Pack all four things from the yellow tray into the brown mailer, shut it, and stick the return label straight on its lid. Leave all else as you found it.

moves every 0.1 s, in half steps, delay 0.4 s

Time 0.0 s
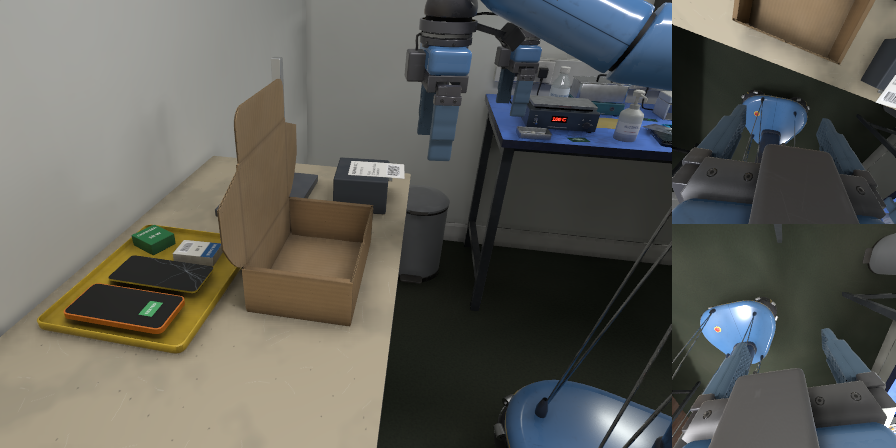C529 R594565500500600500504500600094e652530451 L532553407500600500504500600094e600516370

hold
R484498491501500502500 L505502481501498502500
R460496479500500504500 L512504454500494506500
R438494468501500508500 L516506427502490510500
R421492458500500511500 L522506408501486513500
R411492453501500513500 L526504395500484511500
R409492454501500513500 L528500397500484511500
R420492460500500511500 L529498398499484509500
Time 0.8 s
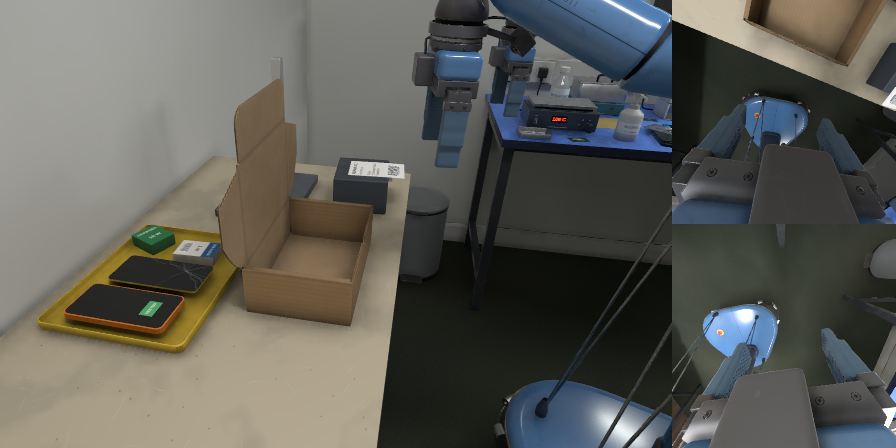C529 R588565498498600500504500600094e651530452 L534554400497600500501500600094e603519367

R436494469499500509500 L531496398497484508500
R460496481 L531494398496484506500
R484498493 L533492397498482505500
L533492397498482505500
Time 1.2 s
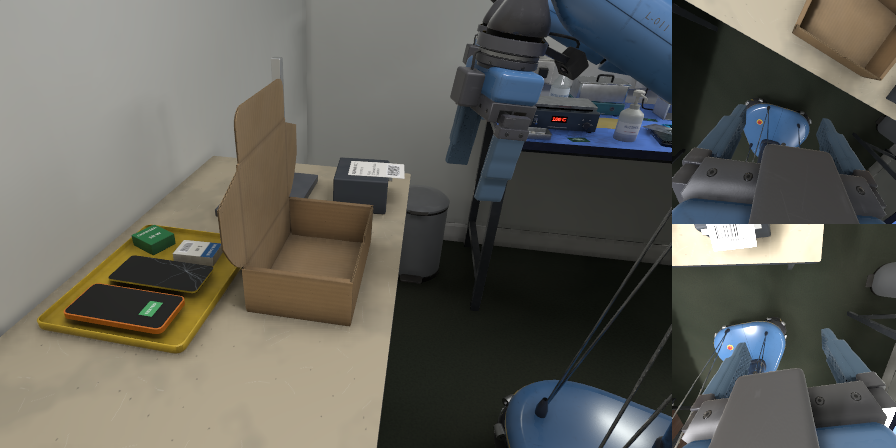C529 R569563488489599501504499600094e646531456 L540554378488599500489498599094e616526356

L533492397496482506500
L533490399496482506500
L533488399497482503500
L533490397497480503500
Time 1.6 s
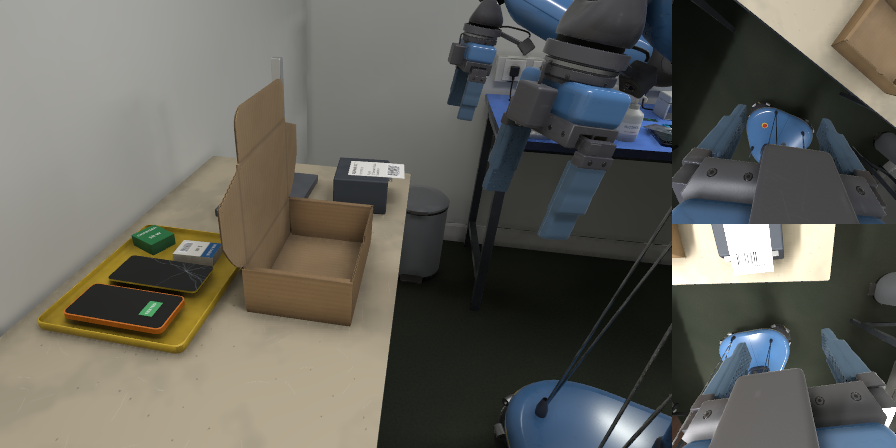C529 R562563484487599501504500600094e641530457 L547553355483599497477499597094e627529349

L533490397497480503500
L533490397497480503500
L533488397495482504500
L529490409495484504500
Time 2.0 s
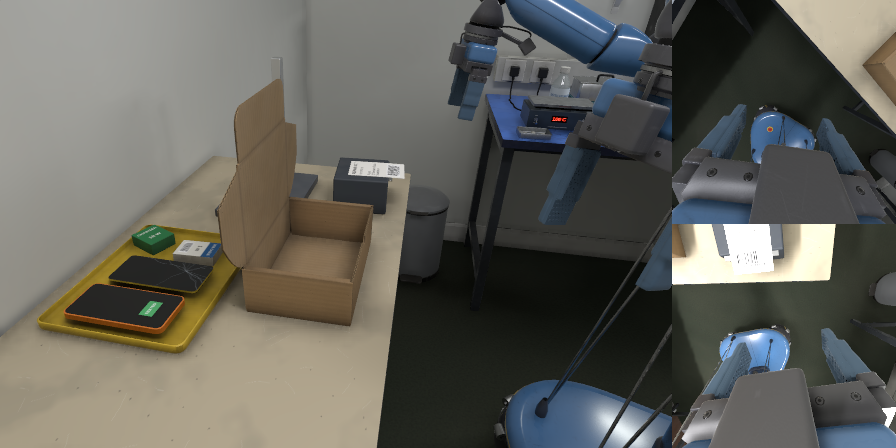C529 R562563484486599501504500600094e641530457 L554551333480598493464499593094e636530346

L523492428497486503500
L515496456498490501500
L505498481
hold
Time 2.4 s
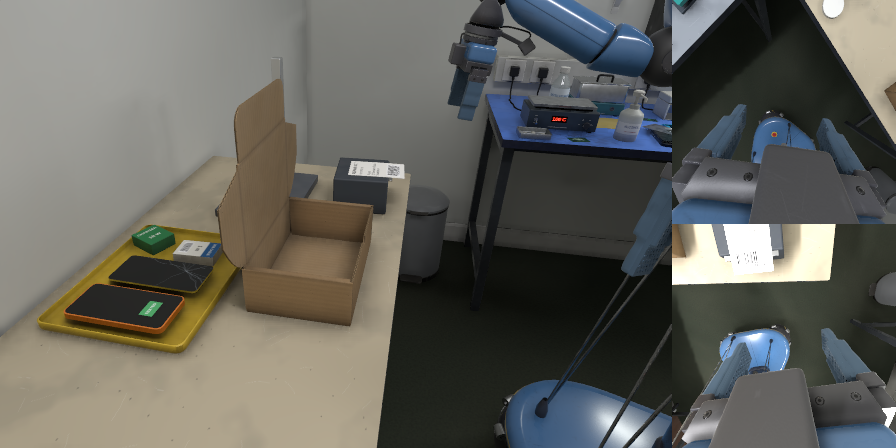C529 R562563484487599501504500600094e641530457 L562548311478597488451499587094e639530345

hold
hold
B501502498
B502506492
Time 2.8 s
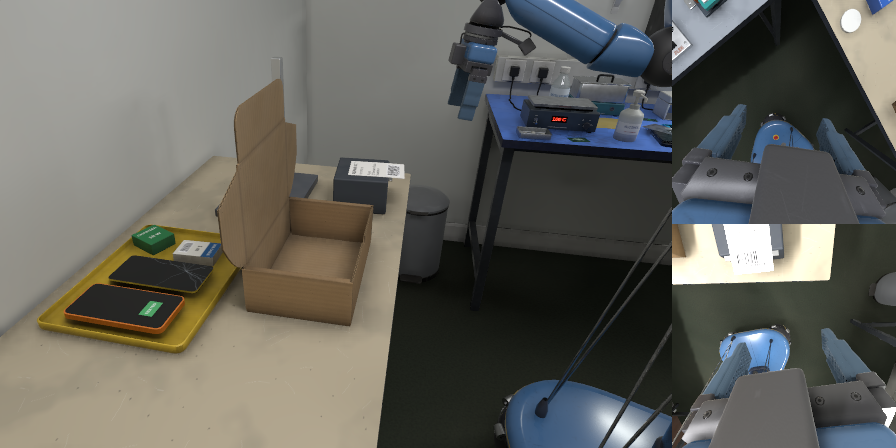C529 R562563484487599501504500600094e641530457 L565548303478597486446500584094e638530345

B504511483
B507517475
B510523467
B512529459
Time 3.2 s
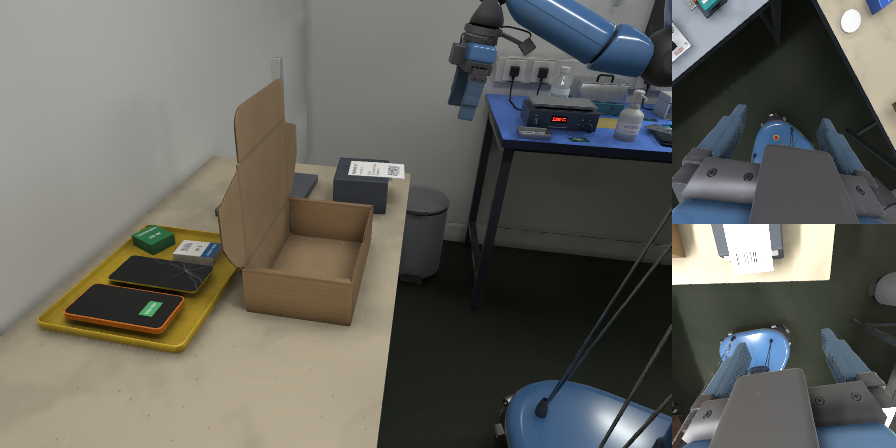C529 R563563484486599501505500600094e641530457 L564548303478597486446500584094e638530344

B514533452
B516538446
B518541440
B520545434
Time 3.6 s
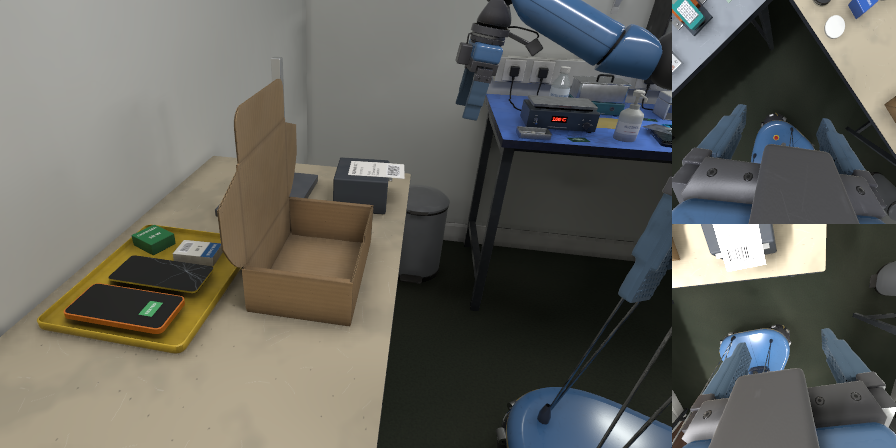C529 R567563485487599502513500599094e642530452 L552547304477597488454500589094e631530340

B521547429
B523550426
B524552423
B525554420
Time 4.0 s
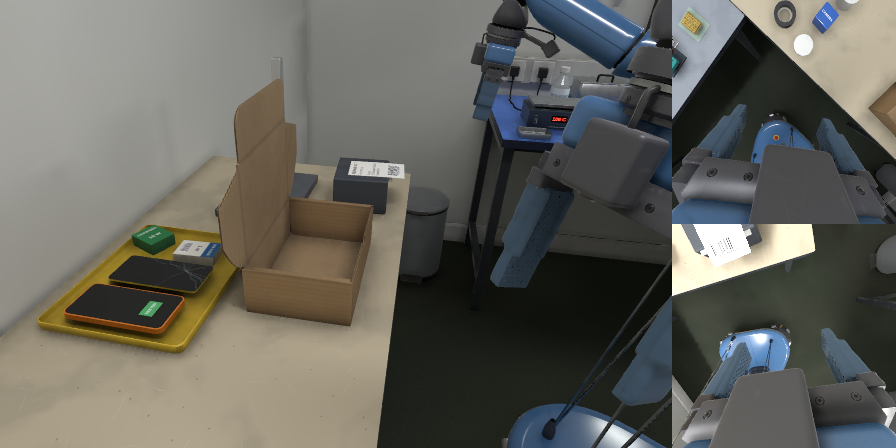C529 R573563484487599504528500596094e643530439 L532548307476597492467500594094e613530330

B525555419
B525555419
B525555418
B525554419
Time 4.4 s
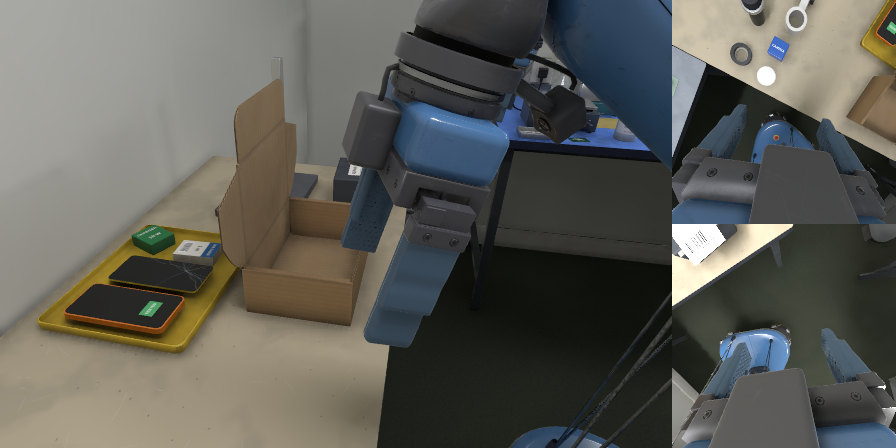C529 R584563481488599507551500586094e640530422 L499548320474597498492500600094e587530323

B525553422
B523551425
B522548429
B520545433
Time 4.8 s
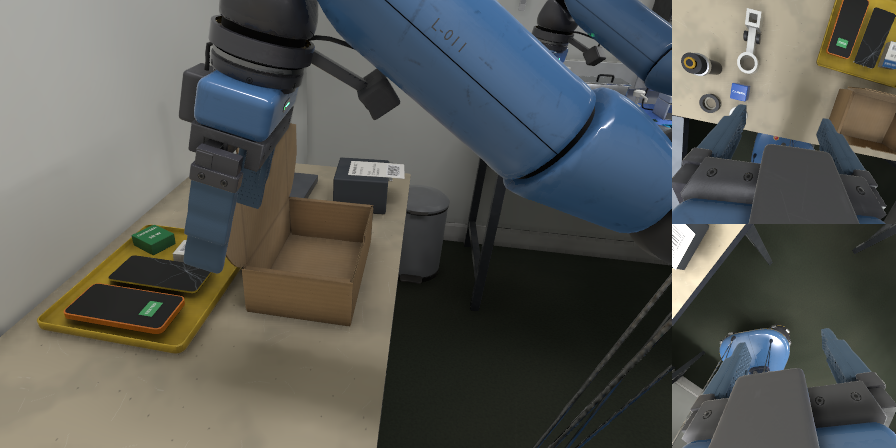C529 R593563475490599510571500571094e633530404 L471548341475597505517500598094e557530321

B518542438
B516538444
B514534451
B512529458
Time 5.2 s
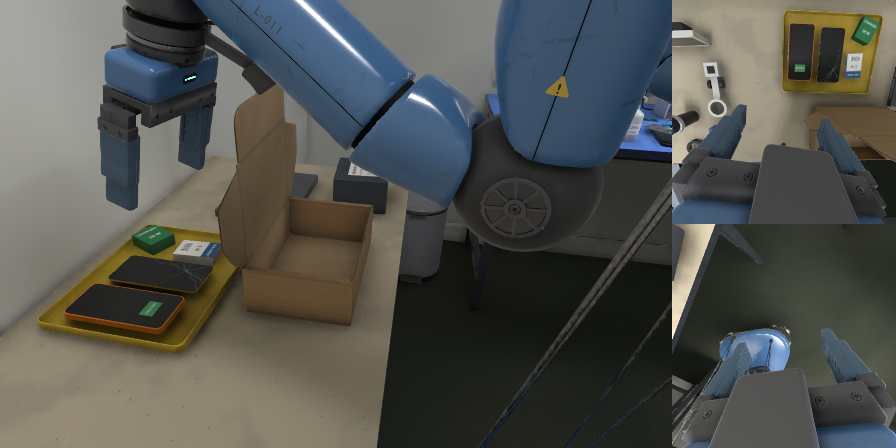C529 R599563469493599512585500553094e623530390 L451548365477597510539500592094e530530327

B510524465
B508519472
B505513480
B503507489
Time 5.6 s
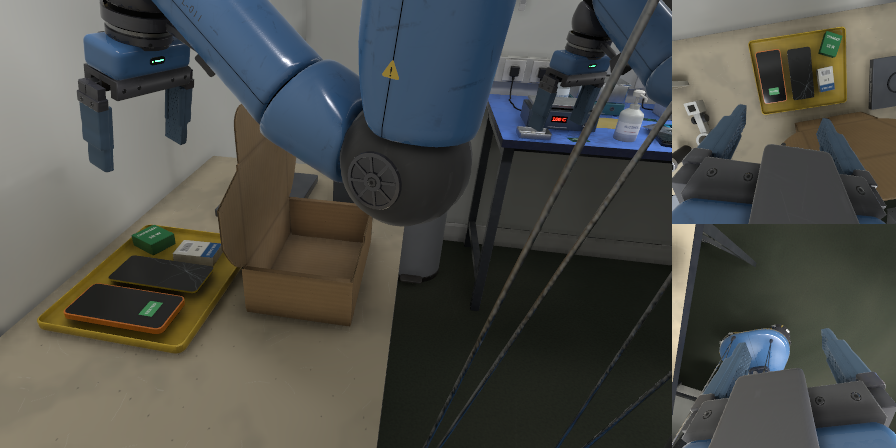C529 R604563463495599513592500538094e613530381 L440548385479597514554500584094e510530335

hold
hold
hold
hold
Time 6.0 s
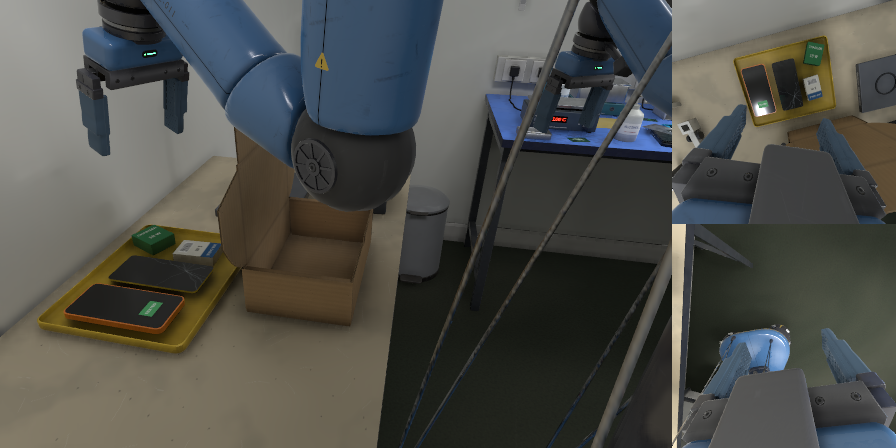C529 R605563460496599513595500531094e608530377 L436548395480597515560500580094e501530340

L498500501
hold
hold
hold
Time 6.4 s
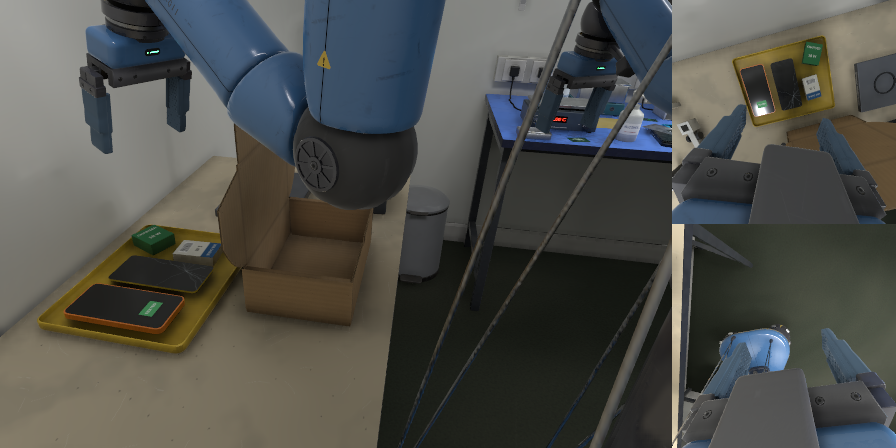C529 R606563460496599513595500531094e608530377 L437548395479597515560500580094e501530341

hold
L494522491499492496487
L487550484496486491500
L480572476495480487500
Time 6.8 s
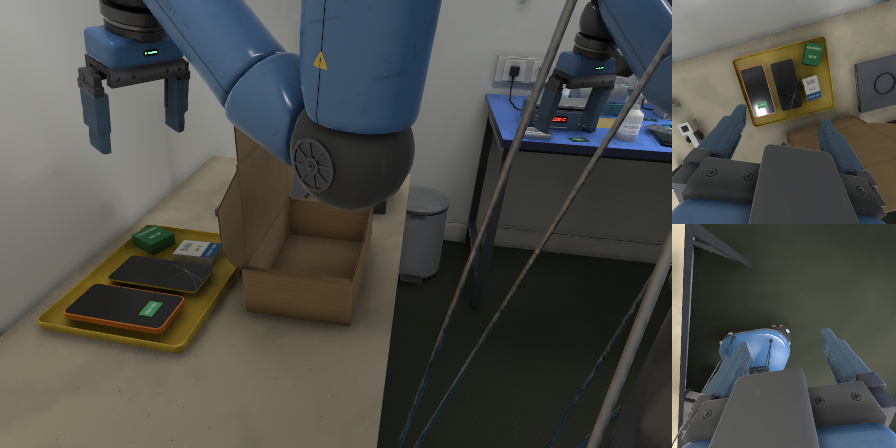C529 R605563460496599513595500531094e607530377 L436548396480597515560500580094e501530341

L476584471493476488500
L475590469492474486500
L476588471492472486500
L476586471492472486500
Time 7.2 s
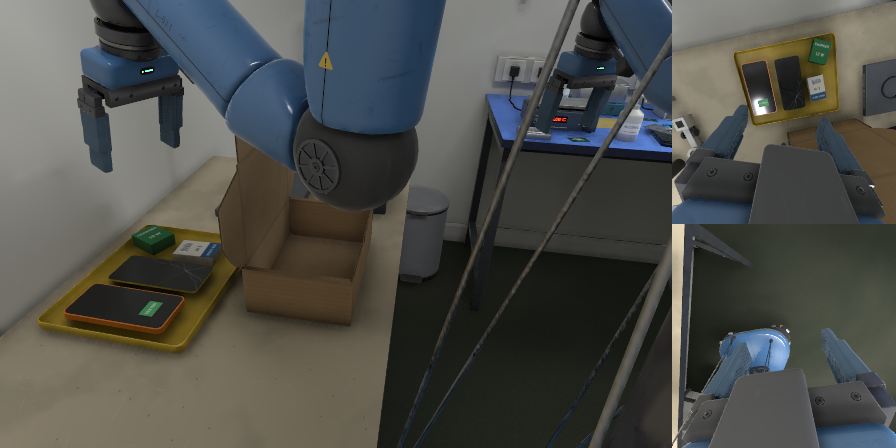C529 R606563460496599513595500531094e607530377 L434555393483598512554499584083e501530340

L478584472493476488500
L482570477496480489500
L486550482497484493500
L494524490499492496500
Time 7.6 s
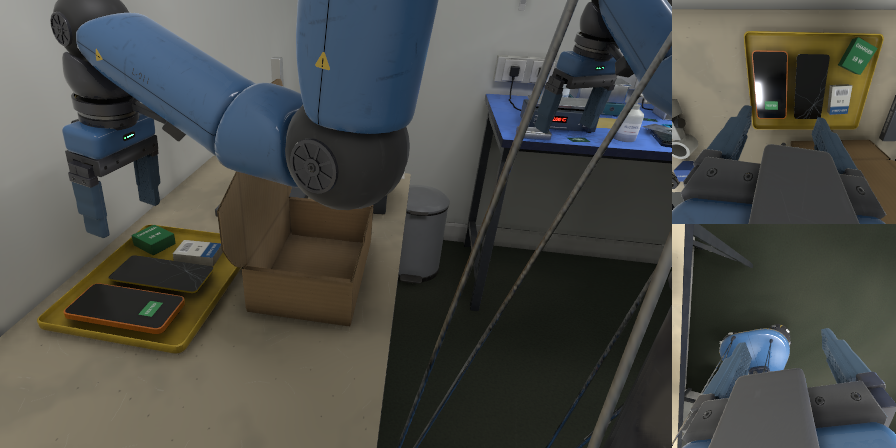C529 R606563460496599513595500531094e607530377 L429575387492600504536499593081e500530341

L499506498
hold
hold
L497526499
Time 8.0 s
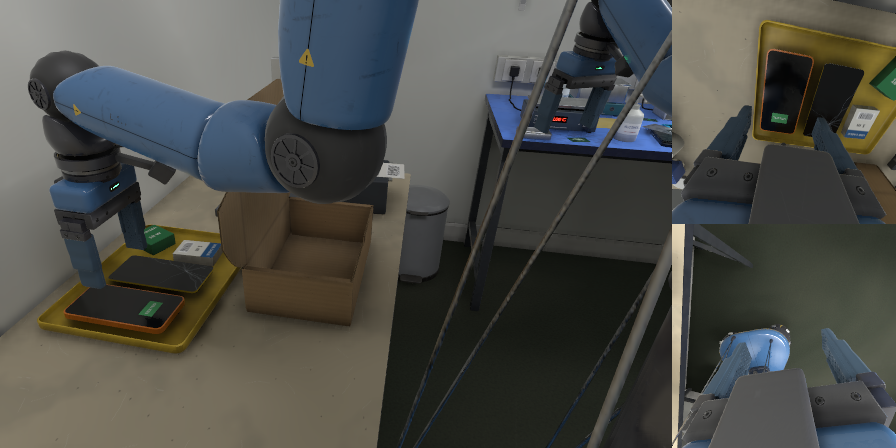C529 R605563460496599513595500531094e607530377 L425589382500600500522500597081e495530343

L497554499498500501500
L497566499
L498564501
L500550500
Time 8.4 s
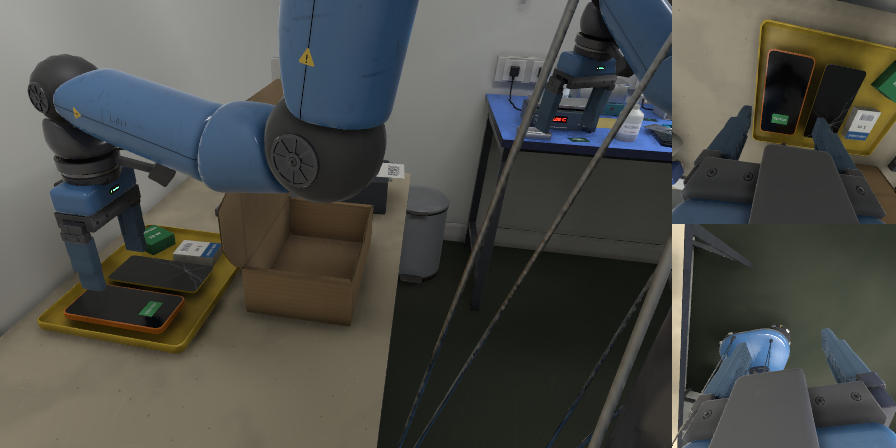C529 R606563460496599513595500531094e607530377 L425589382500600500522500597081e495530343

L502532499
L502514499
hold
hold
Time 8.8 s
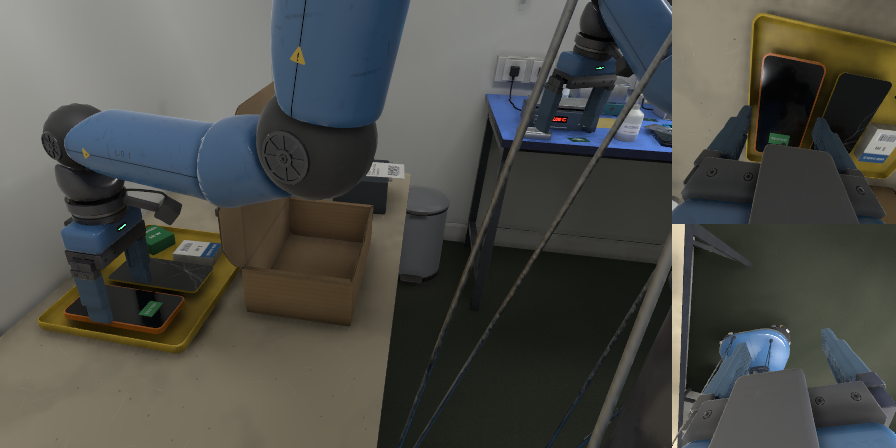C529 R606563460496599513595500531094e607530377 L425602382500600499522501598081e494530344

L500500500500500500493
hold
hold
hold
L499498498500500500493
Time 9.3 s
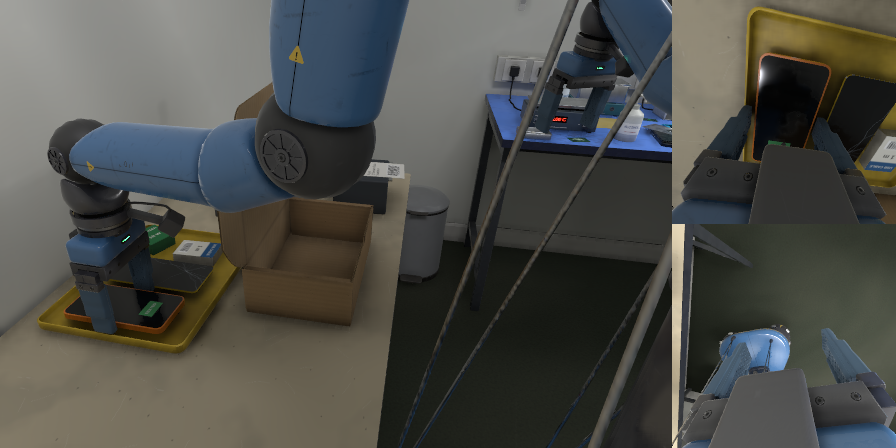C529 R606563460496599513595500531094e607530377 L425606382500600500522500598081e493530344

hold
L500498500
hold
L500498500500500500493
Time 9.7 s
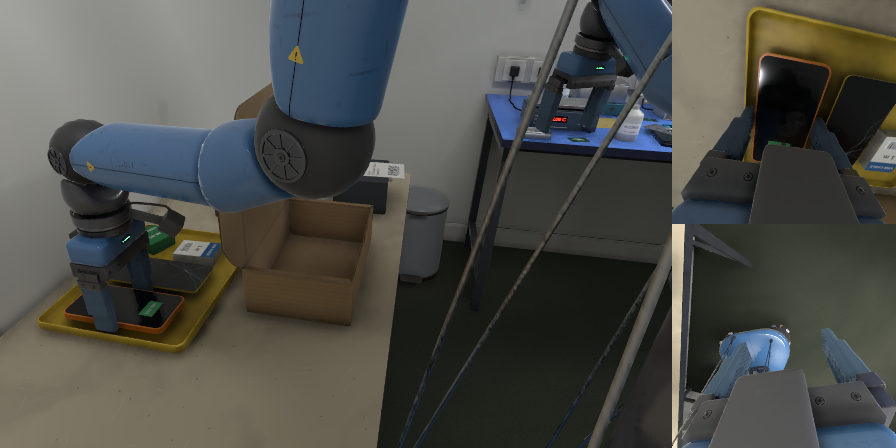C529 R606563460496599513595500531094e607530377 L425606382500600500522501598074e493530344

L500498500500500500504
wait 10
L500478500
L500456500
L502438499496504501500
L505426496491510504500
L507432495483518507500
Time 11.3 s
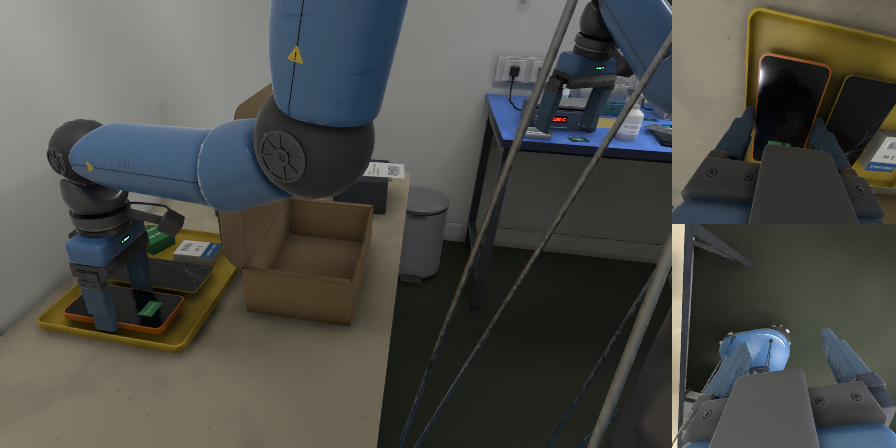C529 R606563460496599513595500531094e607530377 L425606382500600500522501598072e493530344

L508444493478524509500
L509452490476526509500
L509454486476526509500
L512456480476524509500
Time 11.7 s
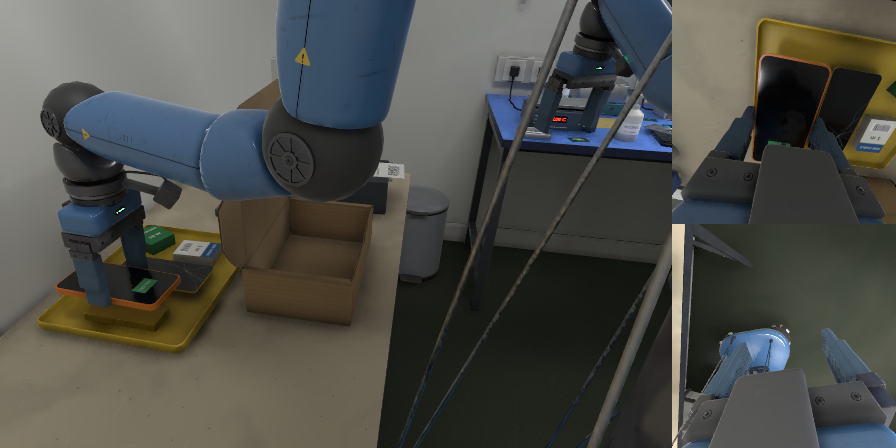C529 R606563460496599513595500531094e607530377 L425594382498600496526504597072e495530343

L516456476476524509500
L517456472474524510500
L517456467474524510500
L520458464473524508500
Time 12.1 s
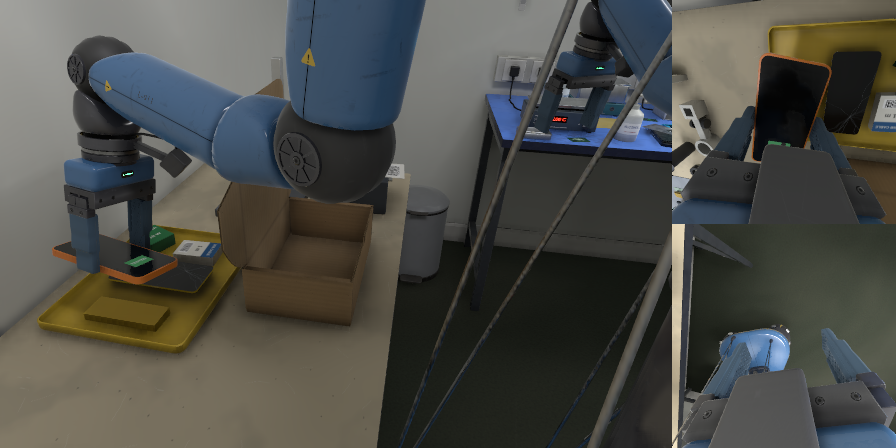C529 R606563460496599513595500531094e607530377 L427583379489597480542523588072e498530343

L523458461471522509500
L524460458471522509500
L529462454473524508500
L547472451477526502500
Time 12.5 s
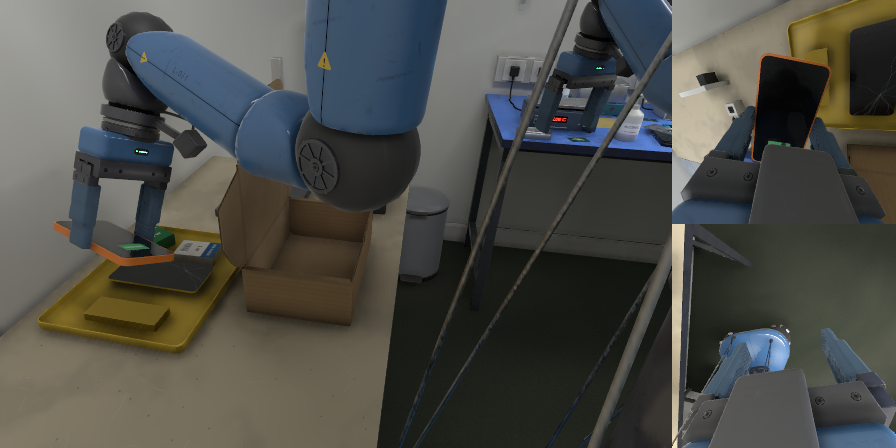C529 R606563460496599513595500531094e607530377 L431573373477591465555542572072e502530339

L566486450481528497500
L582502453488528492500
L593516459494526485500
L596528466499526481500
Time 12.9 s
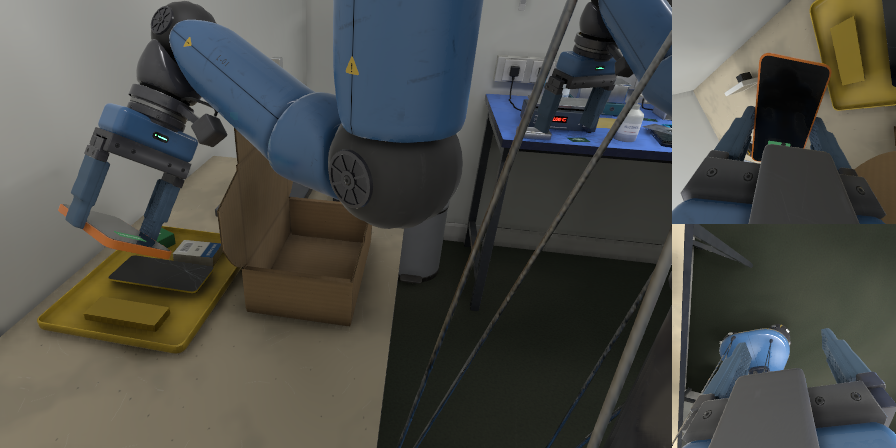C529 R606563460496599513595500531094e607530377 L436564364463580453563559551072e509530332

L597536475504524477500
L596542488507522474500
L592542505509522473500
L580540529511522472500
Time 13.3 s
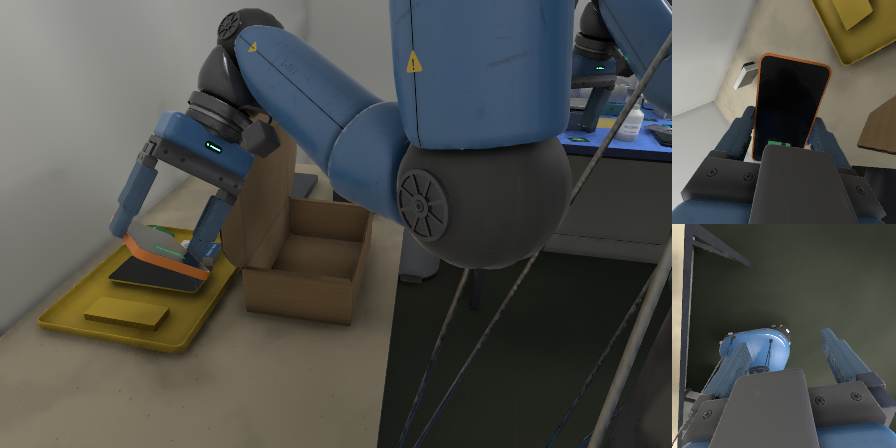C529 R606563460496599513595500531094e607530377 L454564354458578454575559531072e519526313

L569538550512522471500
L557536574512522471500
L547532591513522473500
L536526604516522476500
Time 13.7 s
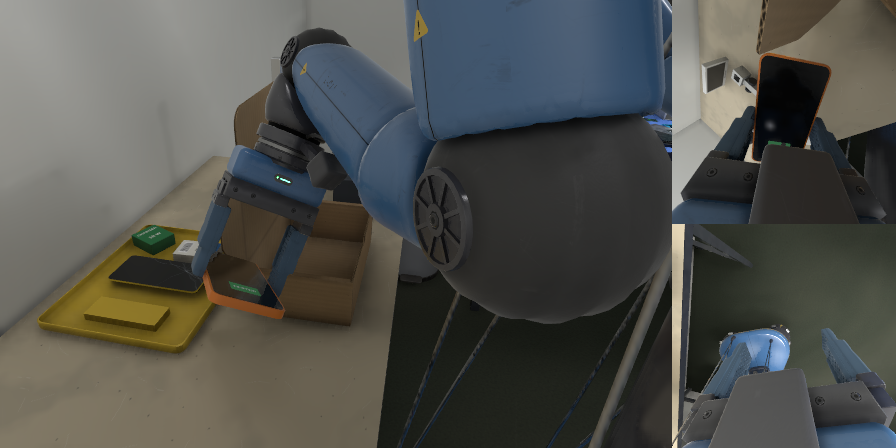C529 R606563460496599513595500531094e607530377 L474573352464586464588544517072e516520295

L529522611517522478500
L520518612515520479500
L512516611514518482500
L507514611512518482500
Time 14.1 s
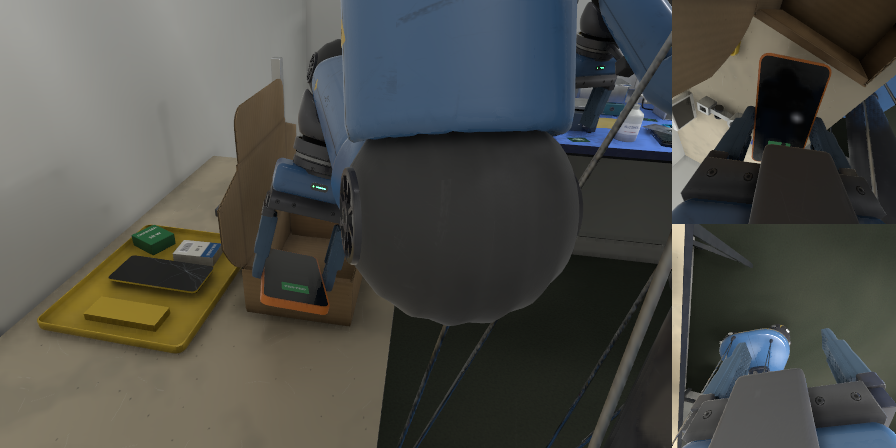C529 R606563460496599513595500531094e607530377 L487580366477595477597524504072e509522300

L506510609513516484500
L503508591512512487500
L500504566509510490500
L501500534
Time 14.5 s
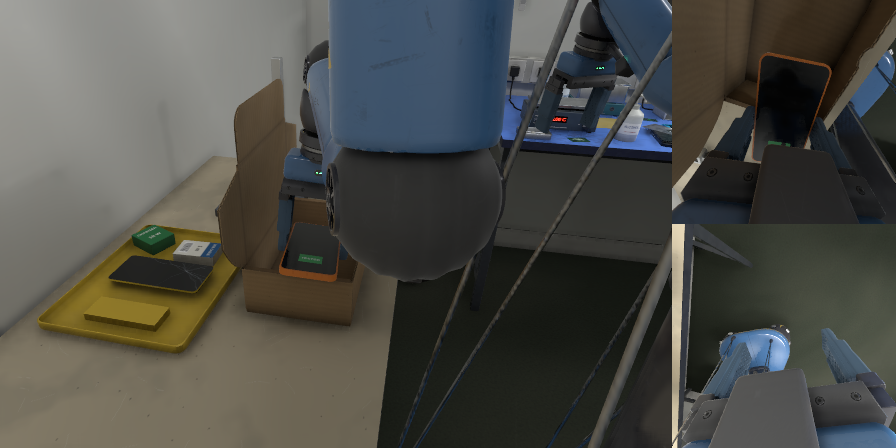C529 R606563460496599513595500531094e607530377 L491585389489599491599510490072e508528315

L499498509
hold
hold
hold
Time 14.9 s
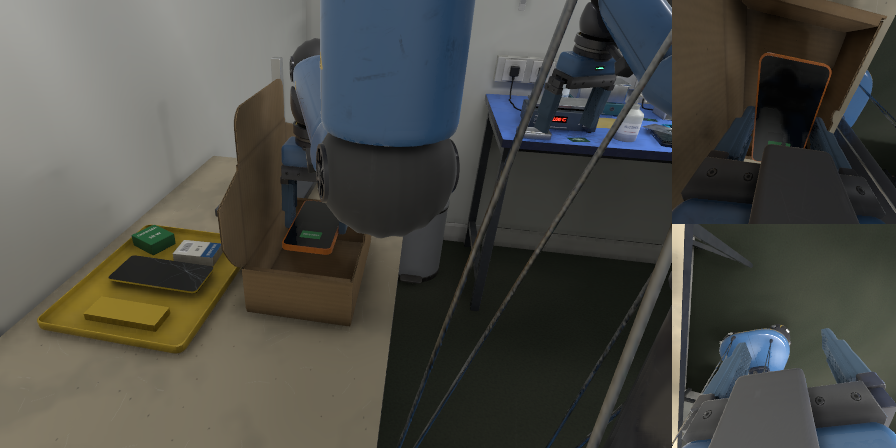C529 R606563461496599513595500531094e607530377 L492587409499600499598501480072e506530331

hold
L502524499
L502548499
L500564500
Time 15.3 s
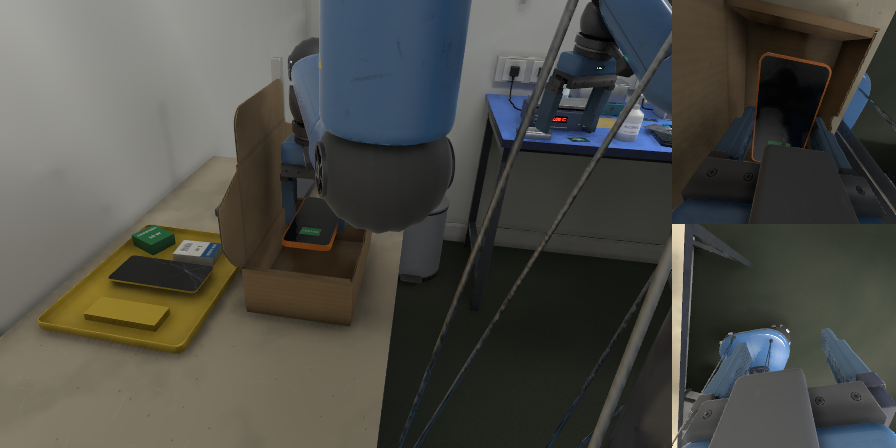C529 R606563460496599513595500531094e607530377 L492587410499600500598501480072e506530332

L500568500
L500562500
L500550500
L500534500
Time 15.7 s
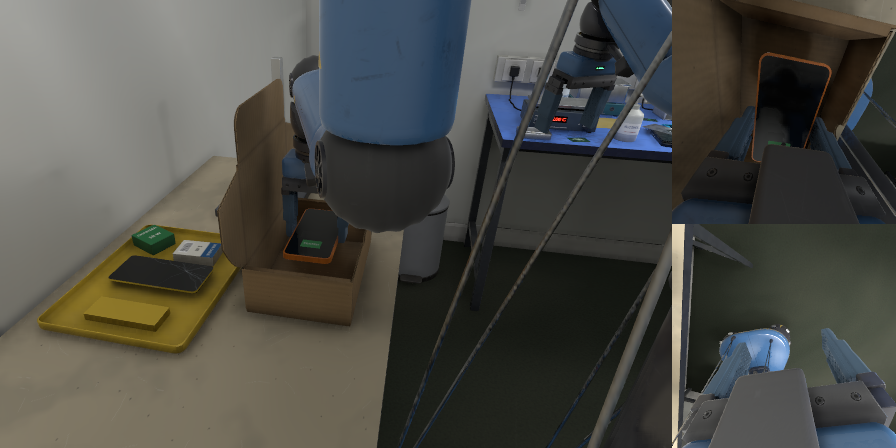C529 R606563460496599513595500531094e607530377 L492594411499600500598501480072e506530332

L500522500502500499511
L500512500
hold
hold
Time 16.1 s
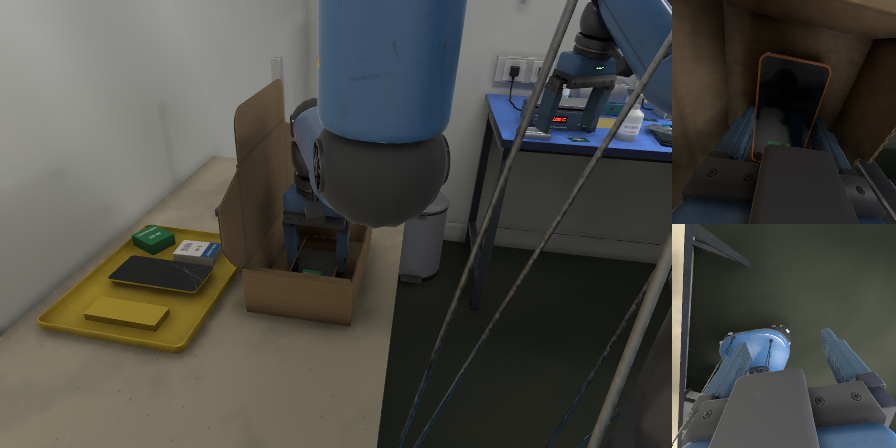C529 R606563460496599513595500531094e607530377 L492607411499600500598500480072e505530334

hold
hold
hold
hold
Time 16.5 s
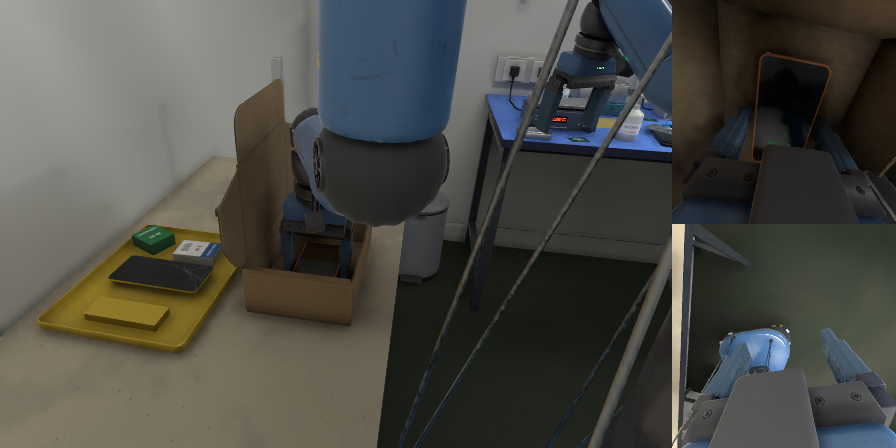C529 R606563460496599513595500531094e607530377 L492610411500600500598500480083e505530334

L502474499
L500446500
L500432500
L499428498500500500497
L500426500
L504424505500498500500
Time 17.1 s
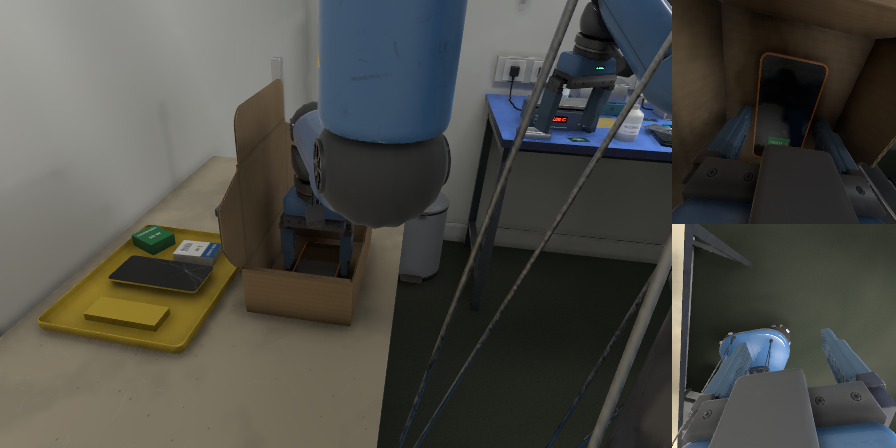C529 R606563460496599513595500531094e607530377 L492606411500600501598500480083e505530334

L514420525502490499500
L523418547504482499500
L528424566507474497500
L527432580509470494500
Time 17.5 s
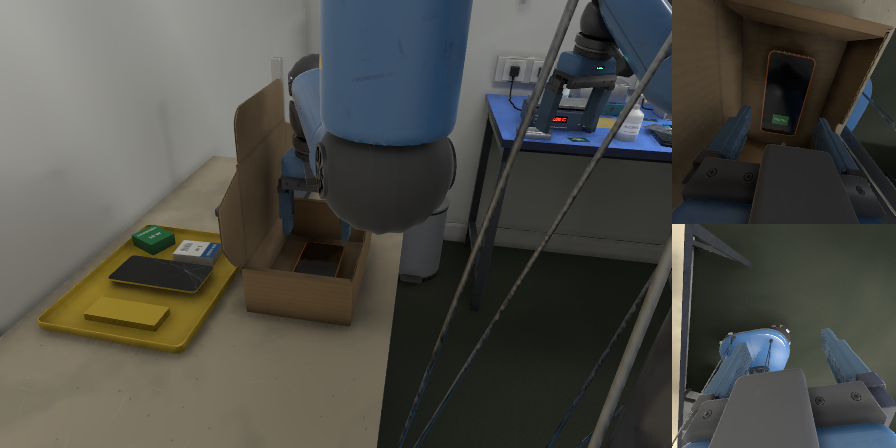C529 R606563460496599513595500531094e607530377 L492592411500600501598500480083e506530331

L518436585509468494500
L511438588509468496500
L498440589509470496500
L486442589509470496500
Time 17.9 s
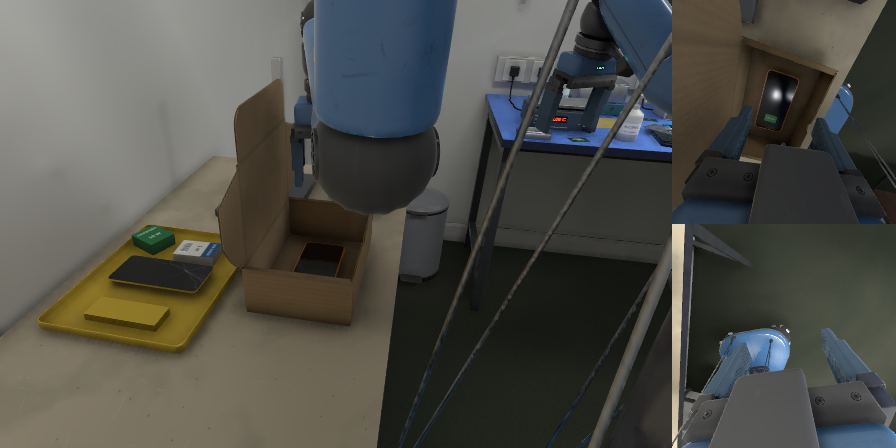C529 R606563460496599513595500531094e607530377 L497573422501600505600500496080e505531339

L468450581507468497500
L451458571507468497500
L428476541504466494500
L412494506500466494500
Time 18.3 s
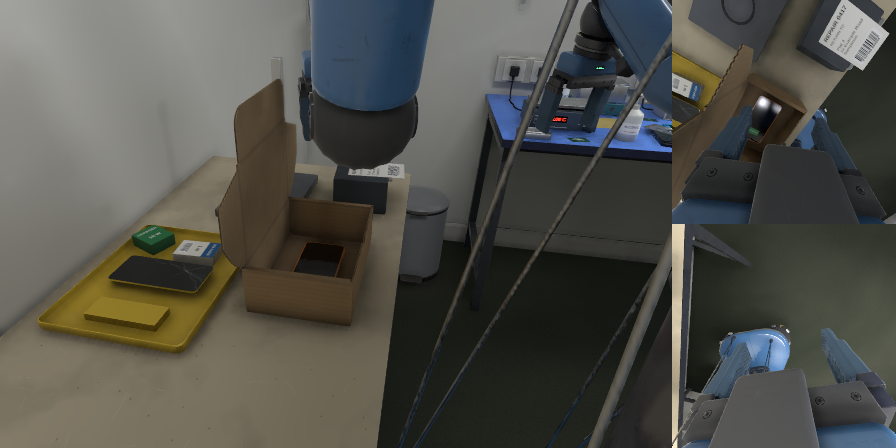C529 R606563460496599513595500531094e607530377 L498559442502599512598496519080e503528357

L405508477498470494500
L405518460496472495500
L409526450495472493500
L413530448495472493500
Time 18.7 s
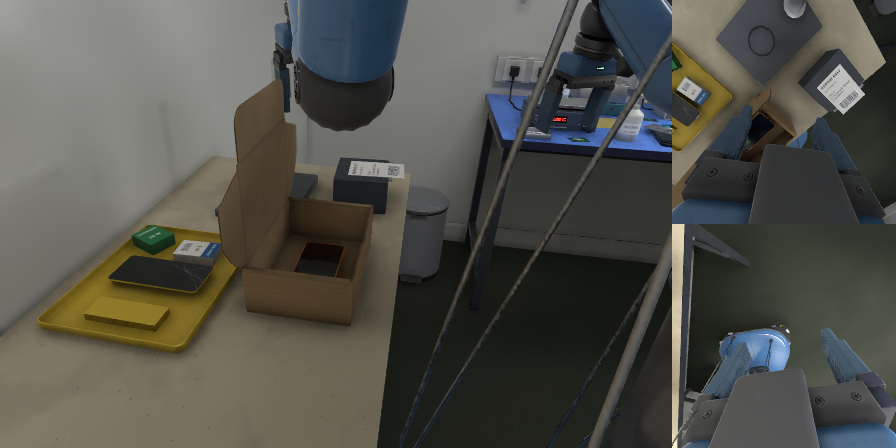C529 R606563461496599513595500531094e607530377 L485552454501599516590492543080e499524371

L416532445494472496500
L419536442492472497500
L422540438492472497500
L426542437493472498500
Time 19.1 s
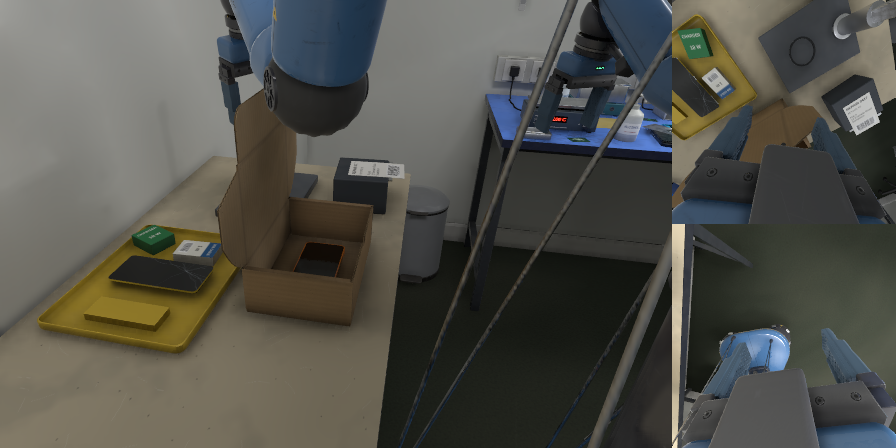C529 R606563460496599513595500531094e607530377 L465557445503599513578489562080e493524368

L429546435491470499500
L434552436491470499500
L439560438492470501500
L445568438493470503500
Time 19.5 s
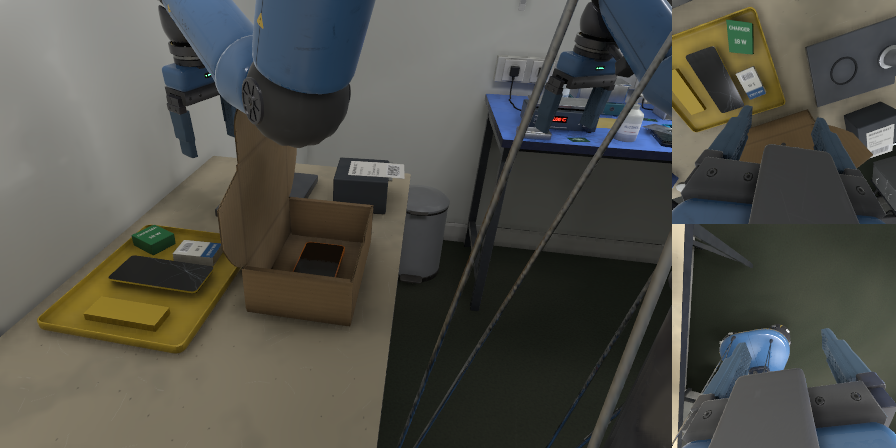C529 R606563460496599513595500531094e607530377 L447565432504599509562490578080e488525363

L451572440495470504500
L457574444495472504500
L467564455495476504500
L477548468495484504500
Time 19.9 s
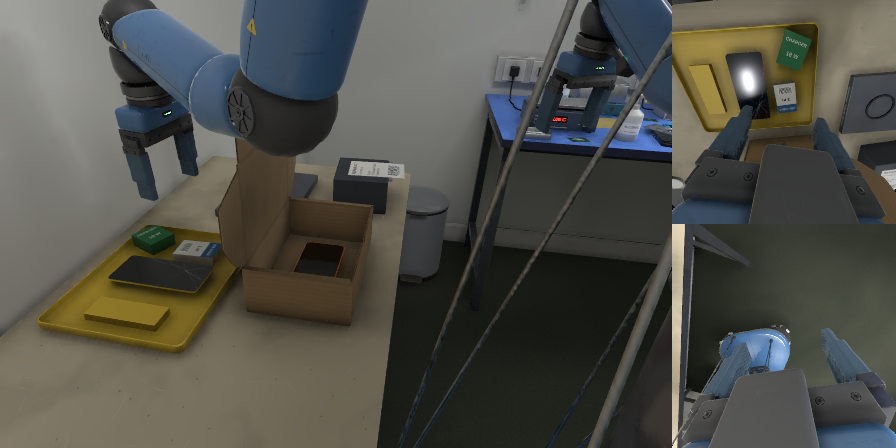C529 R606563460496599513595500531094e607530377 L433578418504600504542495590080e486526358

L489526483497492503500
hold
L500500500
hold
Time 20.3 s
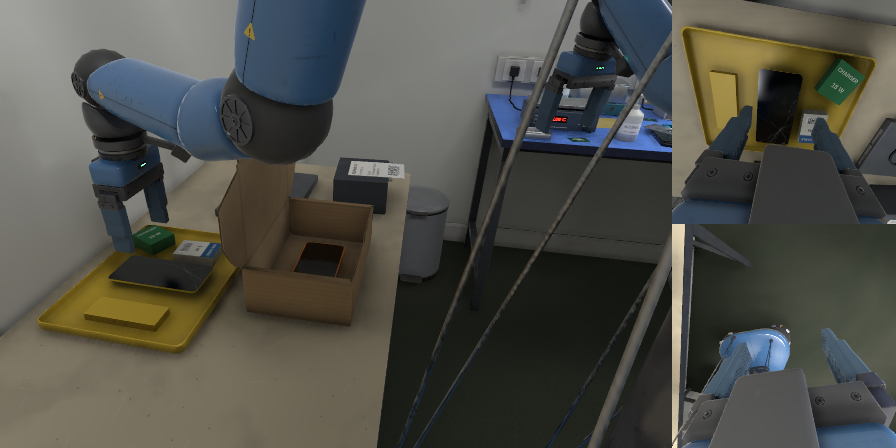C529 R606563460496599513595500531094e607530377 L425592406501600501524499597080e485527355

L500502500
L500518500
L498536501
L498544501
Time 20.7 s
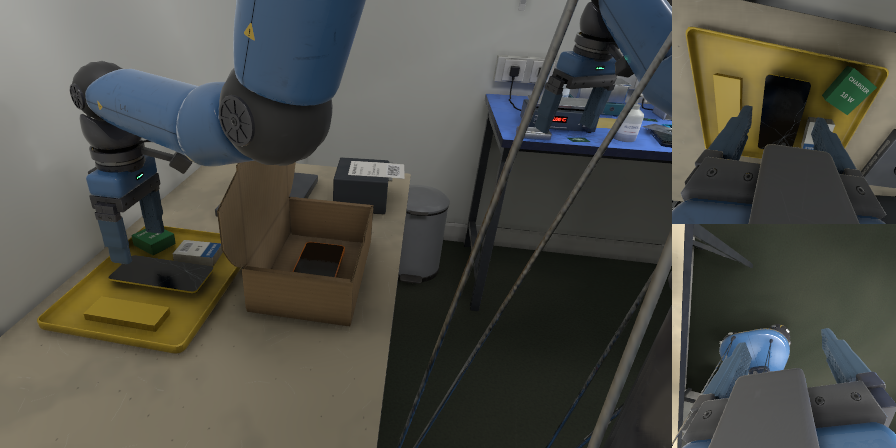C529 R606563460496599513595500531094e607530377 L424595405500600500522500598080e484527354

L500542500503500501500
L500534500
L500524500500500500500
L500512500
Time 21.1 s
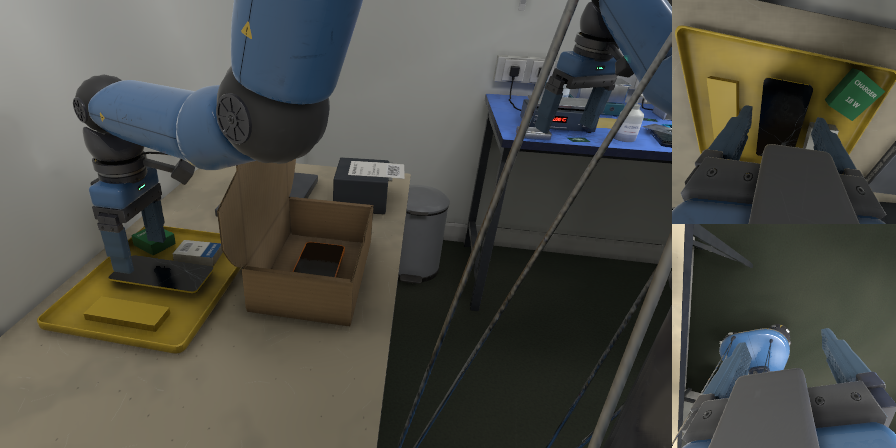C529 R606563460496599513595500531094e607530377 L423600405500600500522500598080e484526355

hold
hold
hold
L500498500500500500496
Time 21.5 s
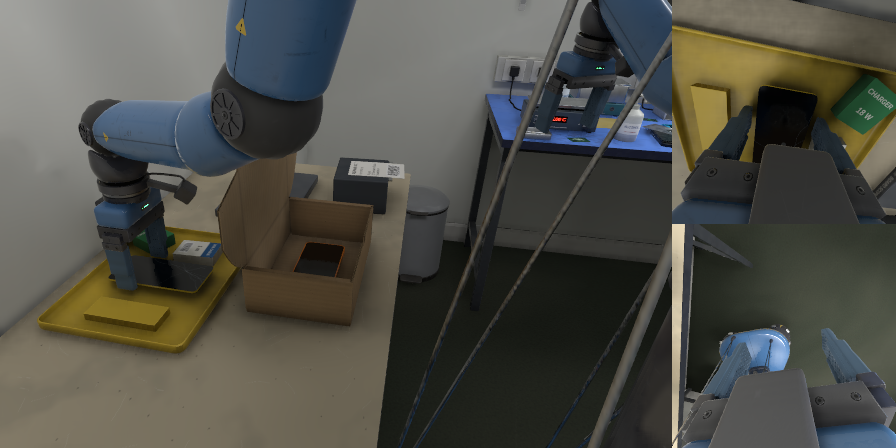C529 R606563460496599513595500531094e607530377 L423607405500600500522500598080e482526356

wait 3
L500500500500500500496
hold
L500500500500500500496
hold
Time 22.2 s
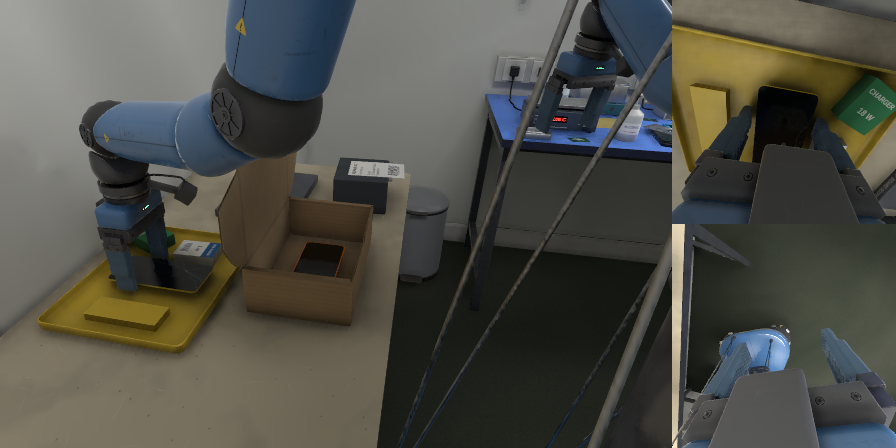C529 R606563460496599513595500531094e607530377 L423607405500600500522500598076e482526356

L502500499500500500496
hold
hold
L500500500500500500506
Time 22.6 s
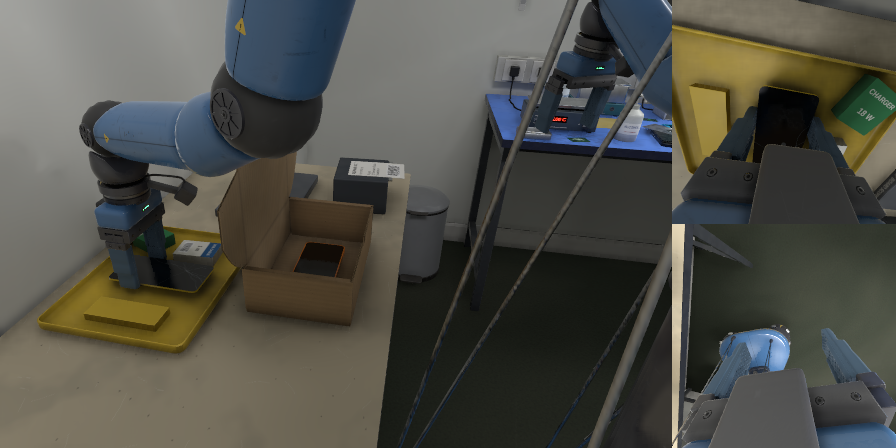C529 R606563460496599513595500531094e607530377 L423607405500600500522500598068e482526356

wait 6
L500482500
L499460498
L503438492499504503500
L508422482497510508500
L515422468490518513500
L520428458487524516500
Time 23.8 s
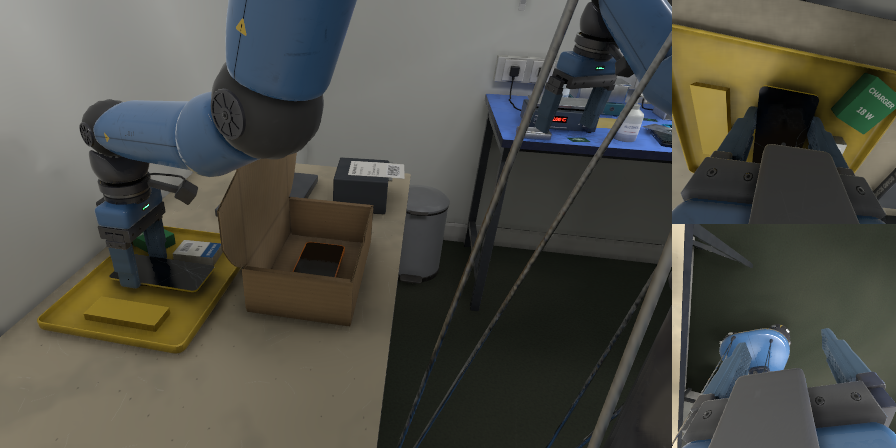C529 R606563460496599513595500531094e607530377 L423606405500600500522500598067e483526356

L521428455486528518500
L522426453484528519500
L522422453484528519500
L523418454484528519500
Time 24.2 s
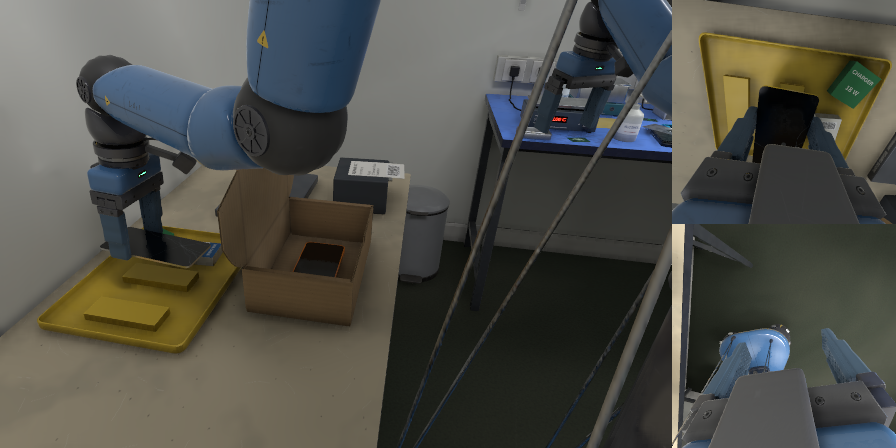C529 R605563460496599513595500531094e607530377 L424592403495600499527503596067e489528351

L525414454484528519500
L529412454483528517500
L541420456483530517500
L553434455483530517500
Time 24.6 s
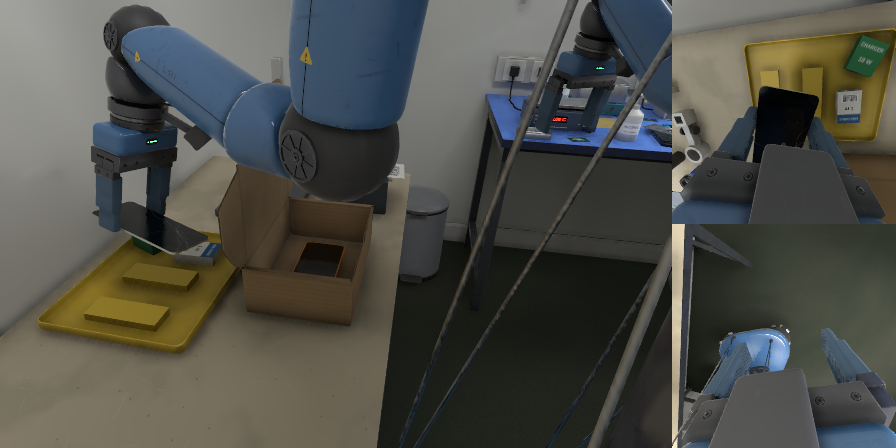C529 R606563460496599513595500531094e607530377 L430574392479597490547519586067e499530343

L572456454486532514500
L586474456487532511500
L594492461488530509500
L598506470491530506500
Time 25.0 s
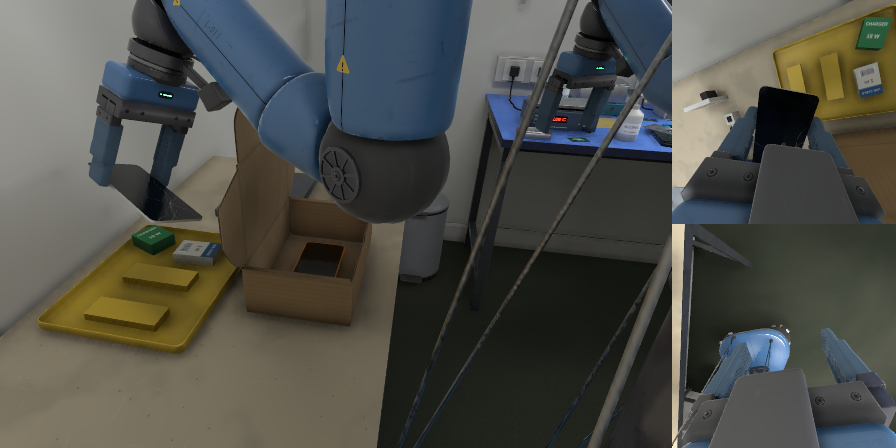C529 R606563460496599513595500531094e607530377 L437556382463592485560536571067e508530334

L598522487493532498500
L597534507494532491500
L590546527496532484500
L583556543498530479500
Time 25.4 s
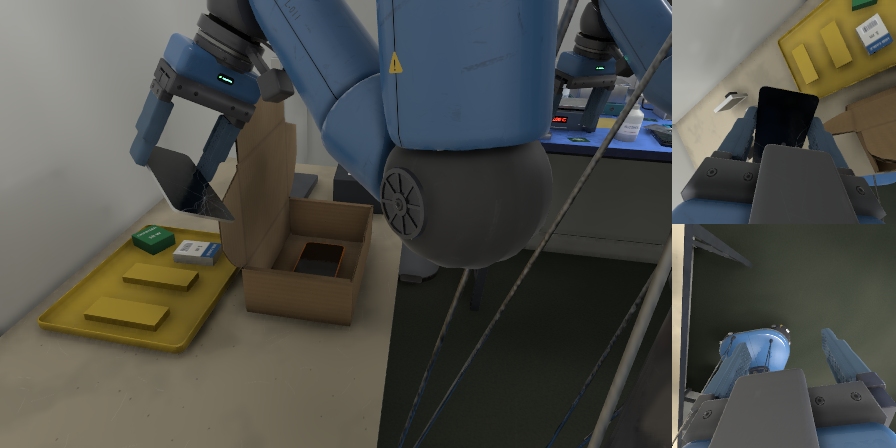C529 R606563460496599513595500531094e607530377 L455549373451586487571548552067e516527313

L576560556499528475500
L569560565500528472500
L556560572500528472500
L545560577498526473500
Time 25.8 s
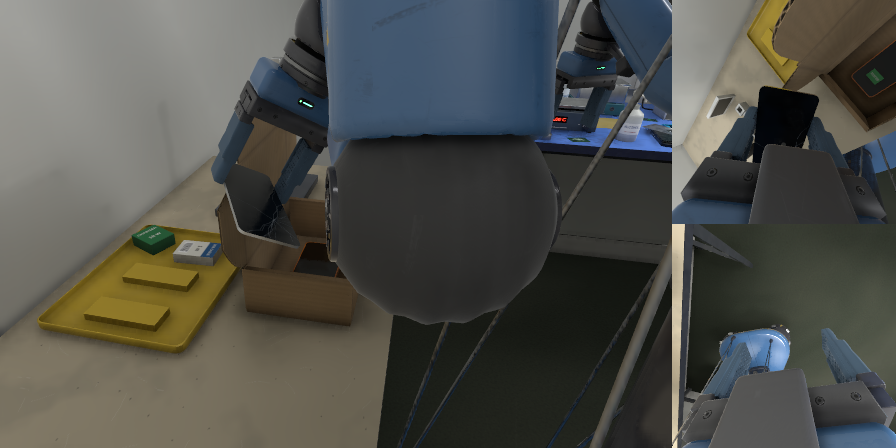C529 R606563460496599513595500531094e607530377 L474554372451587494581548535067e506522299

L530558583495526472500
L519556587496528474500
L508552591497528475500
L501548590495526476500
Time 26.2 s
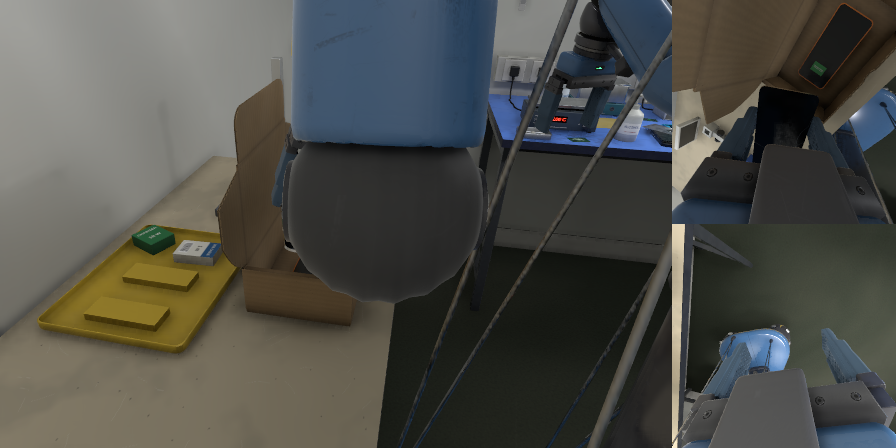C529 R606563460496599513595500531094e607530377 L490569387469595502594530513067e503525307

L495538575495520481500
L491528555497514488500
L494514528498508494500
L498502507499504498500
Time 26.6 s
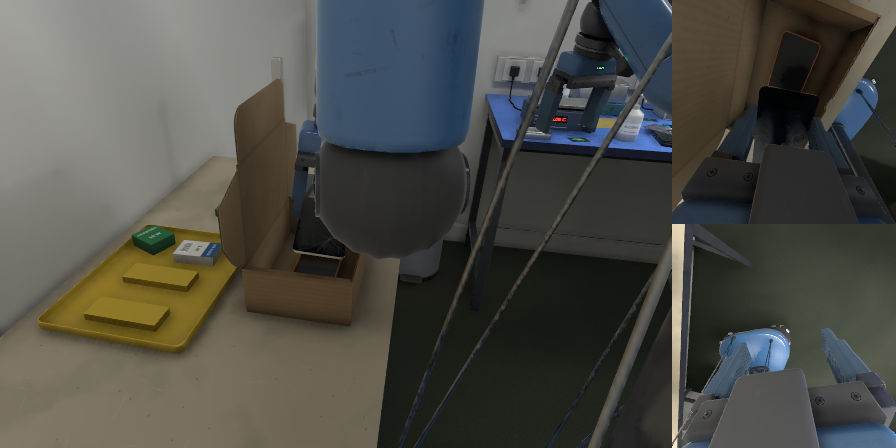C529 R606563460496599513595500531094e607530377 L495581406489599503599511492067e506530324

hold
hold
hold
hold
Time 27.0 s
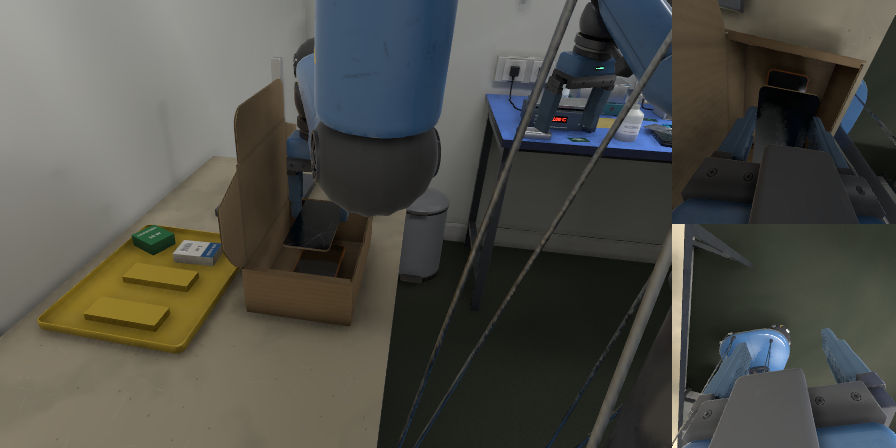C529 R606563461496599513595500531094e607530377 L493588418500600500598500481067e505531339

L501522502
L501544502
L500560500500498500500
L500564500
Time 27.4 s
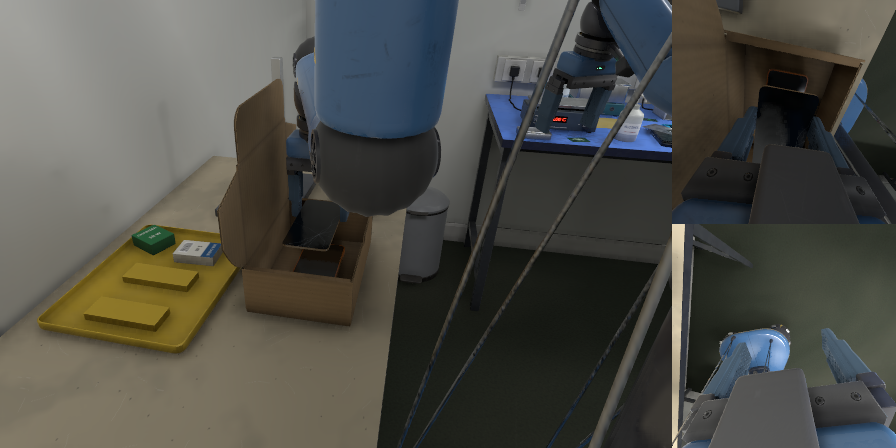C529 R606563460496599513595500531094e607530377 L493587418500600501598500480067e505531338

L500556500500500500500
L500542500
L500530500
L500520500500500500511
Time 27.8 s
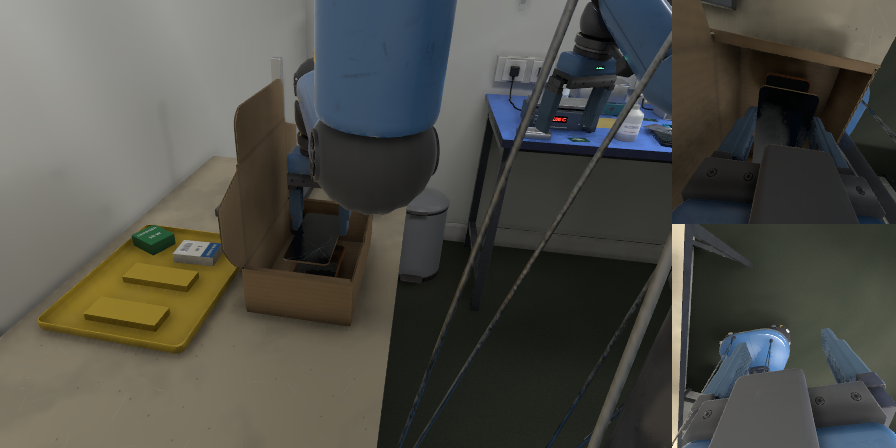C529 R606563460496599513595500531094e607530377 L493596418500600500598500481067e505531339

L500510500
hold
hold
hold
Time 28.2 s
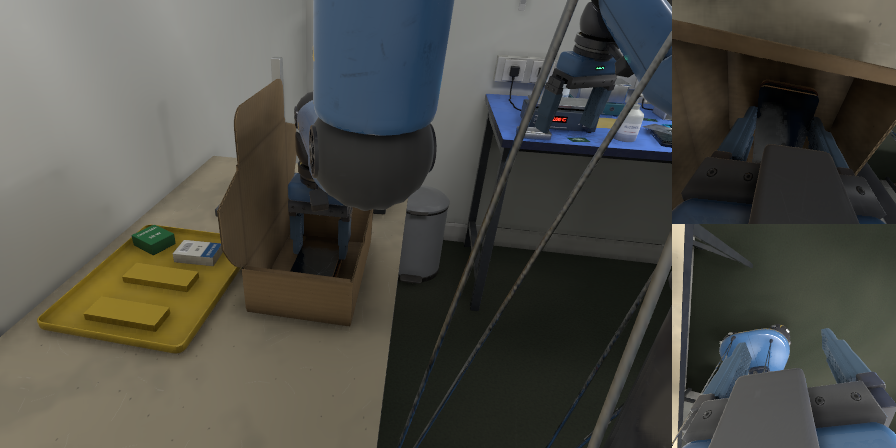C529 R606563460496599513595500531094e607530377 L493606418500600500598500481067e504530341

hold
L500474500
L500446500
L500430500
L501424497500500500504
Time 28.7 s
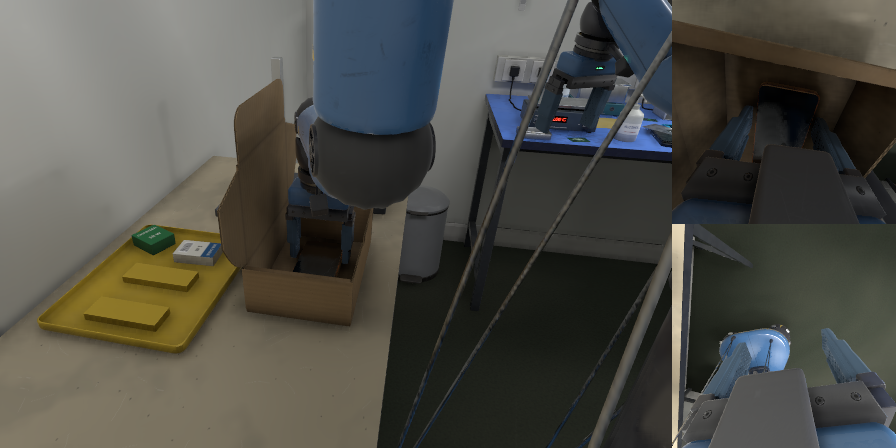C529 R606563460496599513595500531094e607530377 L493608418500600500598500481078e504530341

L500420489501500502500
L501418476500498506500
L500426446499496513500
L501438420499494520500
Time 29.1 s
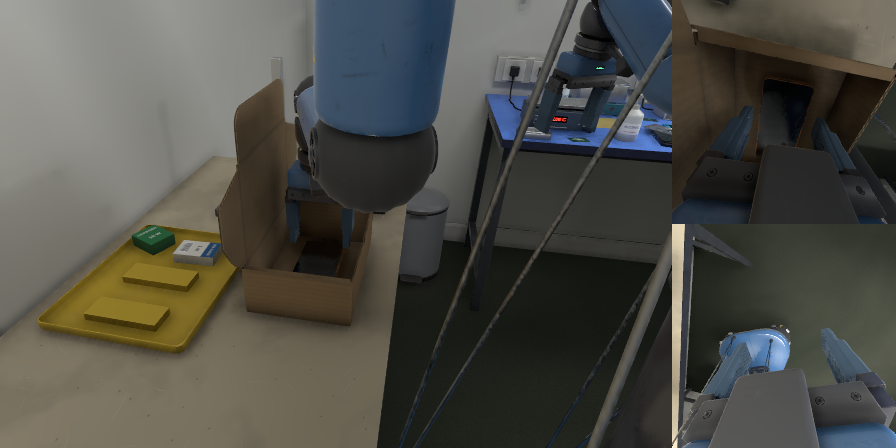C529 R606563460496599513595500531094e607530377 L493598418500600500598500481078e505531339

L497446405501492523500
L491448400501492525500
L479446403499494526500
L467442410499496524500
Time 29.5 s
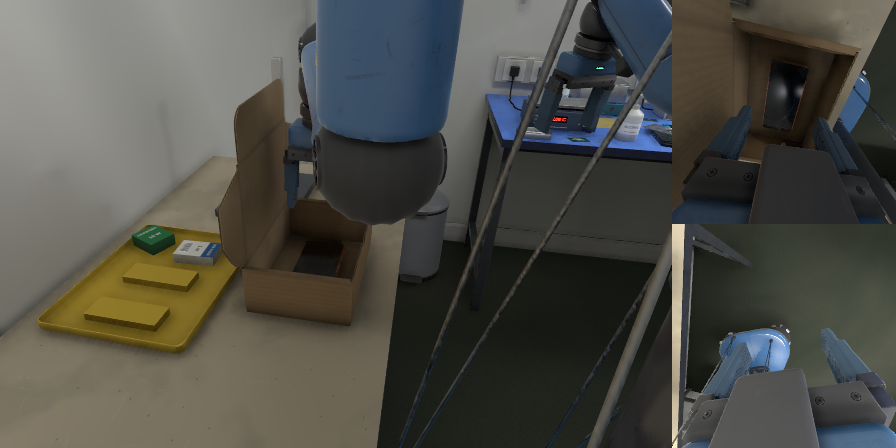C529 R606563461496599513595500531094e607530377 L493581412495600501598505482082e505530333

L446438429498500522500
L428438447497504519500
L413444474495508515500
L403450499495510509500
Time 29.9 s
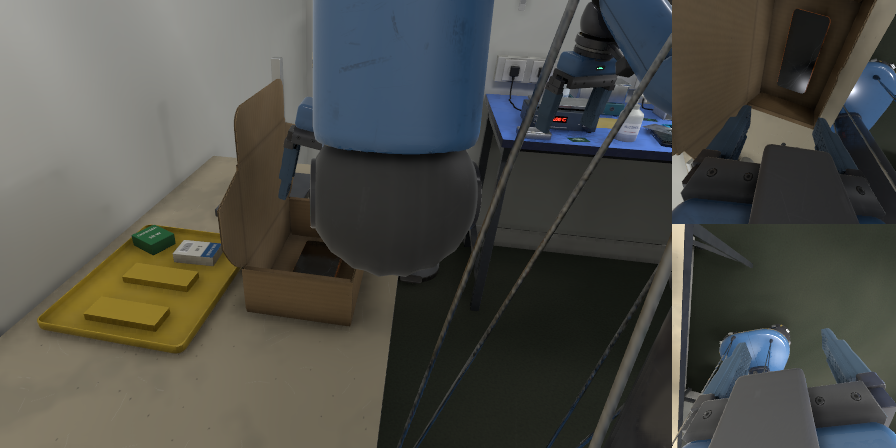C529 R606563460496599513595500531094e607530377 L491569392477597501596523487082e505527313

L399460516497512503500
L395472524499512498500
L398490531506512489500
L405510537514510480500
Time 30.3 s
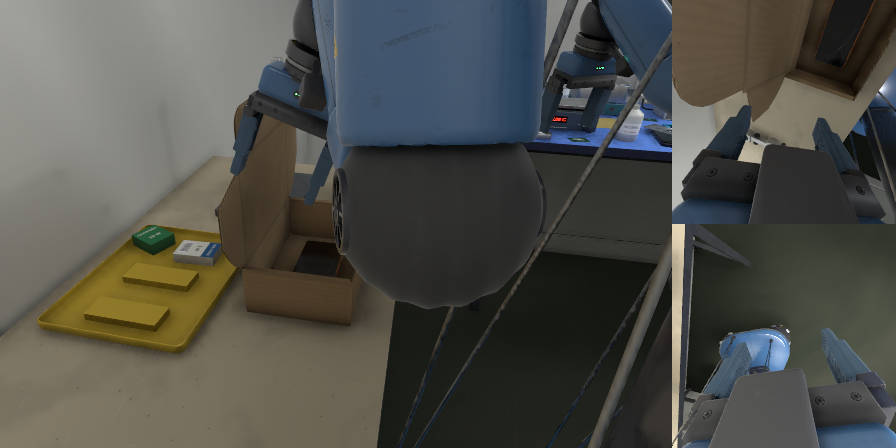C529 R606563460496599513595500531094e607530377 L477556380464593500592535484082e510524304

L427542548516506476500
L452568559519502477500
L474582566518498480500
L488588567517496483500
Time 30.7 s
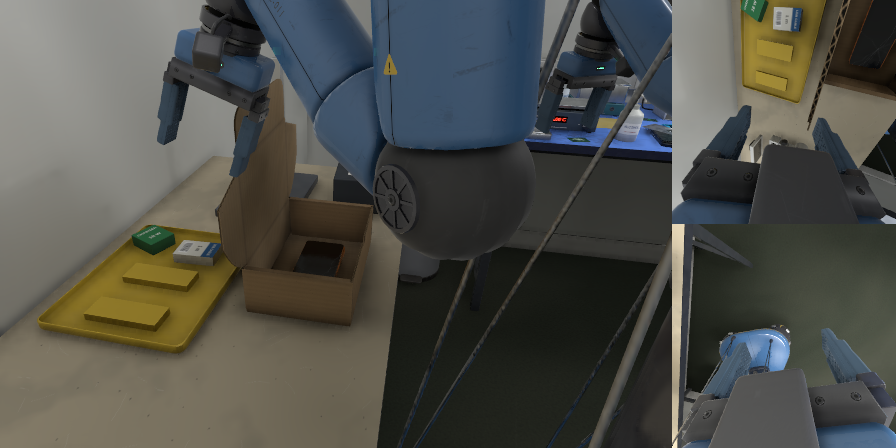C529 R606563460496599513595500531094e607530377 L456549385468595504592532476082e515529323

L494592567517496483500
L494592567517496483500
L492590568519496482500
L491588566519496482500
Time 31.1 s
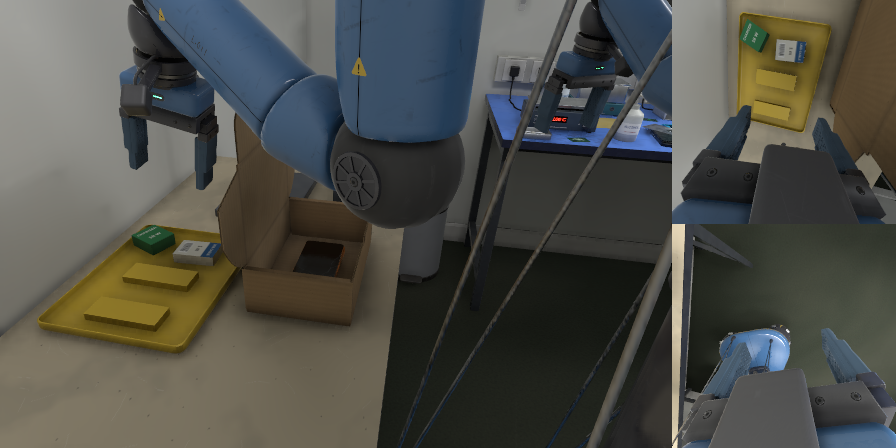C529 R605563460496599513595500531094e607530377 L444562397485597517596519478082e508530334

L491574555515496483500
L495554541510496487500
L498530522506498493500
hold
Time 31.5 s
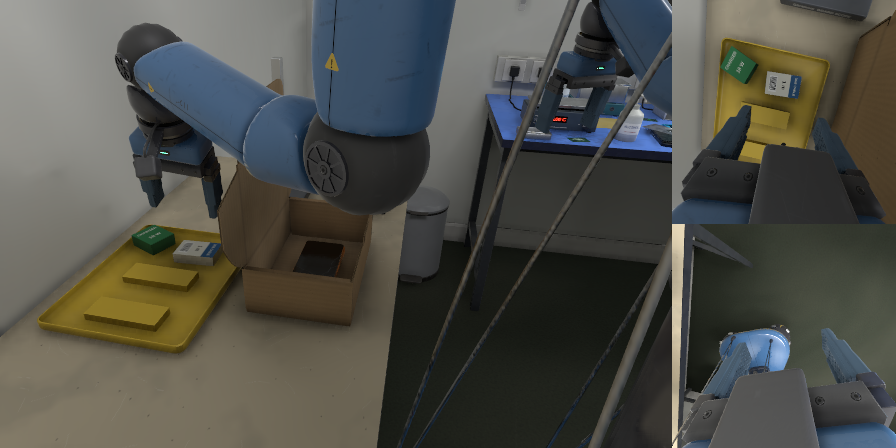C529 R606563460496599513595500531094e607530377 L443580409496596527598509481082e502530340

L500500500
hold
L500502500
L500520500
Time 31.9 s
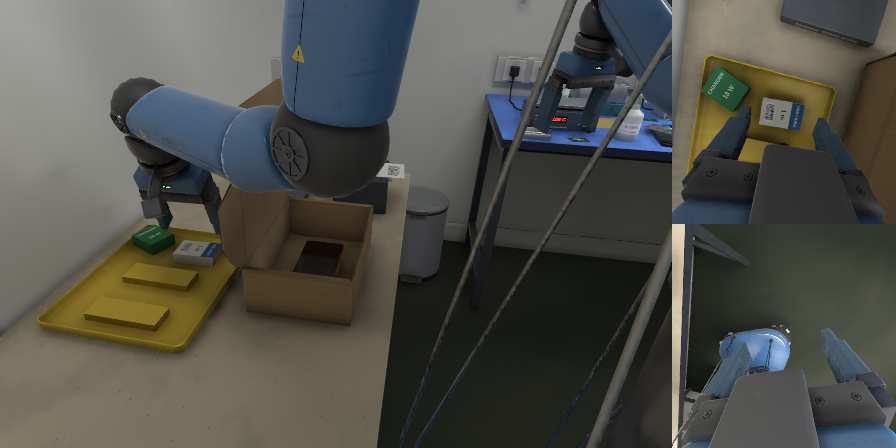C529 R605563460496599513595500531094e607530377 L441594420506593536599500484082e496530345

L498538501
L499544498
L499542498
L500534500
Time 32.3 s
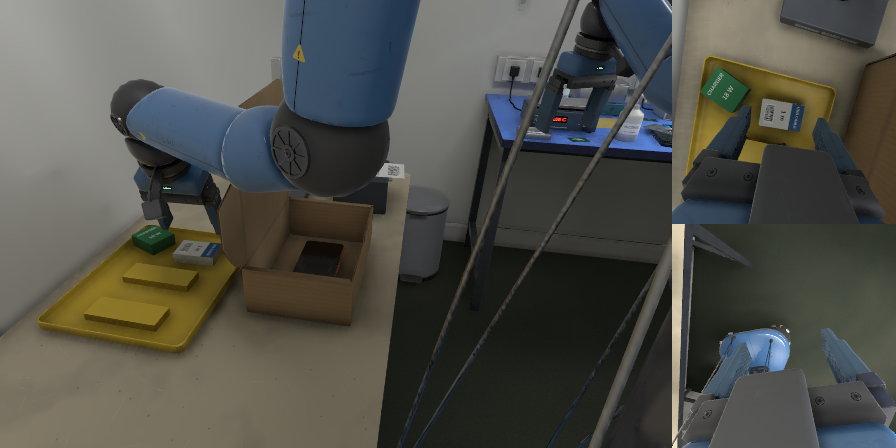C529 R606563460496599513595500531094e607530377 L441595420506593537599500484082e496530345

L500524500
L500512500
hold
hold
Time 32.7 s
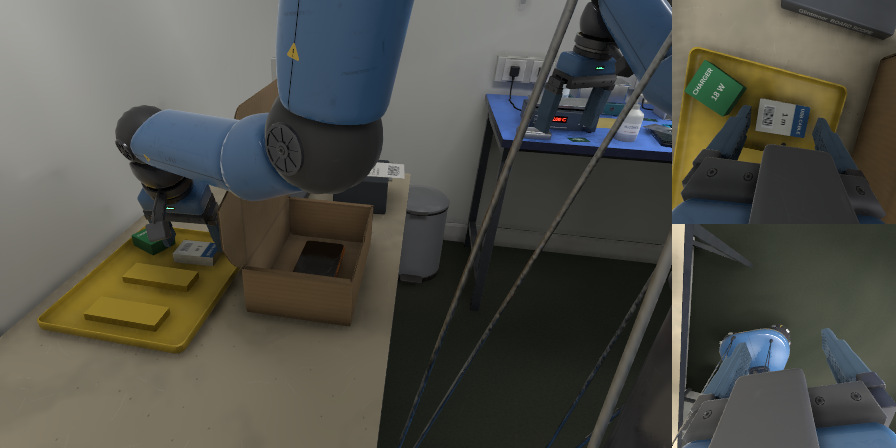C529 R606563460496599513595500531094e607530377 L441604420506593537599500484082e495530346

L500500500501500502497
hold
hold
hold
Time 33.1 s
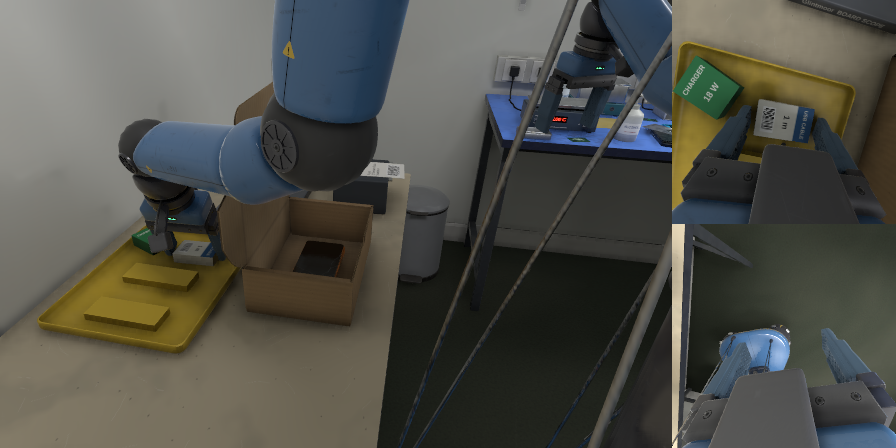C529 R606563460496599513595500531094e607530377 L441607420506593537599500484082e494529347

hold
L499498498500500500497
hold
L502500499500500500497
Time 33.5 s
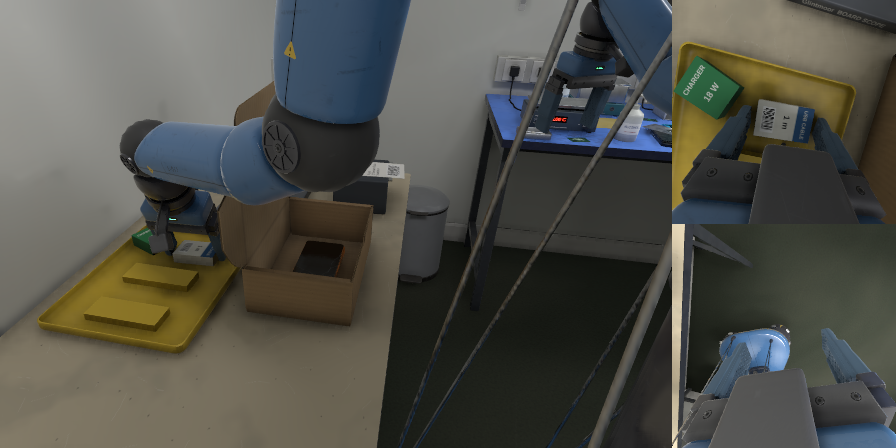C529 R606563460496599513595500531094e607530377 L441607420505593537599501484079e494529347

hold
L500500500500500500497
hold
L500500500502500499497
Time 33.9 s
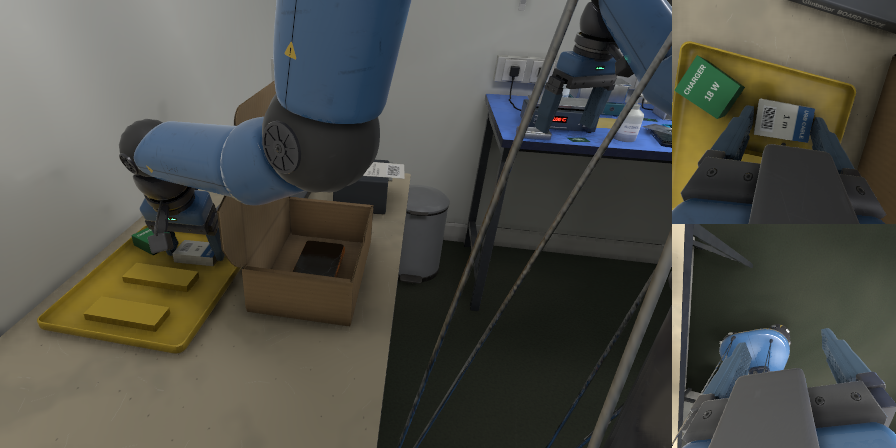C529 R606563460496599513595500531094e607530377 L441607420505593537599501484073e494529347

hold
hold
L500500500
hold
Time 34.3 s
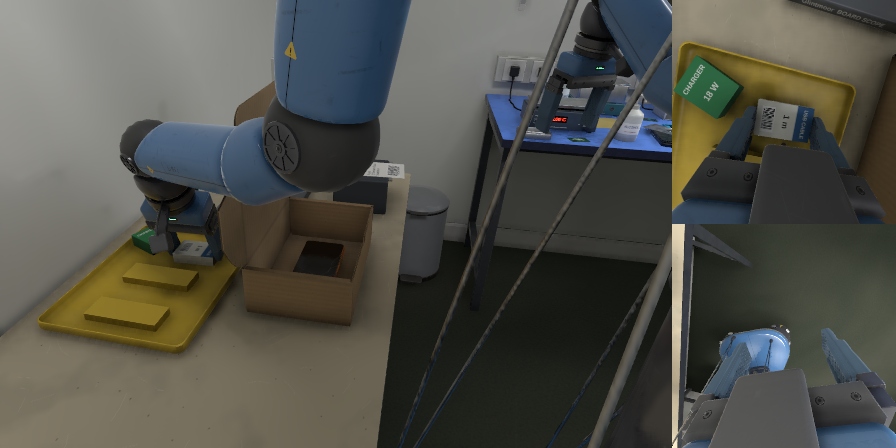C529 R606563460496599513595500531094e607530377 L441607420505593537599501484070e494529347

hold
L500480500
L500458500
L503434501
L509416501501500497500
L518404502506500498500
L526396505507502497500
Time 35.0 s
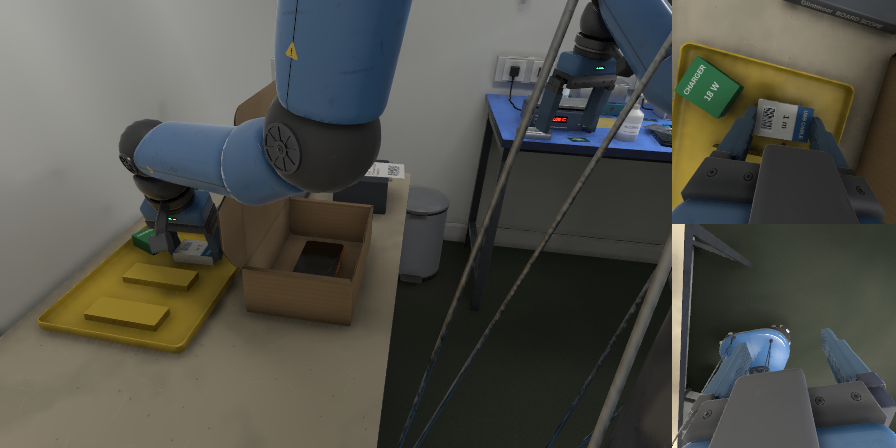C529 R606563460496599513595500531094e607530377 L441605420505592538599501484069e495530346

L530396505509502496500
L530394510510502498500
L530396512508502499500
L529396512509500501500
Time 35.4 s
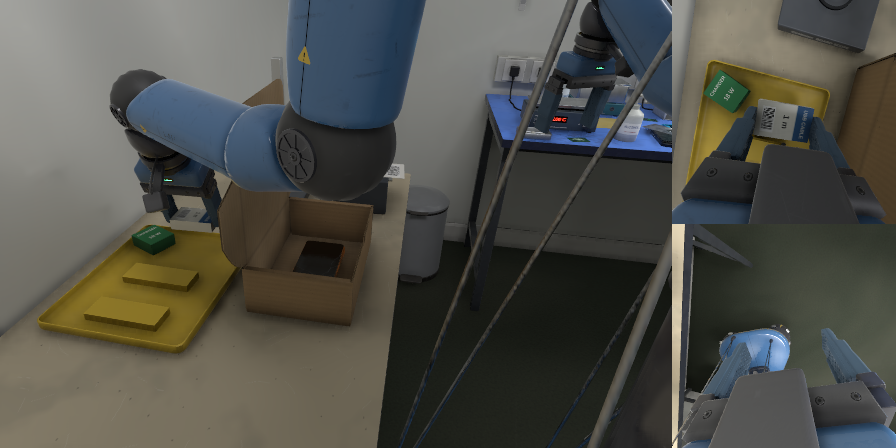C529 R606563460496599513595500531094e607530377 L443588420506592540599500485069e498530343

L527394515510500503500
L528396517510500503500
L531398518510500503500
L537402518509500505500
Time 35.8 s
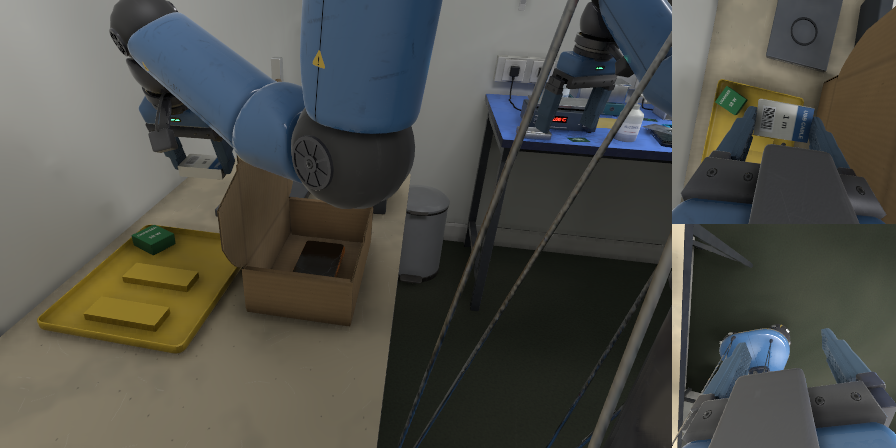C529 R606563460496599513595500531094e607530377 L449565422507589545599500483069e501530341

L553414514505500507500
L575434509502500506500
L593462502500502504500
L601488495497502503500
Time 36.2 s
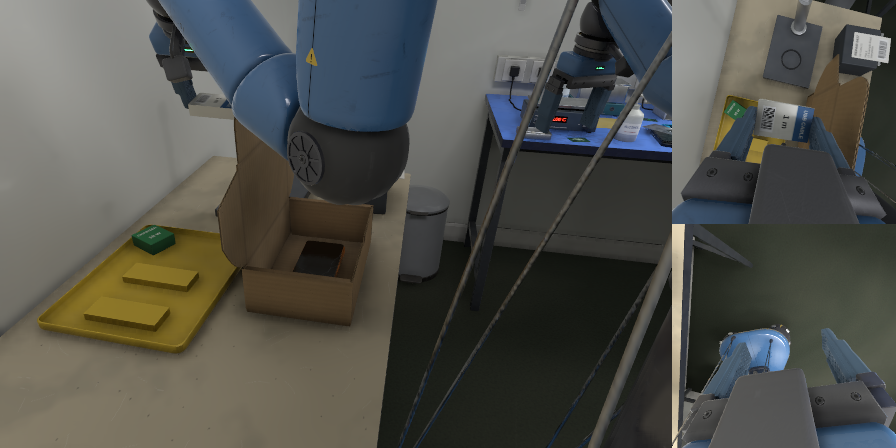C529 R606563460496599513595500531094e607530377 L455542425505586551599504484069e500530343

L601514490494502502500
L594538489492502501500
L575564488491502499500
L551586488492502497500
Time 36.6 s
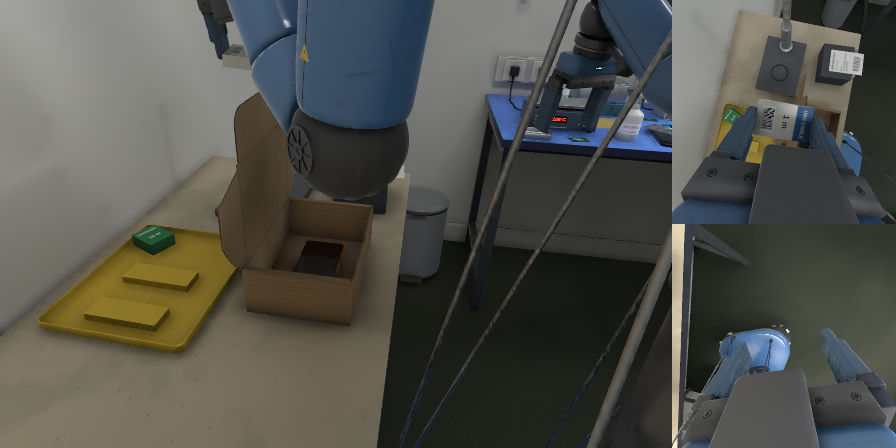C529 R606563460496599513595500531094e607530377 L471528428500585553598509484069e501530344

L527600492492502497500
L510606492491502495500
L501608491493502494500
L497608493494502496500
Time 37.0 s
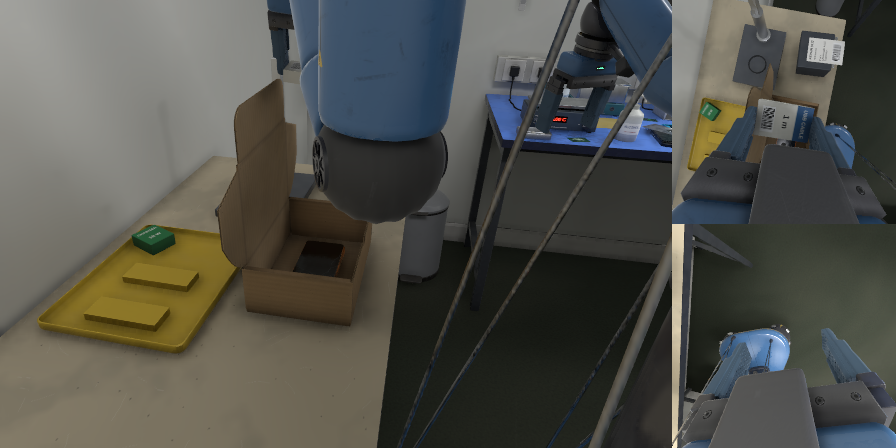C529 R606563460496599513595500531094e607530377 L491535425500588548598510483069e506530334

L498608494494500496500
L500602494494500496500
L500586494494500496500
L499564496
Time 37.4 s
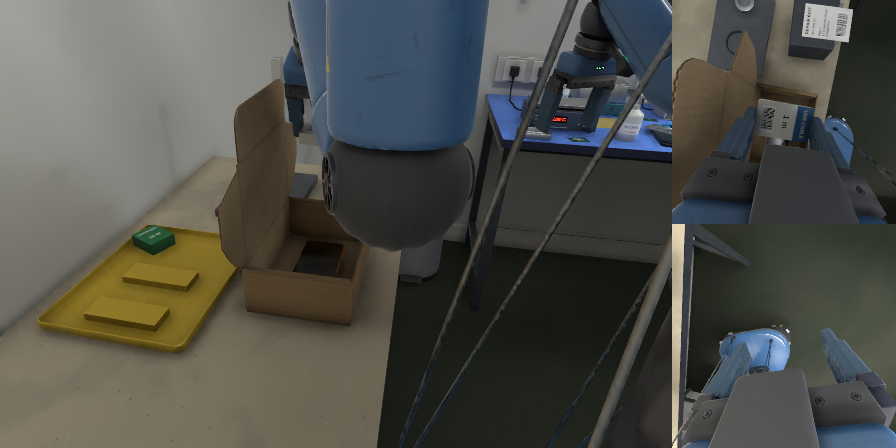C529 R606563460496599513595500531094e607530377 L494555424503590543598506481069e507530324

L499532498
L500508500
hold
hold
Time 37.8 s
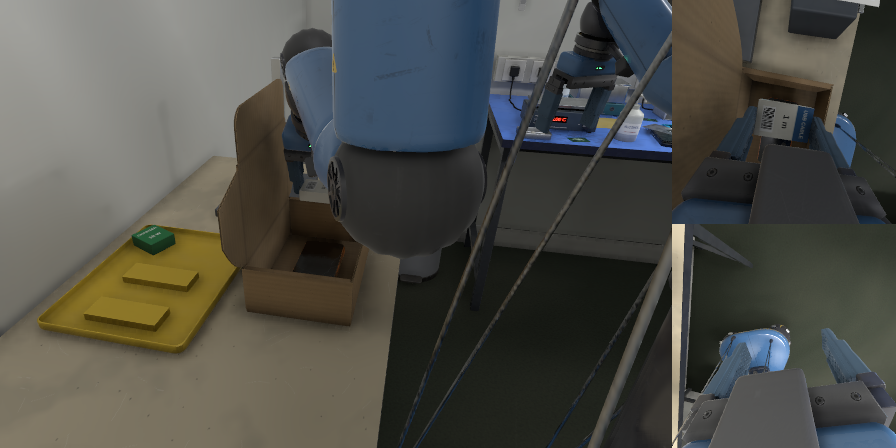C529 R606563460496599513595500531094e607530377 L494581422506592538598501481069e508529322

hold
hold
L499520498497500499500
L499544496
L497558499
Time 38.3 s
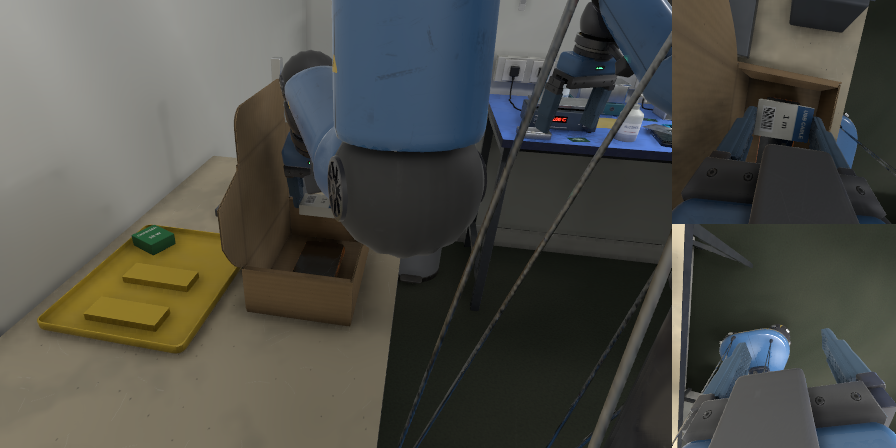C529 R606563460496599513595500531094e607530377 L494585422506592538598501481069e508529322

L499562498
L499554498
L500540500
L500528500
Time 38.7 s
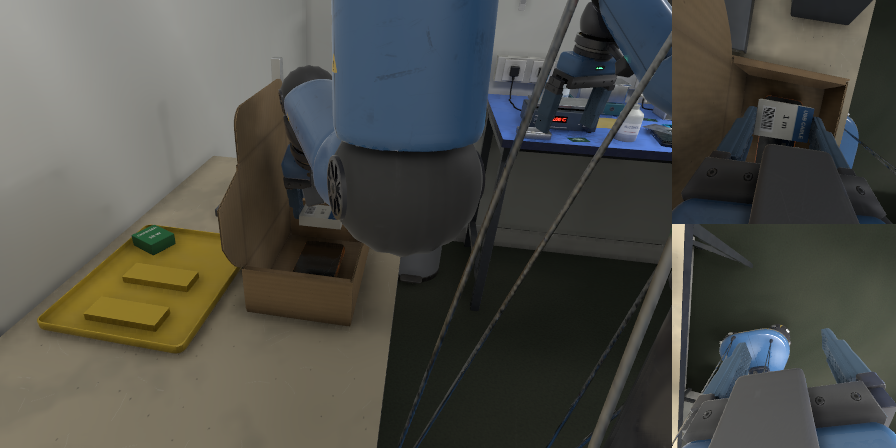C529 R606563460496599513595500531094e607530377 L494591422507593537598501481069e508529323

L501520497500500500511
L499510498
hold
hold
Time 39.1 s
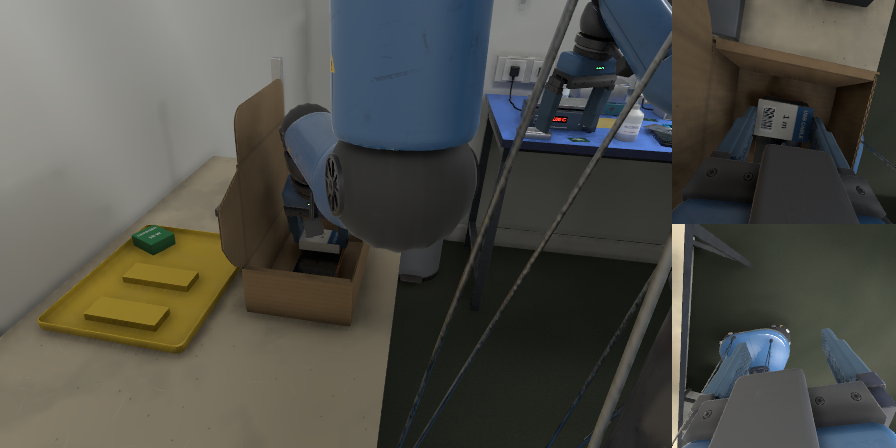C529 R606563460496599513595500531094e607530377 L494601422507593537598501481069e508530324

hold
hold
L500474500
L500446500
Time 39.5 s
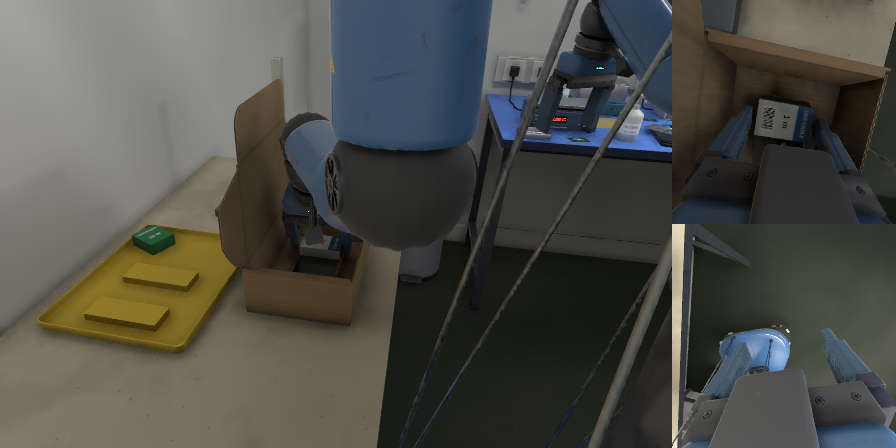C529 R606563460496599513595500531094e607530377 L494604422507593537598500481080e508530325

L500432500
L500428500500498500477
L500416500499494498500
L499406498501490497500
L495398498502482495500
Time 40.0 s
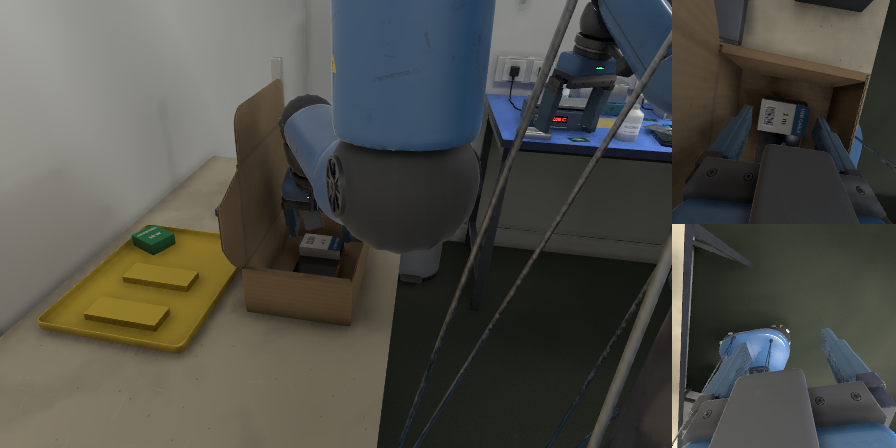C529 R606563460496599513595500531094e607530377 L494597422507593537598501481080e508529324

L492396497503472492500
L491394499506468493500
L493394503506468493500
L491394510508470493500
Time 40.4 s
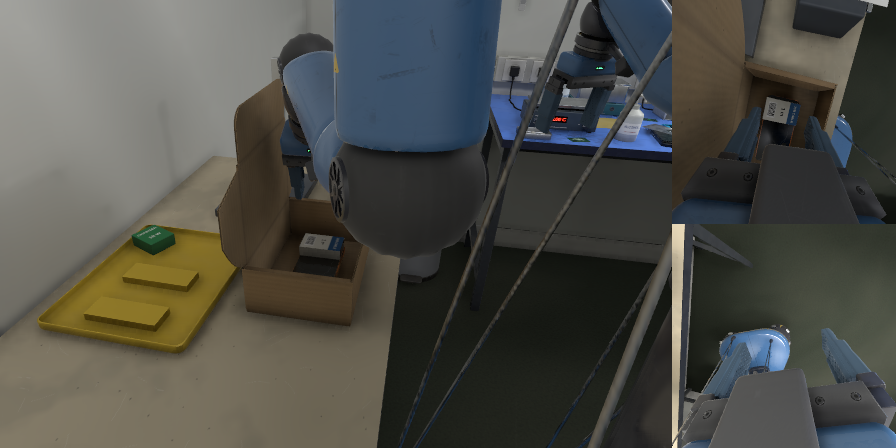C529 R606563460496599513595500531094e607530377 L493577422506592538599499487057e509529322

L488394513508472493500
L479398517506472493500
L465406520506470493500
L437436520503470492500
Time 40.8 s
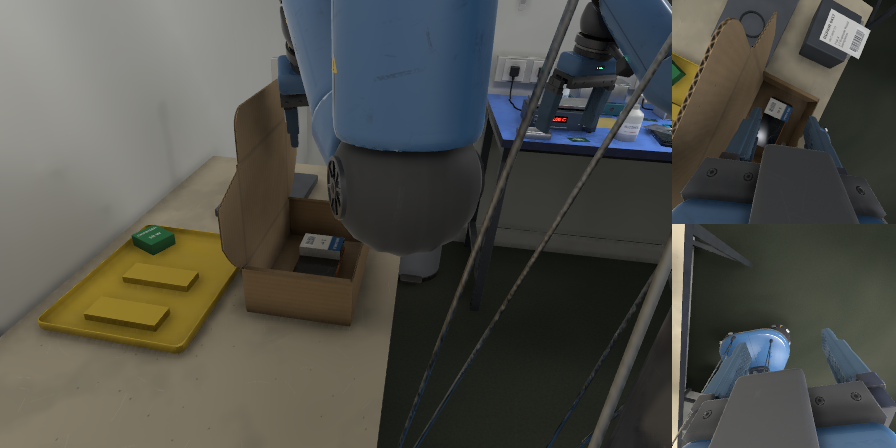C529 R606563460496599513595500531094e607530377 L492554422501590543599494510057e508529323

L411470520501472491500
L399502516496474491500
L399526512492478490500
L404544508488482492500
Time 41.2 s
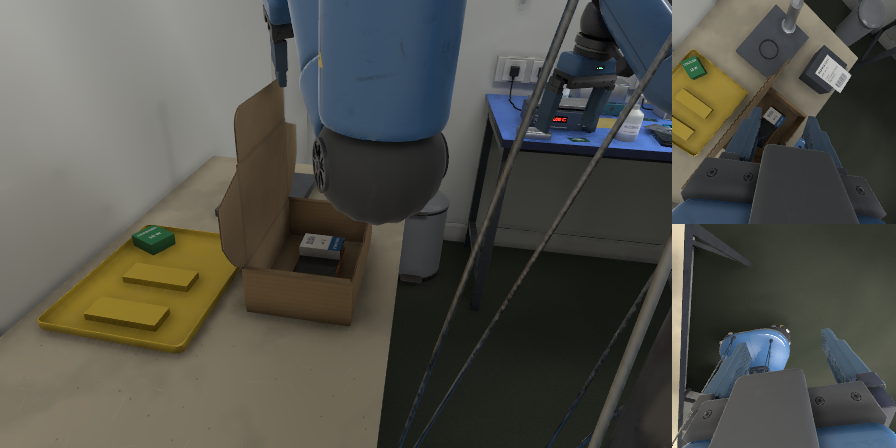C529 R606563460496599513595500531094e607530377 L485533425496588547594488531057e505531335

L410558507486482491500
L419568506483484489500
L423572507483486489500
L427578505482486492500
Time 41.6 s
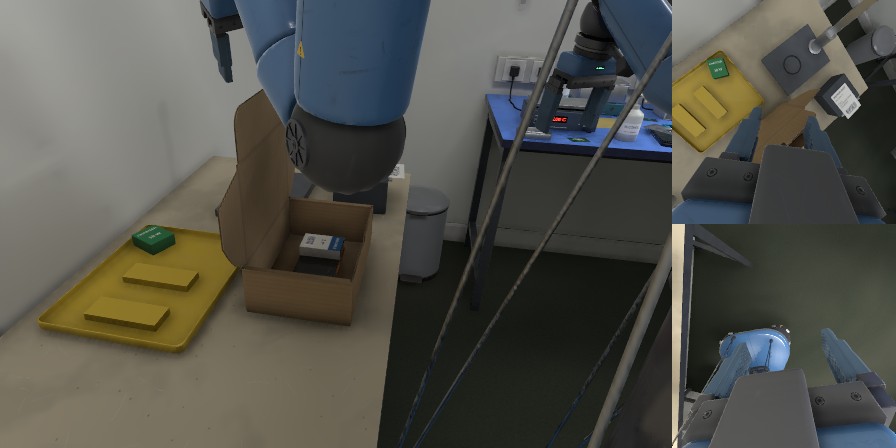C529 R606563460496599513595500531094e607530377 L464534428494590543586482548057e500530347

L432582503479486491500
L436586501480486493500
L439588503481486495500
L443592503481486495500
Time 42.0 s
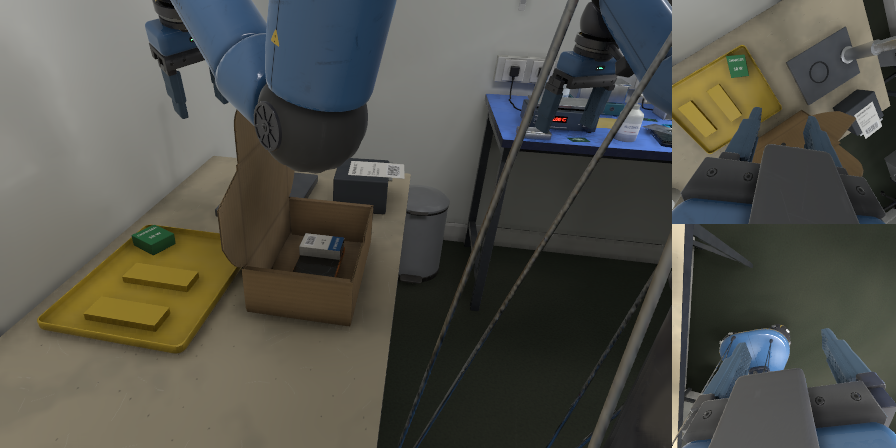C529 R606563460496599513595500531094e607530377 L446549430498595531578482560057e492528354

L447594502481486497500
L452596499483486500500
L457594500484486502500
L465580499486488503500
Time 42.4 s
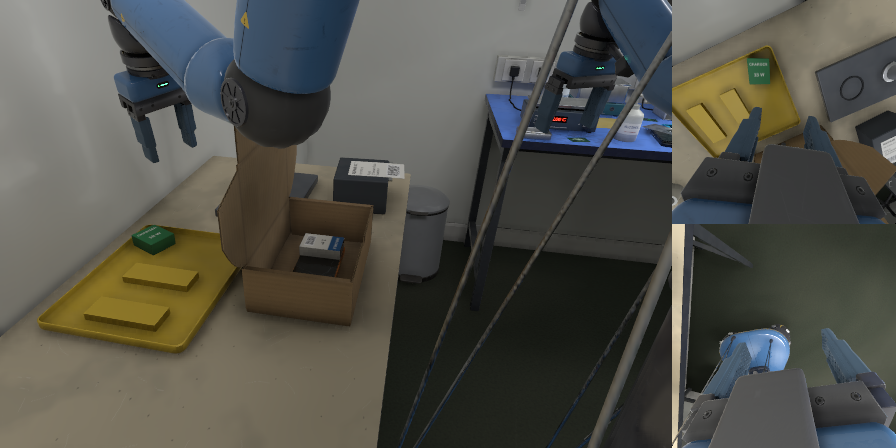C529 R606563460496599513595500531094e607530377 L431568430502599516570487571057e484525361

L476560499489490504500
L491534499
hold
L502500499
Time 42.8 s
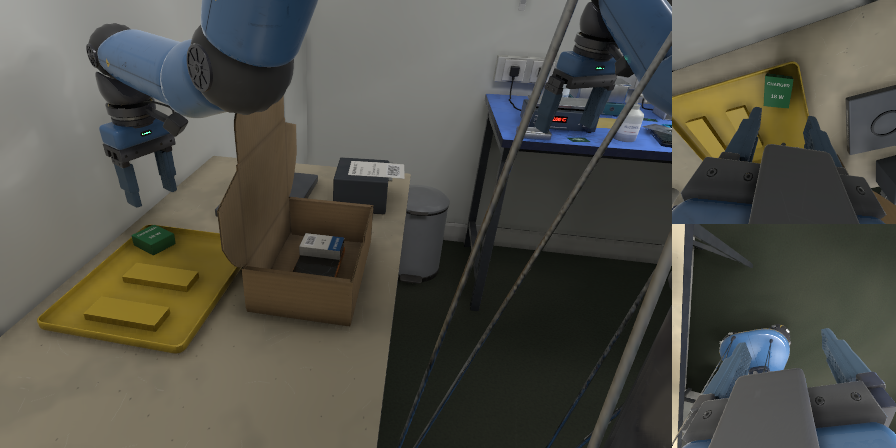C529 R606563460496599513595500531094e607530377 L422586430502600505562495578057e475519369

hold
L500504500
L500520500
L499536498500498500500
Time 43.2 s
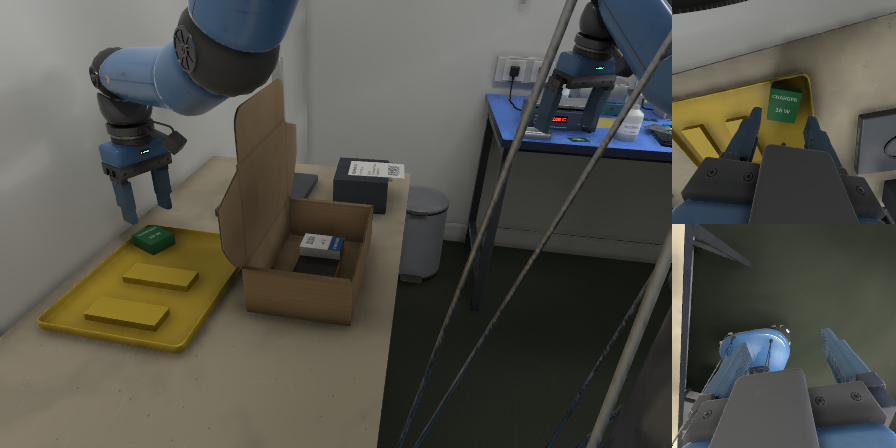C529 R606563460496599513595500531094e607530377 L419594430500600500559500581057e471516373

L501544497
L500542500
L500534500
L500524500
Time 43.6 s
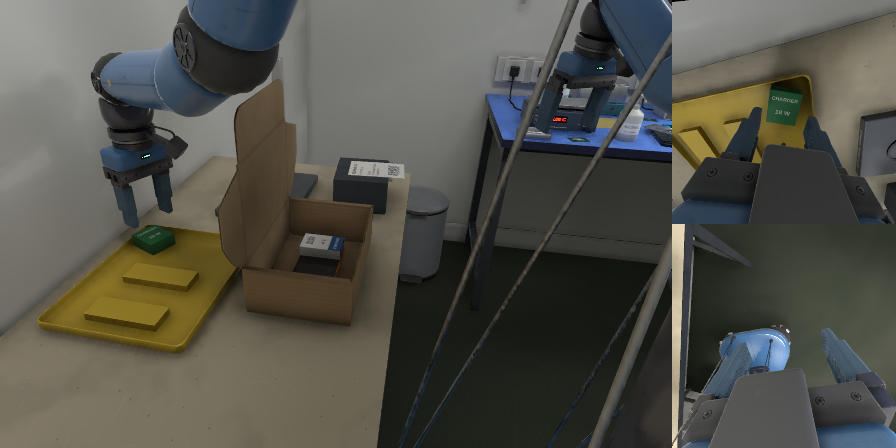C529 R606563460496599513595500531094e607530377 L419597430500600500559500581057e471516374

L500510500
hold
L500500500
hold
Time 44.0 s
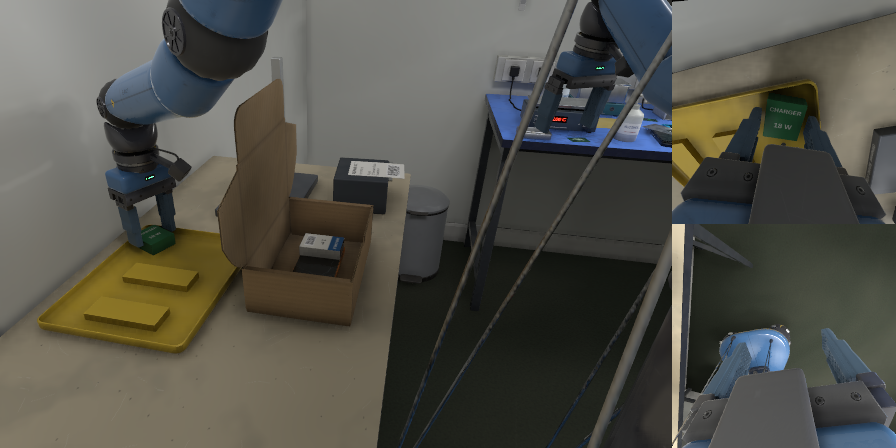C529 R606563460496599513595500531094e607530377 L419606430500600500558500581057e468513377

hold
L500498500500500500497
hold
hold
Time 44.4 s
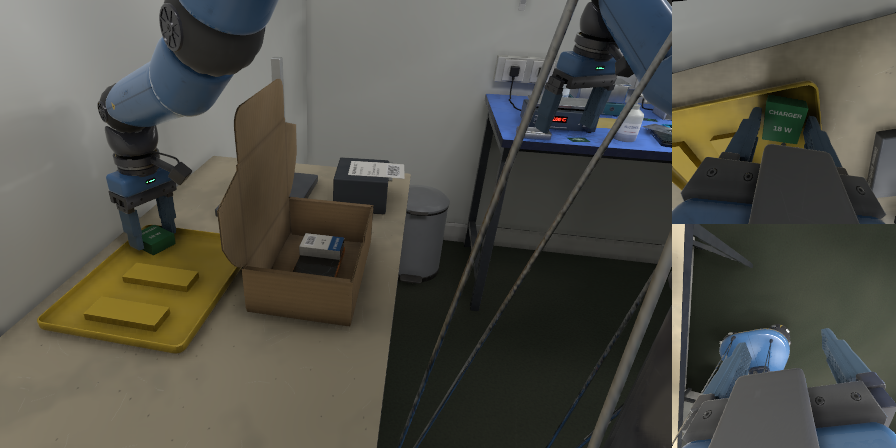C529 R606563460496599513595500531094e607530377 L419607430500600500558500581057e467512378

hold
L500500500500500500497
hold
L500500500500500500497
hold
L500498500501500502497
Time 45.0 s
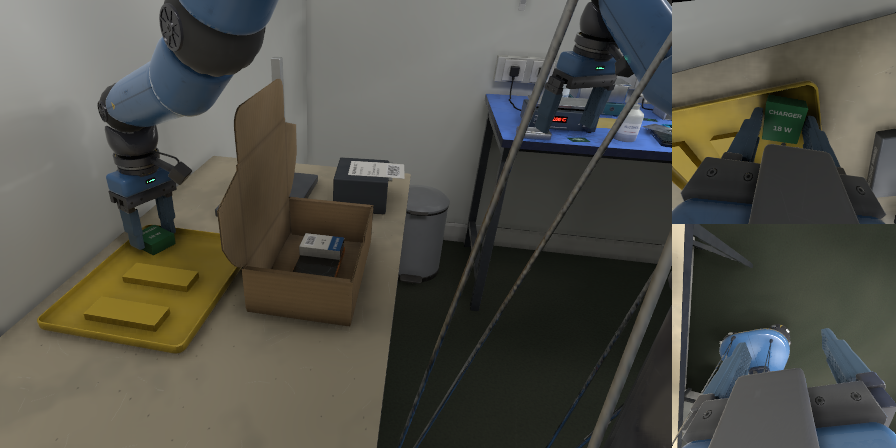C529 R606563460496599513595500531094e607530377 L419607430500600500558500581054e467512378

hold
hold
hold
L500480500
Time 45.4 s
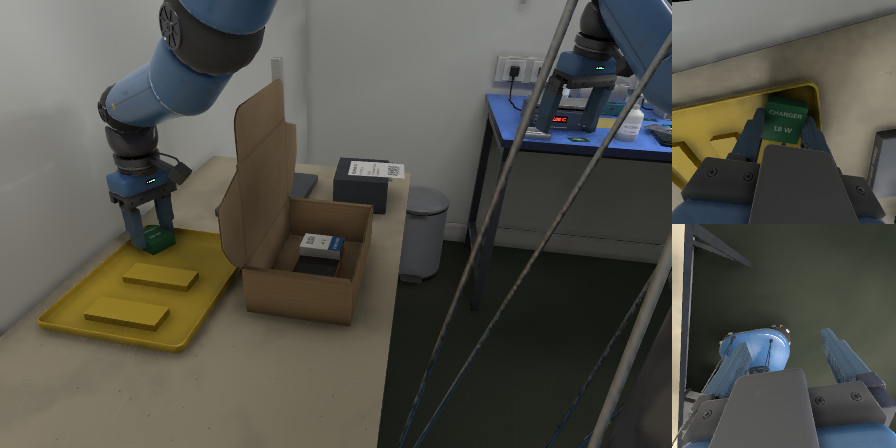C529 R606563460496599513595500531094e607530377 L419607430500600500558500581048e467512378

L500456500
L504432500502504499500
L512412504504508499500
L522400513504516500500
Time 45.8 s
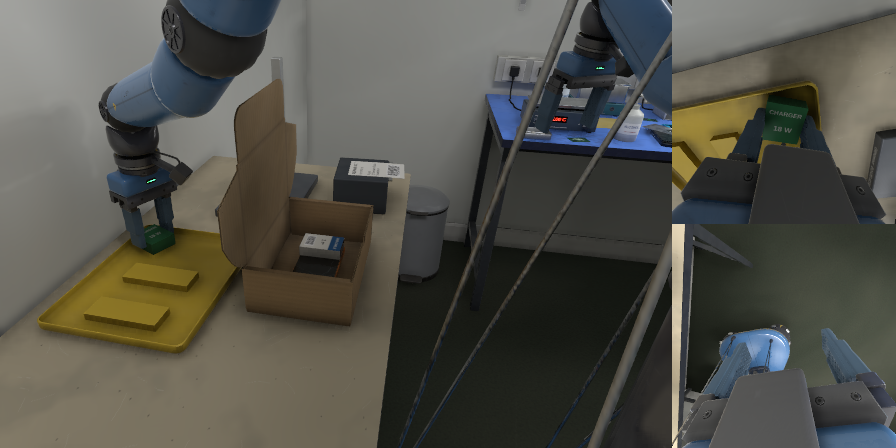C529 R606563460496599513595500531094e607530377 L419607430499600500558500581047e468513377

L533398519507524502500
L543400522510528503500
L552404523510528505500
L559408524513526506500
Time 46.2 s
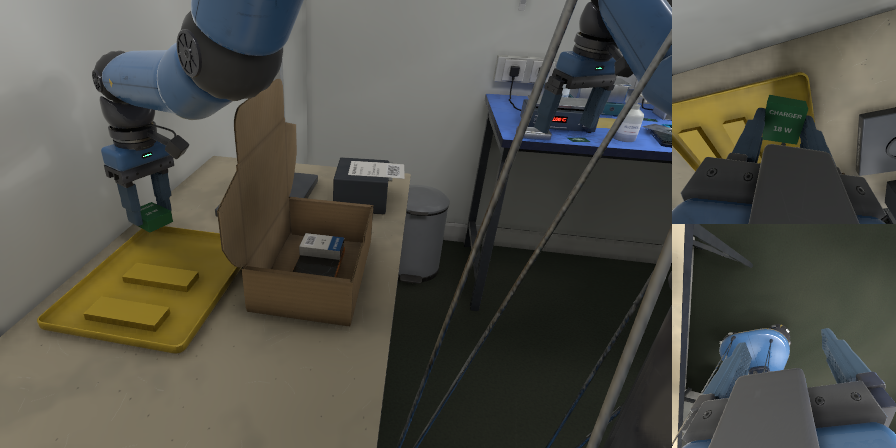C529 R606563460496599513595500531094e607530377 L419595430500600501560500580047e473518372

L565412524514524508500
L572416523514522509500
L576420524515522511500
L579424525517522511500
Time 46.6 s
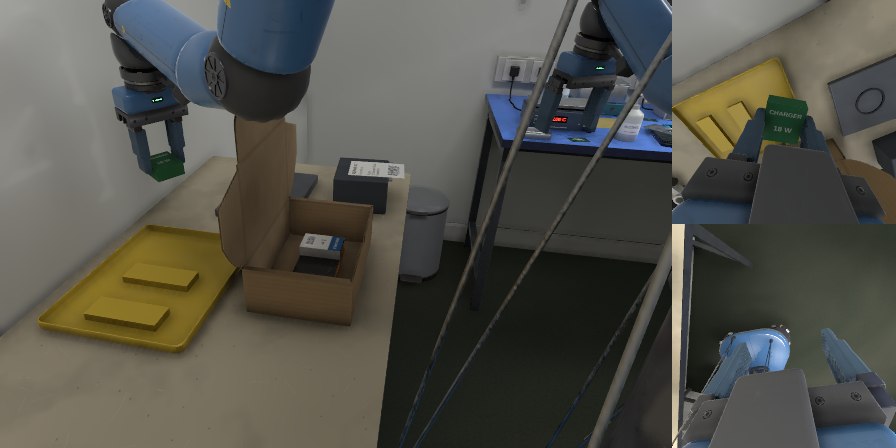C529 R606563460496599513595500531094e607530377 L427573434498600507573496569047e480522368

L582430524517520511500
L588434521516520509500
L592436520516522509500
L595442517516522509500
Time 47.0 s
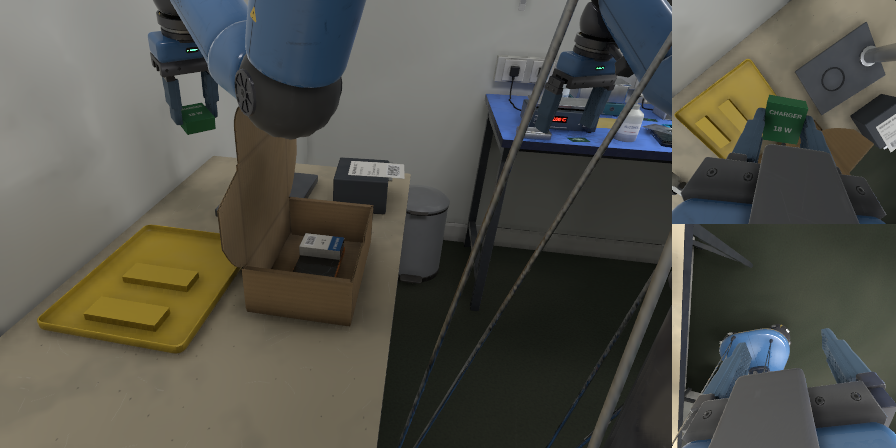C529 R606563460496599513595500531094e607530377 L442554439493598519584495554047e488524365

L596448510516522509500
L598468494512524508500
L596494477505526507500
L576530453493526503500
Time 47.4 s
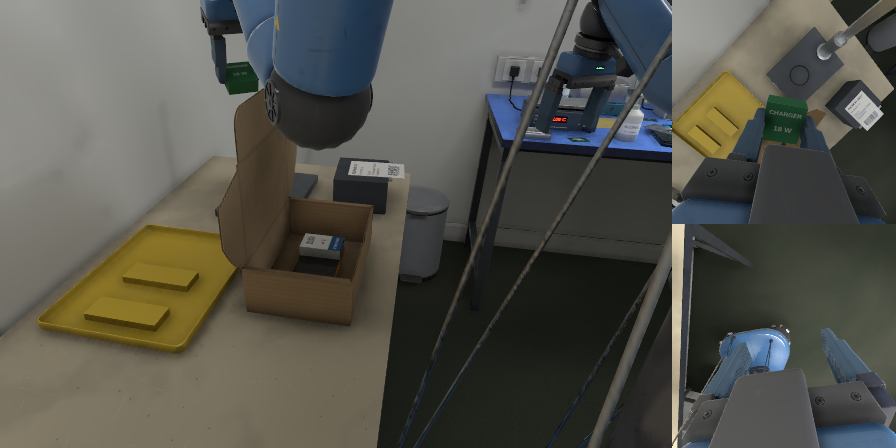C529 R606563460496599513595500531094e607530377 L463537445489593534593497538047e494526363

L549562433483522500500
L527582427478518500500
L512588427476516499500
L505590425476516499500
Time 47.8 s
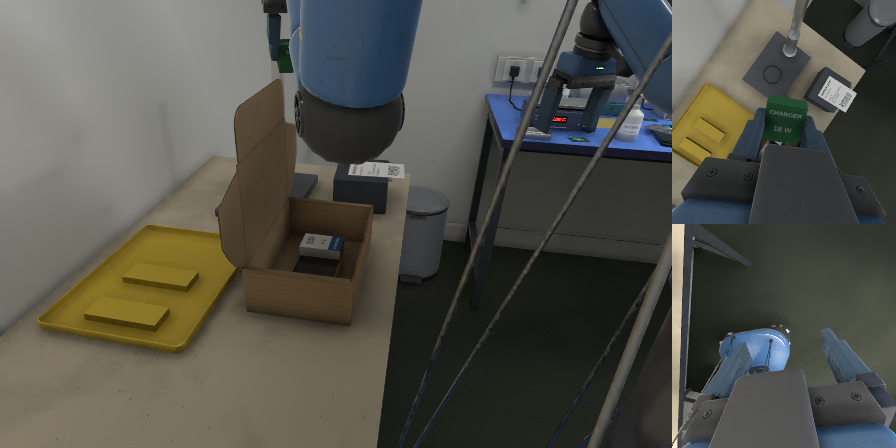C529 R606563460496599513595500531094e607530377 L484530444490589543598501521047e501528357

L502590428476516499500
L498590430476516499500
L496590431478516500500
L495590431478516500500
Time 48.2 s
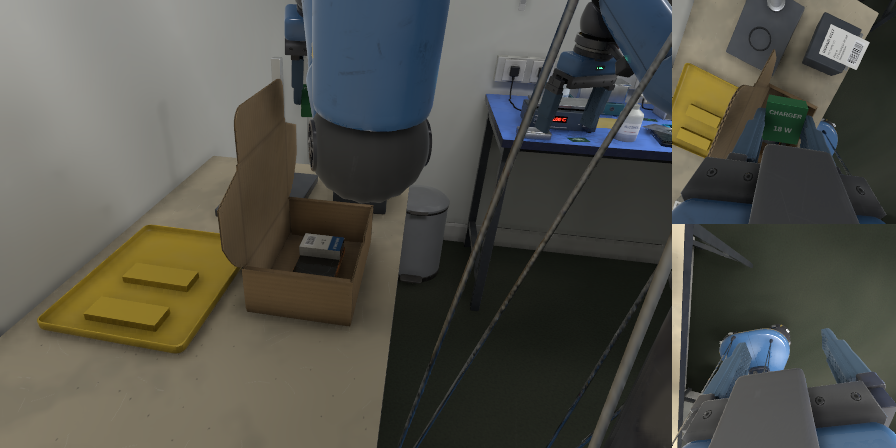C529 R606563460496599513595500531094e607530377 L491544431495594533600503507047e504530342

L492588435478516500500
L491574445483514500500
L493556460489512500500
L496530478494506500500
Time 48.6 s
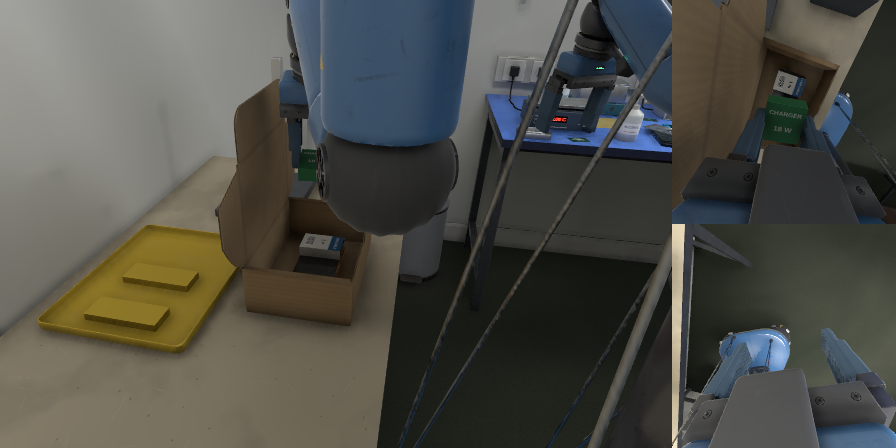C529 R606563460496599513595500531094e607530377 L491567413499599514600502493047e506530329

hold
hold
hold
hold
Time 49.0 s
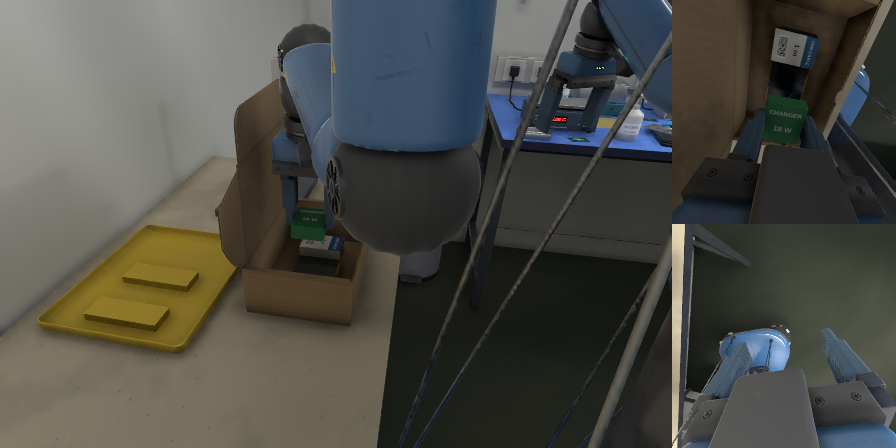C529 R606563460496599513595500531094e607530377 L490583401500600501598500481047e508529322

L500520500
L499542498500502500500
L499558498
L500562500
L500552500
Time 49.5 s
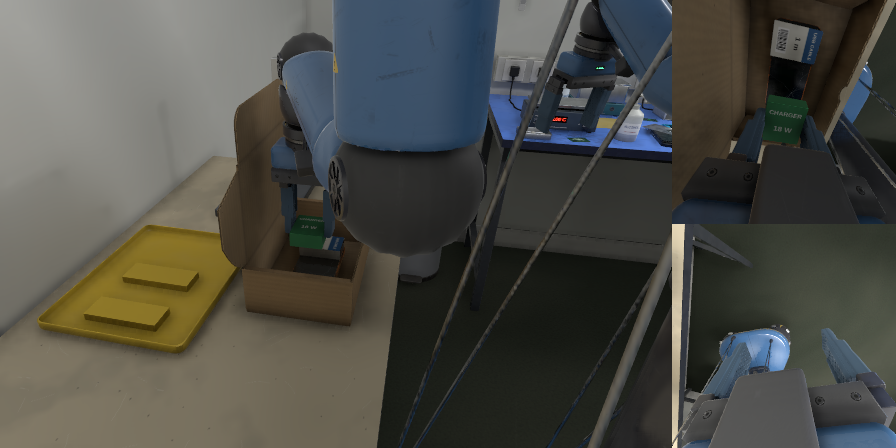C529 R606563460496599513595500531094e607530377 L490584400500600500598500481047e508529322

L500540500
L500528500
L500520500502500499511
L500510500
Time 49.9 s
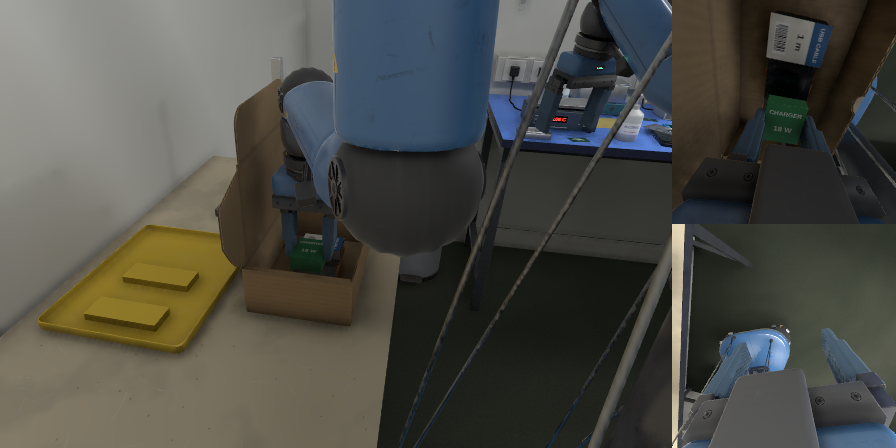C529 R606563460496599513595500531094e607530377 L489594400500600500598500480047e508529323

hold
hold
hold
hold
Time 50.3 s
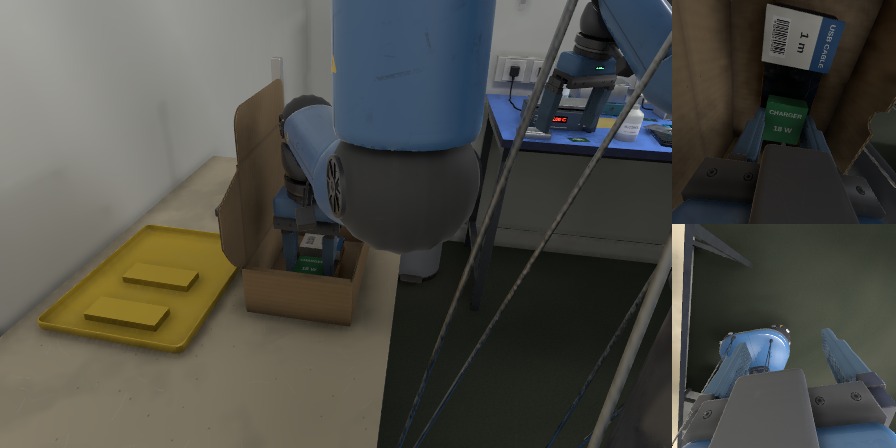C529 R606563460496599513595500531094e607530377 L489603400500600501598500480047e508529323

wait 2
L499474498
L499448496500500500472
L498432490
L496428480
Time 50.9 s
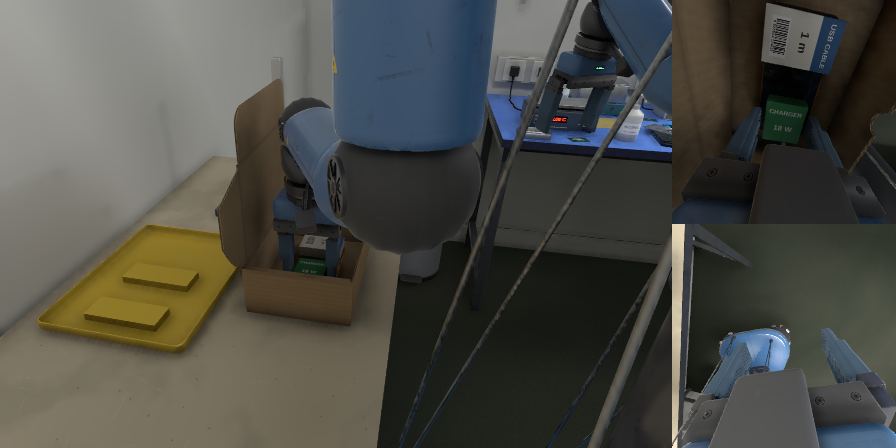C529 R606563460496599513595500531094e607530377 L489604400500600501598500480058e508529323

L495434472
L495450472
L497472482
hold
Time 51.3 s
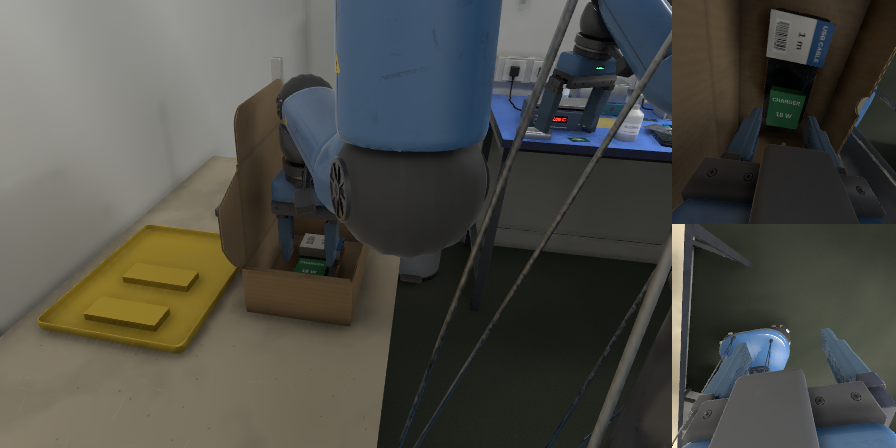C529 R606563460496599513595500531094e607530377 L489594399500600501598500480048e509529321

hold
hold
hold
B500498504
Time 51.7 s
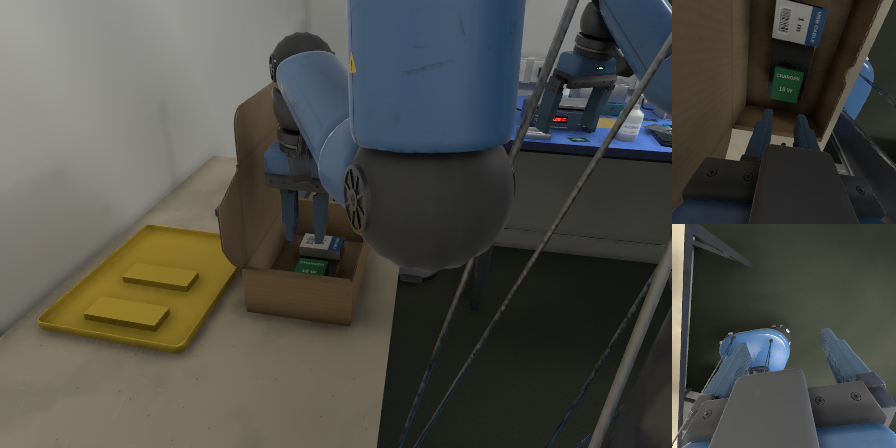C529 R606563460496599513595500531094e607530377 L488583394500600501598500480030e511528317

B499495511
B498491520
B497487528
B497483536
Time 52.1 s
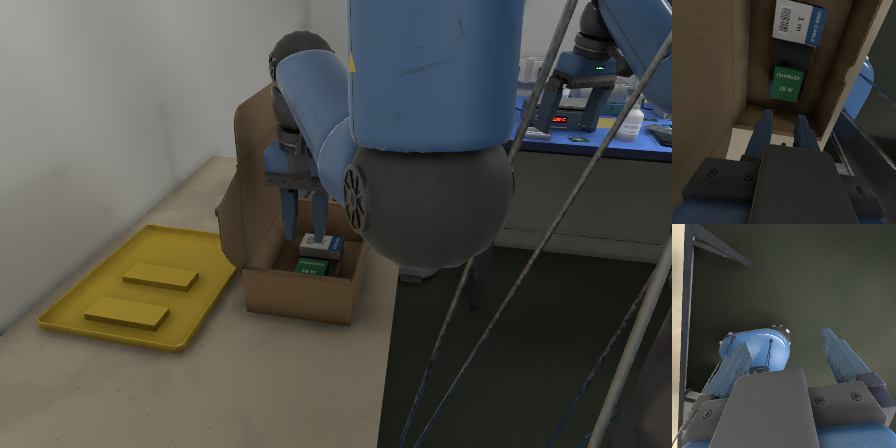C529 R606563460496599513595500531094e607530377 L488583394500600501598500480030e511528317

B496480543
B496477550
B496474556
B496472562
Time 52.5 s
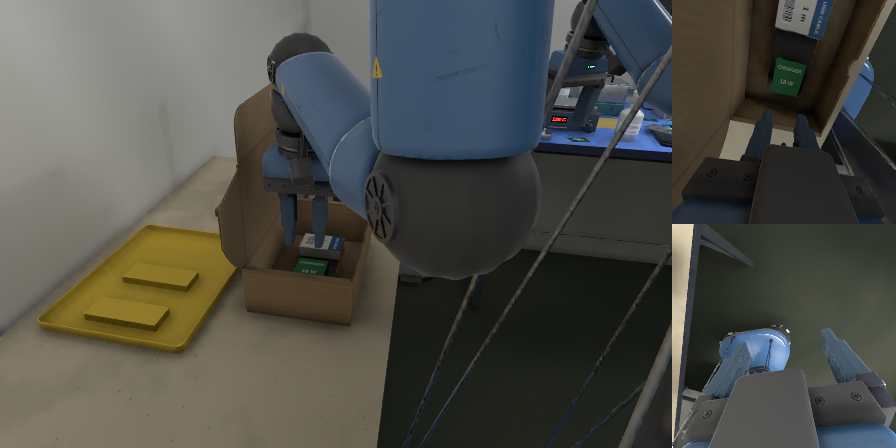C529 R602563463495599513593500536094e609530380 L488583390500600501599500486030e516528314

B495470567
B495467571
B495465574
B495464578
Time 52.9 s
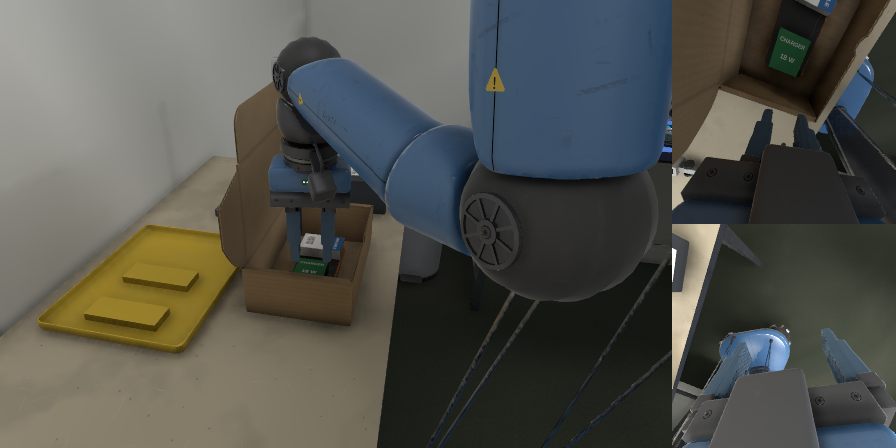C529 R593563469493599512587500549094e611530388 L491583380500600501600500501030e529528309

B495464580
B495463581
B495463582
B494463582
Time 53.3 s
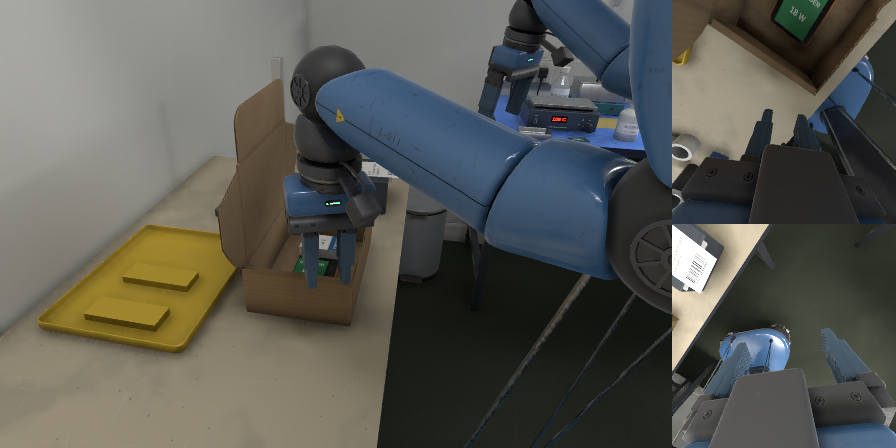C529 R577563475491599510574500567094e613530400 L497583367500600501598500522030e549528306

B494463580
B495464578
B495465575
B495467571
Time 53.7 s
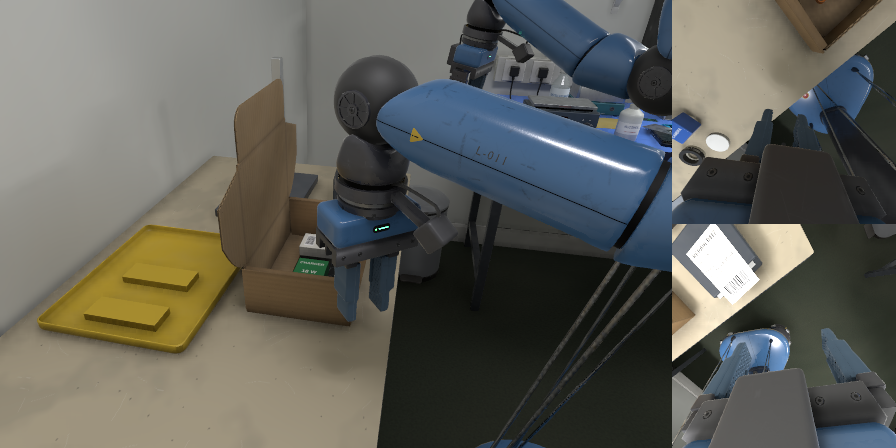C529 R558563478489599508555500583094e611530414 L507583353500600501589500545030e573528307

B495469567
B496472562
B496475557
B496477550
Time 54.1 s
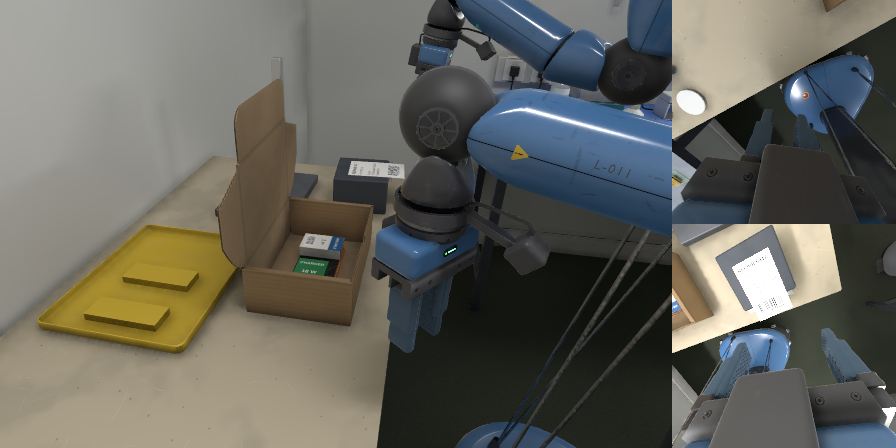C529 R540563477487599505534500594094e606530427 L520583343499600501576500565030e595528314

B496480543
B497484536
B498488529
B498491521
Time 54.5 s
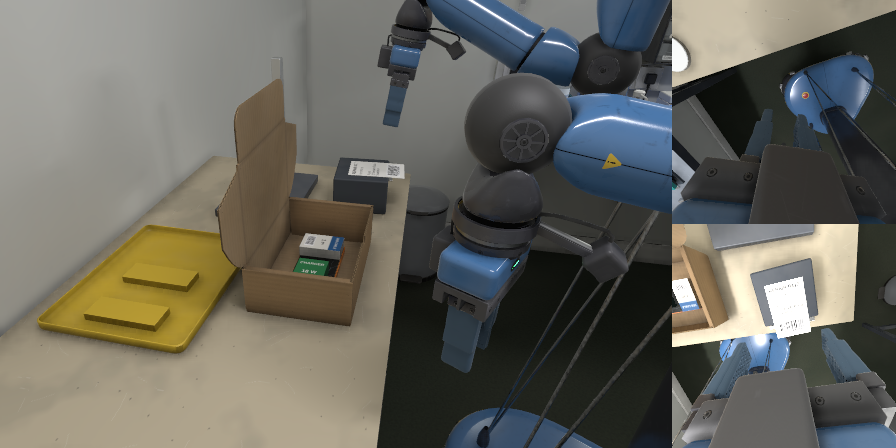C529 R525563472487599502515500599094e600530436 L532583338499600500562500579030e611528323

B498494512
hold
hold
hold
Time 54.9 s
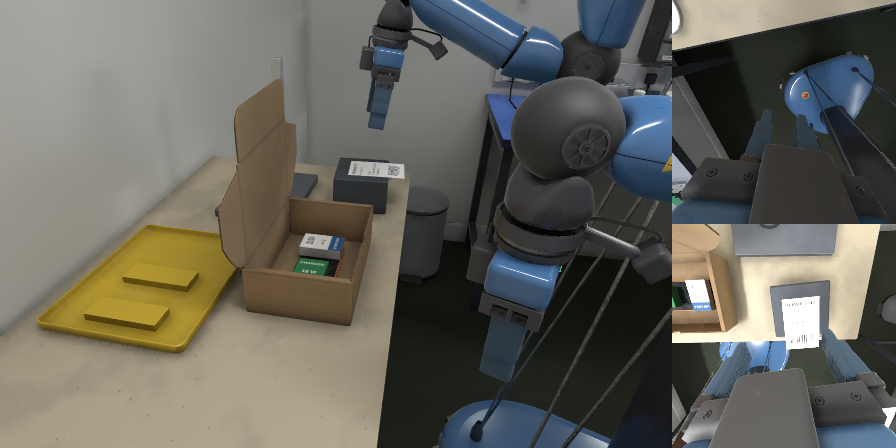C529 R517563468487599500504500600094e596530441 L539583335499600500552500585030e619528330

hold
hold
hold
R487498499496486506460 L477488513503510501503
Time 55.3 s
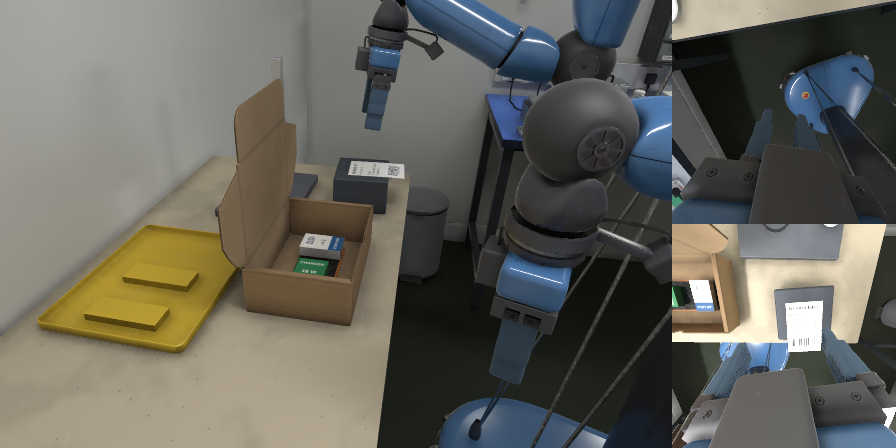C529 R516563467487599500502500600094e595530442 L541583335499600500550500586030e621528331

R471496496492474512460 L452478525508522503500
R464496495490470513460 L435472532510530505500
R462496496488468513500 L428470535510532505500
R464496495488468513460 L425468538512534504500
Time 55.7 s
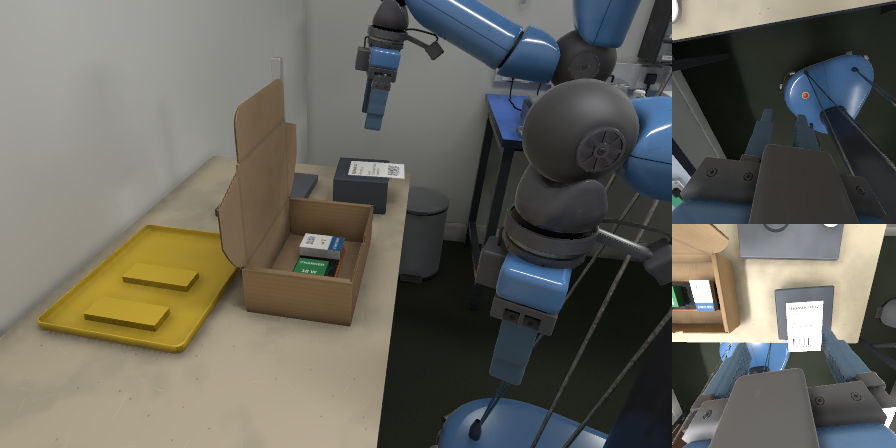C529 R516563467487599500502500600094e595530442 L541583335499600500550500586030e621528331

R466496496488468513461 L427468537513534506500
R468494495491468514500 L428466537513534506500
R468494495491468514500 L428466537511534506500
R467494493488468513500 L427468537511534506500
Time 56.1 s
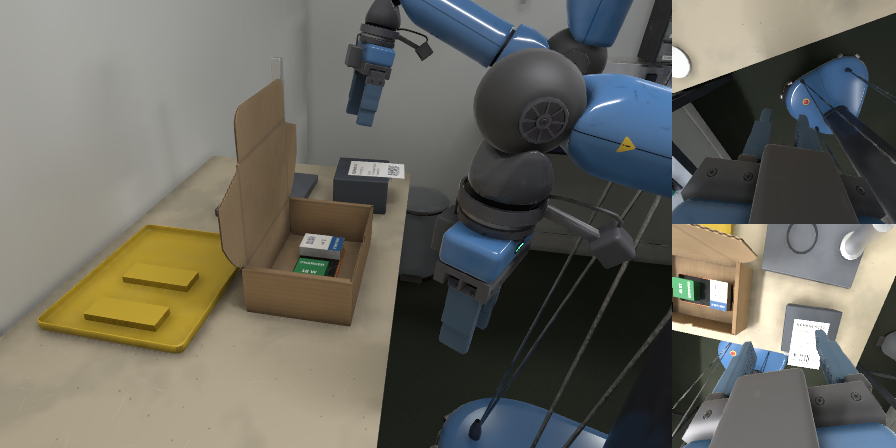C529 R509562466479597489480506598071e592530444 L528578341497600507567497574033e609530332

R468494495488468513500 L427470537513534506500
R468496495490468513500 L424470536512532504500
R468496495490468513500 L424472536510532505500
R471494496490470513500 L426472536511534506500
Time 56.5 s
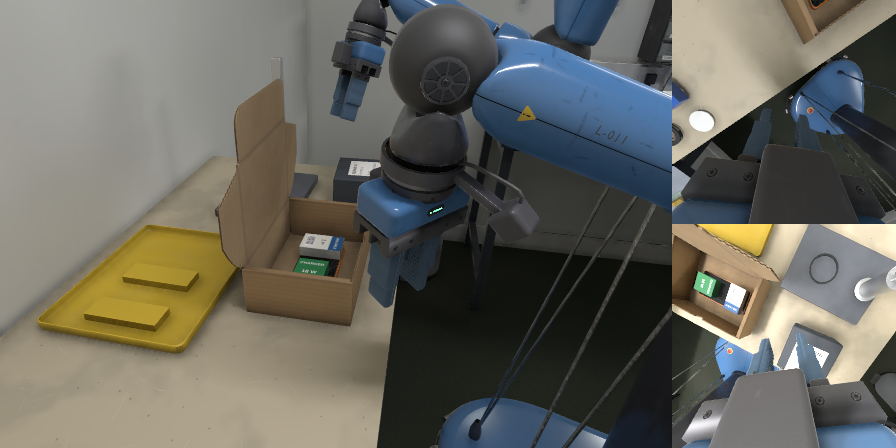C529 R502561465473593476455511589032e587529447 L512570350496598517584494554033e592530333

R473494498490470513500 L426472536513534506500
R473496496490468513500 L428474535513534506500
R473496496491468514500 L428476535511534506500
R474498495491468514500 L426480536511532506500
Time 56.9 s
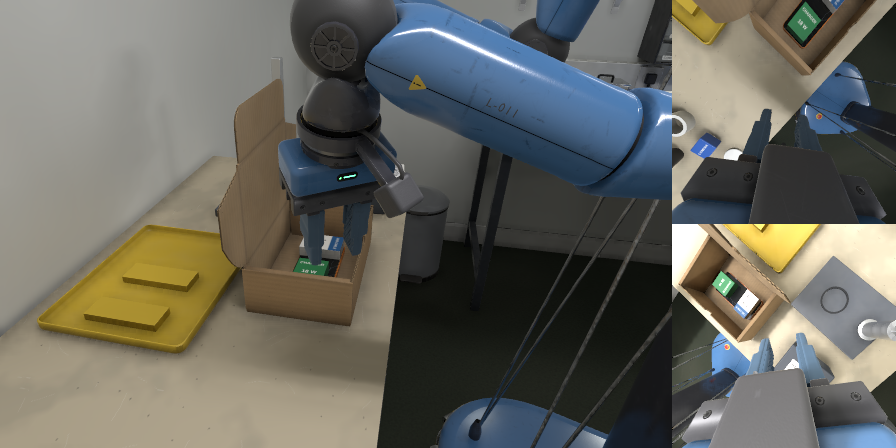C529 R494560464473588461434512574032e580527451 L495564358499596526595493530033e573527335

R477500492488468513500 L428482535511532506500
R479502489488468513500 L437486531510528505500
R482506488490468513500 L449490524508522503500
R485508484491470514500 L473494513505512502500
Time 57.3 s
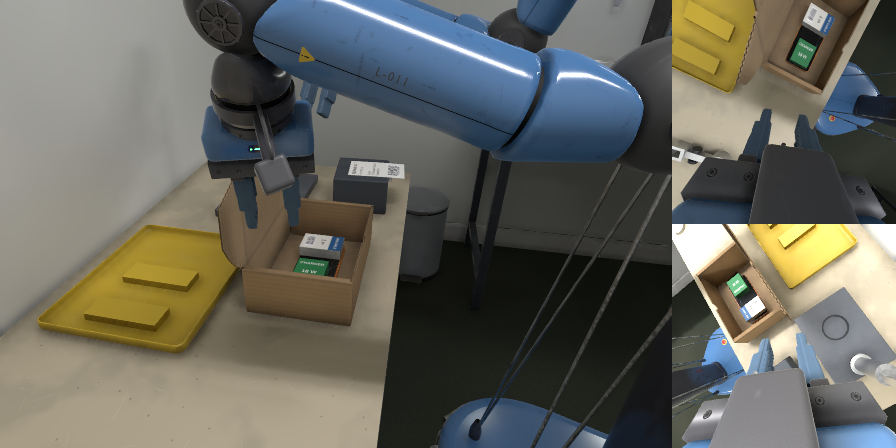C529 R488559463475582448417510555032e572524456 L479559365503594535600495503033e555519337

R487508484490474513500
R494504490494484507500 L502500499501500502500
hold
R502498499
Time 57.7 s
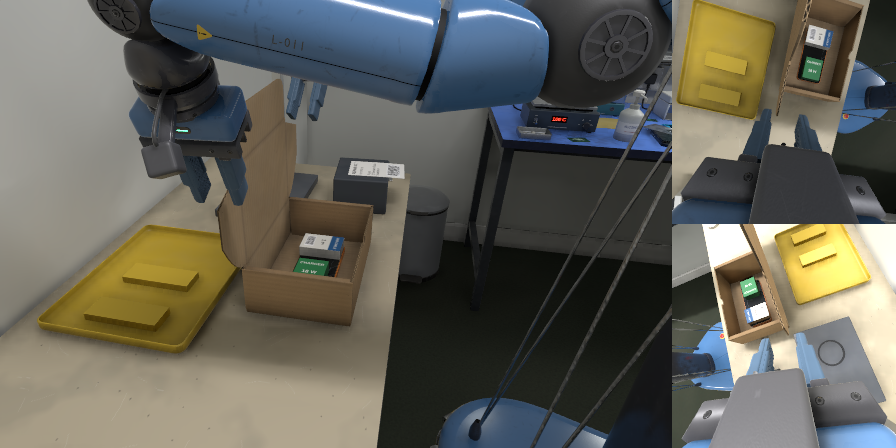C529 R483560461482575436405505532032e564520460 L465556372509591541598499482033e539507339

hold
R499502498 L500502500
R497512488501500502500 L502514506
R496524478 L505528513
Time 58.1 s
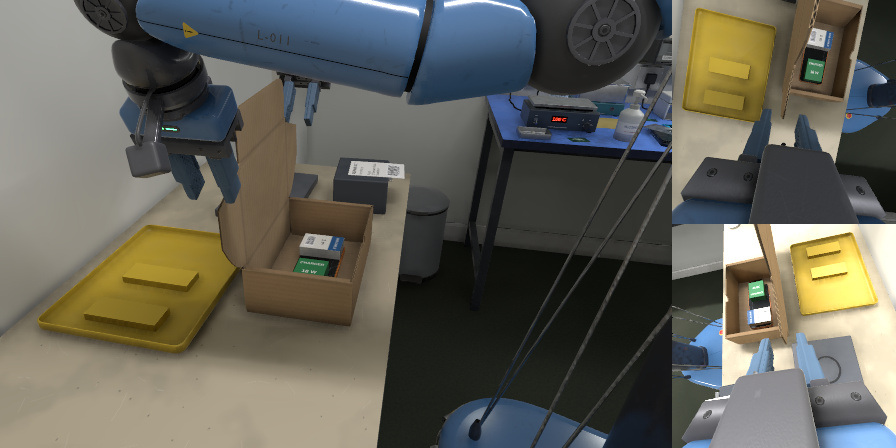C529 R481561459486570430402500520032e560517462 L464556373509591541598500480033e538506339

R495530472 L507536517
R495530472 L505538517
R493528472 L505536517
R494522479 L503530514
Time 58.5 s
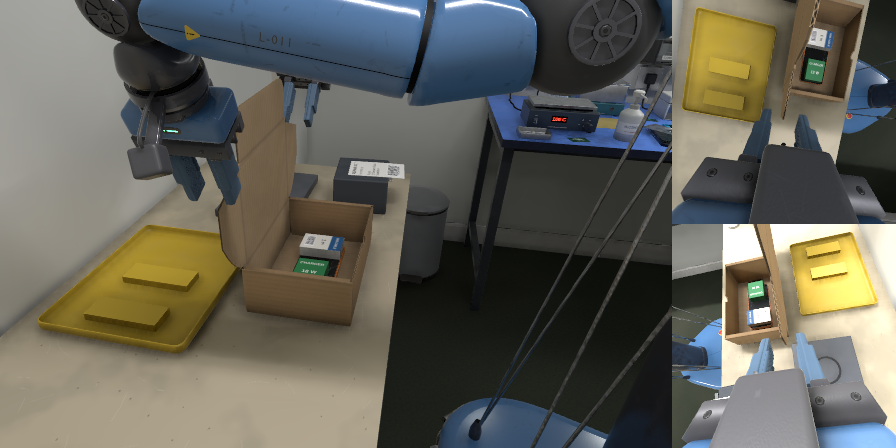C529 R481562458486571431402500520032e560518462 L464557373508591541598500480033e539506339

R497512488 L503516507
hold
hold
R500498500500500500468 L502500499500500500467
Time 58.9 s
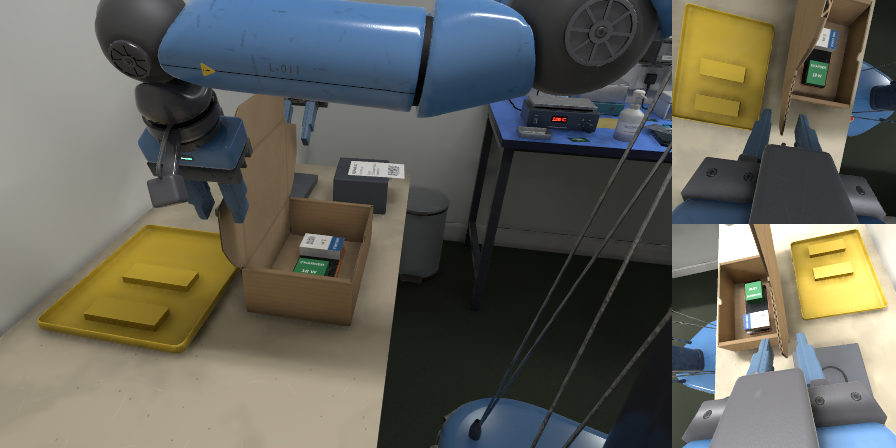C529 R480569452486571431402499520032e560518459 L465565377509591541598500480033e539507341

L500500500
hold
hold
hold
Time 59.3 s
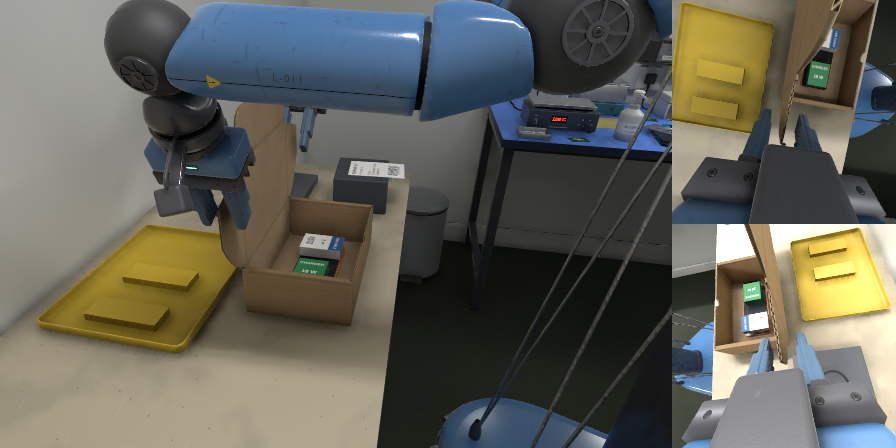C529 R480571450486571431402499520032e560519458 L465567378508591541598500480033e539507342

hold
hold
hold
R506500498501516502500 L506498500500484500500
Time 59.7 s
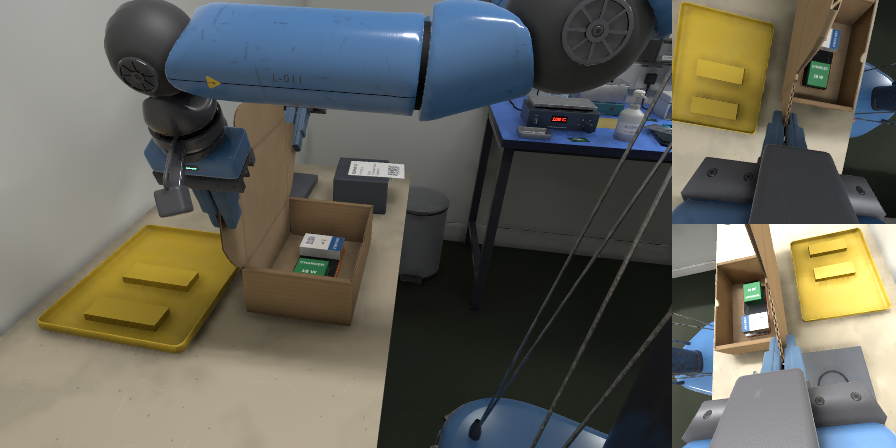C529 R479571450486571431402500520007e560518458 L465567378509591541598500480007e539507342

R511500496501532502500 L513498499500468500500
R517500493500538500500 L517498500501462502500
R516500492500538500500 L517498500500462500500
R514500492500538500500 L515498500500462500500
R512500491500538500500 L514500503500462500500
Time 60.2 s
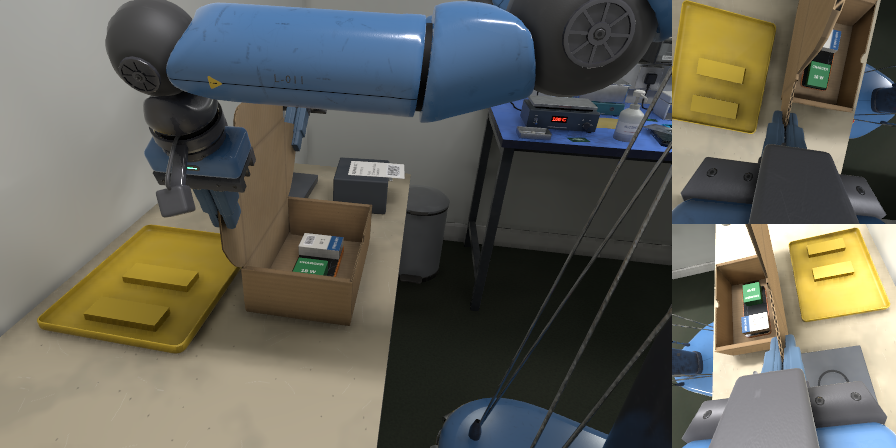C529 R480571450483571431403499524006e562520458 L465567378507591542599500485006e541508341

R510502492500538500500 L512500504499462498500
R511500489500538500500 L513500506499462498500
R511500489500538500500 L513500506500462500500
R511500489500536500500 L515498505500462500500
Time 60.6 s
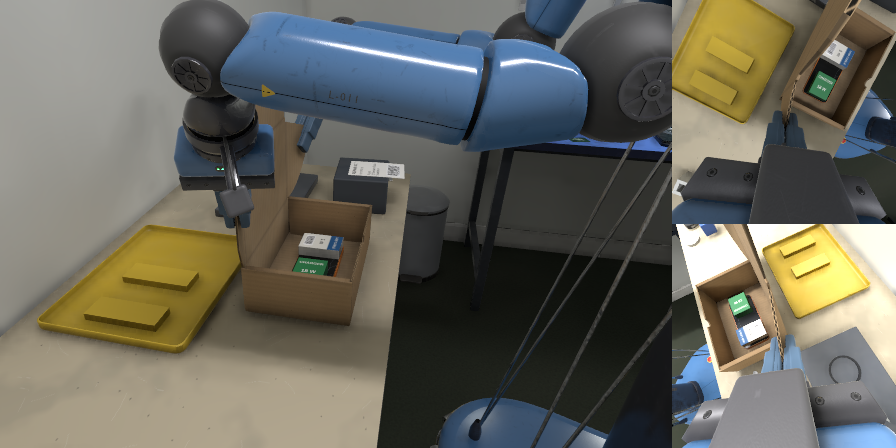C529 R483570449464570439414499551006e577526451 L469567378494590542599501513006e551516340

R510500487500536500500 L514498508499464498500
R508500488500538500500 L512500508499464498500
R506500487500538500500 L511500511500462500500
R506500487500536500500 L513500510500462500500
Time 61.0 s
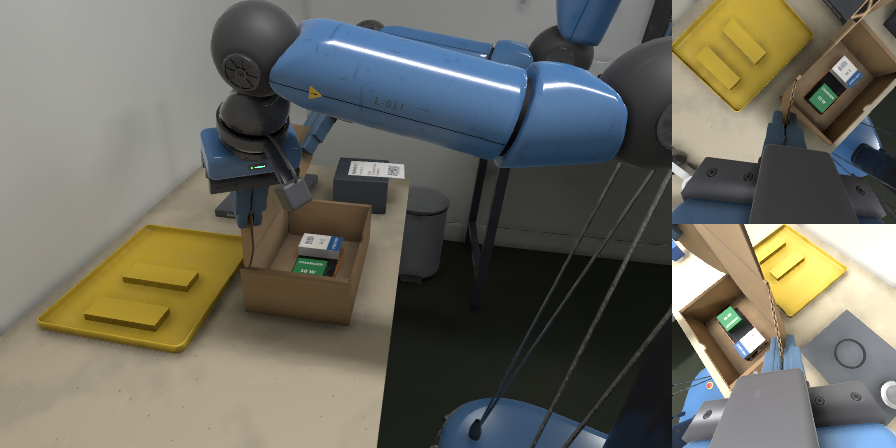C529 R485571447450570450429500571006e590530445 L471567379484590539592500538006e560521340

R508500486501536502500 L513500510500464500500
R508502486501536504500 L513500510501464502500
R508504486500538504500 L513500510501464504500
R508504486500538506500 L515502511502464506500
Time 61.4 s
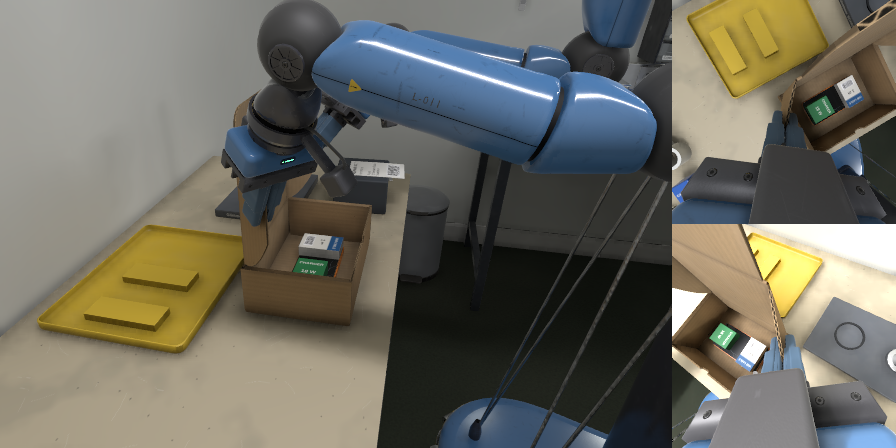C529 R487571445436570469456500590006e601531440 L474567380472590532575500566006e567524341

R509506486501536508500 L515504511504464509500
R509508486500534511500 L515504511504464511500
R511510485500534515500 L517506511507468512500
R512512487499532520500 L520508507509470518500
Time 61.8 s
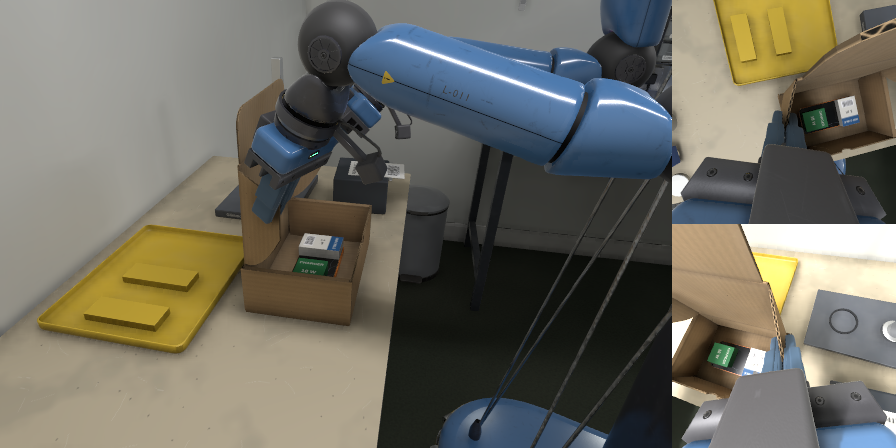C529 R488571442428569488483499598006e610530439 L477568382462590523554501584006e574526342

R515514488501526523500 L522512506511474522500
R515518490501520525500 L521514505510480526500
R517518493503514529500 L522516502508488527500
R517520495503508529500 L521518498509494529500
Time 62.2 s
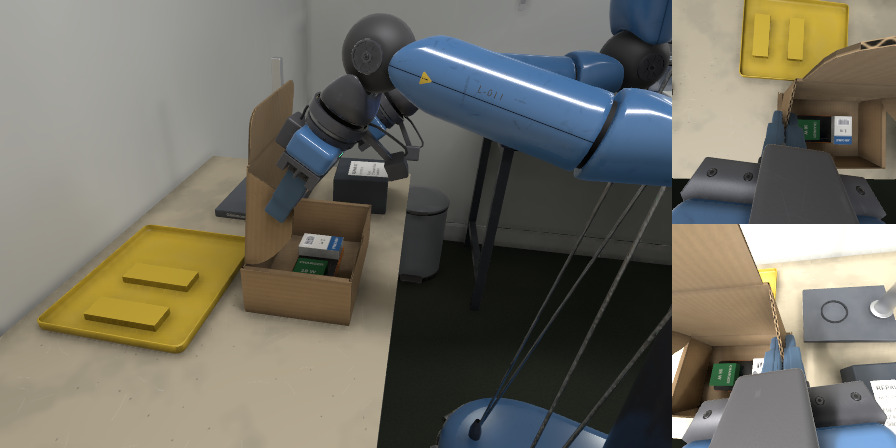C529 R490572439423563506506498600006e615529441 L480568384451586515532502595006e581528341

R518522497505504528500 L520520496507498529500
R516524498507502529500 L520522496505500530500
R515524500507500529500 L517522495505500530500
R514526503507498529500 L515522494505502530500
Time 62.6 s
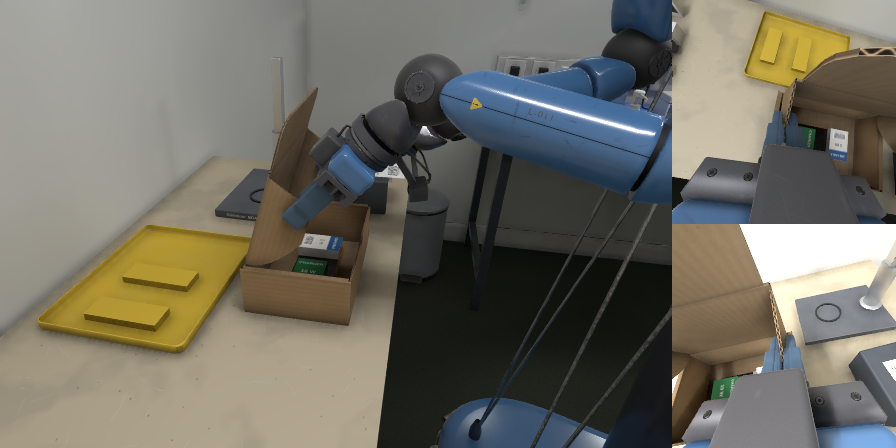C529 R493575436413544522525501597006e619529445 L485572386432572511514499599006e592530337

R513524501508496527500 L513522495503506529500
R509516501507498517500 L510514498502504516500
L505504502501502504500
hold
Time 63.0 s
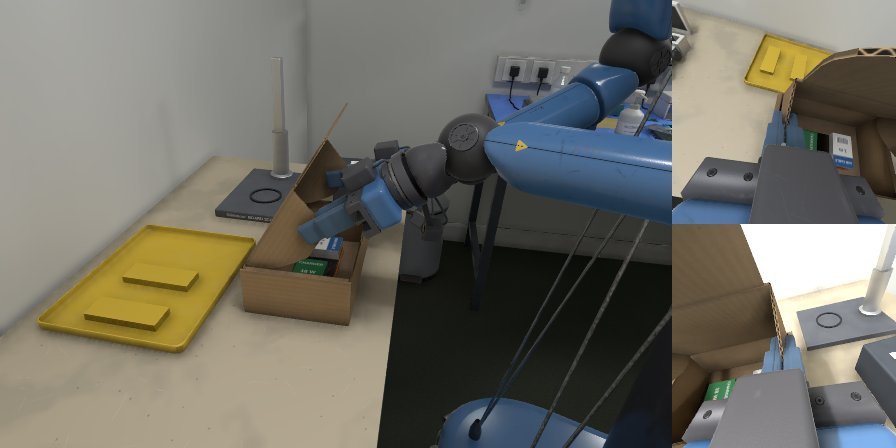C529 R497579435405522524525503597006e618529446 L489577385417554513514497599006e601531331

hold
L500498500499500498516
hold
R499502503500500500500
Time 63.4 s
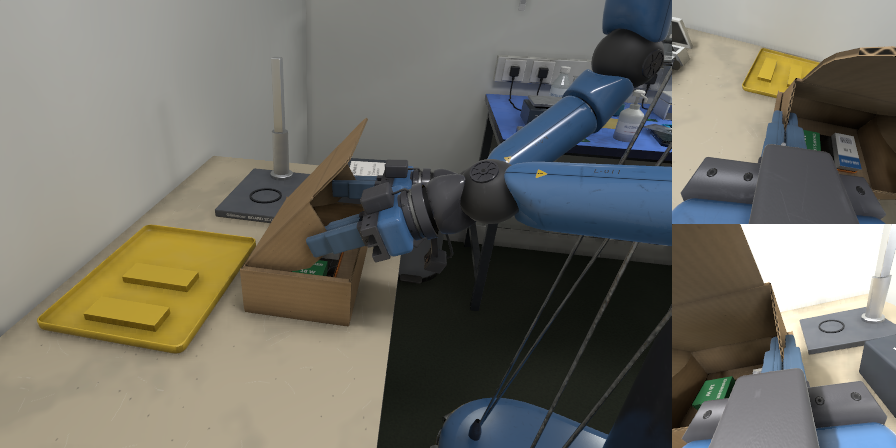C529 R499582435403508522522502598006e615529445 L491580384411542516517497599006e604530329

L500500500
hold
hold
L506498500
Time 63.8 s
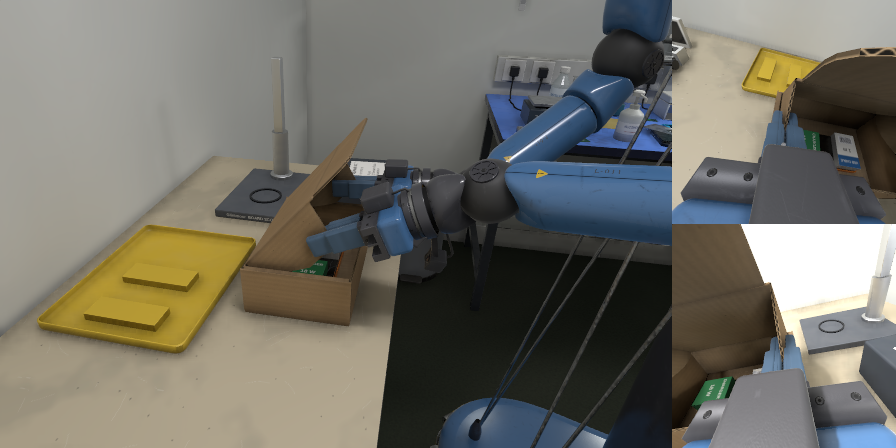C529 R499582435403508522522502598006e615529445 L491580384411542516517497599006e604530329

L524488495
L544480491498500501540
L556474489498500501540
L558470488497502499540
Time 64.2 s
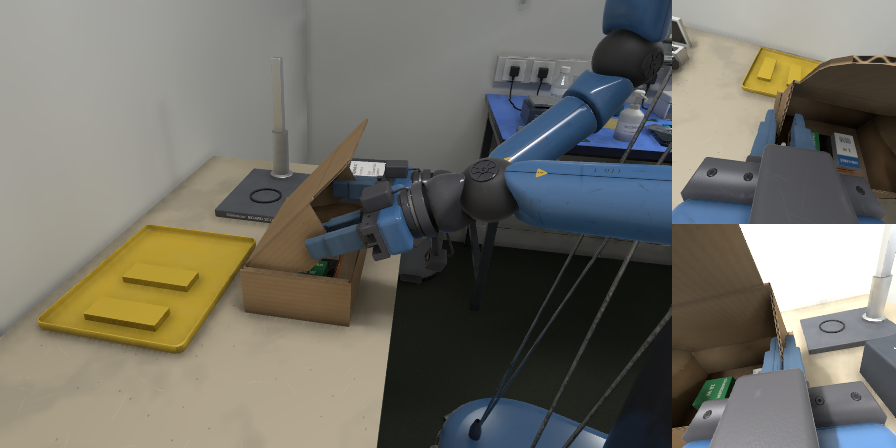C529 R499582435403508521522502598006e615529445 L491580384411542516517497599022e604530329

L549466487491510495540
L537464490484520491530
L521468494479524491500
L506472498477526490500
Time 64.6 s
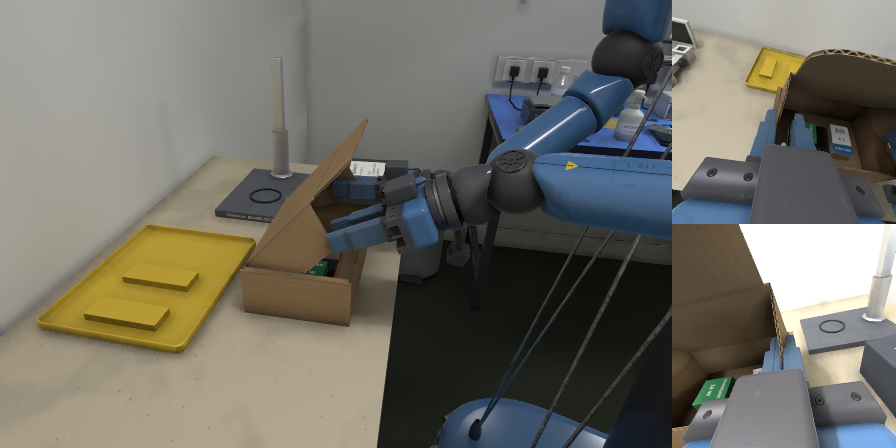C529 R499582435403508521522502598006e615529445 L499576383411543516517498599029e610530323

L498472501476528488500
L496470506476528488500
L495470509477528490500
L495470509477528490500
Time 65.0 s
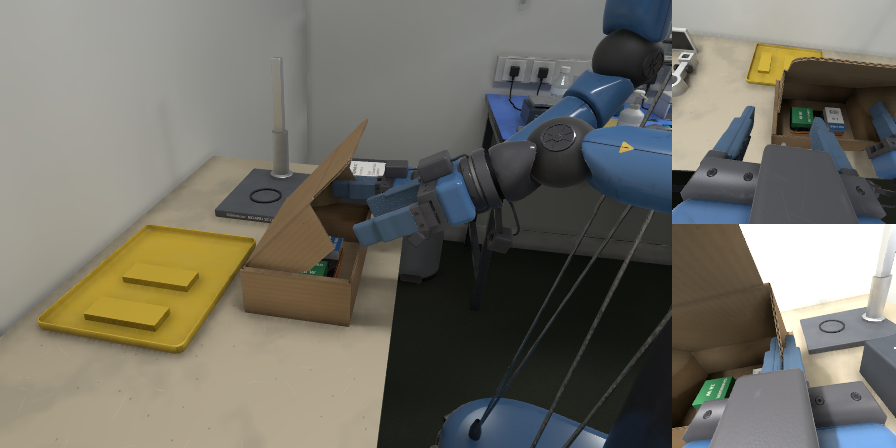C529 R499582435403508521522502598006e615529445 L508569381416549522529507595074e618527317

L493470509476528488500
L490468513476528488500
L487466516478528487500
L486466518478528487500
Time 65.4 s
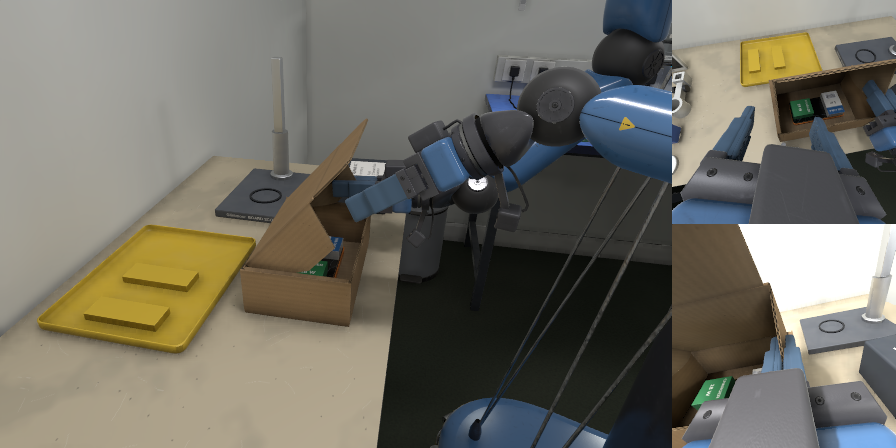C529 R499582435403508522522502598006e615529445 L508563381425559528547519587074e618528320

L485466521476528488500
L482466524476528488500
L481470529477528485500
L480472531477526485500
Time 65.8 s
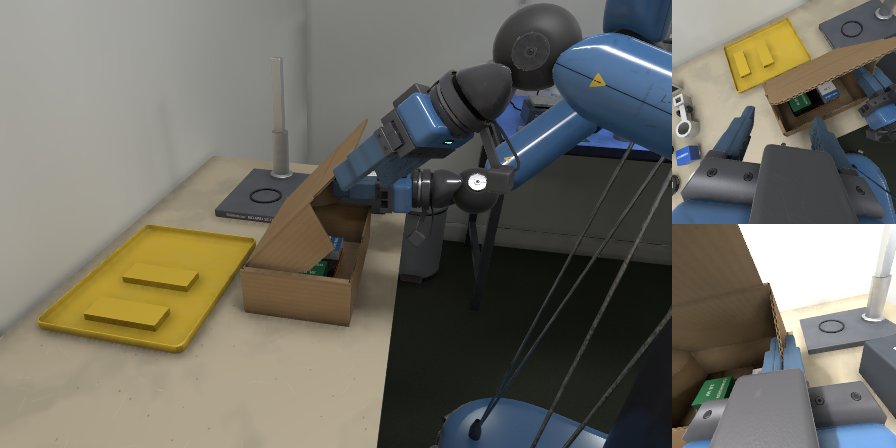C529 R499582435403508522522502598006e615529445 L506555384438572532568528568074e610530327

L477474535478526487500
L474478538478528487500
L475482540476528488500
L476486544477526490500
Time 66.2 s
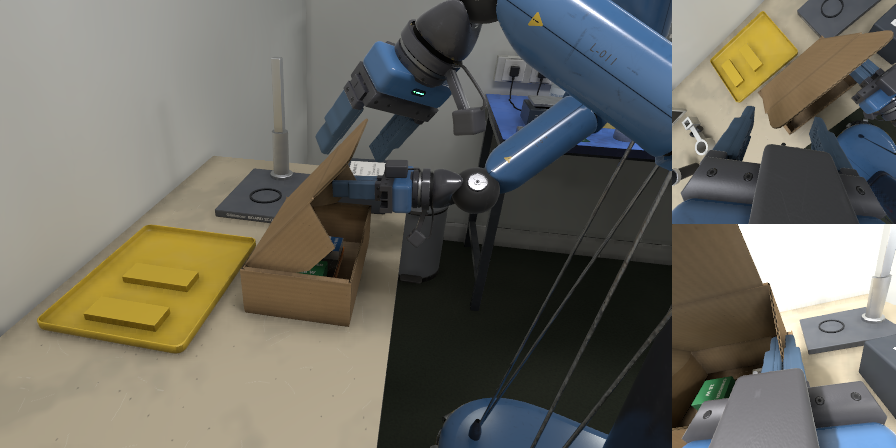C529 R499582435403508522522502598006e615529445 L502548389453583530583531546074e594530336

L477494546479526489500
L479504545478528487500
L482514546478528487500
L485524544479528489500
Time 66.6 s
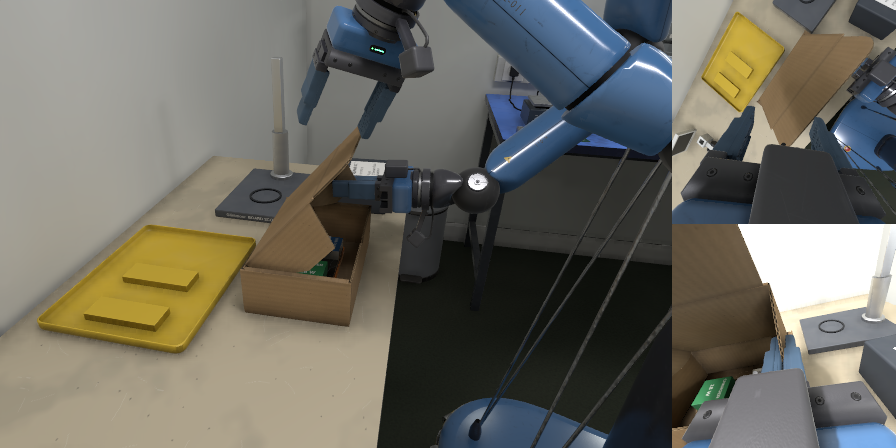C529 R499582435403508522522502598006e615529445 L497543397467591523593528522074e576526347

L493534542479526491500
L502540533483520489500
L519540516489512487500
L532542500494504485500
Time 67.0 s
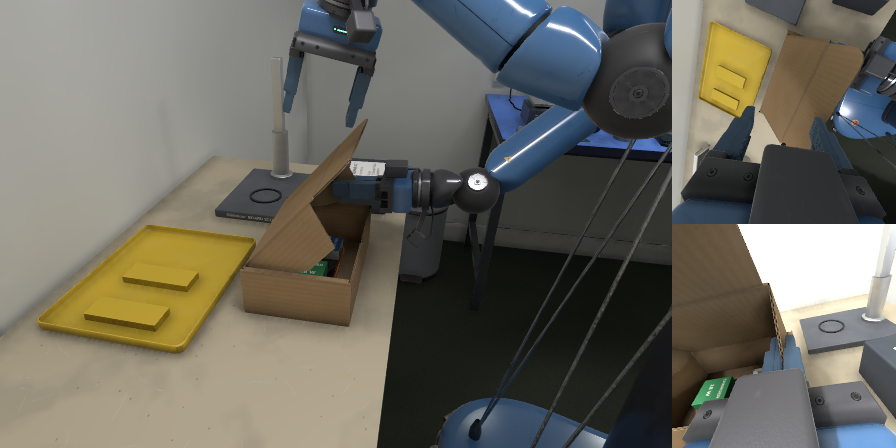C529 R499582435403508522522502598006e615529445 L492544407479597512598521498074e564519358

L533550491497500482500
L525556492498498477500
L511560496495500476500
L502560499495500476500
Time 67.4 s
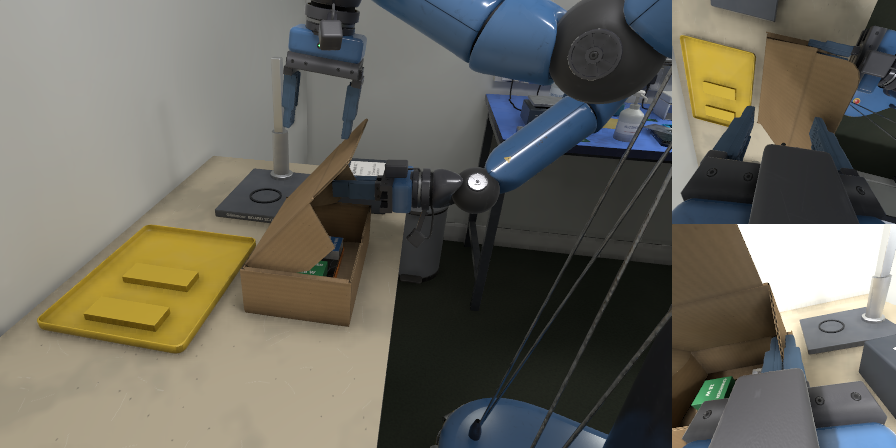C529 R499582435403508521522502598006e615529445 L493552414489599502597511481074e559514365

L492552501496500478500
L489542500495500483500
L491524499
L497510499500500500500
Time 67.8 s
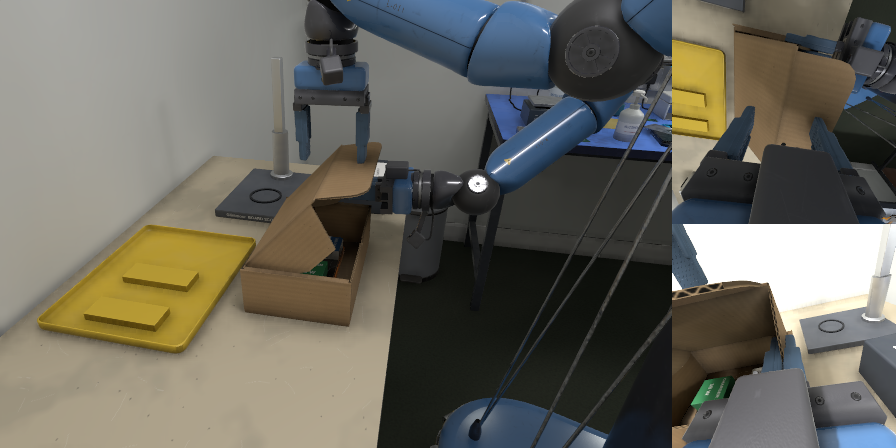C529 R499583435403508522522502598006e615529445 L498563413505600499598494480074e557513365

L499504498
hold
R500498500500502500516
hold
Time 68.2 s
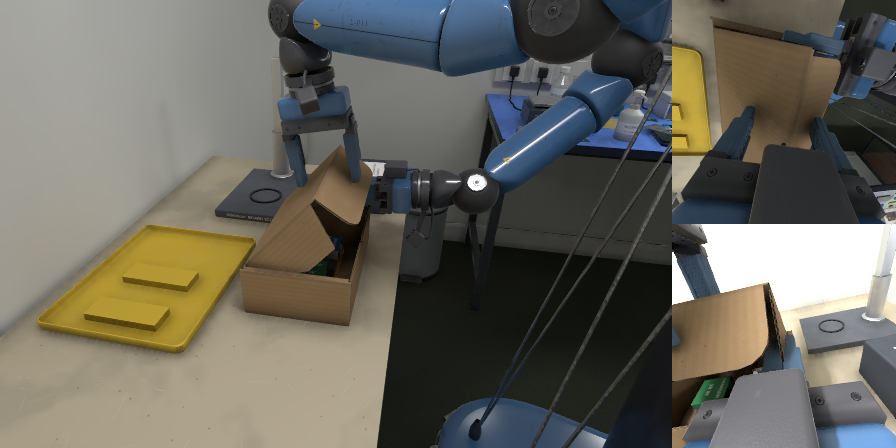C529 R498583435403508522522502598006e615529445 L497571414519598496596481481074e550506369

hold
hold
hold
hold
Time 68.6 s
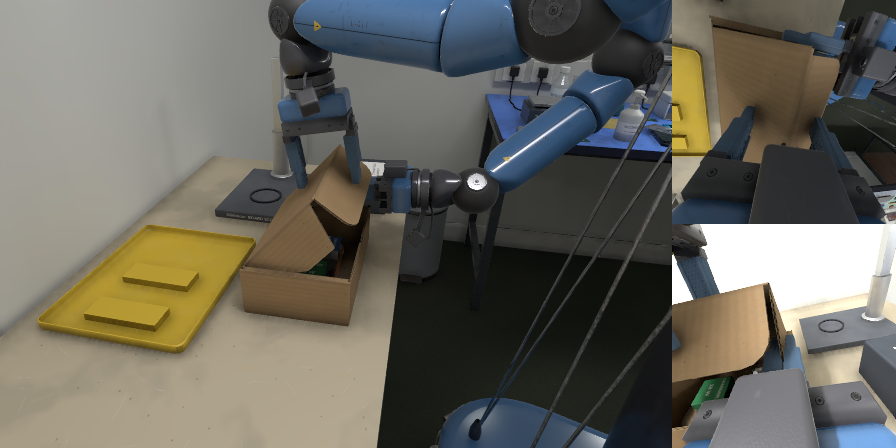C529 R498583435403509522522502597006e615529445 L497571414519598496596481481074e550506369

R506500500
R526498494
R548498490500500500516
R561496487
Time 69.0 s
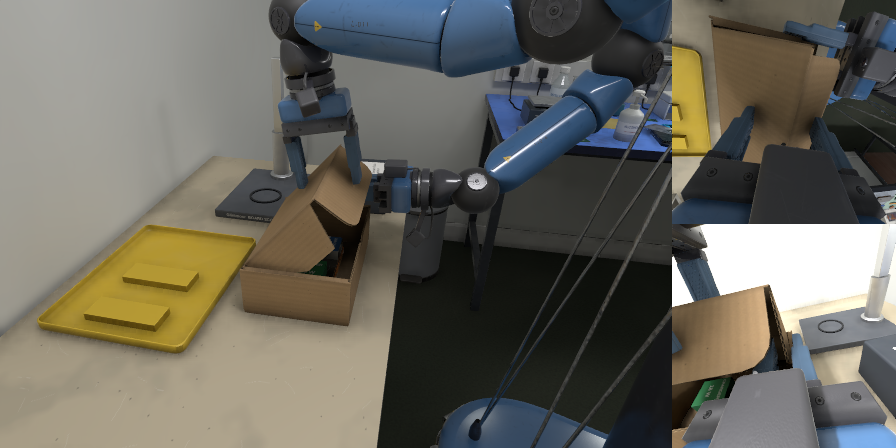C529 R498582435403508522523502597022e615529445 L497571414519598496596481481074e550506369

R563492490503500497500
R551488504508500486500
R533486517511500474500
R513484527514498469500
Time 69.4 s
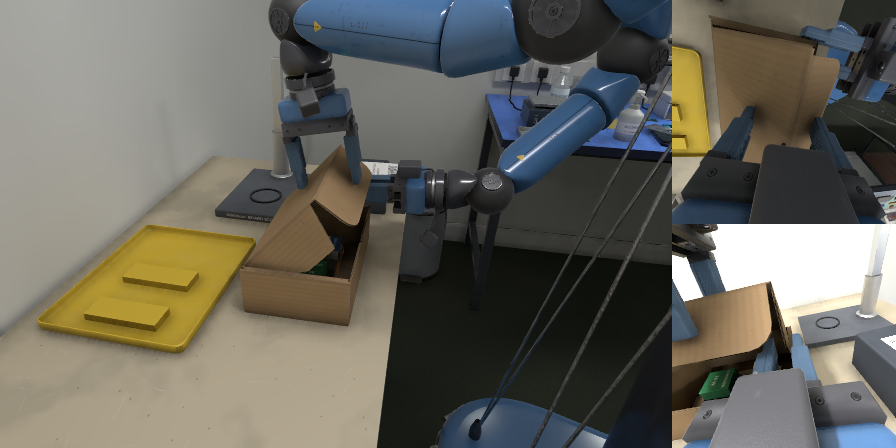C529 R506582434403508523523502597022e618529448 L497571414519598496596481481074e550506369

R495484532515498468500
R485484532518496469500
R479484530516494470500
R480486525512492476500
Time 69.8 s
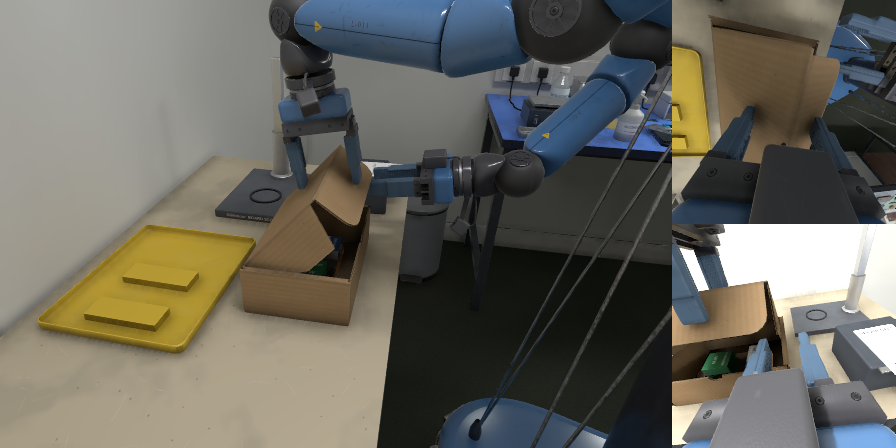C529 R515579435405520523522493597038e628525456 L497571414519598496596481481074e550506369

R481490516511492483500
R482492514509492486500
R480492514509492486500
R477492513509490486500
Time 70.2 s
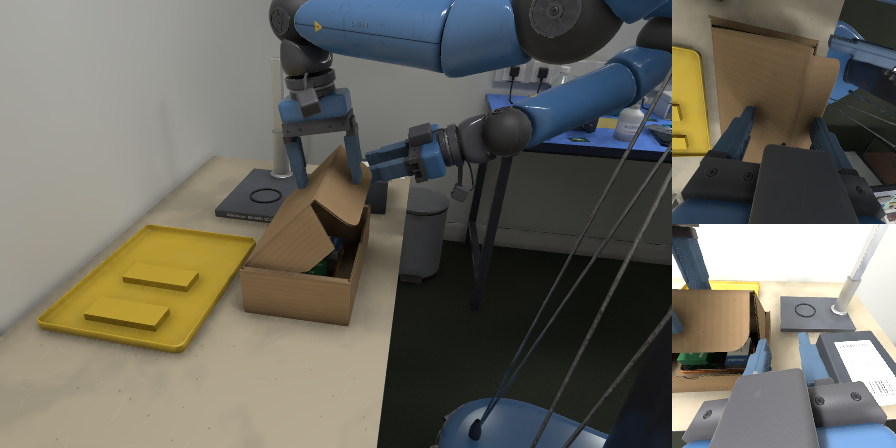C529 R512576442411538523515477596038e635523452 L497571414519598496596481481074e550506369

R474492510508488486500
R472492511508488486500
R472492511508486486500
R461492509509480486500
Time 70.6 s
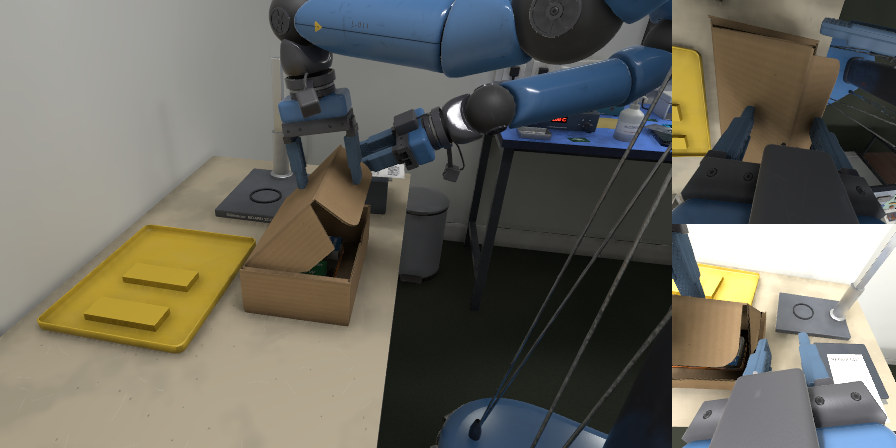C529 R508574445414546521507470595038e635524446 L497571414519598496596481481074e550506369

R443490509511474485500
R435490504509470484500
R435494498509468484500
R436498491507466484500
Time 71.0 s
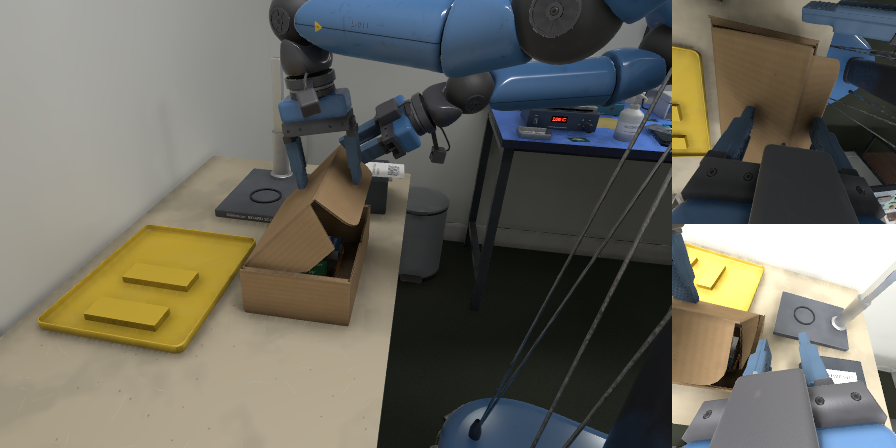C529 R502572448417554515493464593038e630526441 L497571414519598496596481481074e550506369

R438502485505464485500
R442508478505464485500
R446512472505464485500
R450514466503466486500
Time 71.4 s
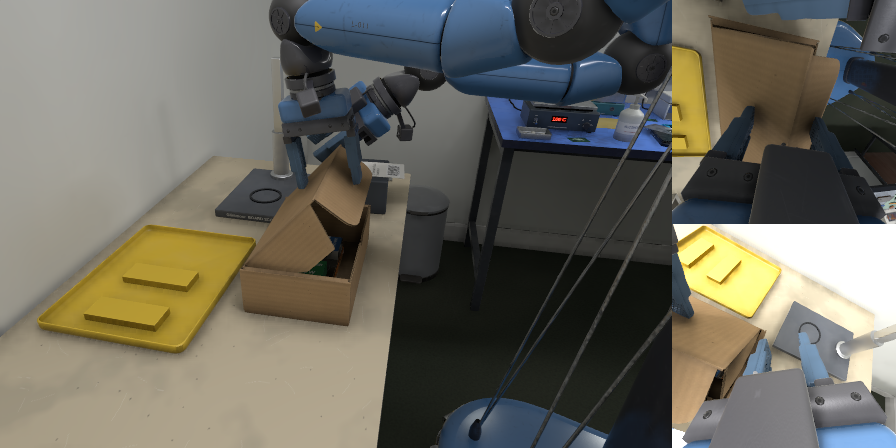C529 R488570448422563501469460586038e615529439 L497571414519598496596481481074e550506369

R454518464500466485500
R458520465502466484500
R461520466502466484500
R465522464502466482500
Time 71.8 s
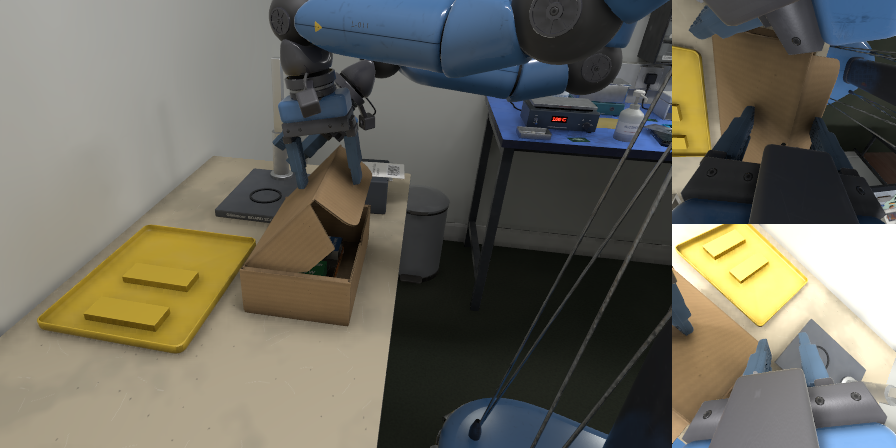C529 R475572443432571483443462573038e597530441 L497571414519598496596481481074e550506369

R467524466502468482500
R471526464502468482500
R475528465502468482500
R480532465502468482500
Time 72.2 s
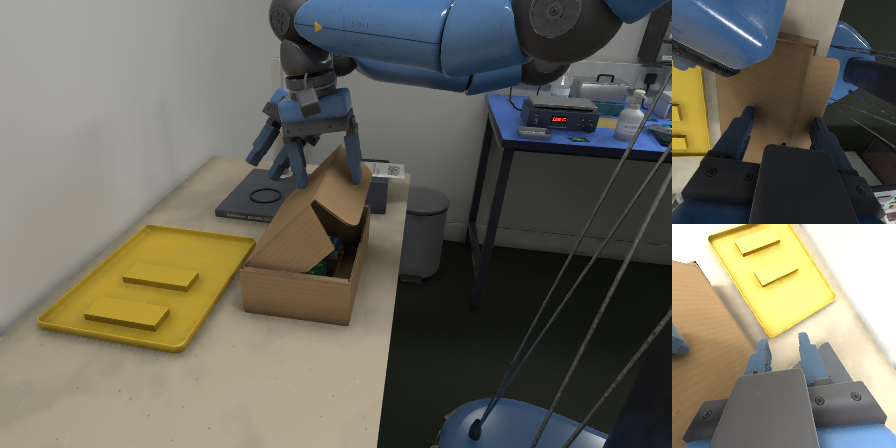C529 R467576436445578470424468557038e579528443 L497571414519598496596481481074e550506369

R485538467503468481500
R501544474503476486500
R517548483501488491500
R522544491500496496500
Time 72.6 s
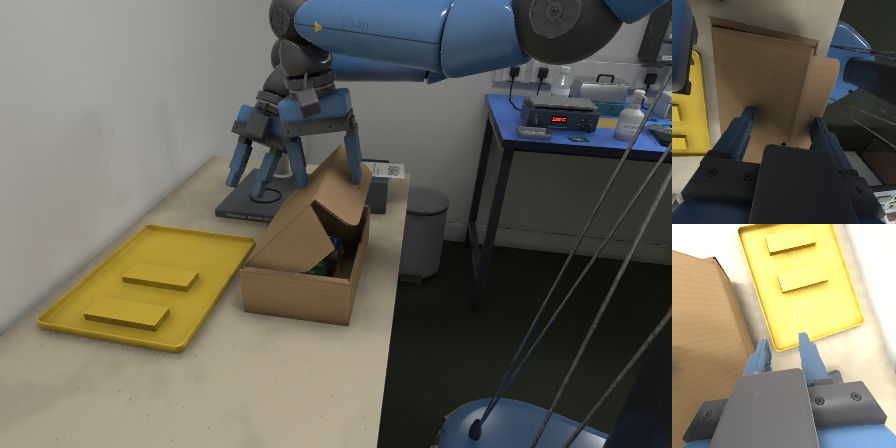C529 R460583427468585458408481533038e560520444 L497571414519598496596481481074e550506369

R517532495
R512520497
R504508500
hold
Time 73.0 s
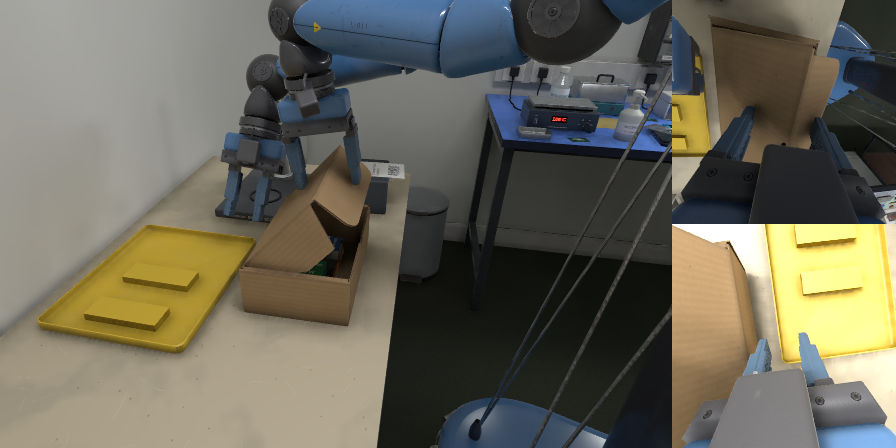C529 R461592422482588456402489519038e546512443 L497571414519598496596481481074e550506369

hold
L497508499503498512488
L498514501505498524500
L500518500507498528500
L500516500507496528500
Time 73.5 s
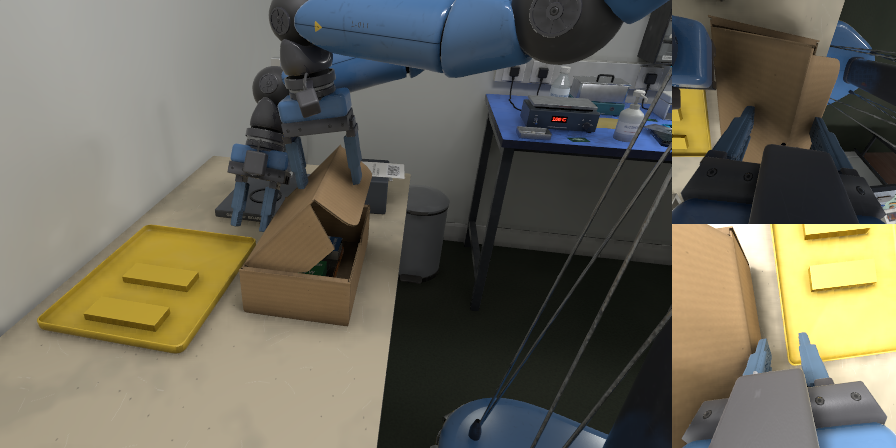C529 R463596422482588456402489518038e547512443 L497571414519598496596481481074e550506369

L500518500505498528486
L502520499505500528500
L502520499506498526497
L502518499506498526500
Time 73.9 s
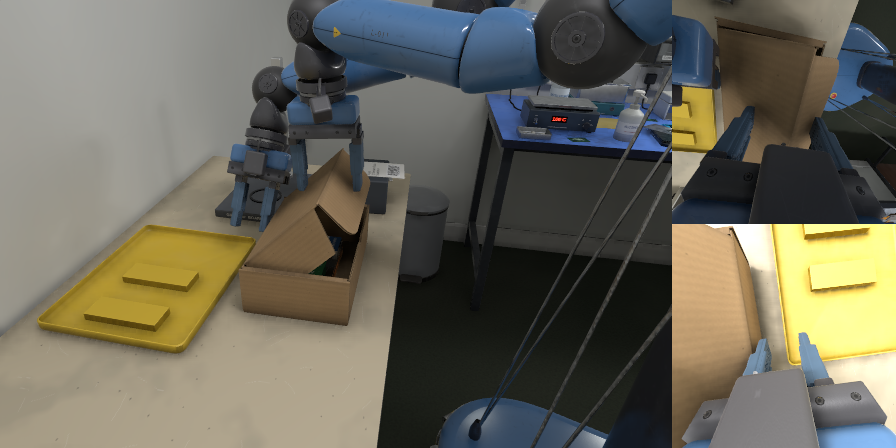C529 R463596422482588456402489518038e547512443 L497573414506600499598493481072e556512366

L504520499507500528500
L502518499506500526500
L500512500502500516500
hold
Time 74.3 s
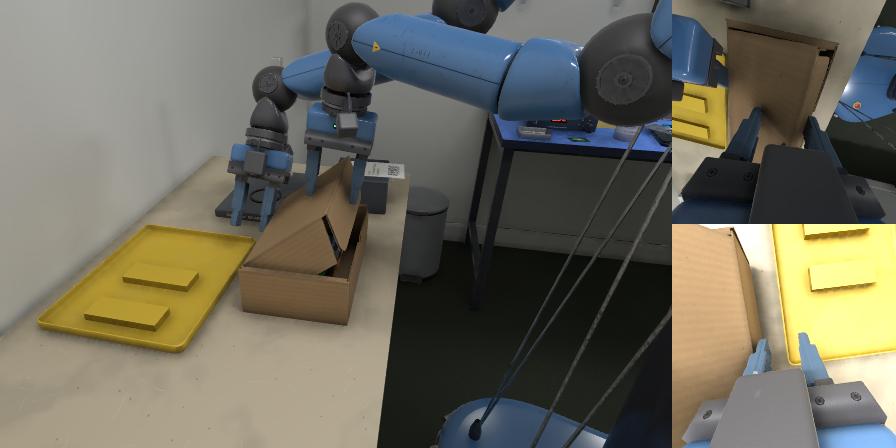C529 R463596422482588456402489518038e547512443 L498577413487599502598513482056e566519361

hold
hold
L500514500503500514500
L504526499504500522511
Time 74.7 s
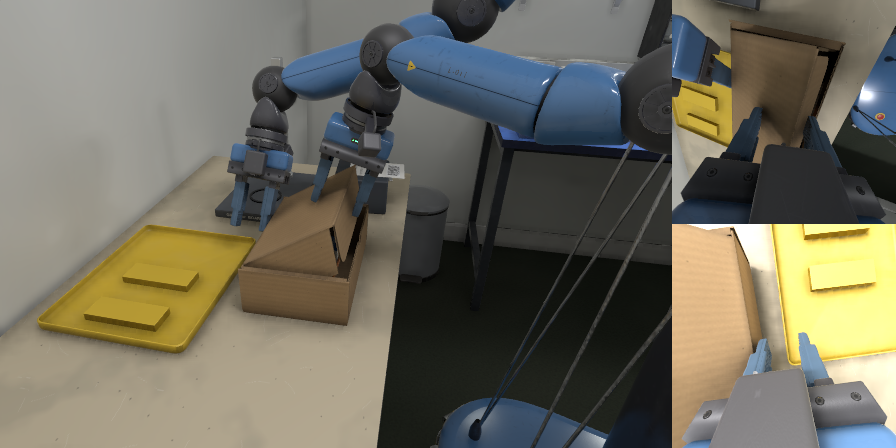C529 R463596422482588456402489518038e547512443 L499580413472596505594528482056e574523356

L509524496502500506500
L511516496499500486500
L510510498495500472500
L512510497492500464500
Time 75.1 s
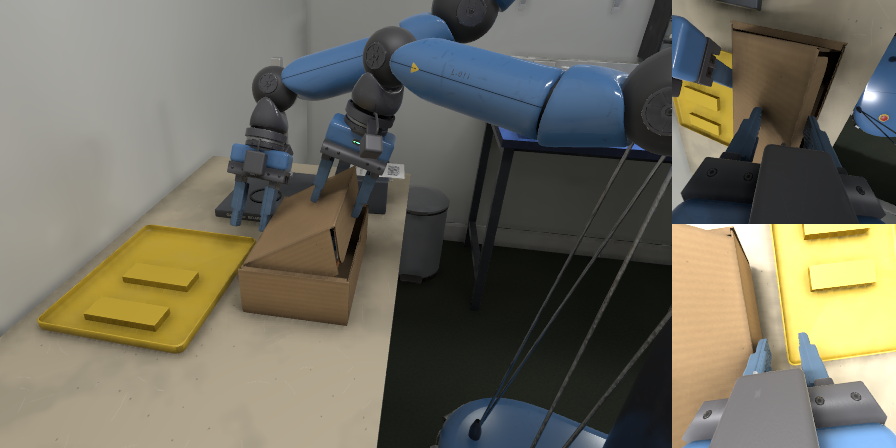C529 R463596422482588456402489518038e547512443 L499582413468595506593532483056e576524355

L510512498492500462500
L507516497494500462500
L506524498494500462500
L504528499493498466500
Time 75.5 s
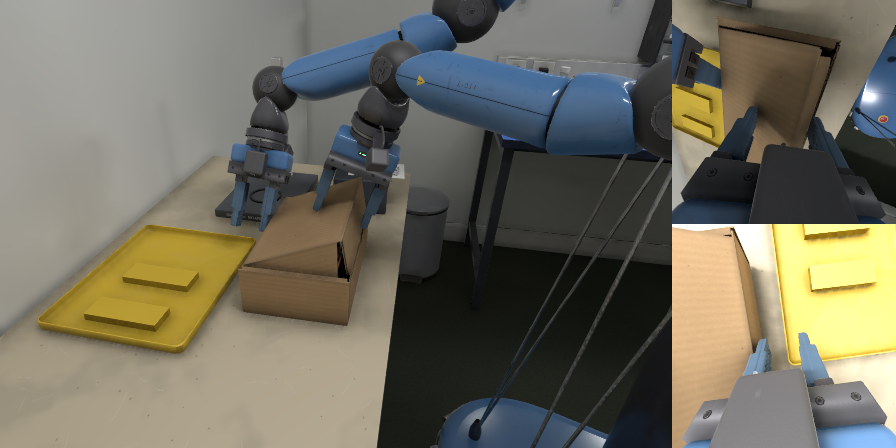C529 R463596422482588456402489518038e547512443 L501585413474596505595527482067e575524355

L502518499496498480500
hold
hold
hold
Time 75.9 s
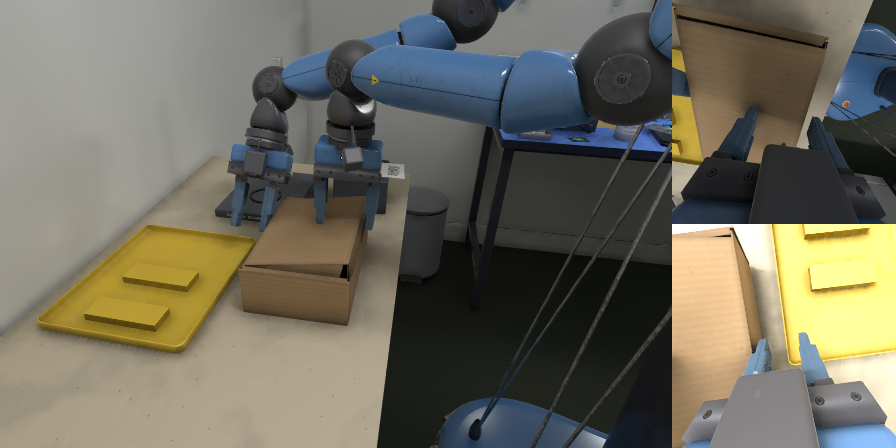C529 R463596422482588456402489518038e547512443 L503589412502600500598498481067e563517362

R496484500 L501472497498500501463
R492468501500500500490 L494444491
R491458504 L467446470501500504500
R495456504503500501500 L442466445503500507500
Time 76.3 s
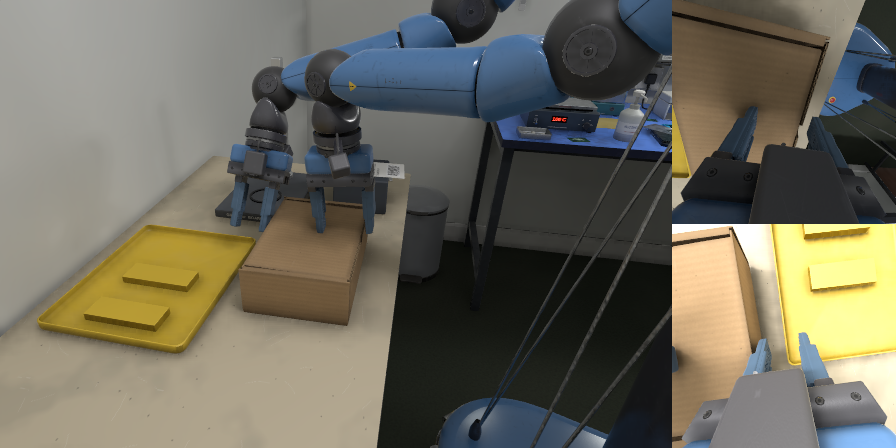C529 R463596422482588456402489518038e547512443 L503591412510599498598489482067e558513365

R513462510507504508500 L432478436502500510500
R534470517512508515500 L432484436502500510500
R554480522516510519500 L439486442501500508500
R568488525520512524500 L449488451501500508500
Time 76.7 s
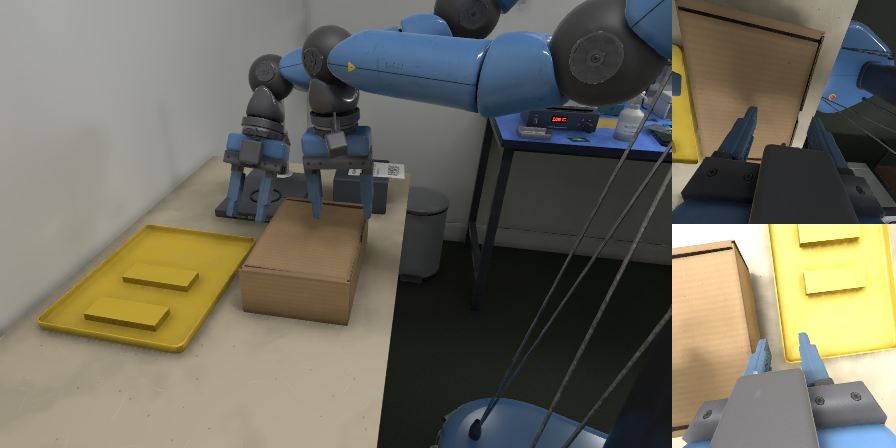C529 R462592422482588456402489518038e548513443 L502583411510600498598490482067e559515363

R577496528523514525500 L466490468
R579500527523516525500 L486494486499500503500
R577500528523516525500 L497498497
R578502529523514525500
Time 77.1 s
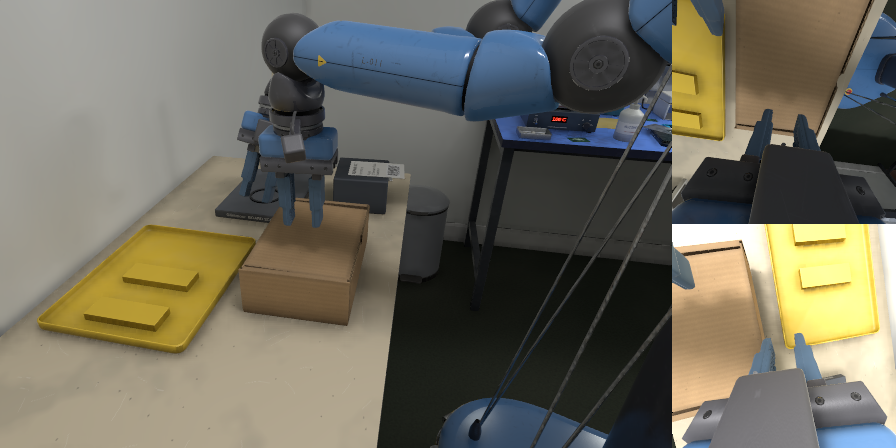C529 R466584425474589463404480521028e564522442 L487579397503600500598497482030e554514357

R580502529523514525500
R582502528522516524500
R582502528522516524500
R581504531523514525500
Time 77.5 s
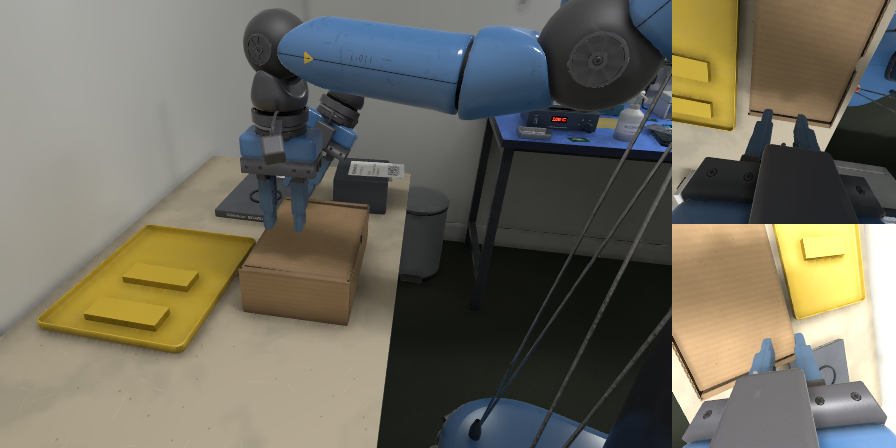C529 R485583432452586484414457526028e593530440 L481577391500600500598500482030e553514356

R580506535523514525500
R581508541523514525500
R574510546521514526500
R568514548520512524500
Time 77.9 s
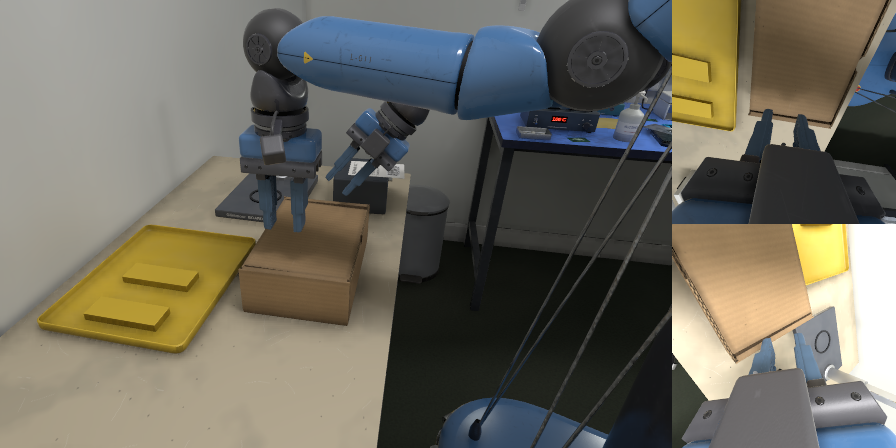C529 R500583437438578502425440527028e619529441 L481577392500600500598500482030e553514356

R563516551520512522500
R559516556520514522500
R555516562520514522500
R549514565521514522500
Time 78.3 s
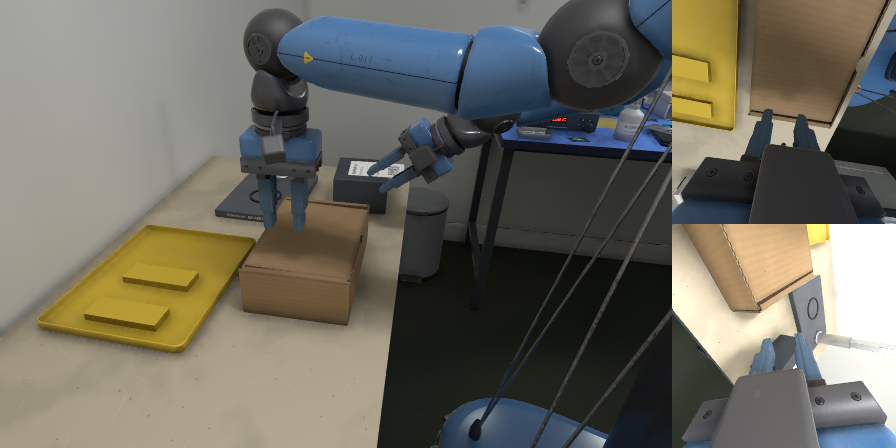C529 R518584446426563522441423522028e638523447 L481577392500600500598500482030e553514356

R540512564521516522500
R532510560518516519500
R525508557517516515500
R513506540511512511500
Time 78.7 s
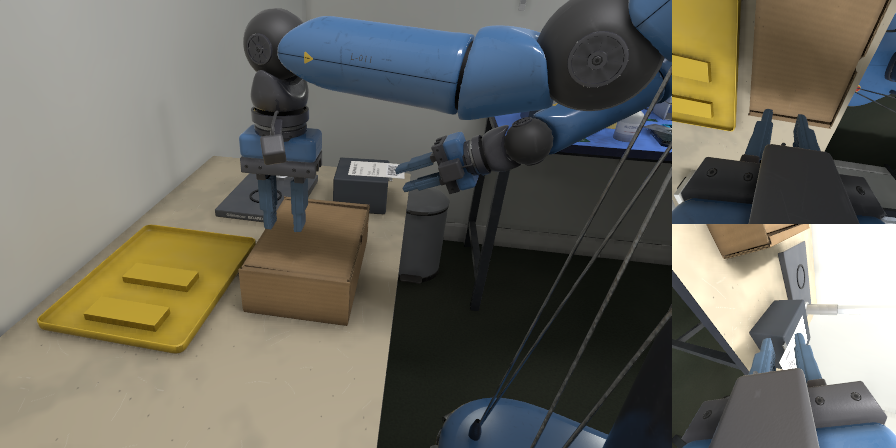C529 R533589459419544539459410514028e646518447 L481577392500600500598500482030e553514356

R505502517
R500498504503500501500
R501498502
hold
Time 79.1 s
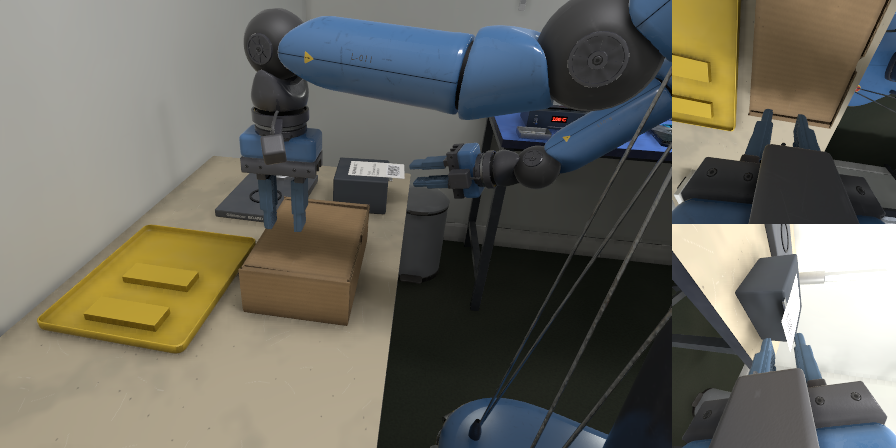C529 R541591472419526553472404505028e644520436 L481577392500600500598500482030e553514356

hold
R497500499
R481498501
R465498505
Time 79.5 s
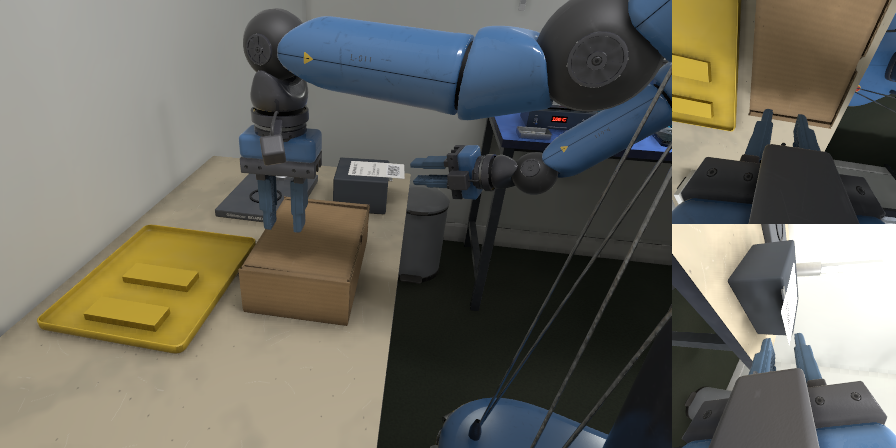C529 R541592475420523555475403503028e643520433 L481577392500600500598500482030e553514356

R460500507
R464500506
R479500502
hold
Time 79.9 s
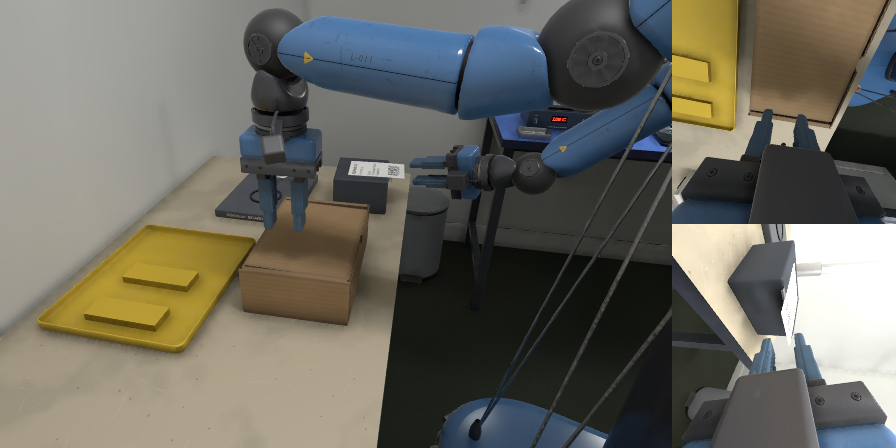C529 R540592475420523555475403503028e642521433 L481577392500600500598500482030e553514356

hold
R502498499498500501472
hold
hold
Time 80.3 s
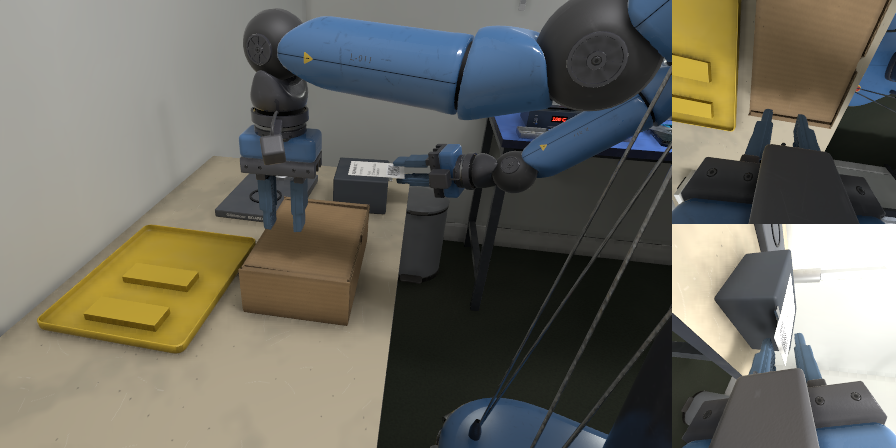C529 R532592476420523555475403503028e637523434 L481578392500600500598500482030e553514356

hold
hold
hold
hold
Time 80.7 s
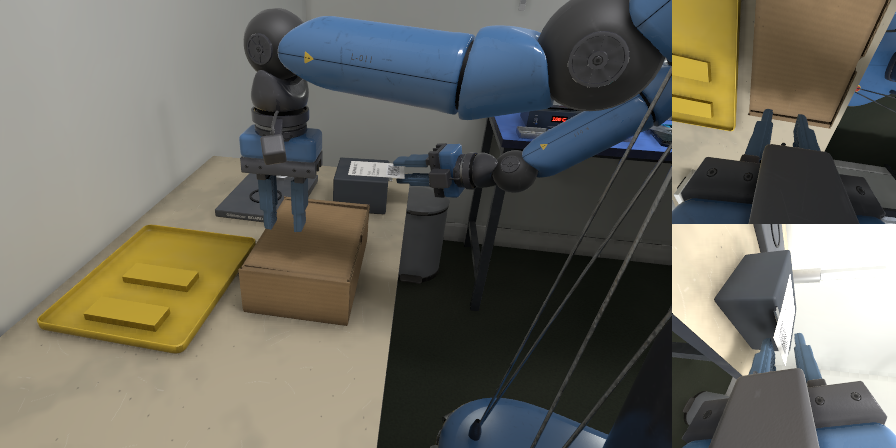C529 R532591476420523555475403504023e637523434 L481577392500600500598500482030e553514356

hold
R502484499
R502458499
R501430497
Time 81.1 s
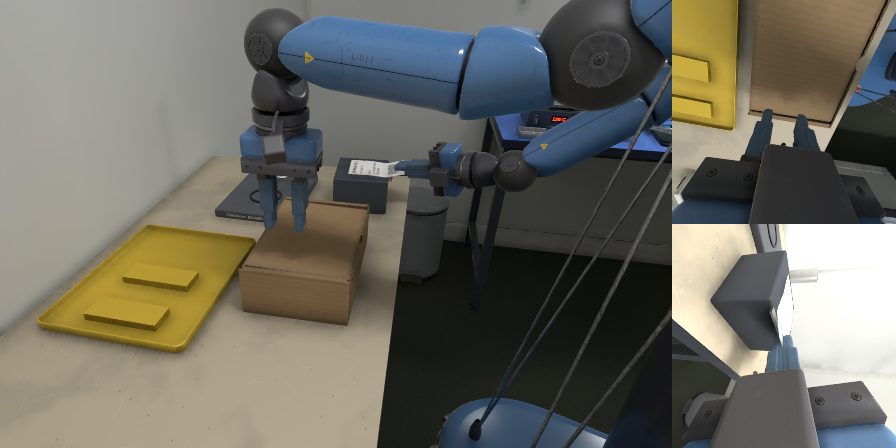C529 R532590476420522555476403503000e637523434 L482577391500600500598500482030e553514356

R499422492
R488442475
R477470458
R470486450
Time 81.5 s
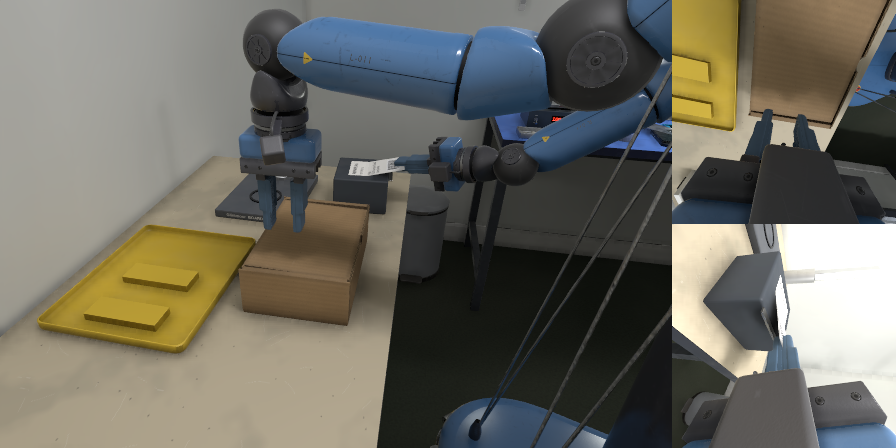C529 R532588476420522555475403504000e640522434 L481578392500600500598500482030e553514356

R463494439500502500500
R460500425
R456500414500502500500
R453498407502504499500
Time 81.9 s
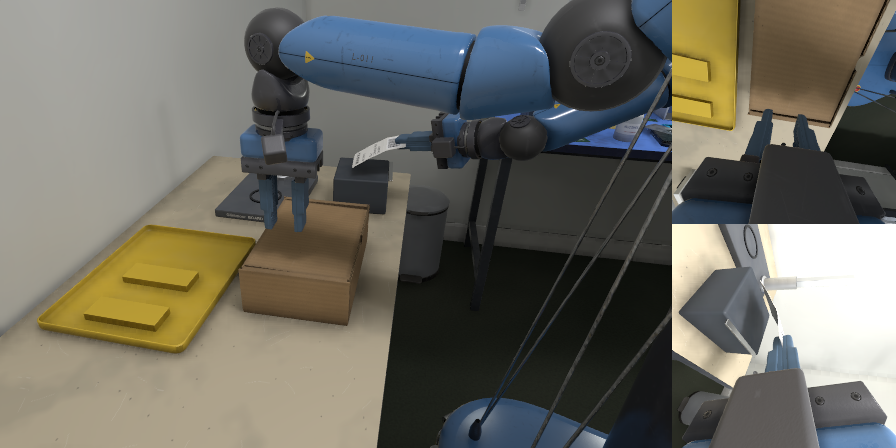C529 R531575472420523555475403504000e645519443 L482577391500600500598500482030e553514356

R452498405
R453498407500502500500
R452500409
R451500408498502501500
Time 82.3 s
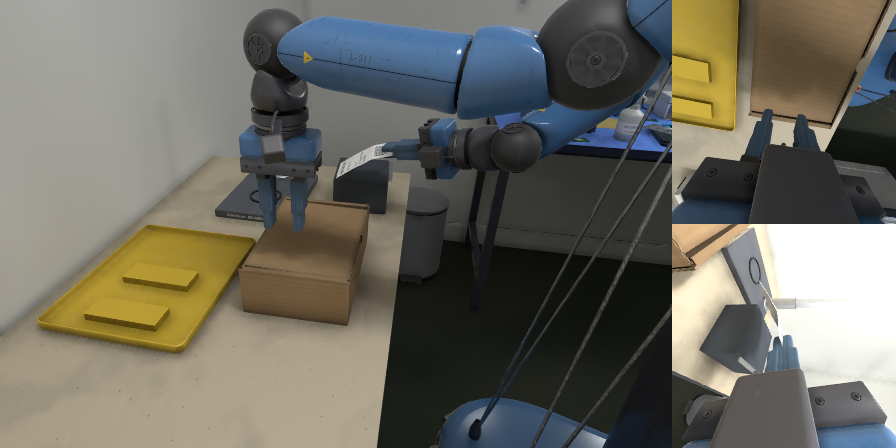C529 R521574455420523556475403504000e631524456 L481577392500600500598500482030e553514356

R451498408
R451498408500502500500
R457500418499502498500
R466500434499502498500
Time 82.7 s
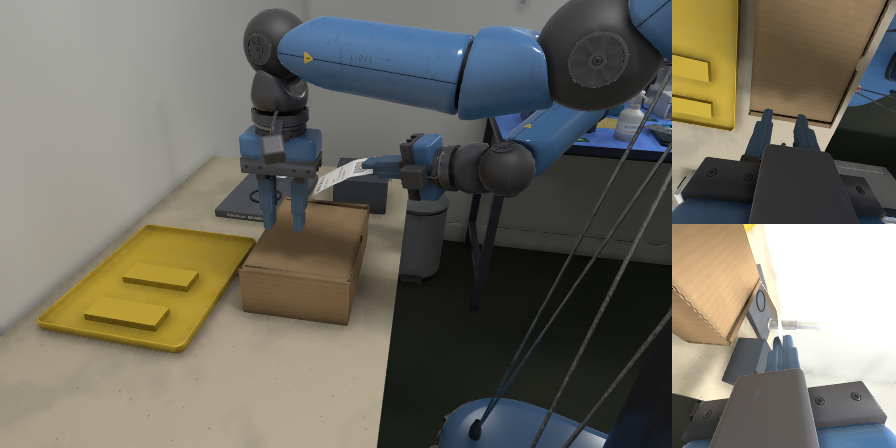C529 R512573437421523558475403504000e612529449 L481577392500600500598500482030e553514356

R477500458
R491498482
hold
hold
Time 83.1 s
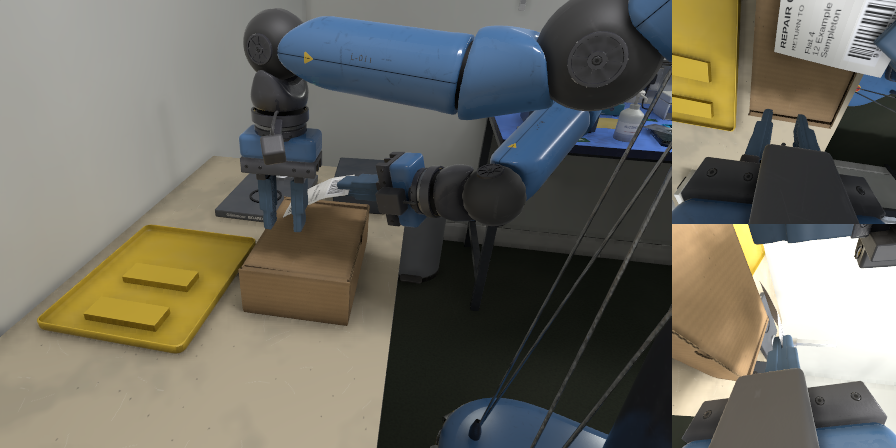C529 R501573414423523559475403504000e596530434 L481577392500600500598500482030e553514356

R501500502
hold
R500502500
R500518500
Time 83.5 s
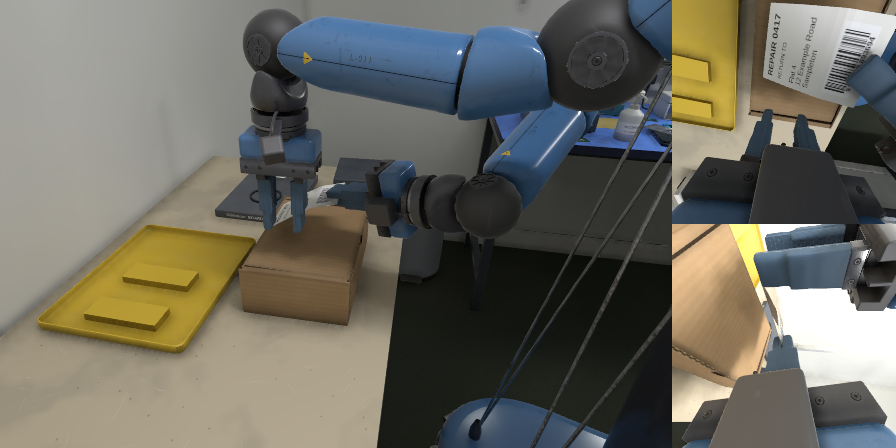C529 R498573409423523560475403505000e592529429 L481577391500600500598500482030e553514356

R501534502
R503538501499498498500
R506536500499498496500
R507532497497500493500
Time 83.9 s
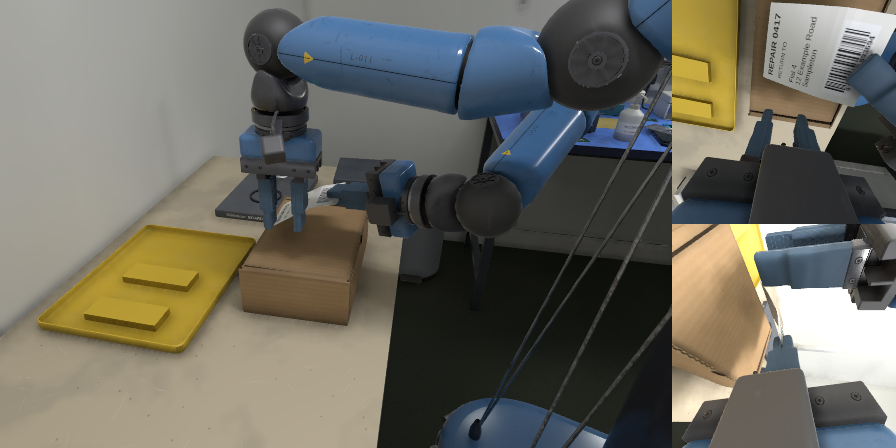C529 R498573409423523559475403505000e592529429 L481577392500600500598500482030e553514356

R507530497498500490500
R508528499497500486500
R506524500497500486513
R504510500498500490500
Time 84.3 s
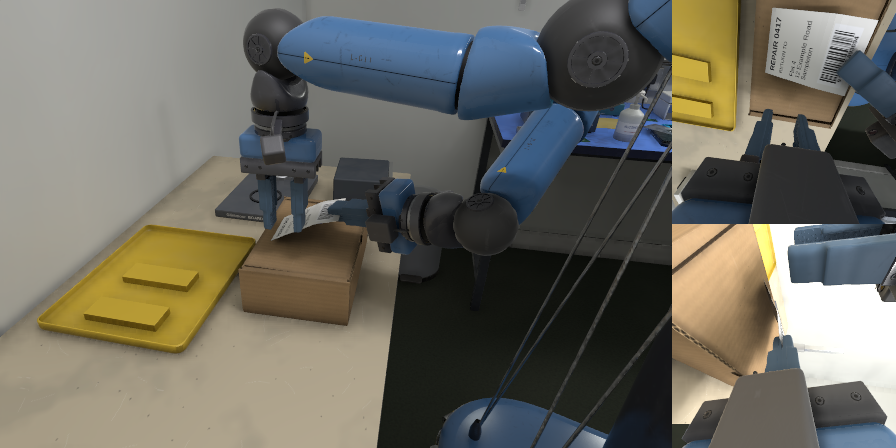C529 R499581409423524559473404505000e590529427 L481577392500600500598500482030e553514356

R502496499
hold
hold
R500498500
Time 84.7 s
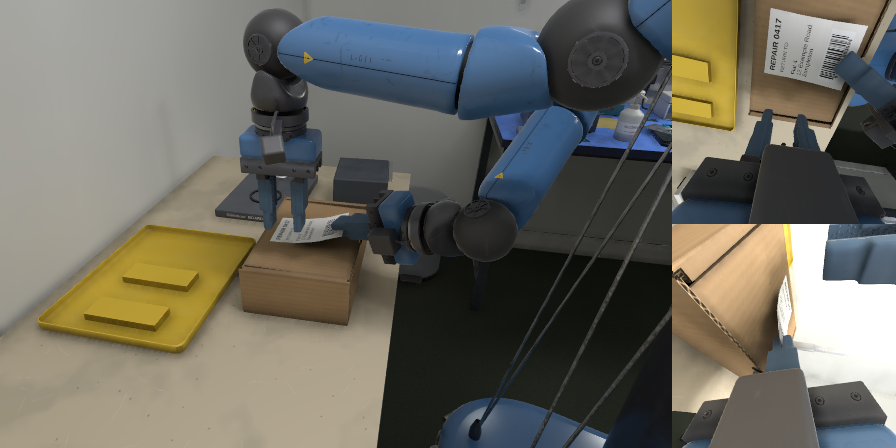C529 R500587409425532558465407506000e590529427 L481577392500600500598500482030e553514356

hold
hold
R514496499499500492500 L507506519500500500497
R530492499497500482500 L516512537
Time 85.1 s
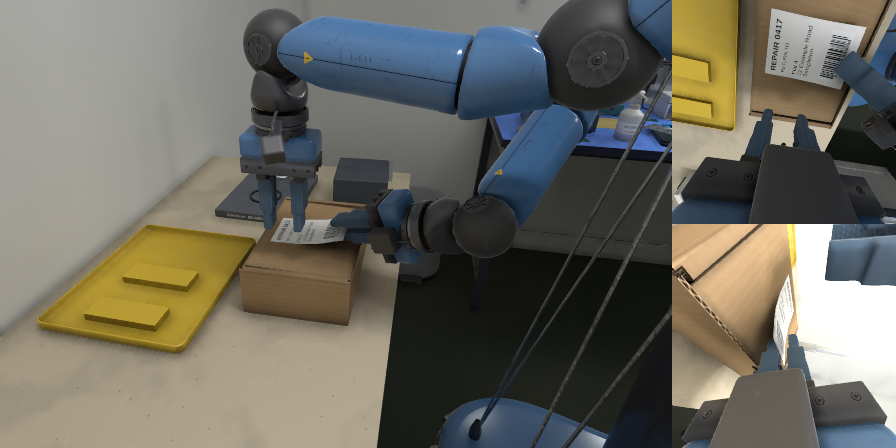C529 R500587409426534558463407507013e590529427 L481577392500600500598500482030e553514356

R534476517496500484500 L523512547499502498500
R534462536497500493540 L522512550
R537454556499500498540 L522514550
R542450567502500499540 L523516547
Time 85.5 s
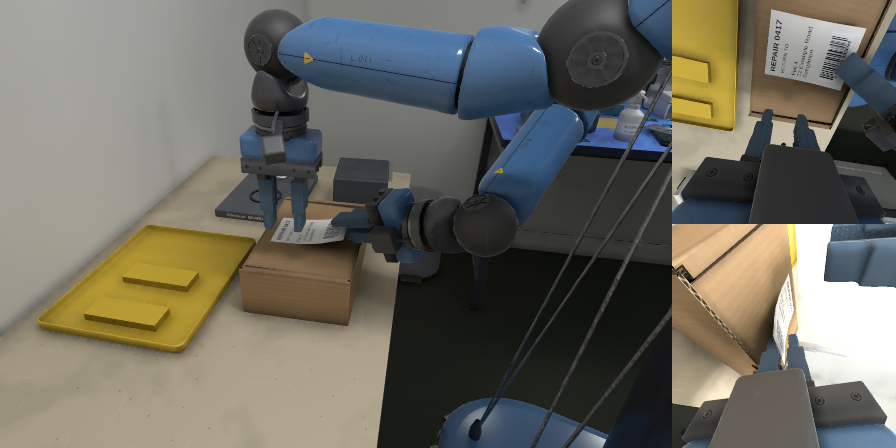C529 R501587408427536558461408507013e591529428 L482578393500600500598500482030e553513357

R541448572503500501540 L518524540501500497500
R542450574501502502540 L514532531
R542452574501502502540 L507536519
R540456570501500502540 L503536507
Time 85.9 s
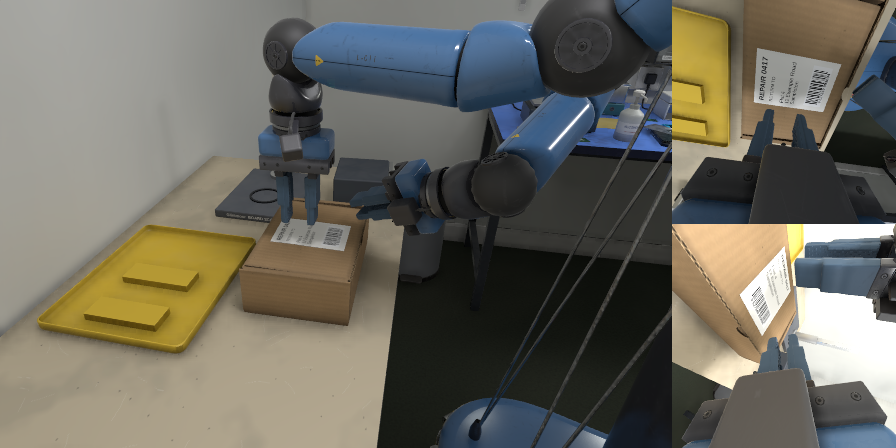C529 R509579415430543557454412509013e601531439 L486581403501600499598499481027e553512362

R533464558501500502540 L500530500
R526472544503502501537 L499520498
R513484523 L499502498
R503496507500500500500 L501494497500500500540
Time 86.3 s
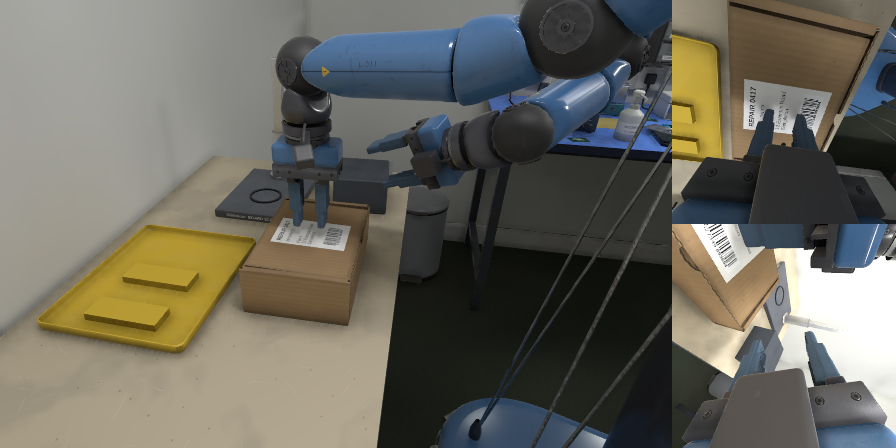C529 R518569431430543557454412509053e615529453 L489588410503600500598497481027e551508366

L499486498500500500540
L498482501500500500540
L500488500500500500540
L502494499500500500535
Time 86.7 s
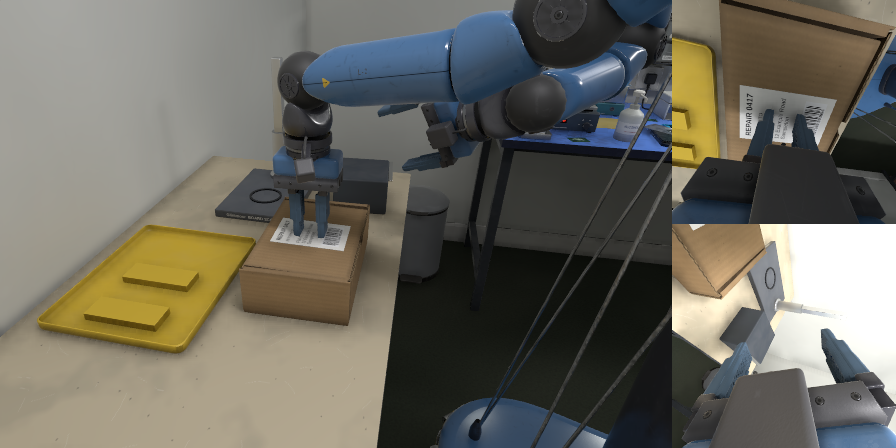C529 R524563441430542558454412508093e624526460 L489591411502600500598498481027e550507367

hold
L500500500
L500508500
L500516500
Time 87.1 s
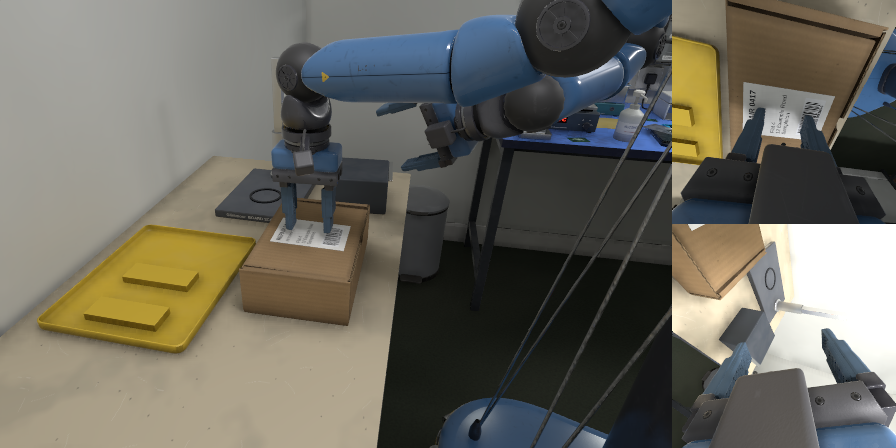C529 R524563441430542557454412509094e624525460 L489589411502600500598498481056e551509366

L500520500
L500518500
L502514499
hold
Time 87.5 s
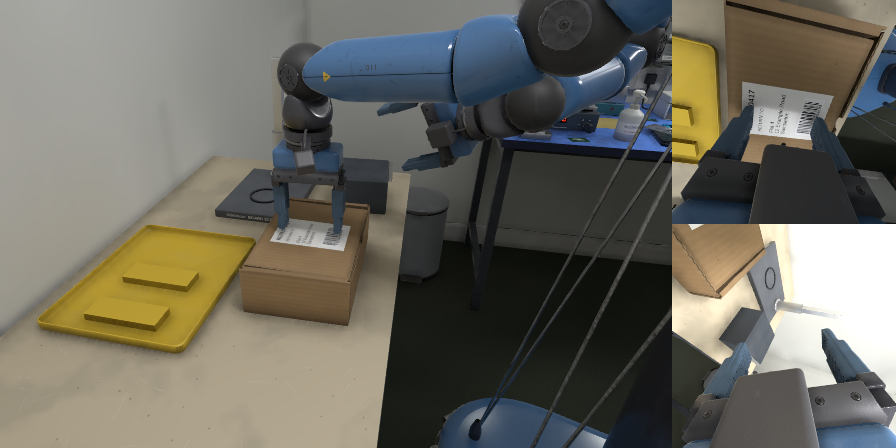C529 R524563441430542557454412509094e624525460 L489589410502600500598498481076e551508366

hold
hold
hold
hold
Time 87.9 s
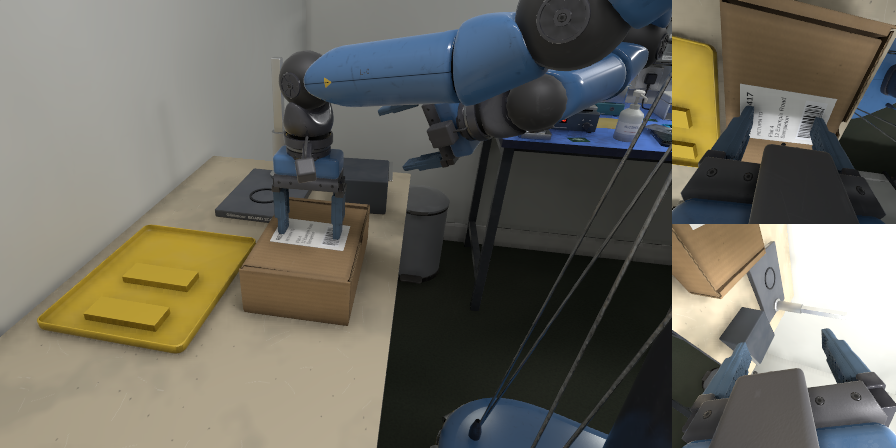C529 R524562441430542557454411508094e624525460 L489591410501600500598499481076e550507367

R494502502
hold
hold
hold
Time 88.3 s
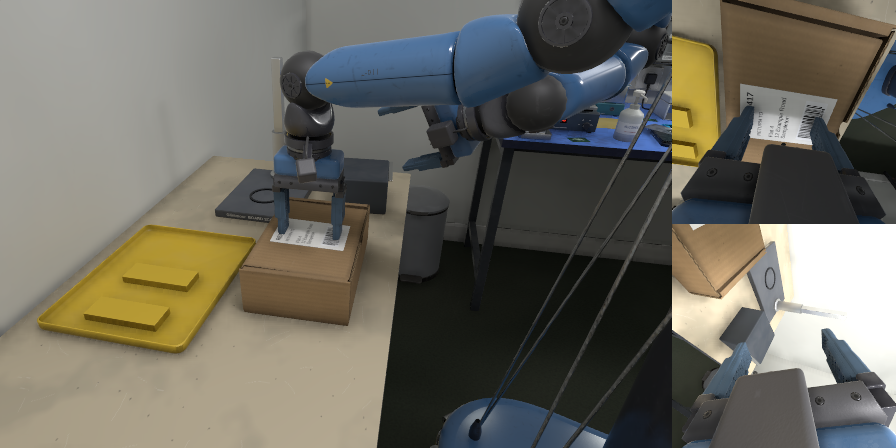C529 R524562441430542557454411508094e624525460 L489591410500600500598500481075e551508367

L501492497
L502472493500500496519
L494452479
L495446459499500498500
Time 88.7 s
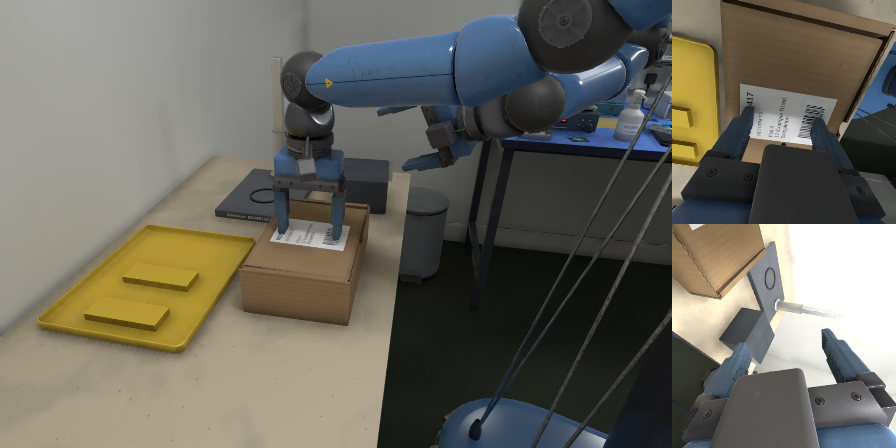C529 R524563441430542557454411508094e624526460 L489591410500600500598500481075e551508367

L493446443
L489454433
L489464444
L491476461
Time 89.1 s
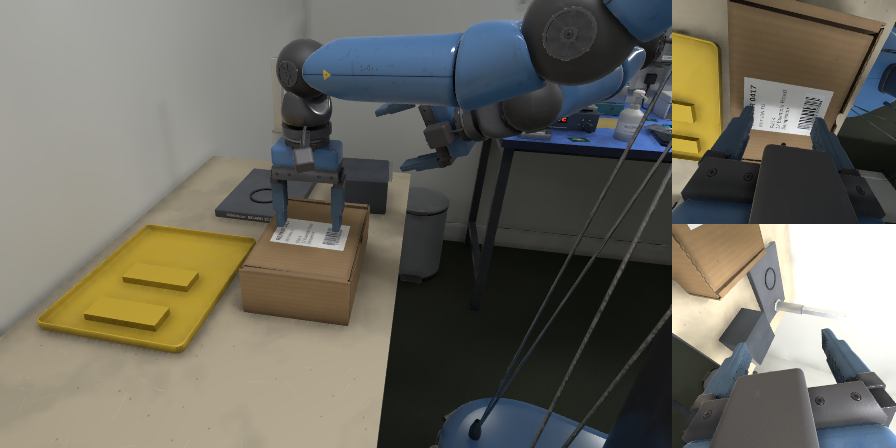C529 R523563442430542557454412509094e624526460 L489586408502600500598498481076e553511364

R498500501 L496488480
hold
hold
hold
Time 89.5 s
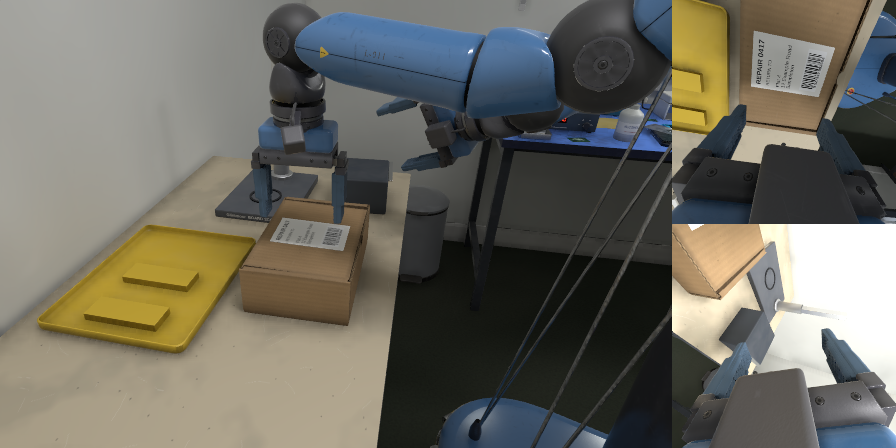C529 R524563441430542557454412508094e624526460 L487576396502600500598498481094e555515357

hold
hold
hold
hold
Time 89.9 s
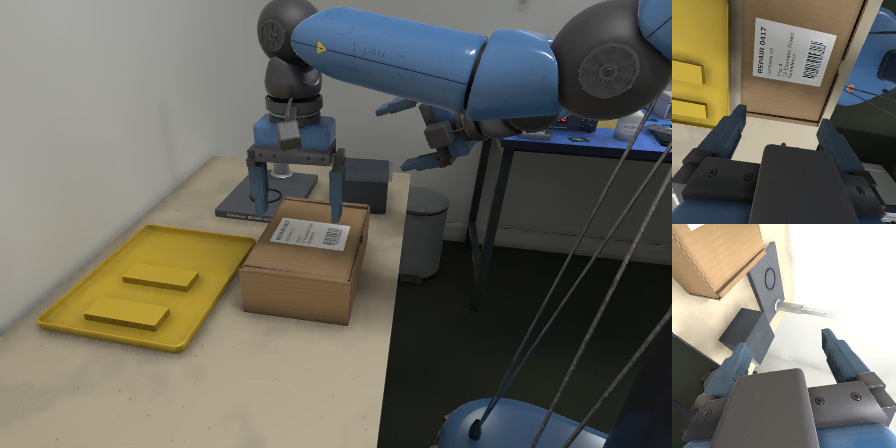C529 R523563441430542557454412509094e624526460 L486574393502600500598498481094e556516356

hold
hold
hold
hold
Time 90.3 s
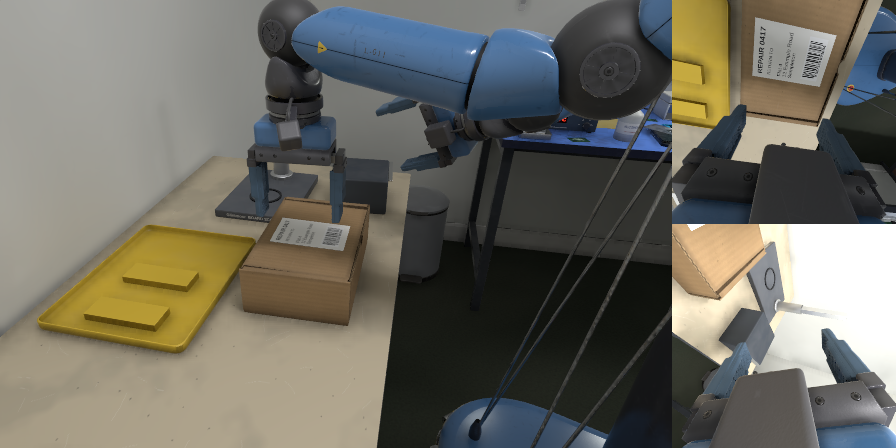C529 R523563441430542557454412509094e624526460 L486574393502600500598498481094e556515356

hold
hold
hold
hold
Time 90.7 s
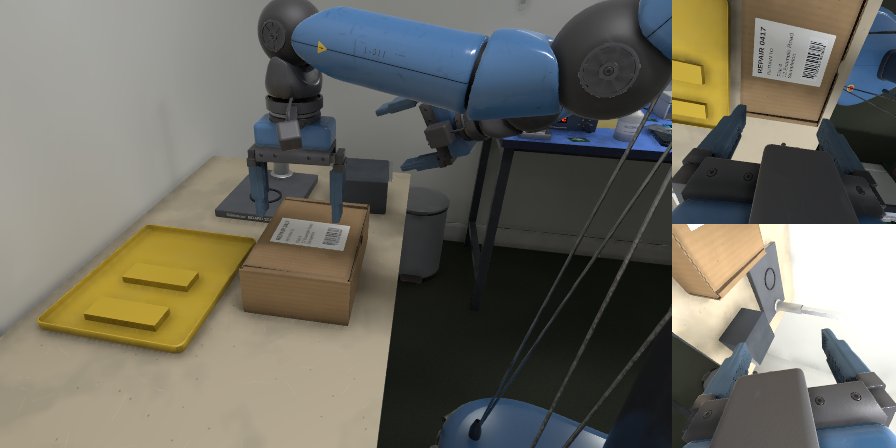C529 R523563441430542557454412509094e624526460 L486574393502600500598498481094e556515356

done
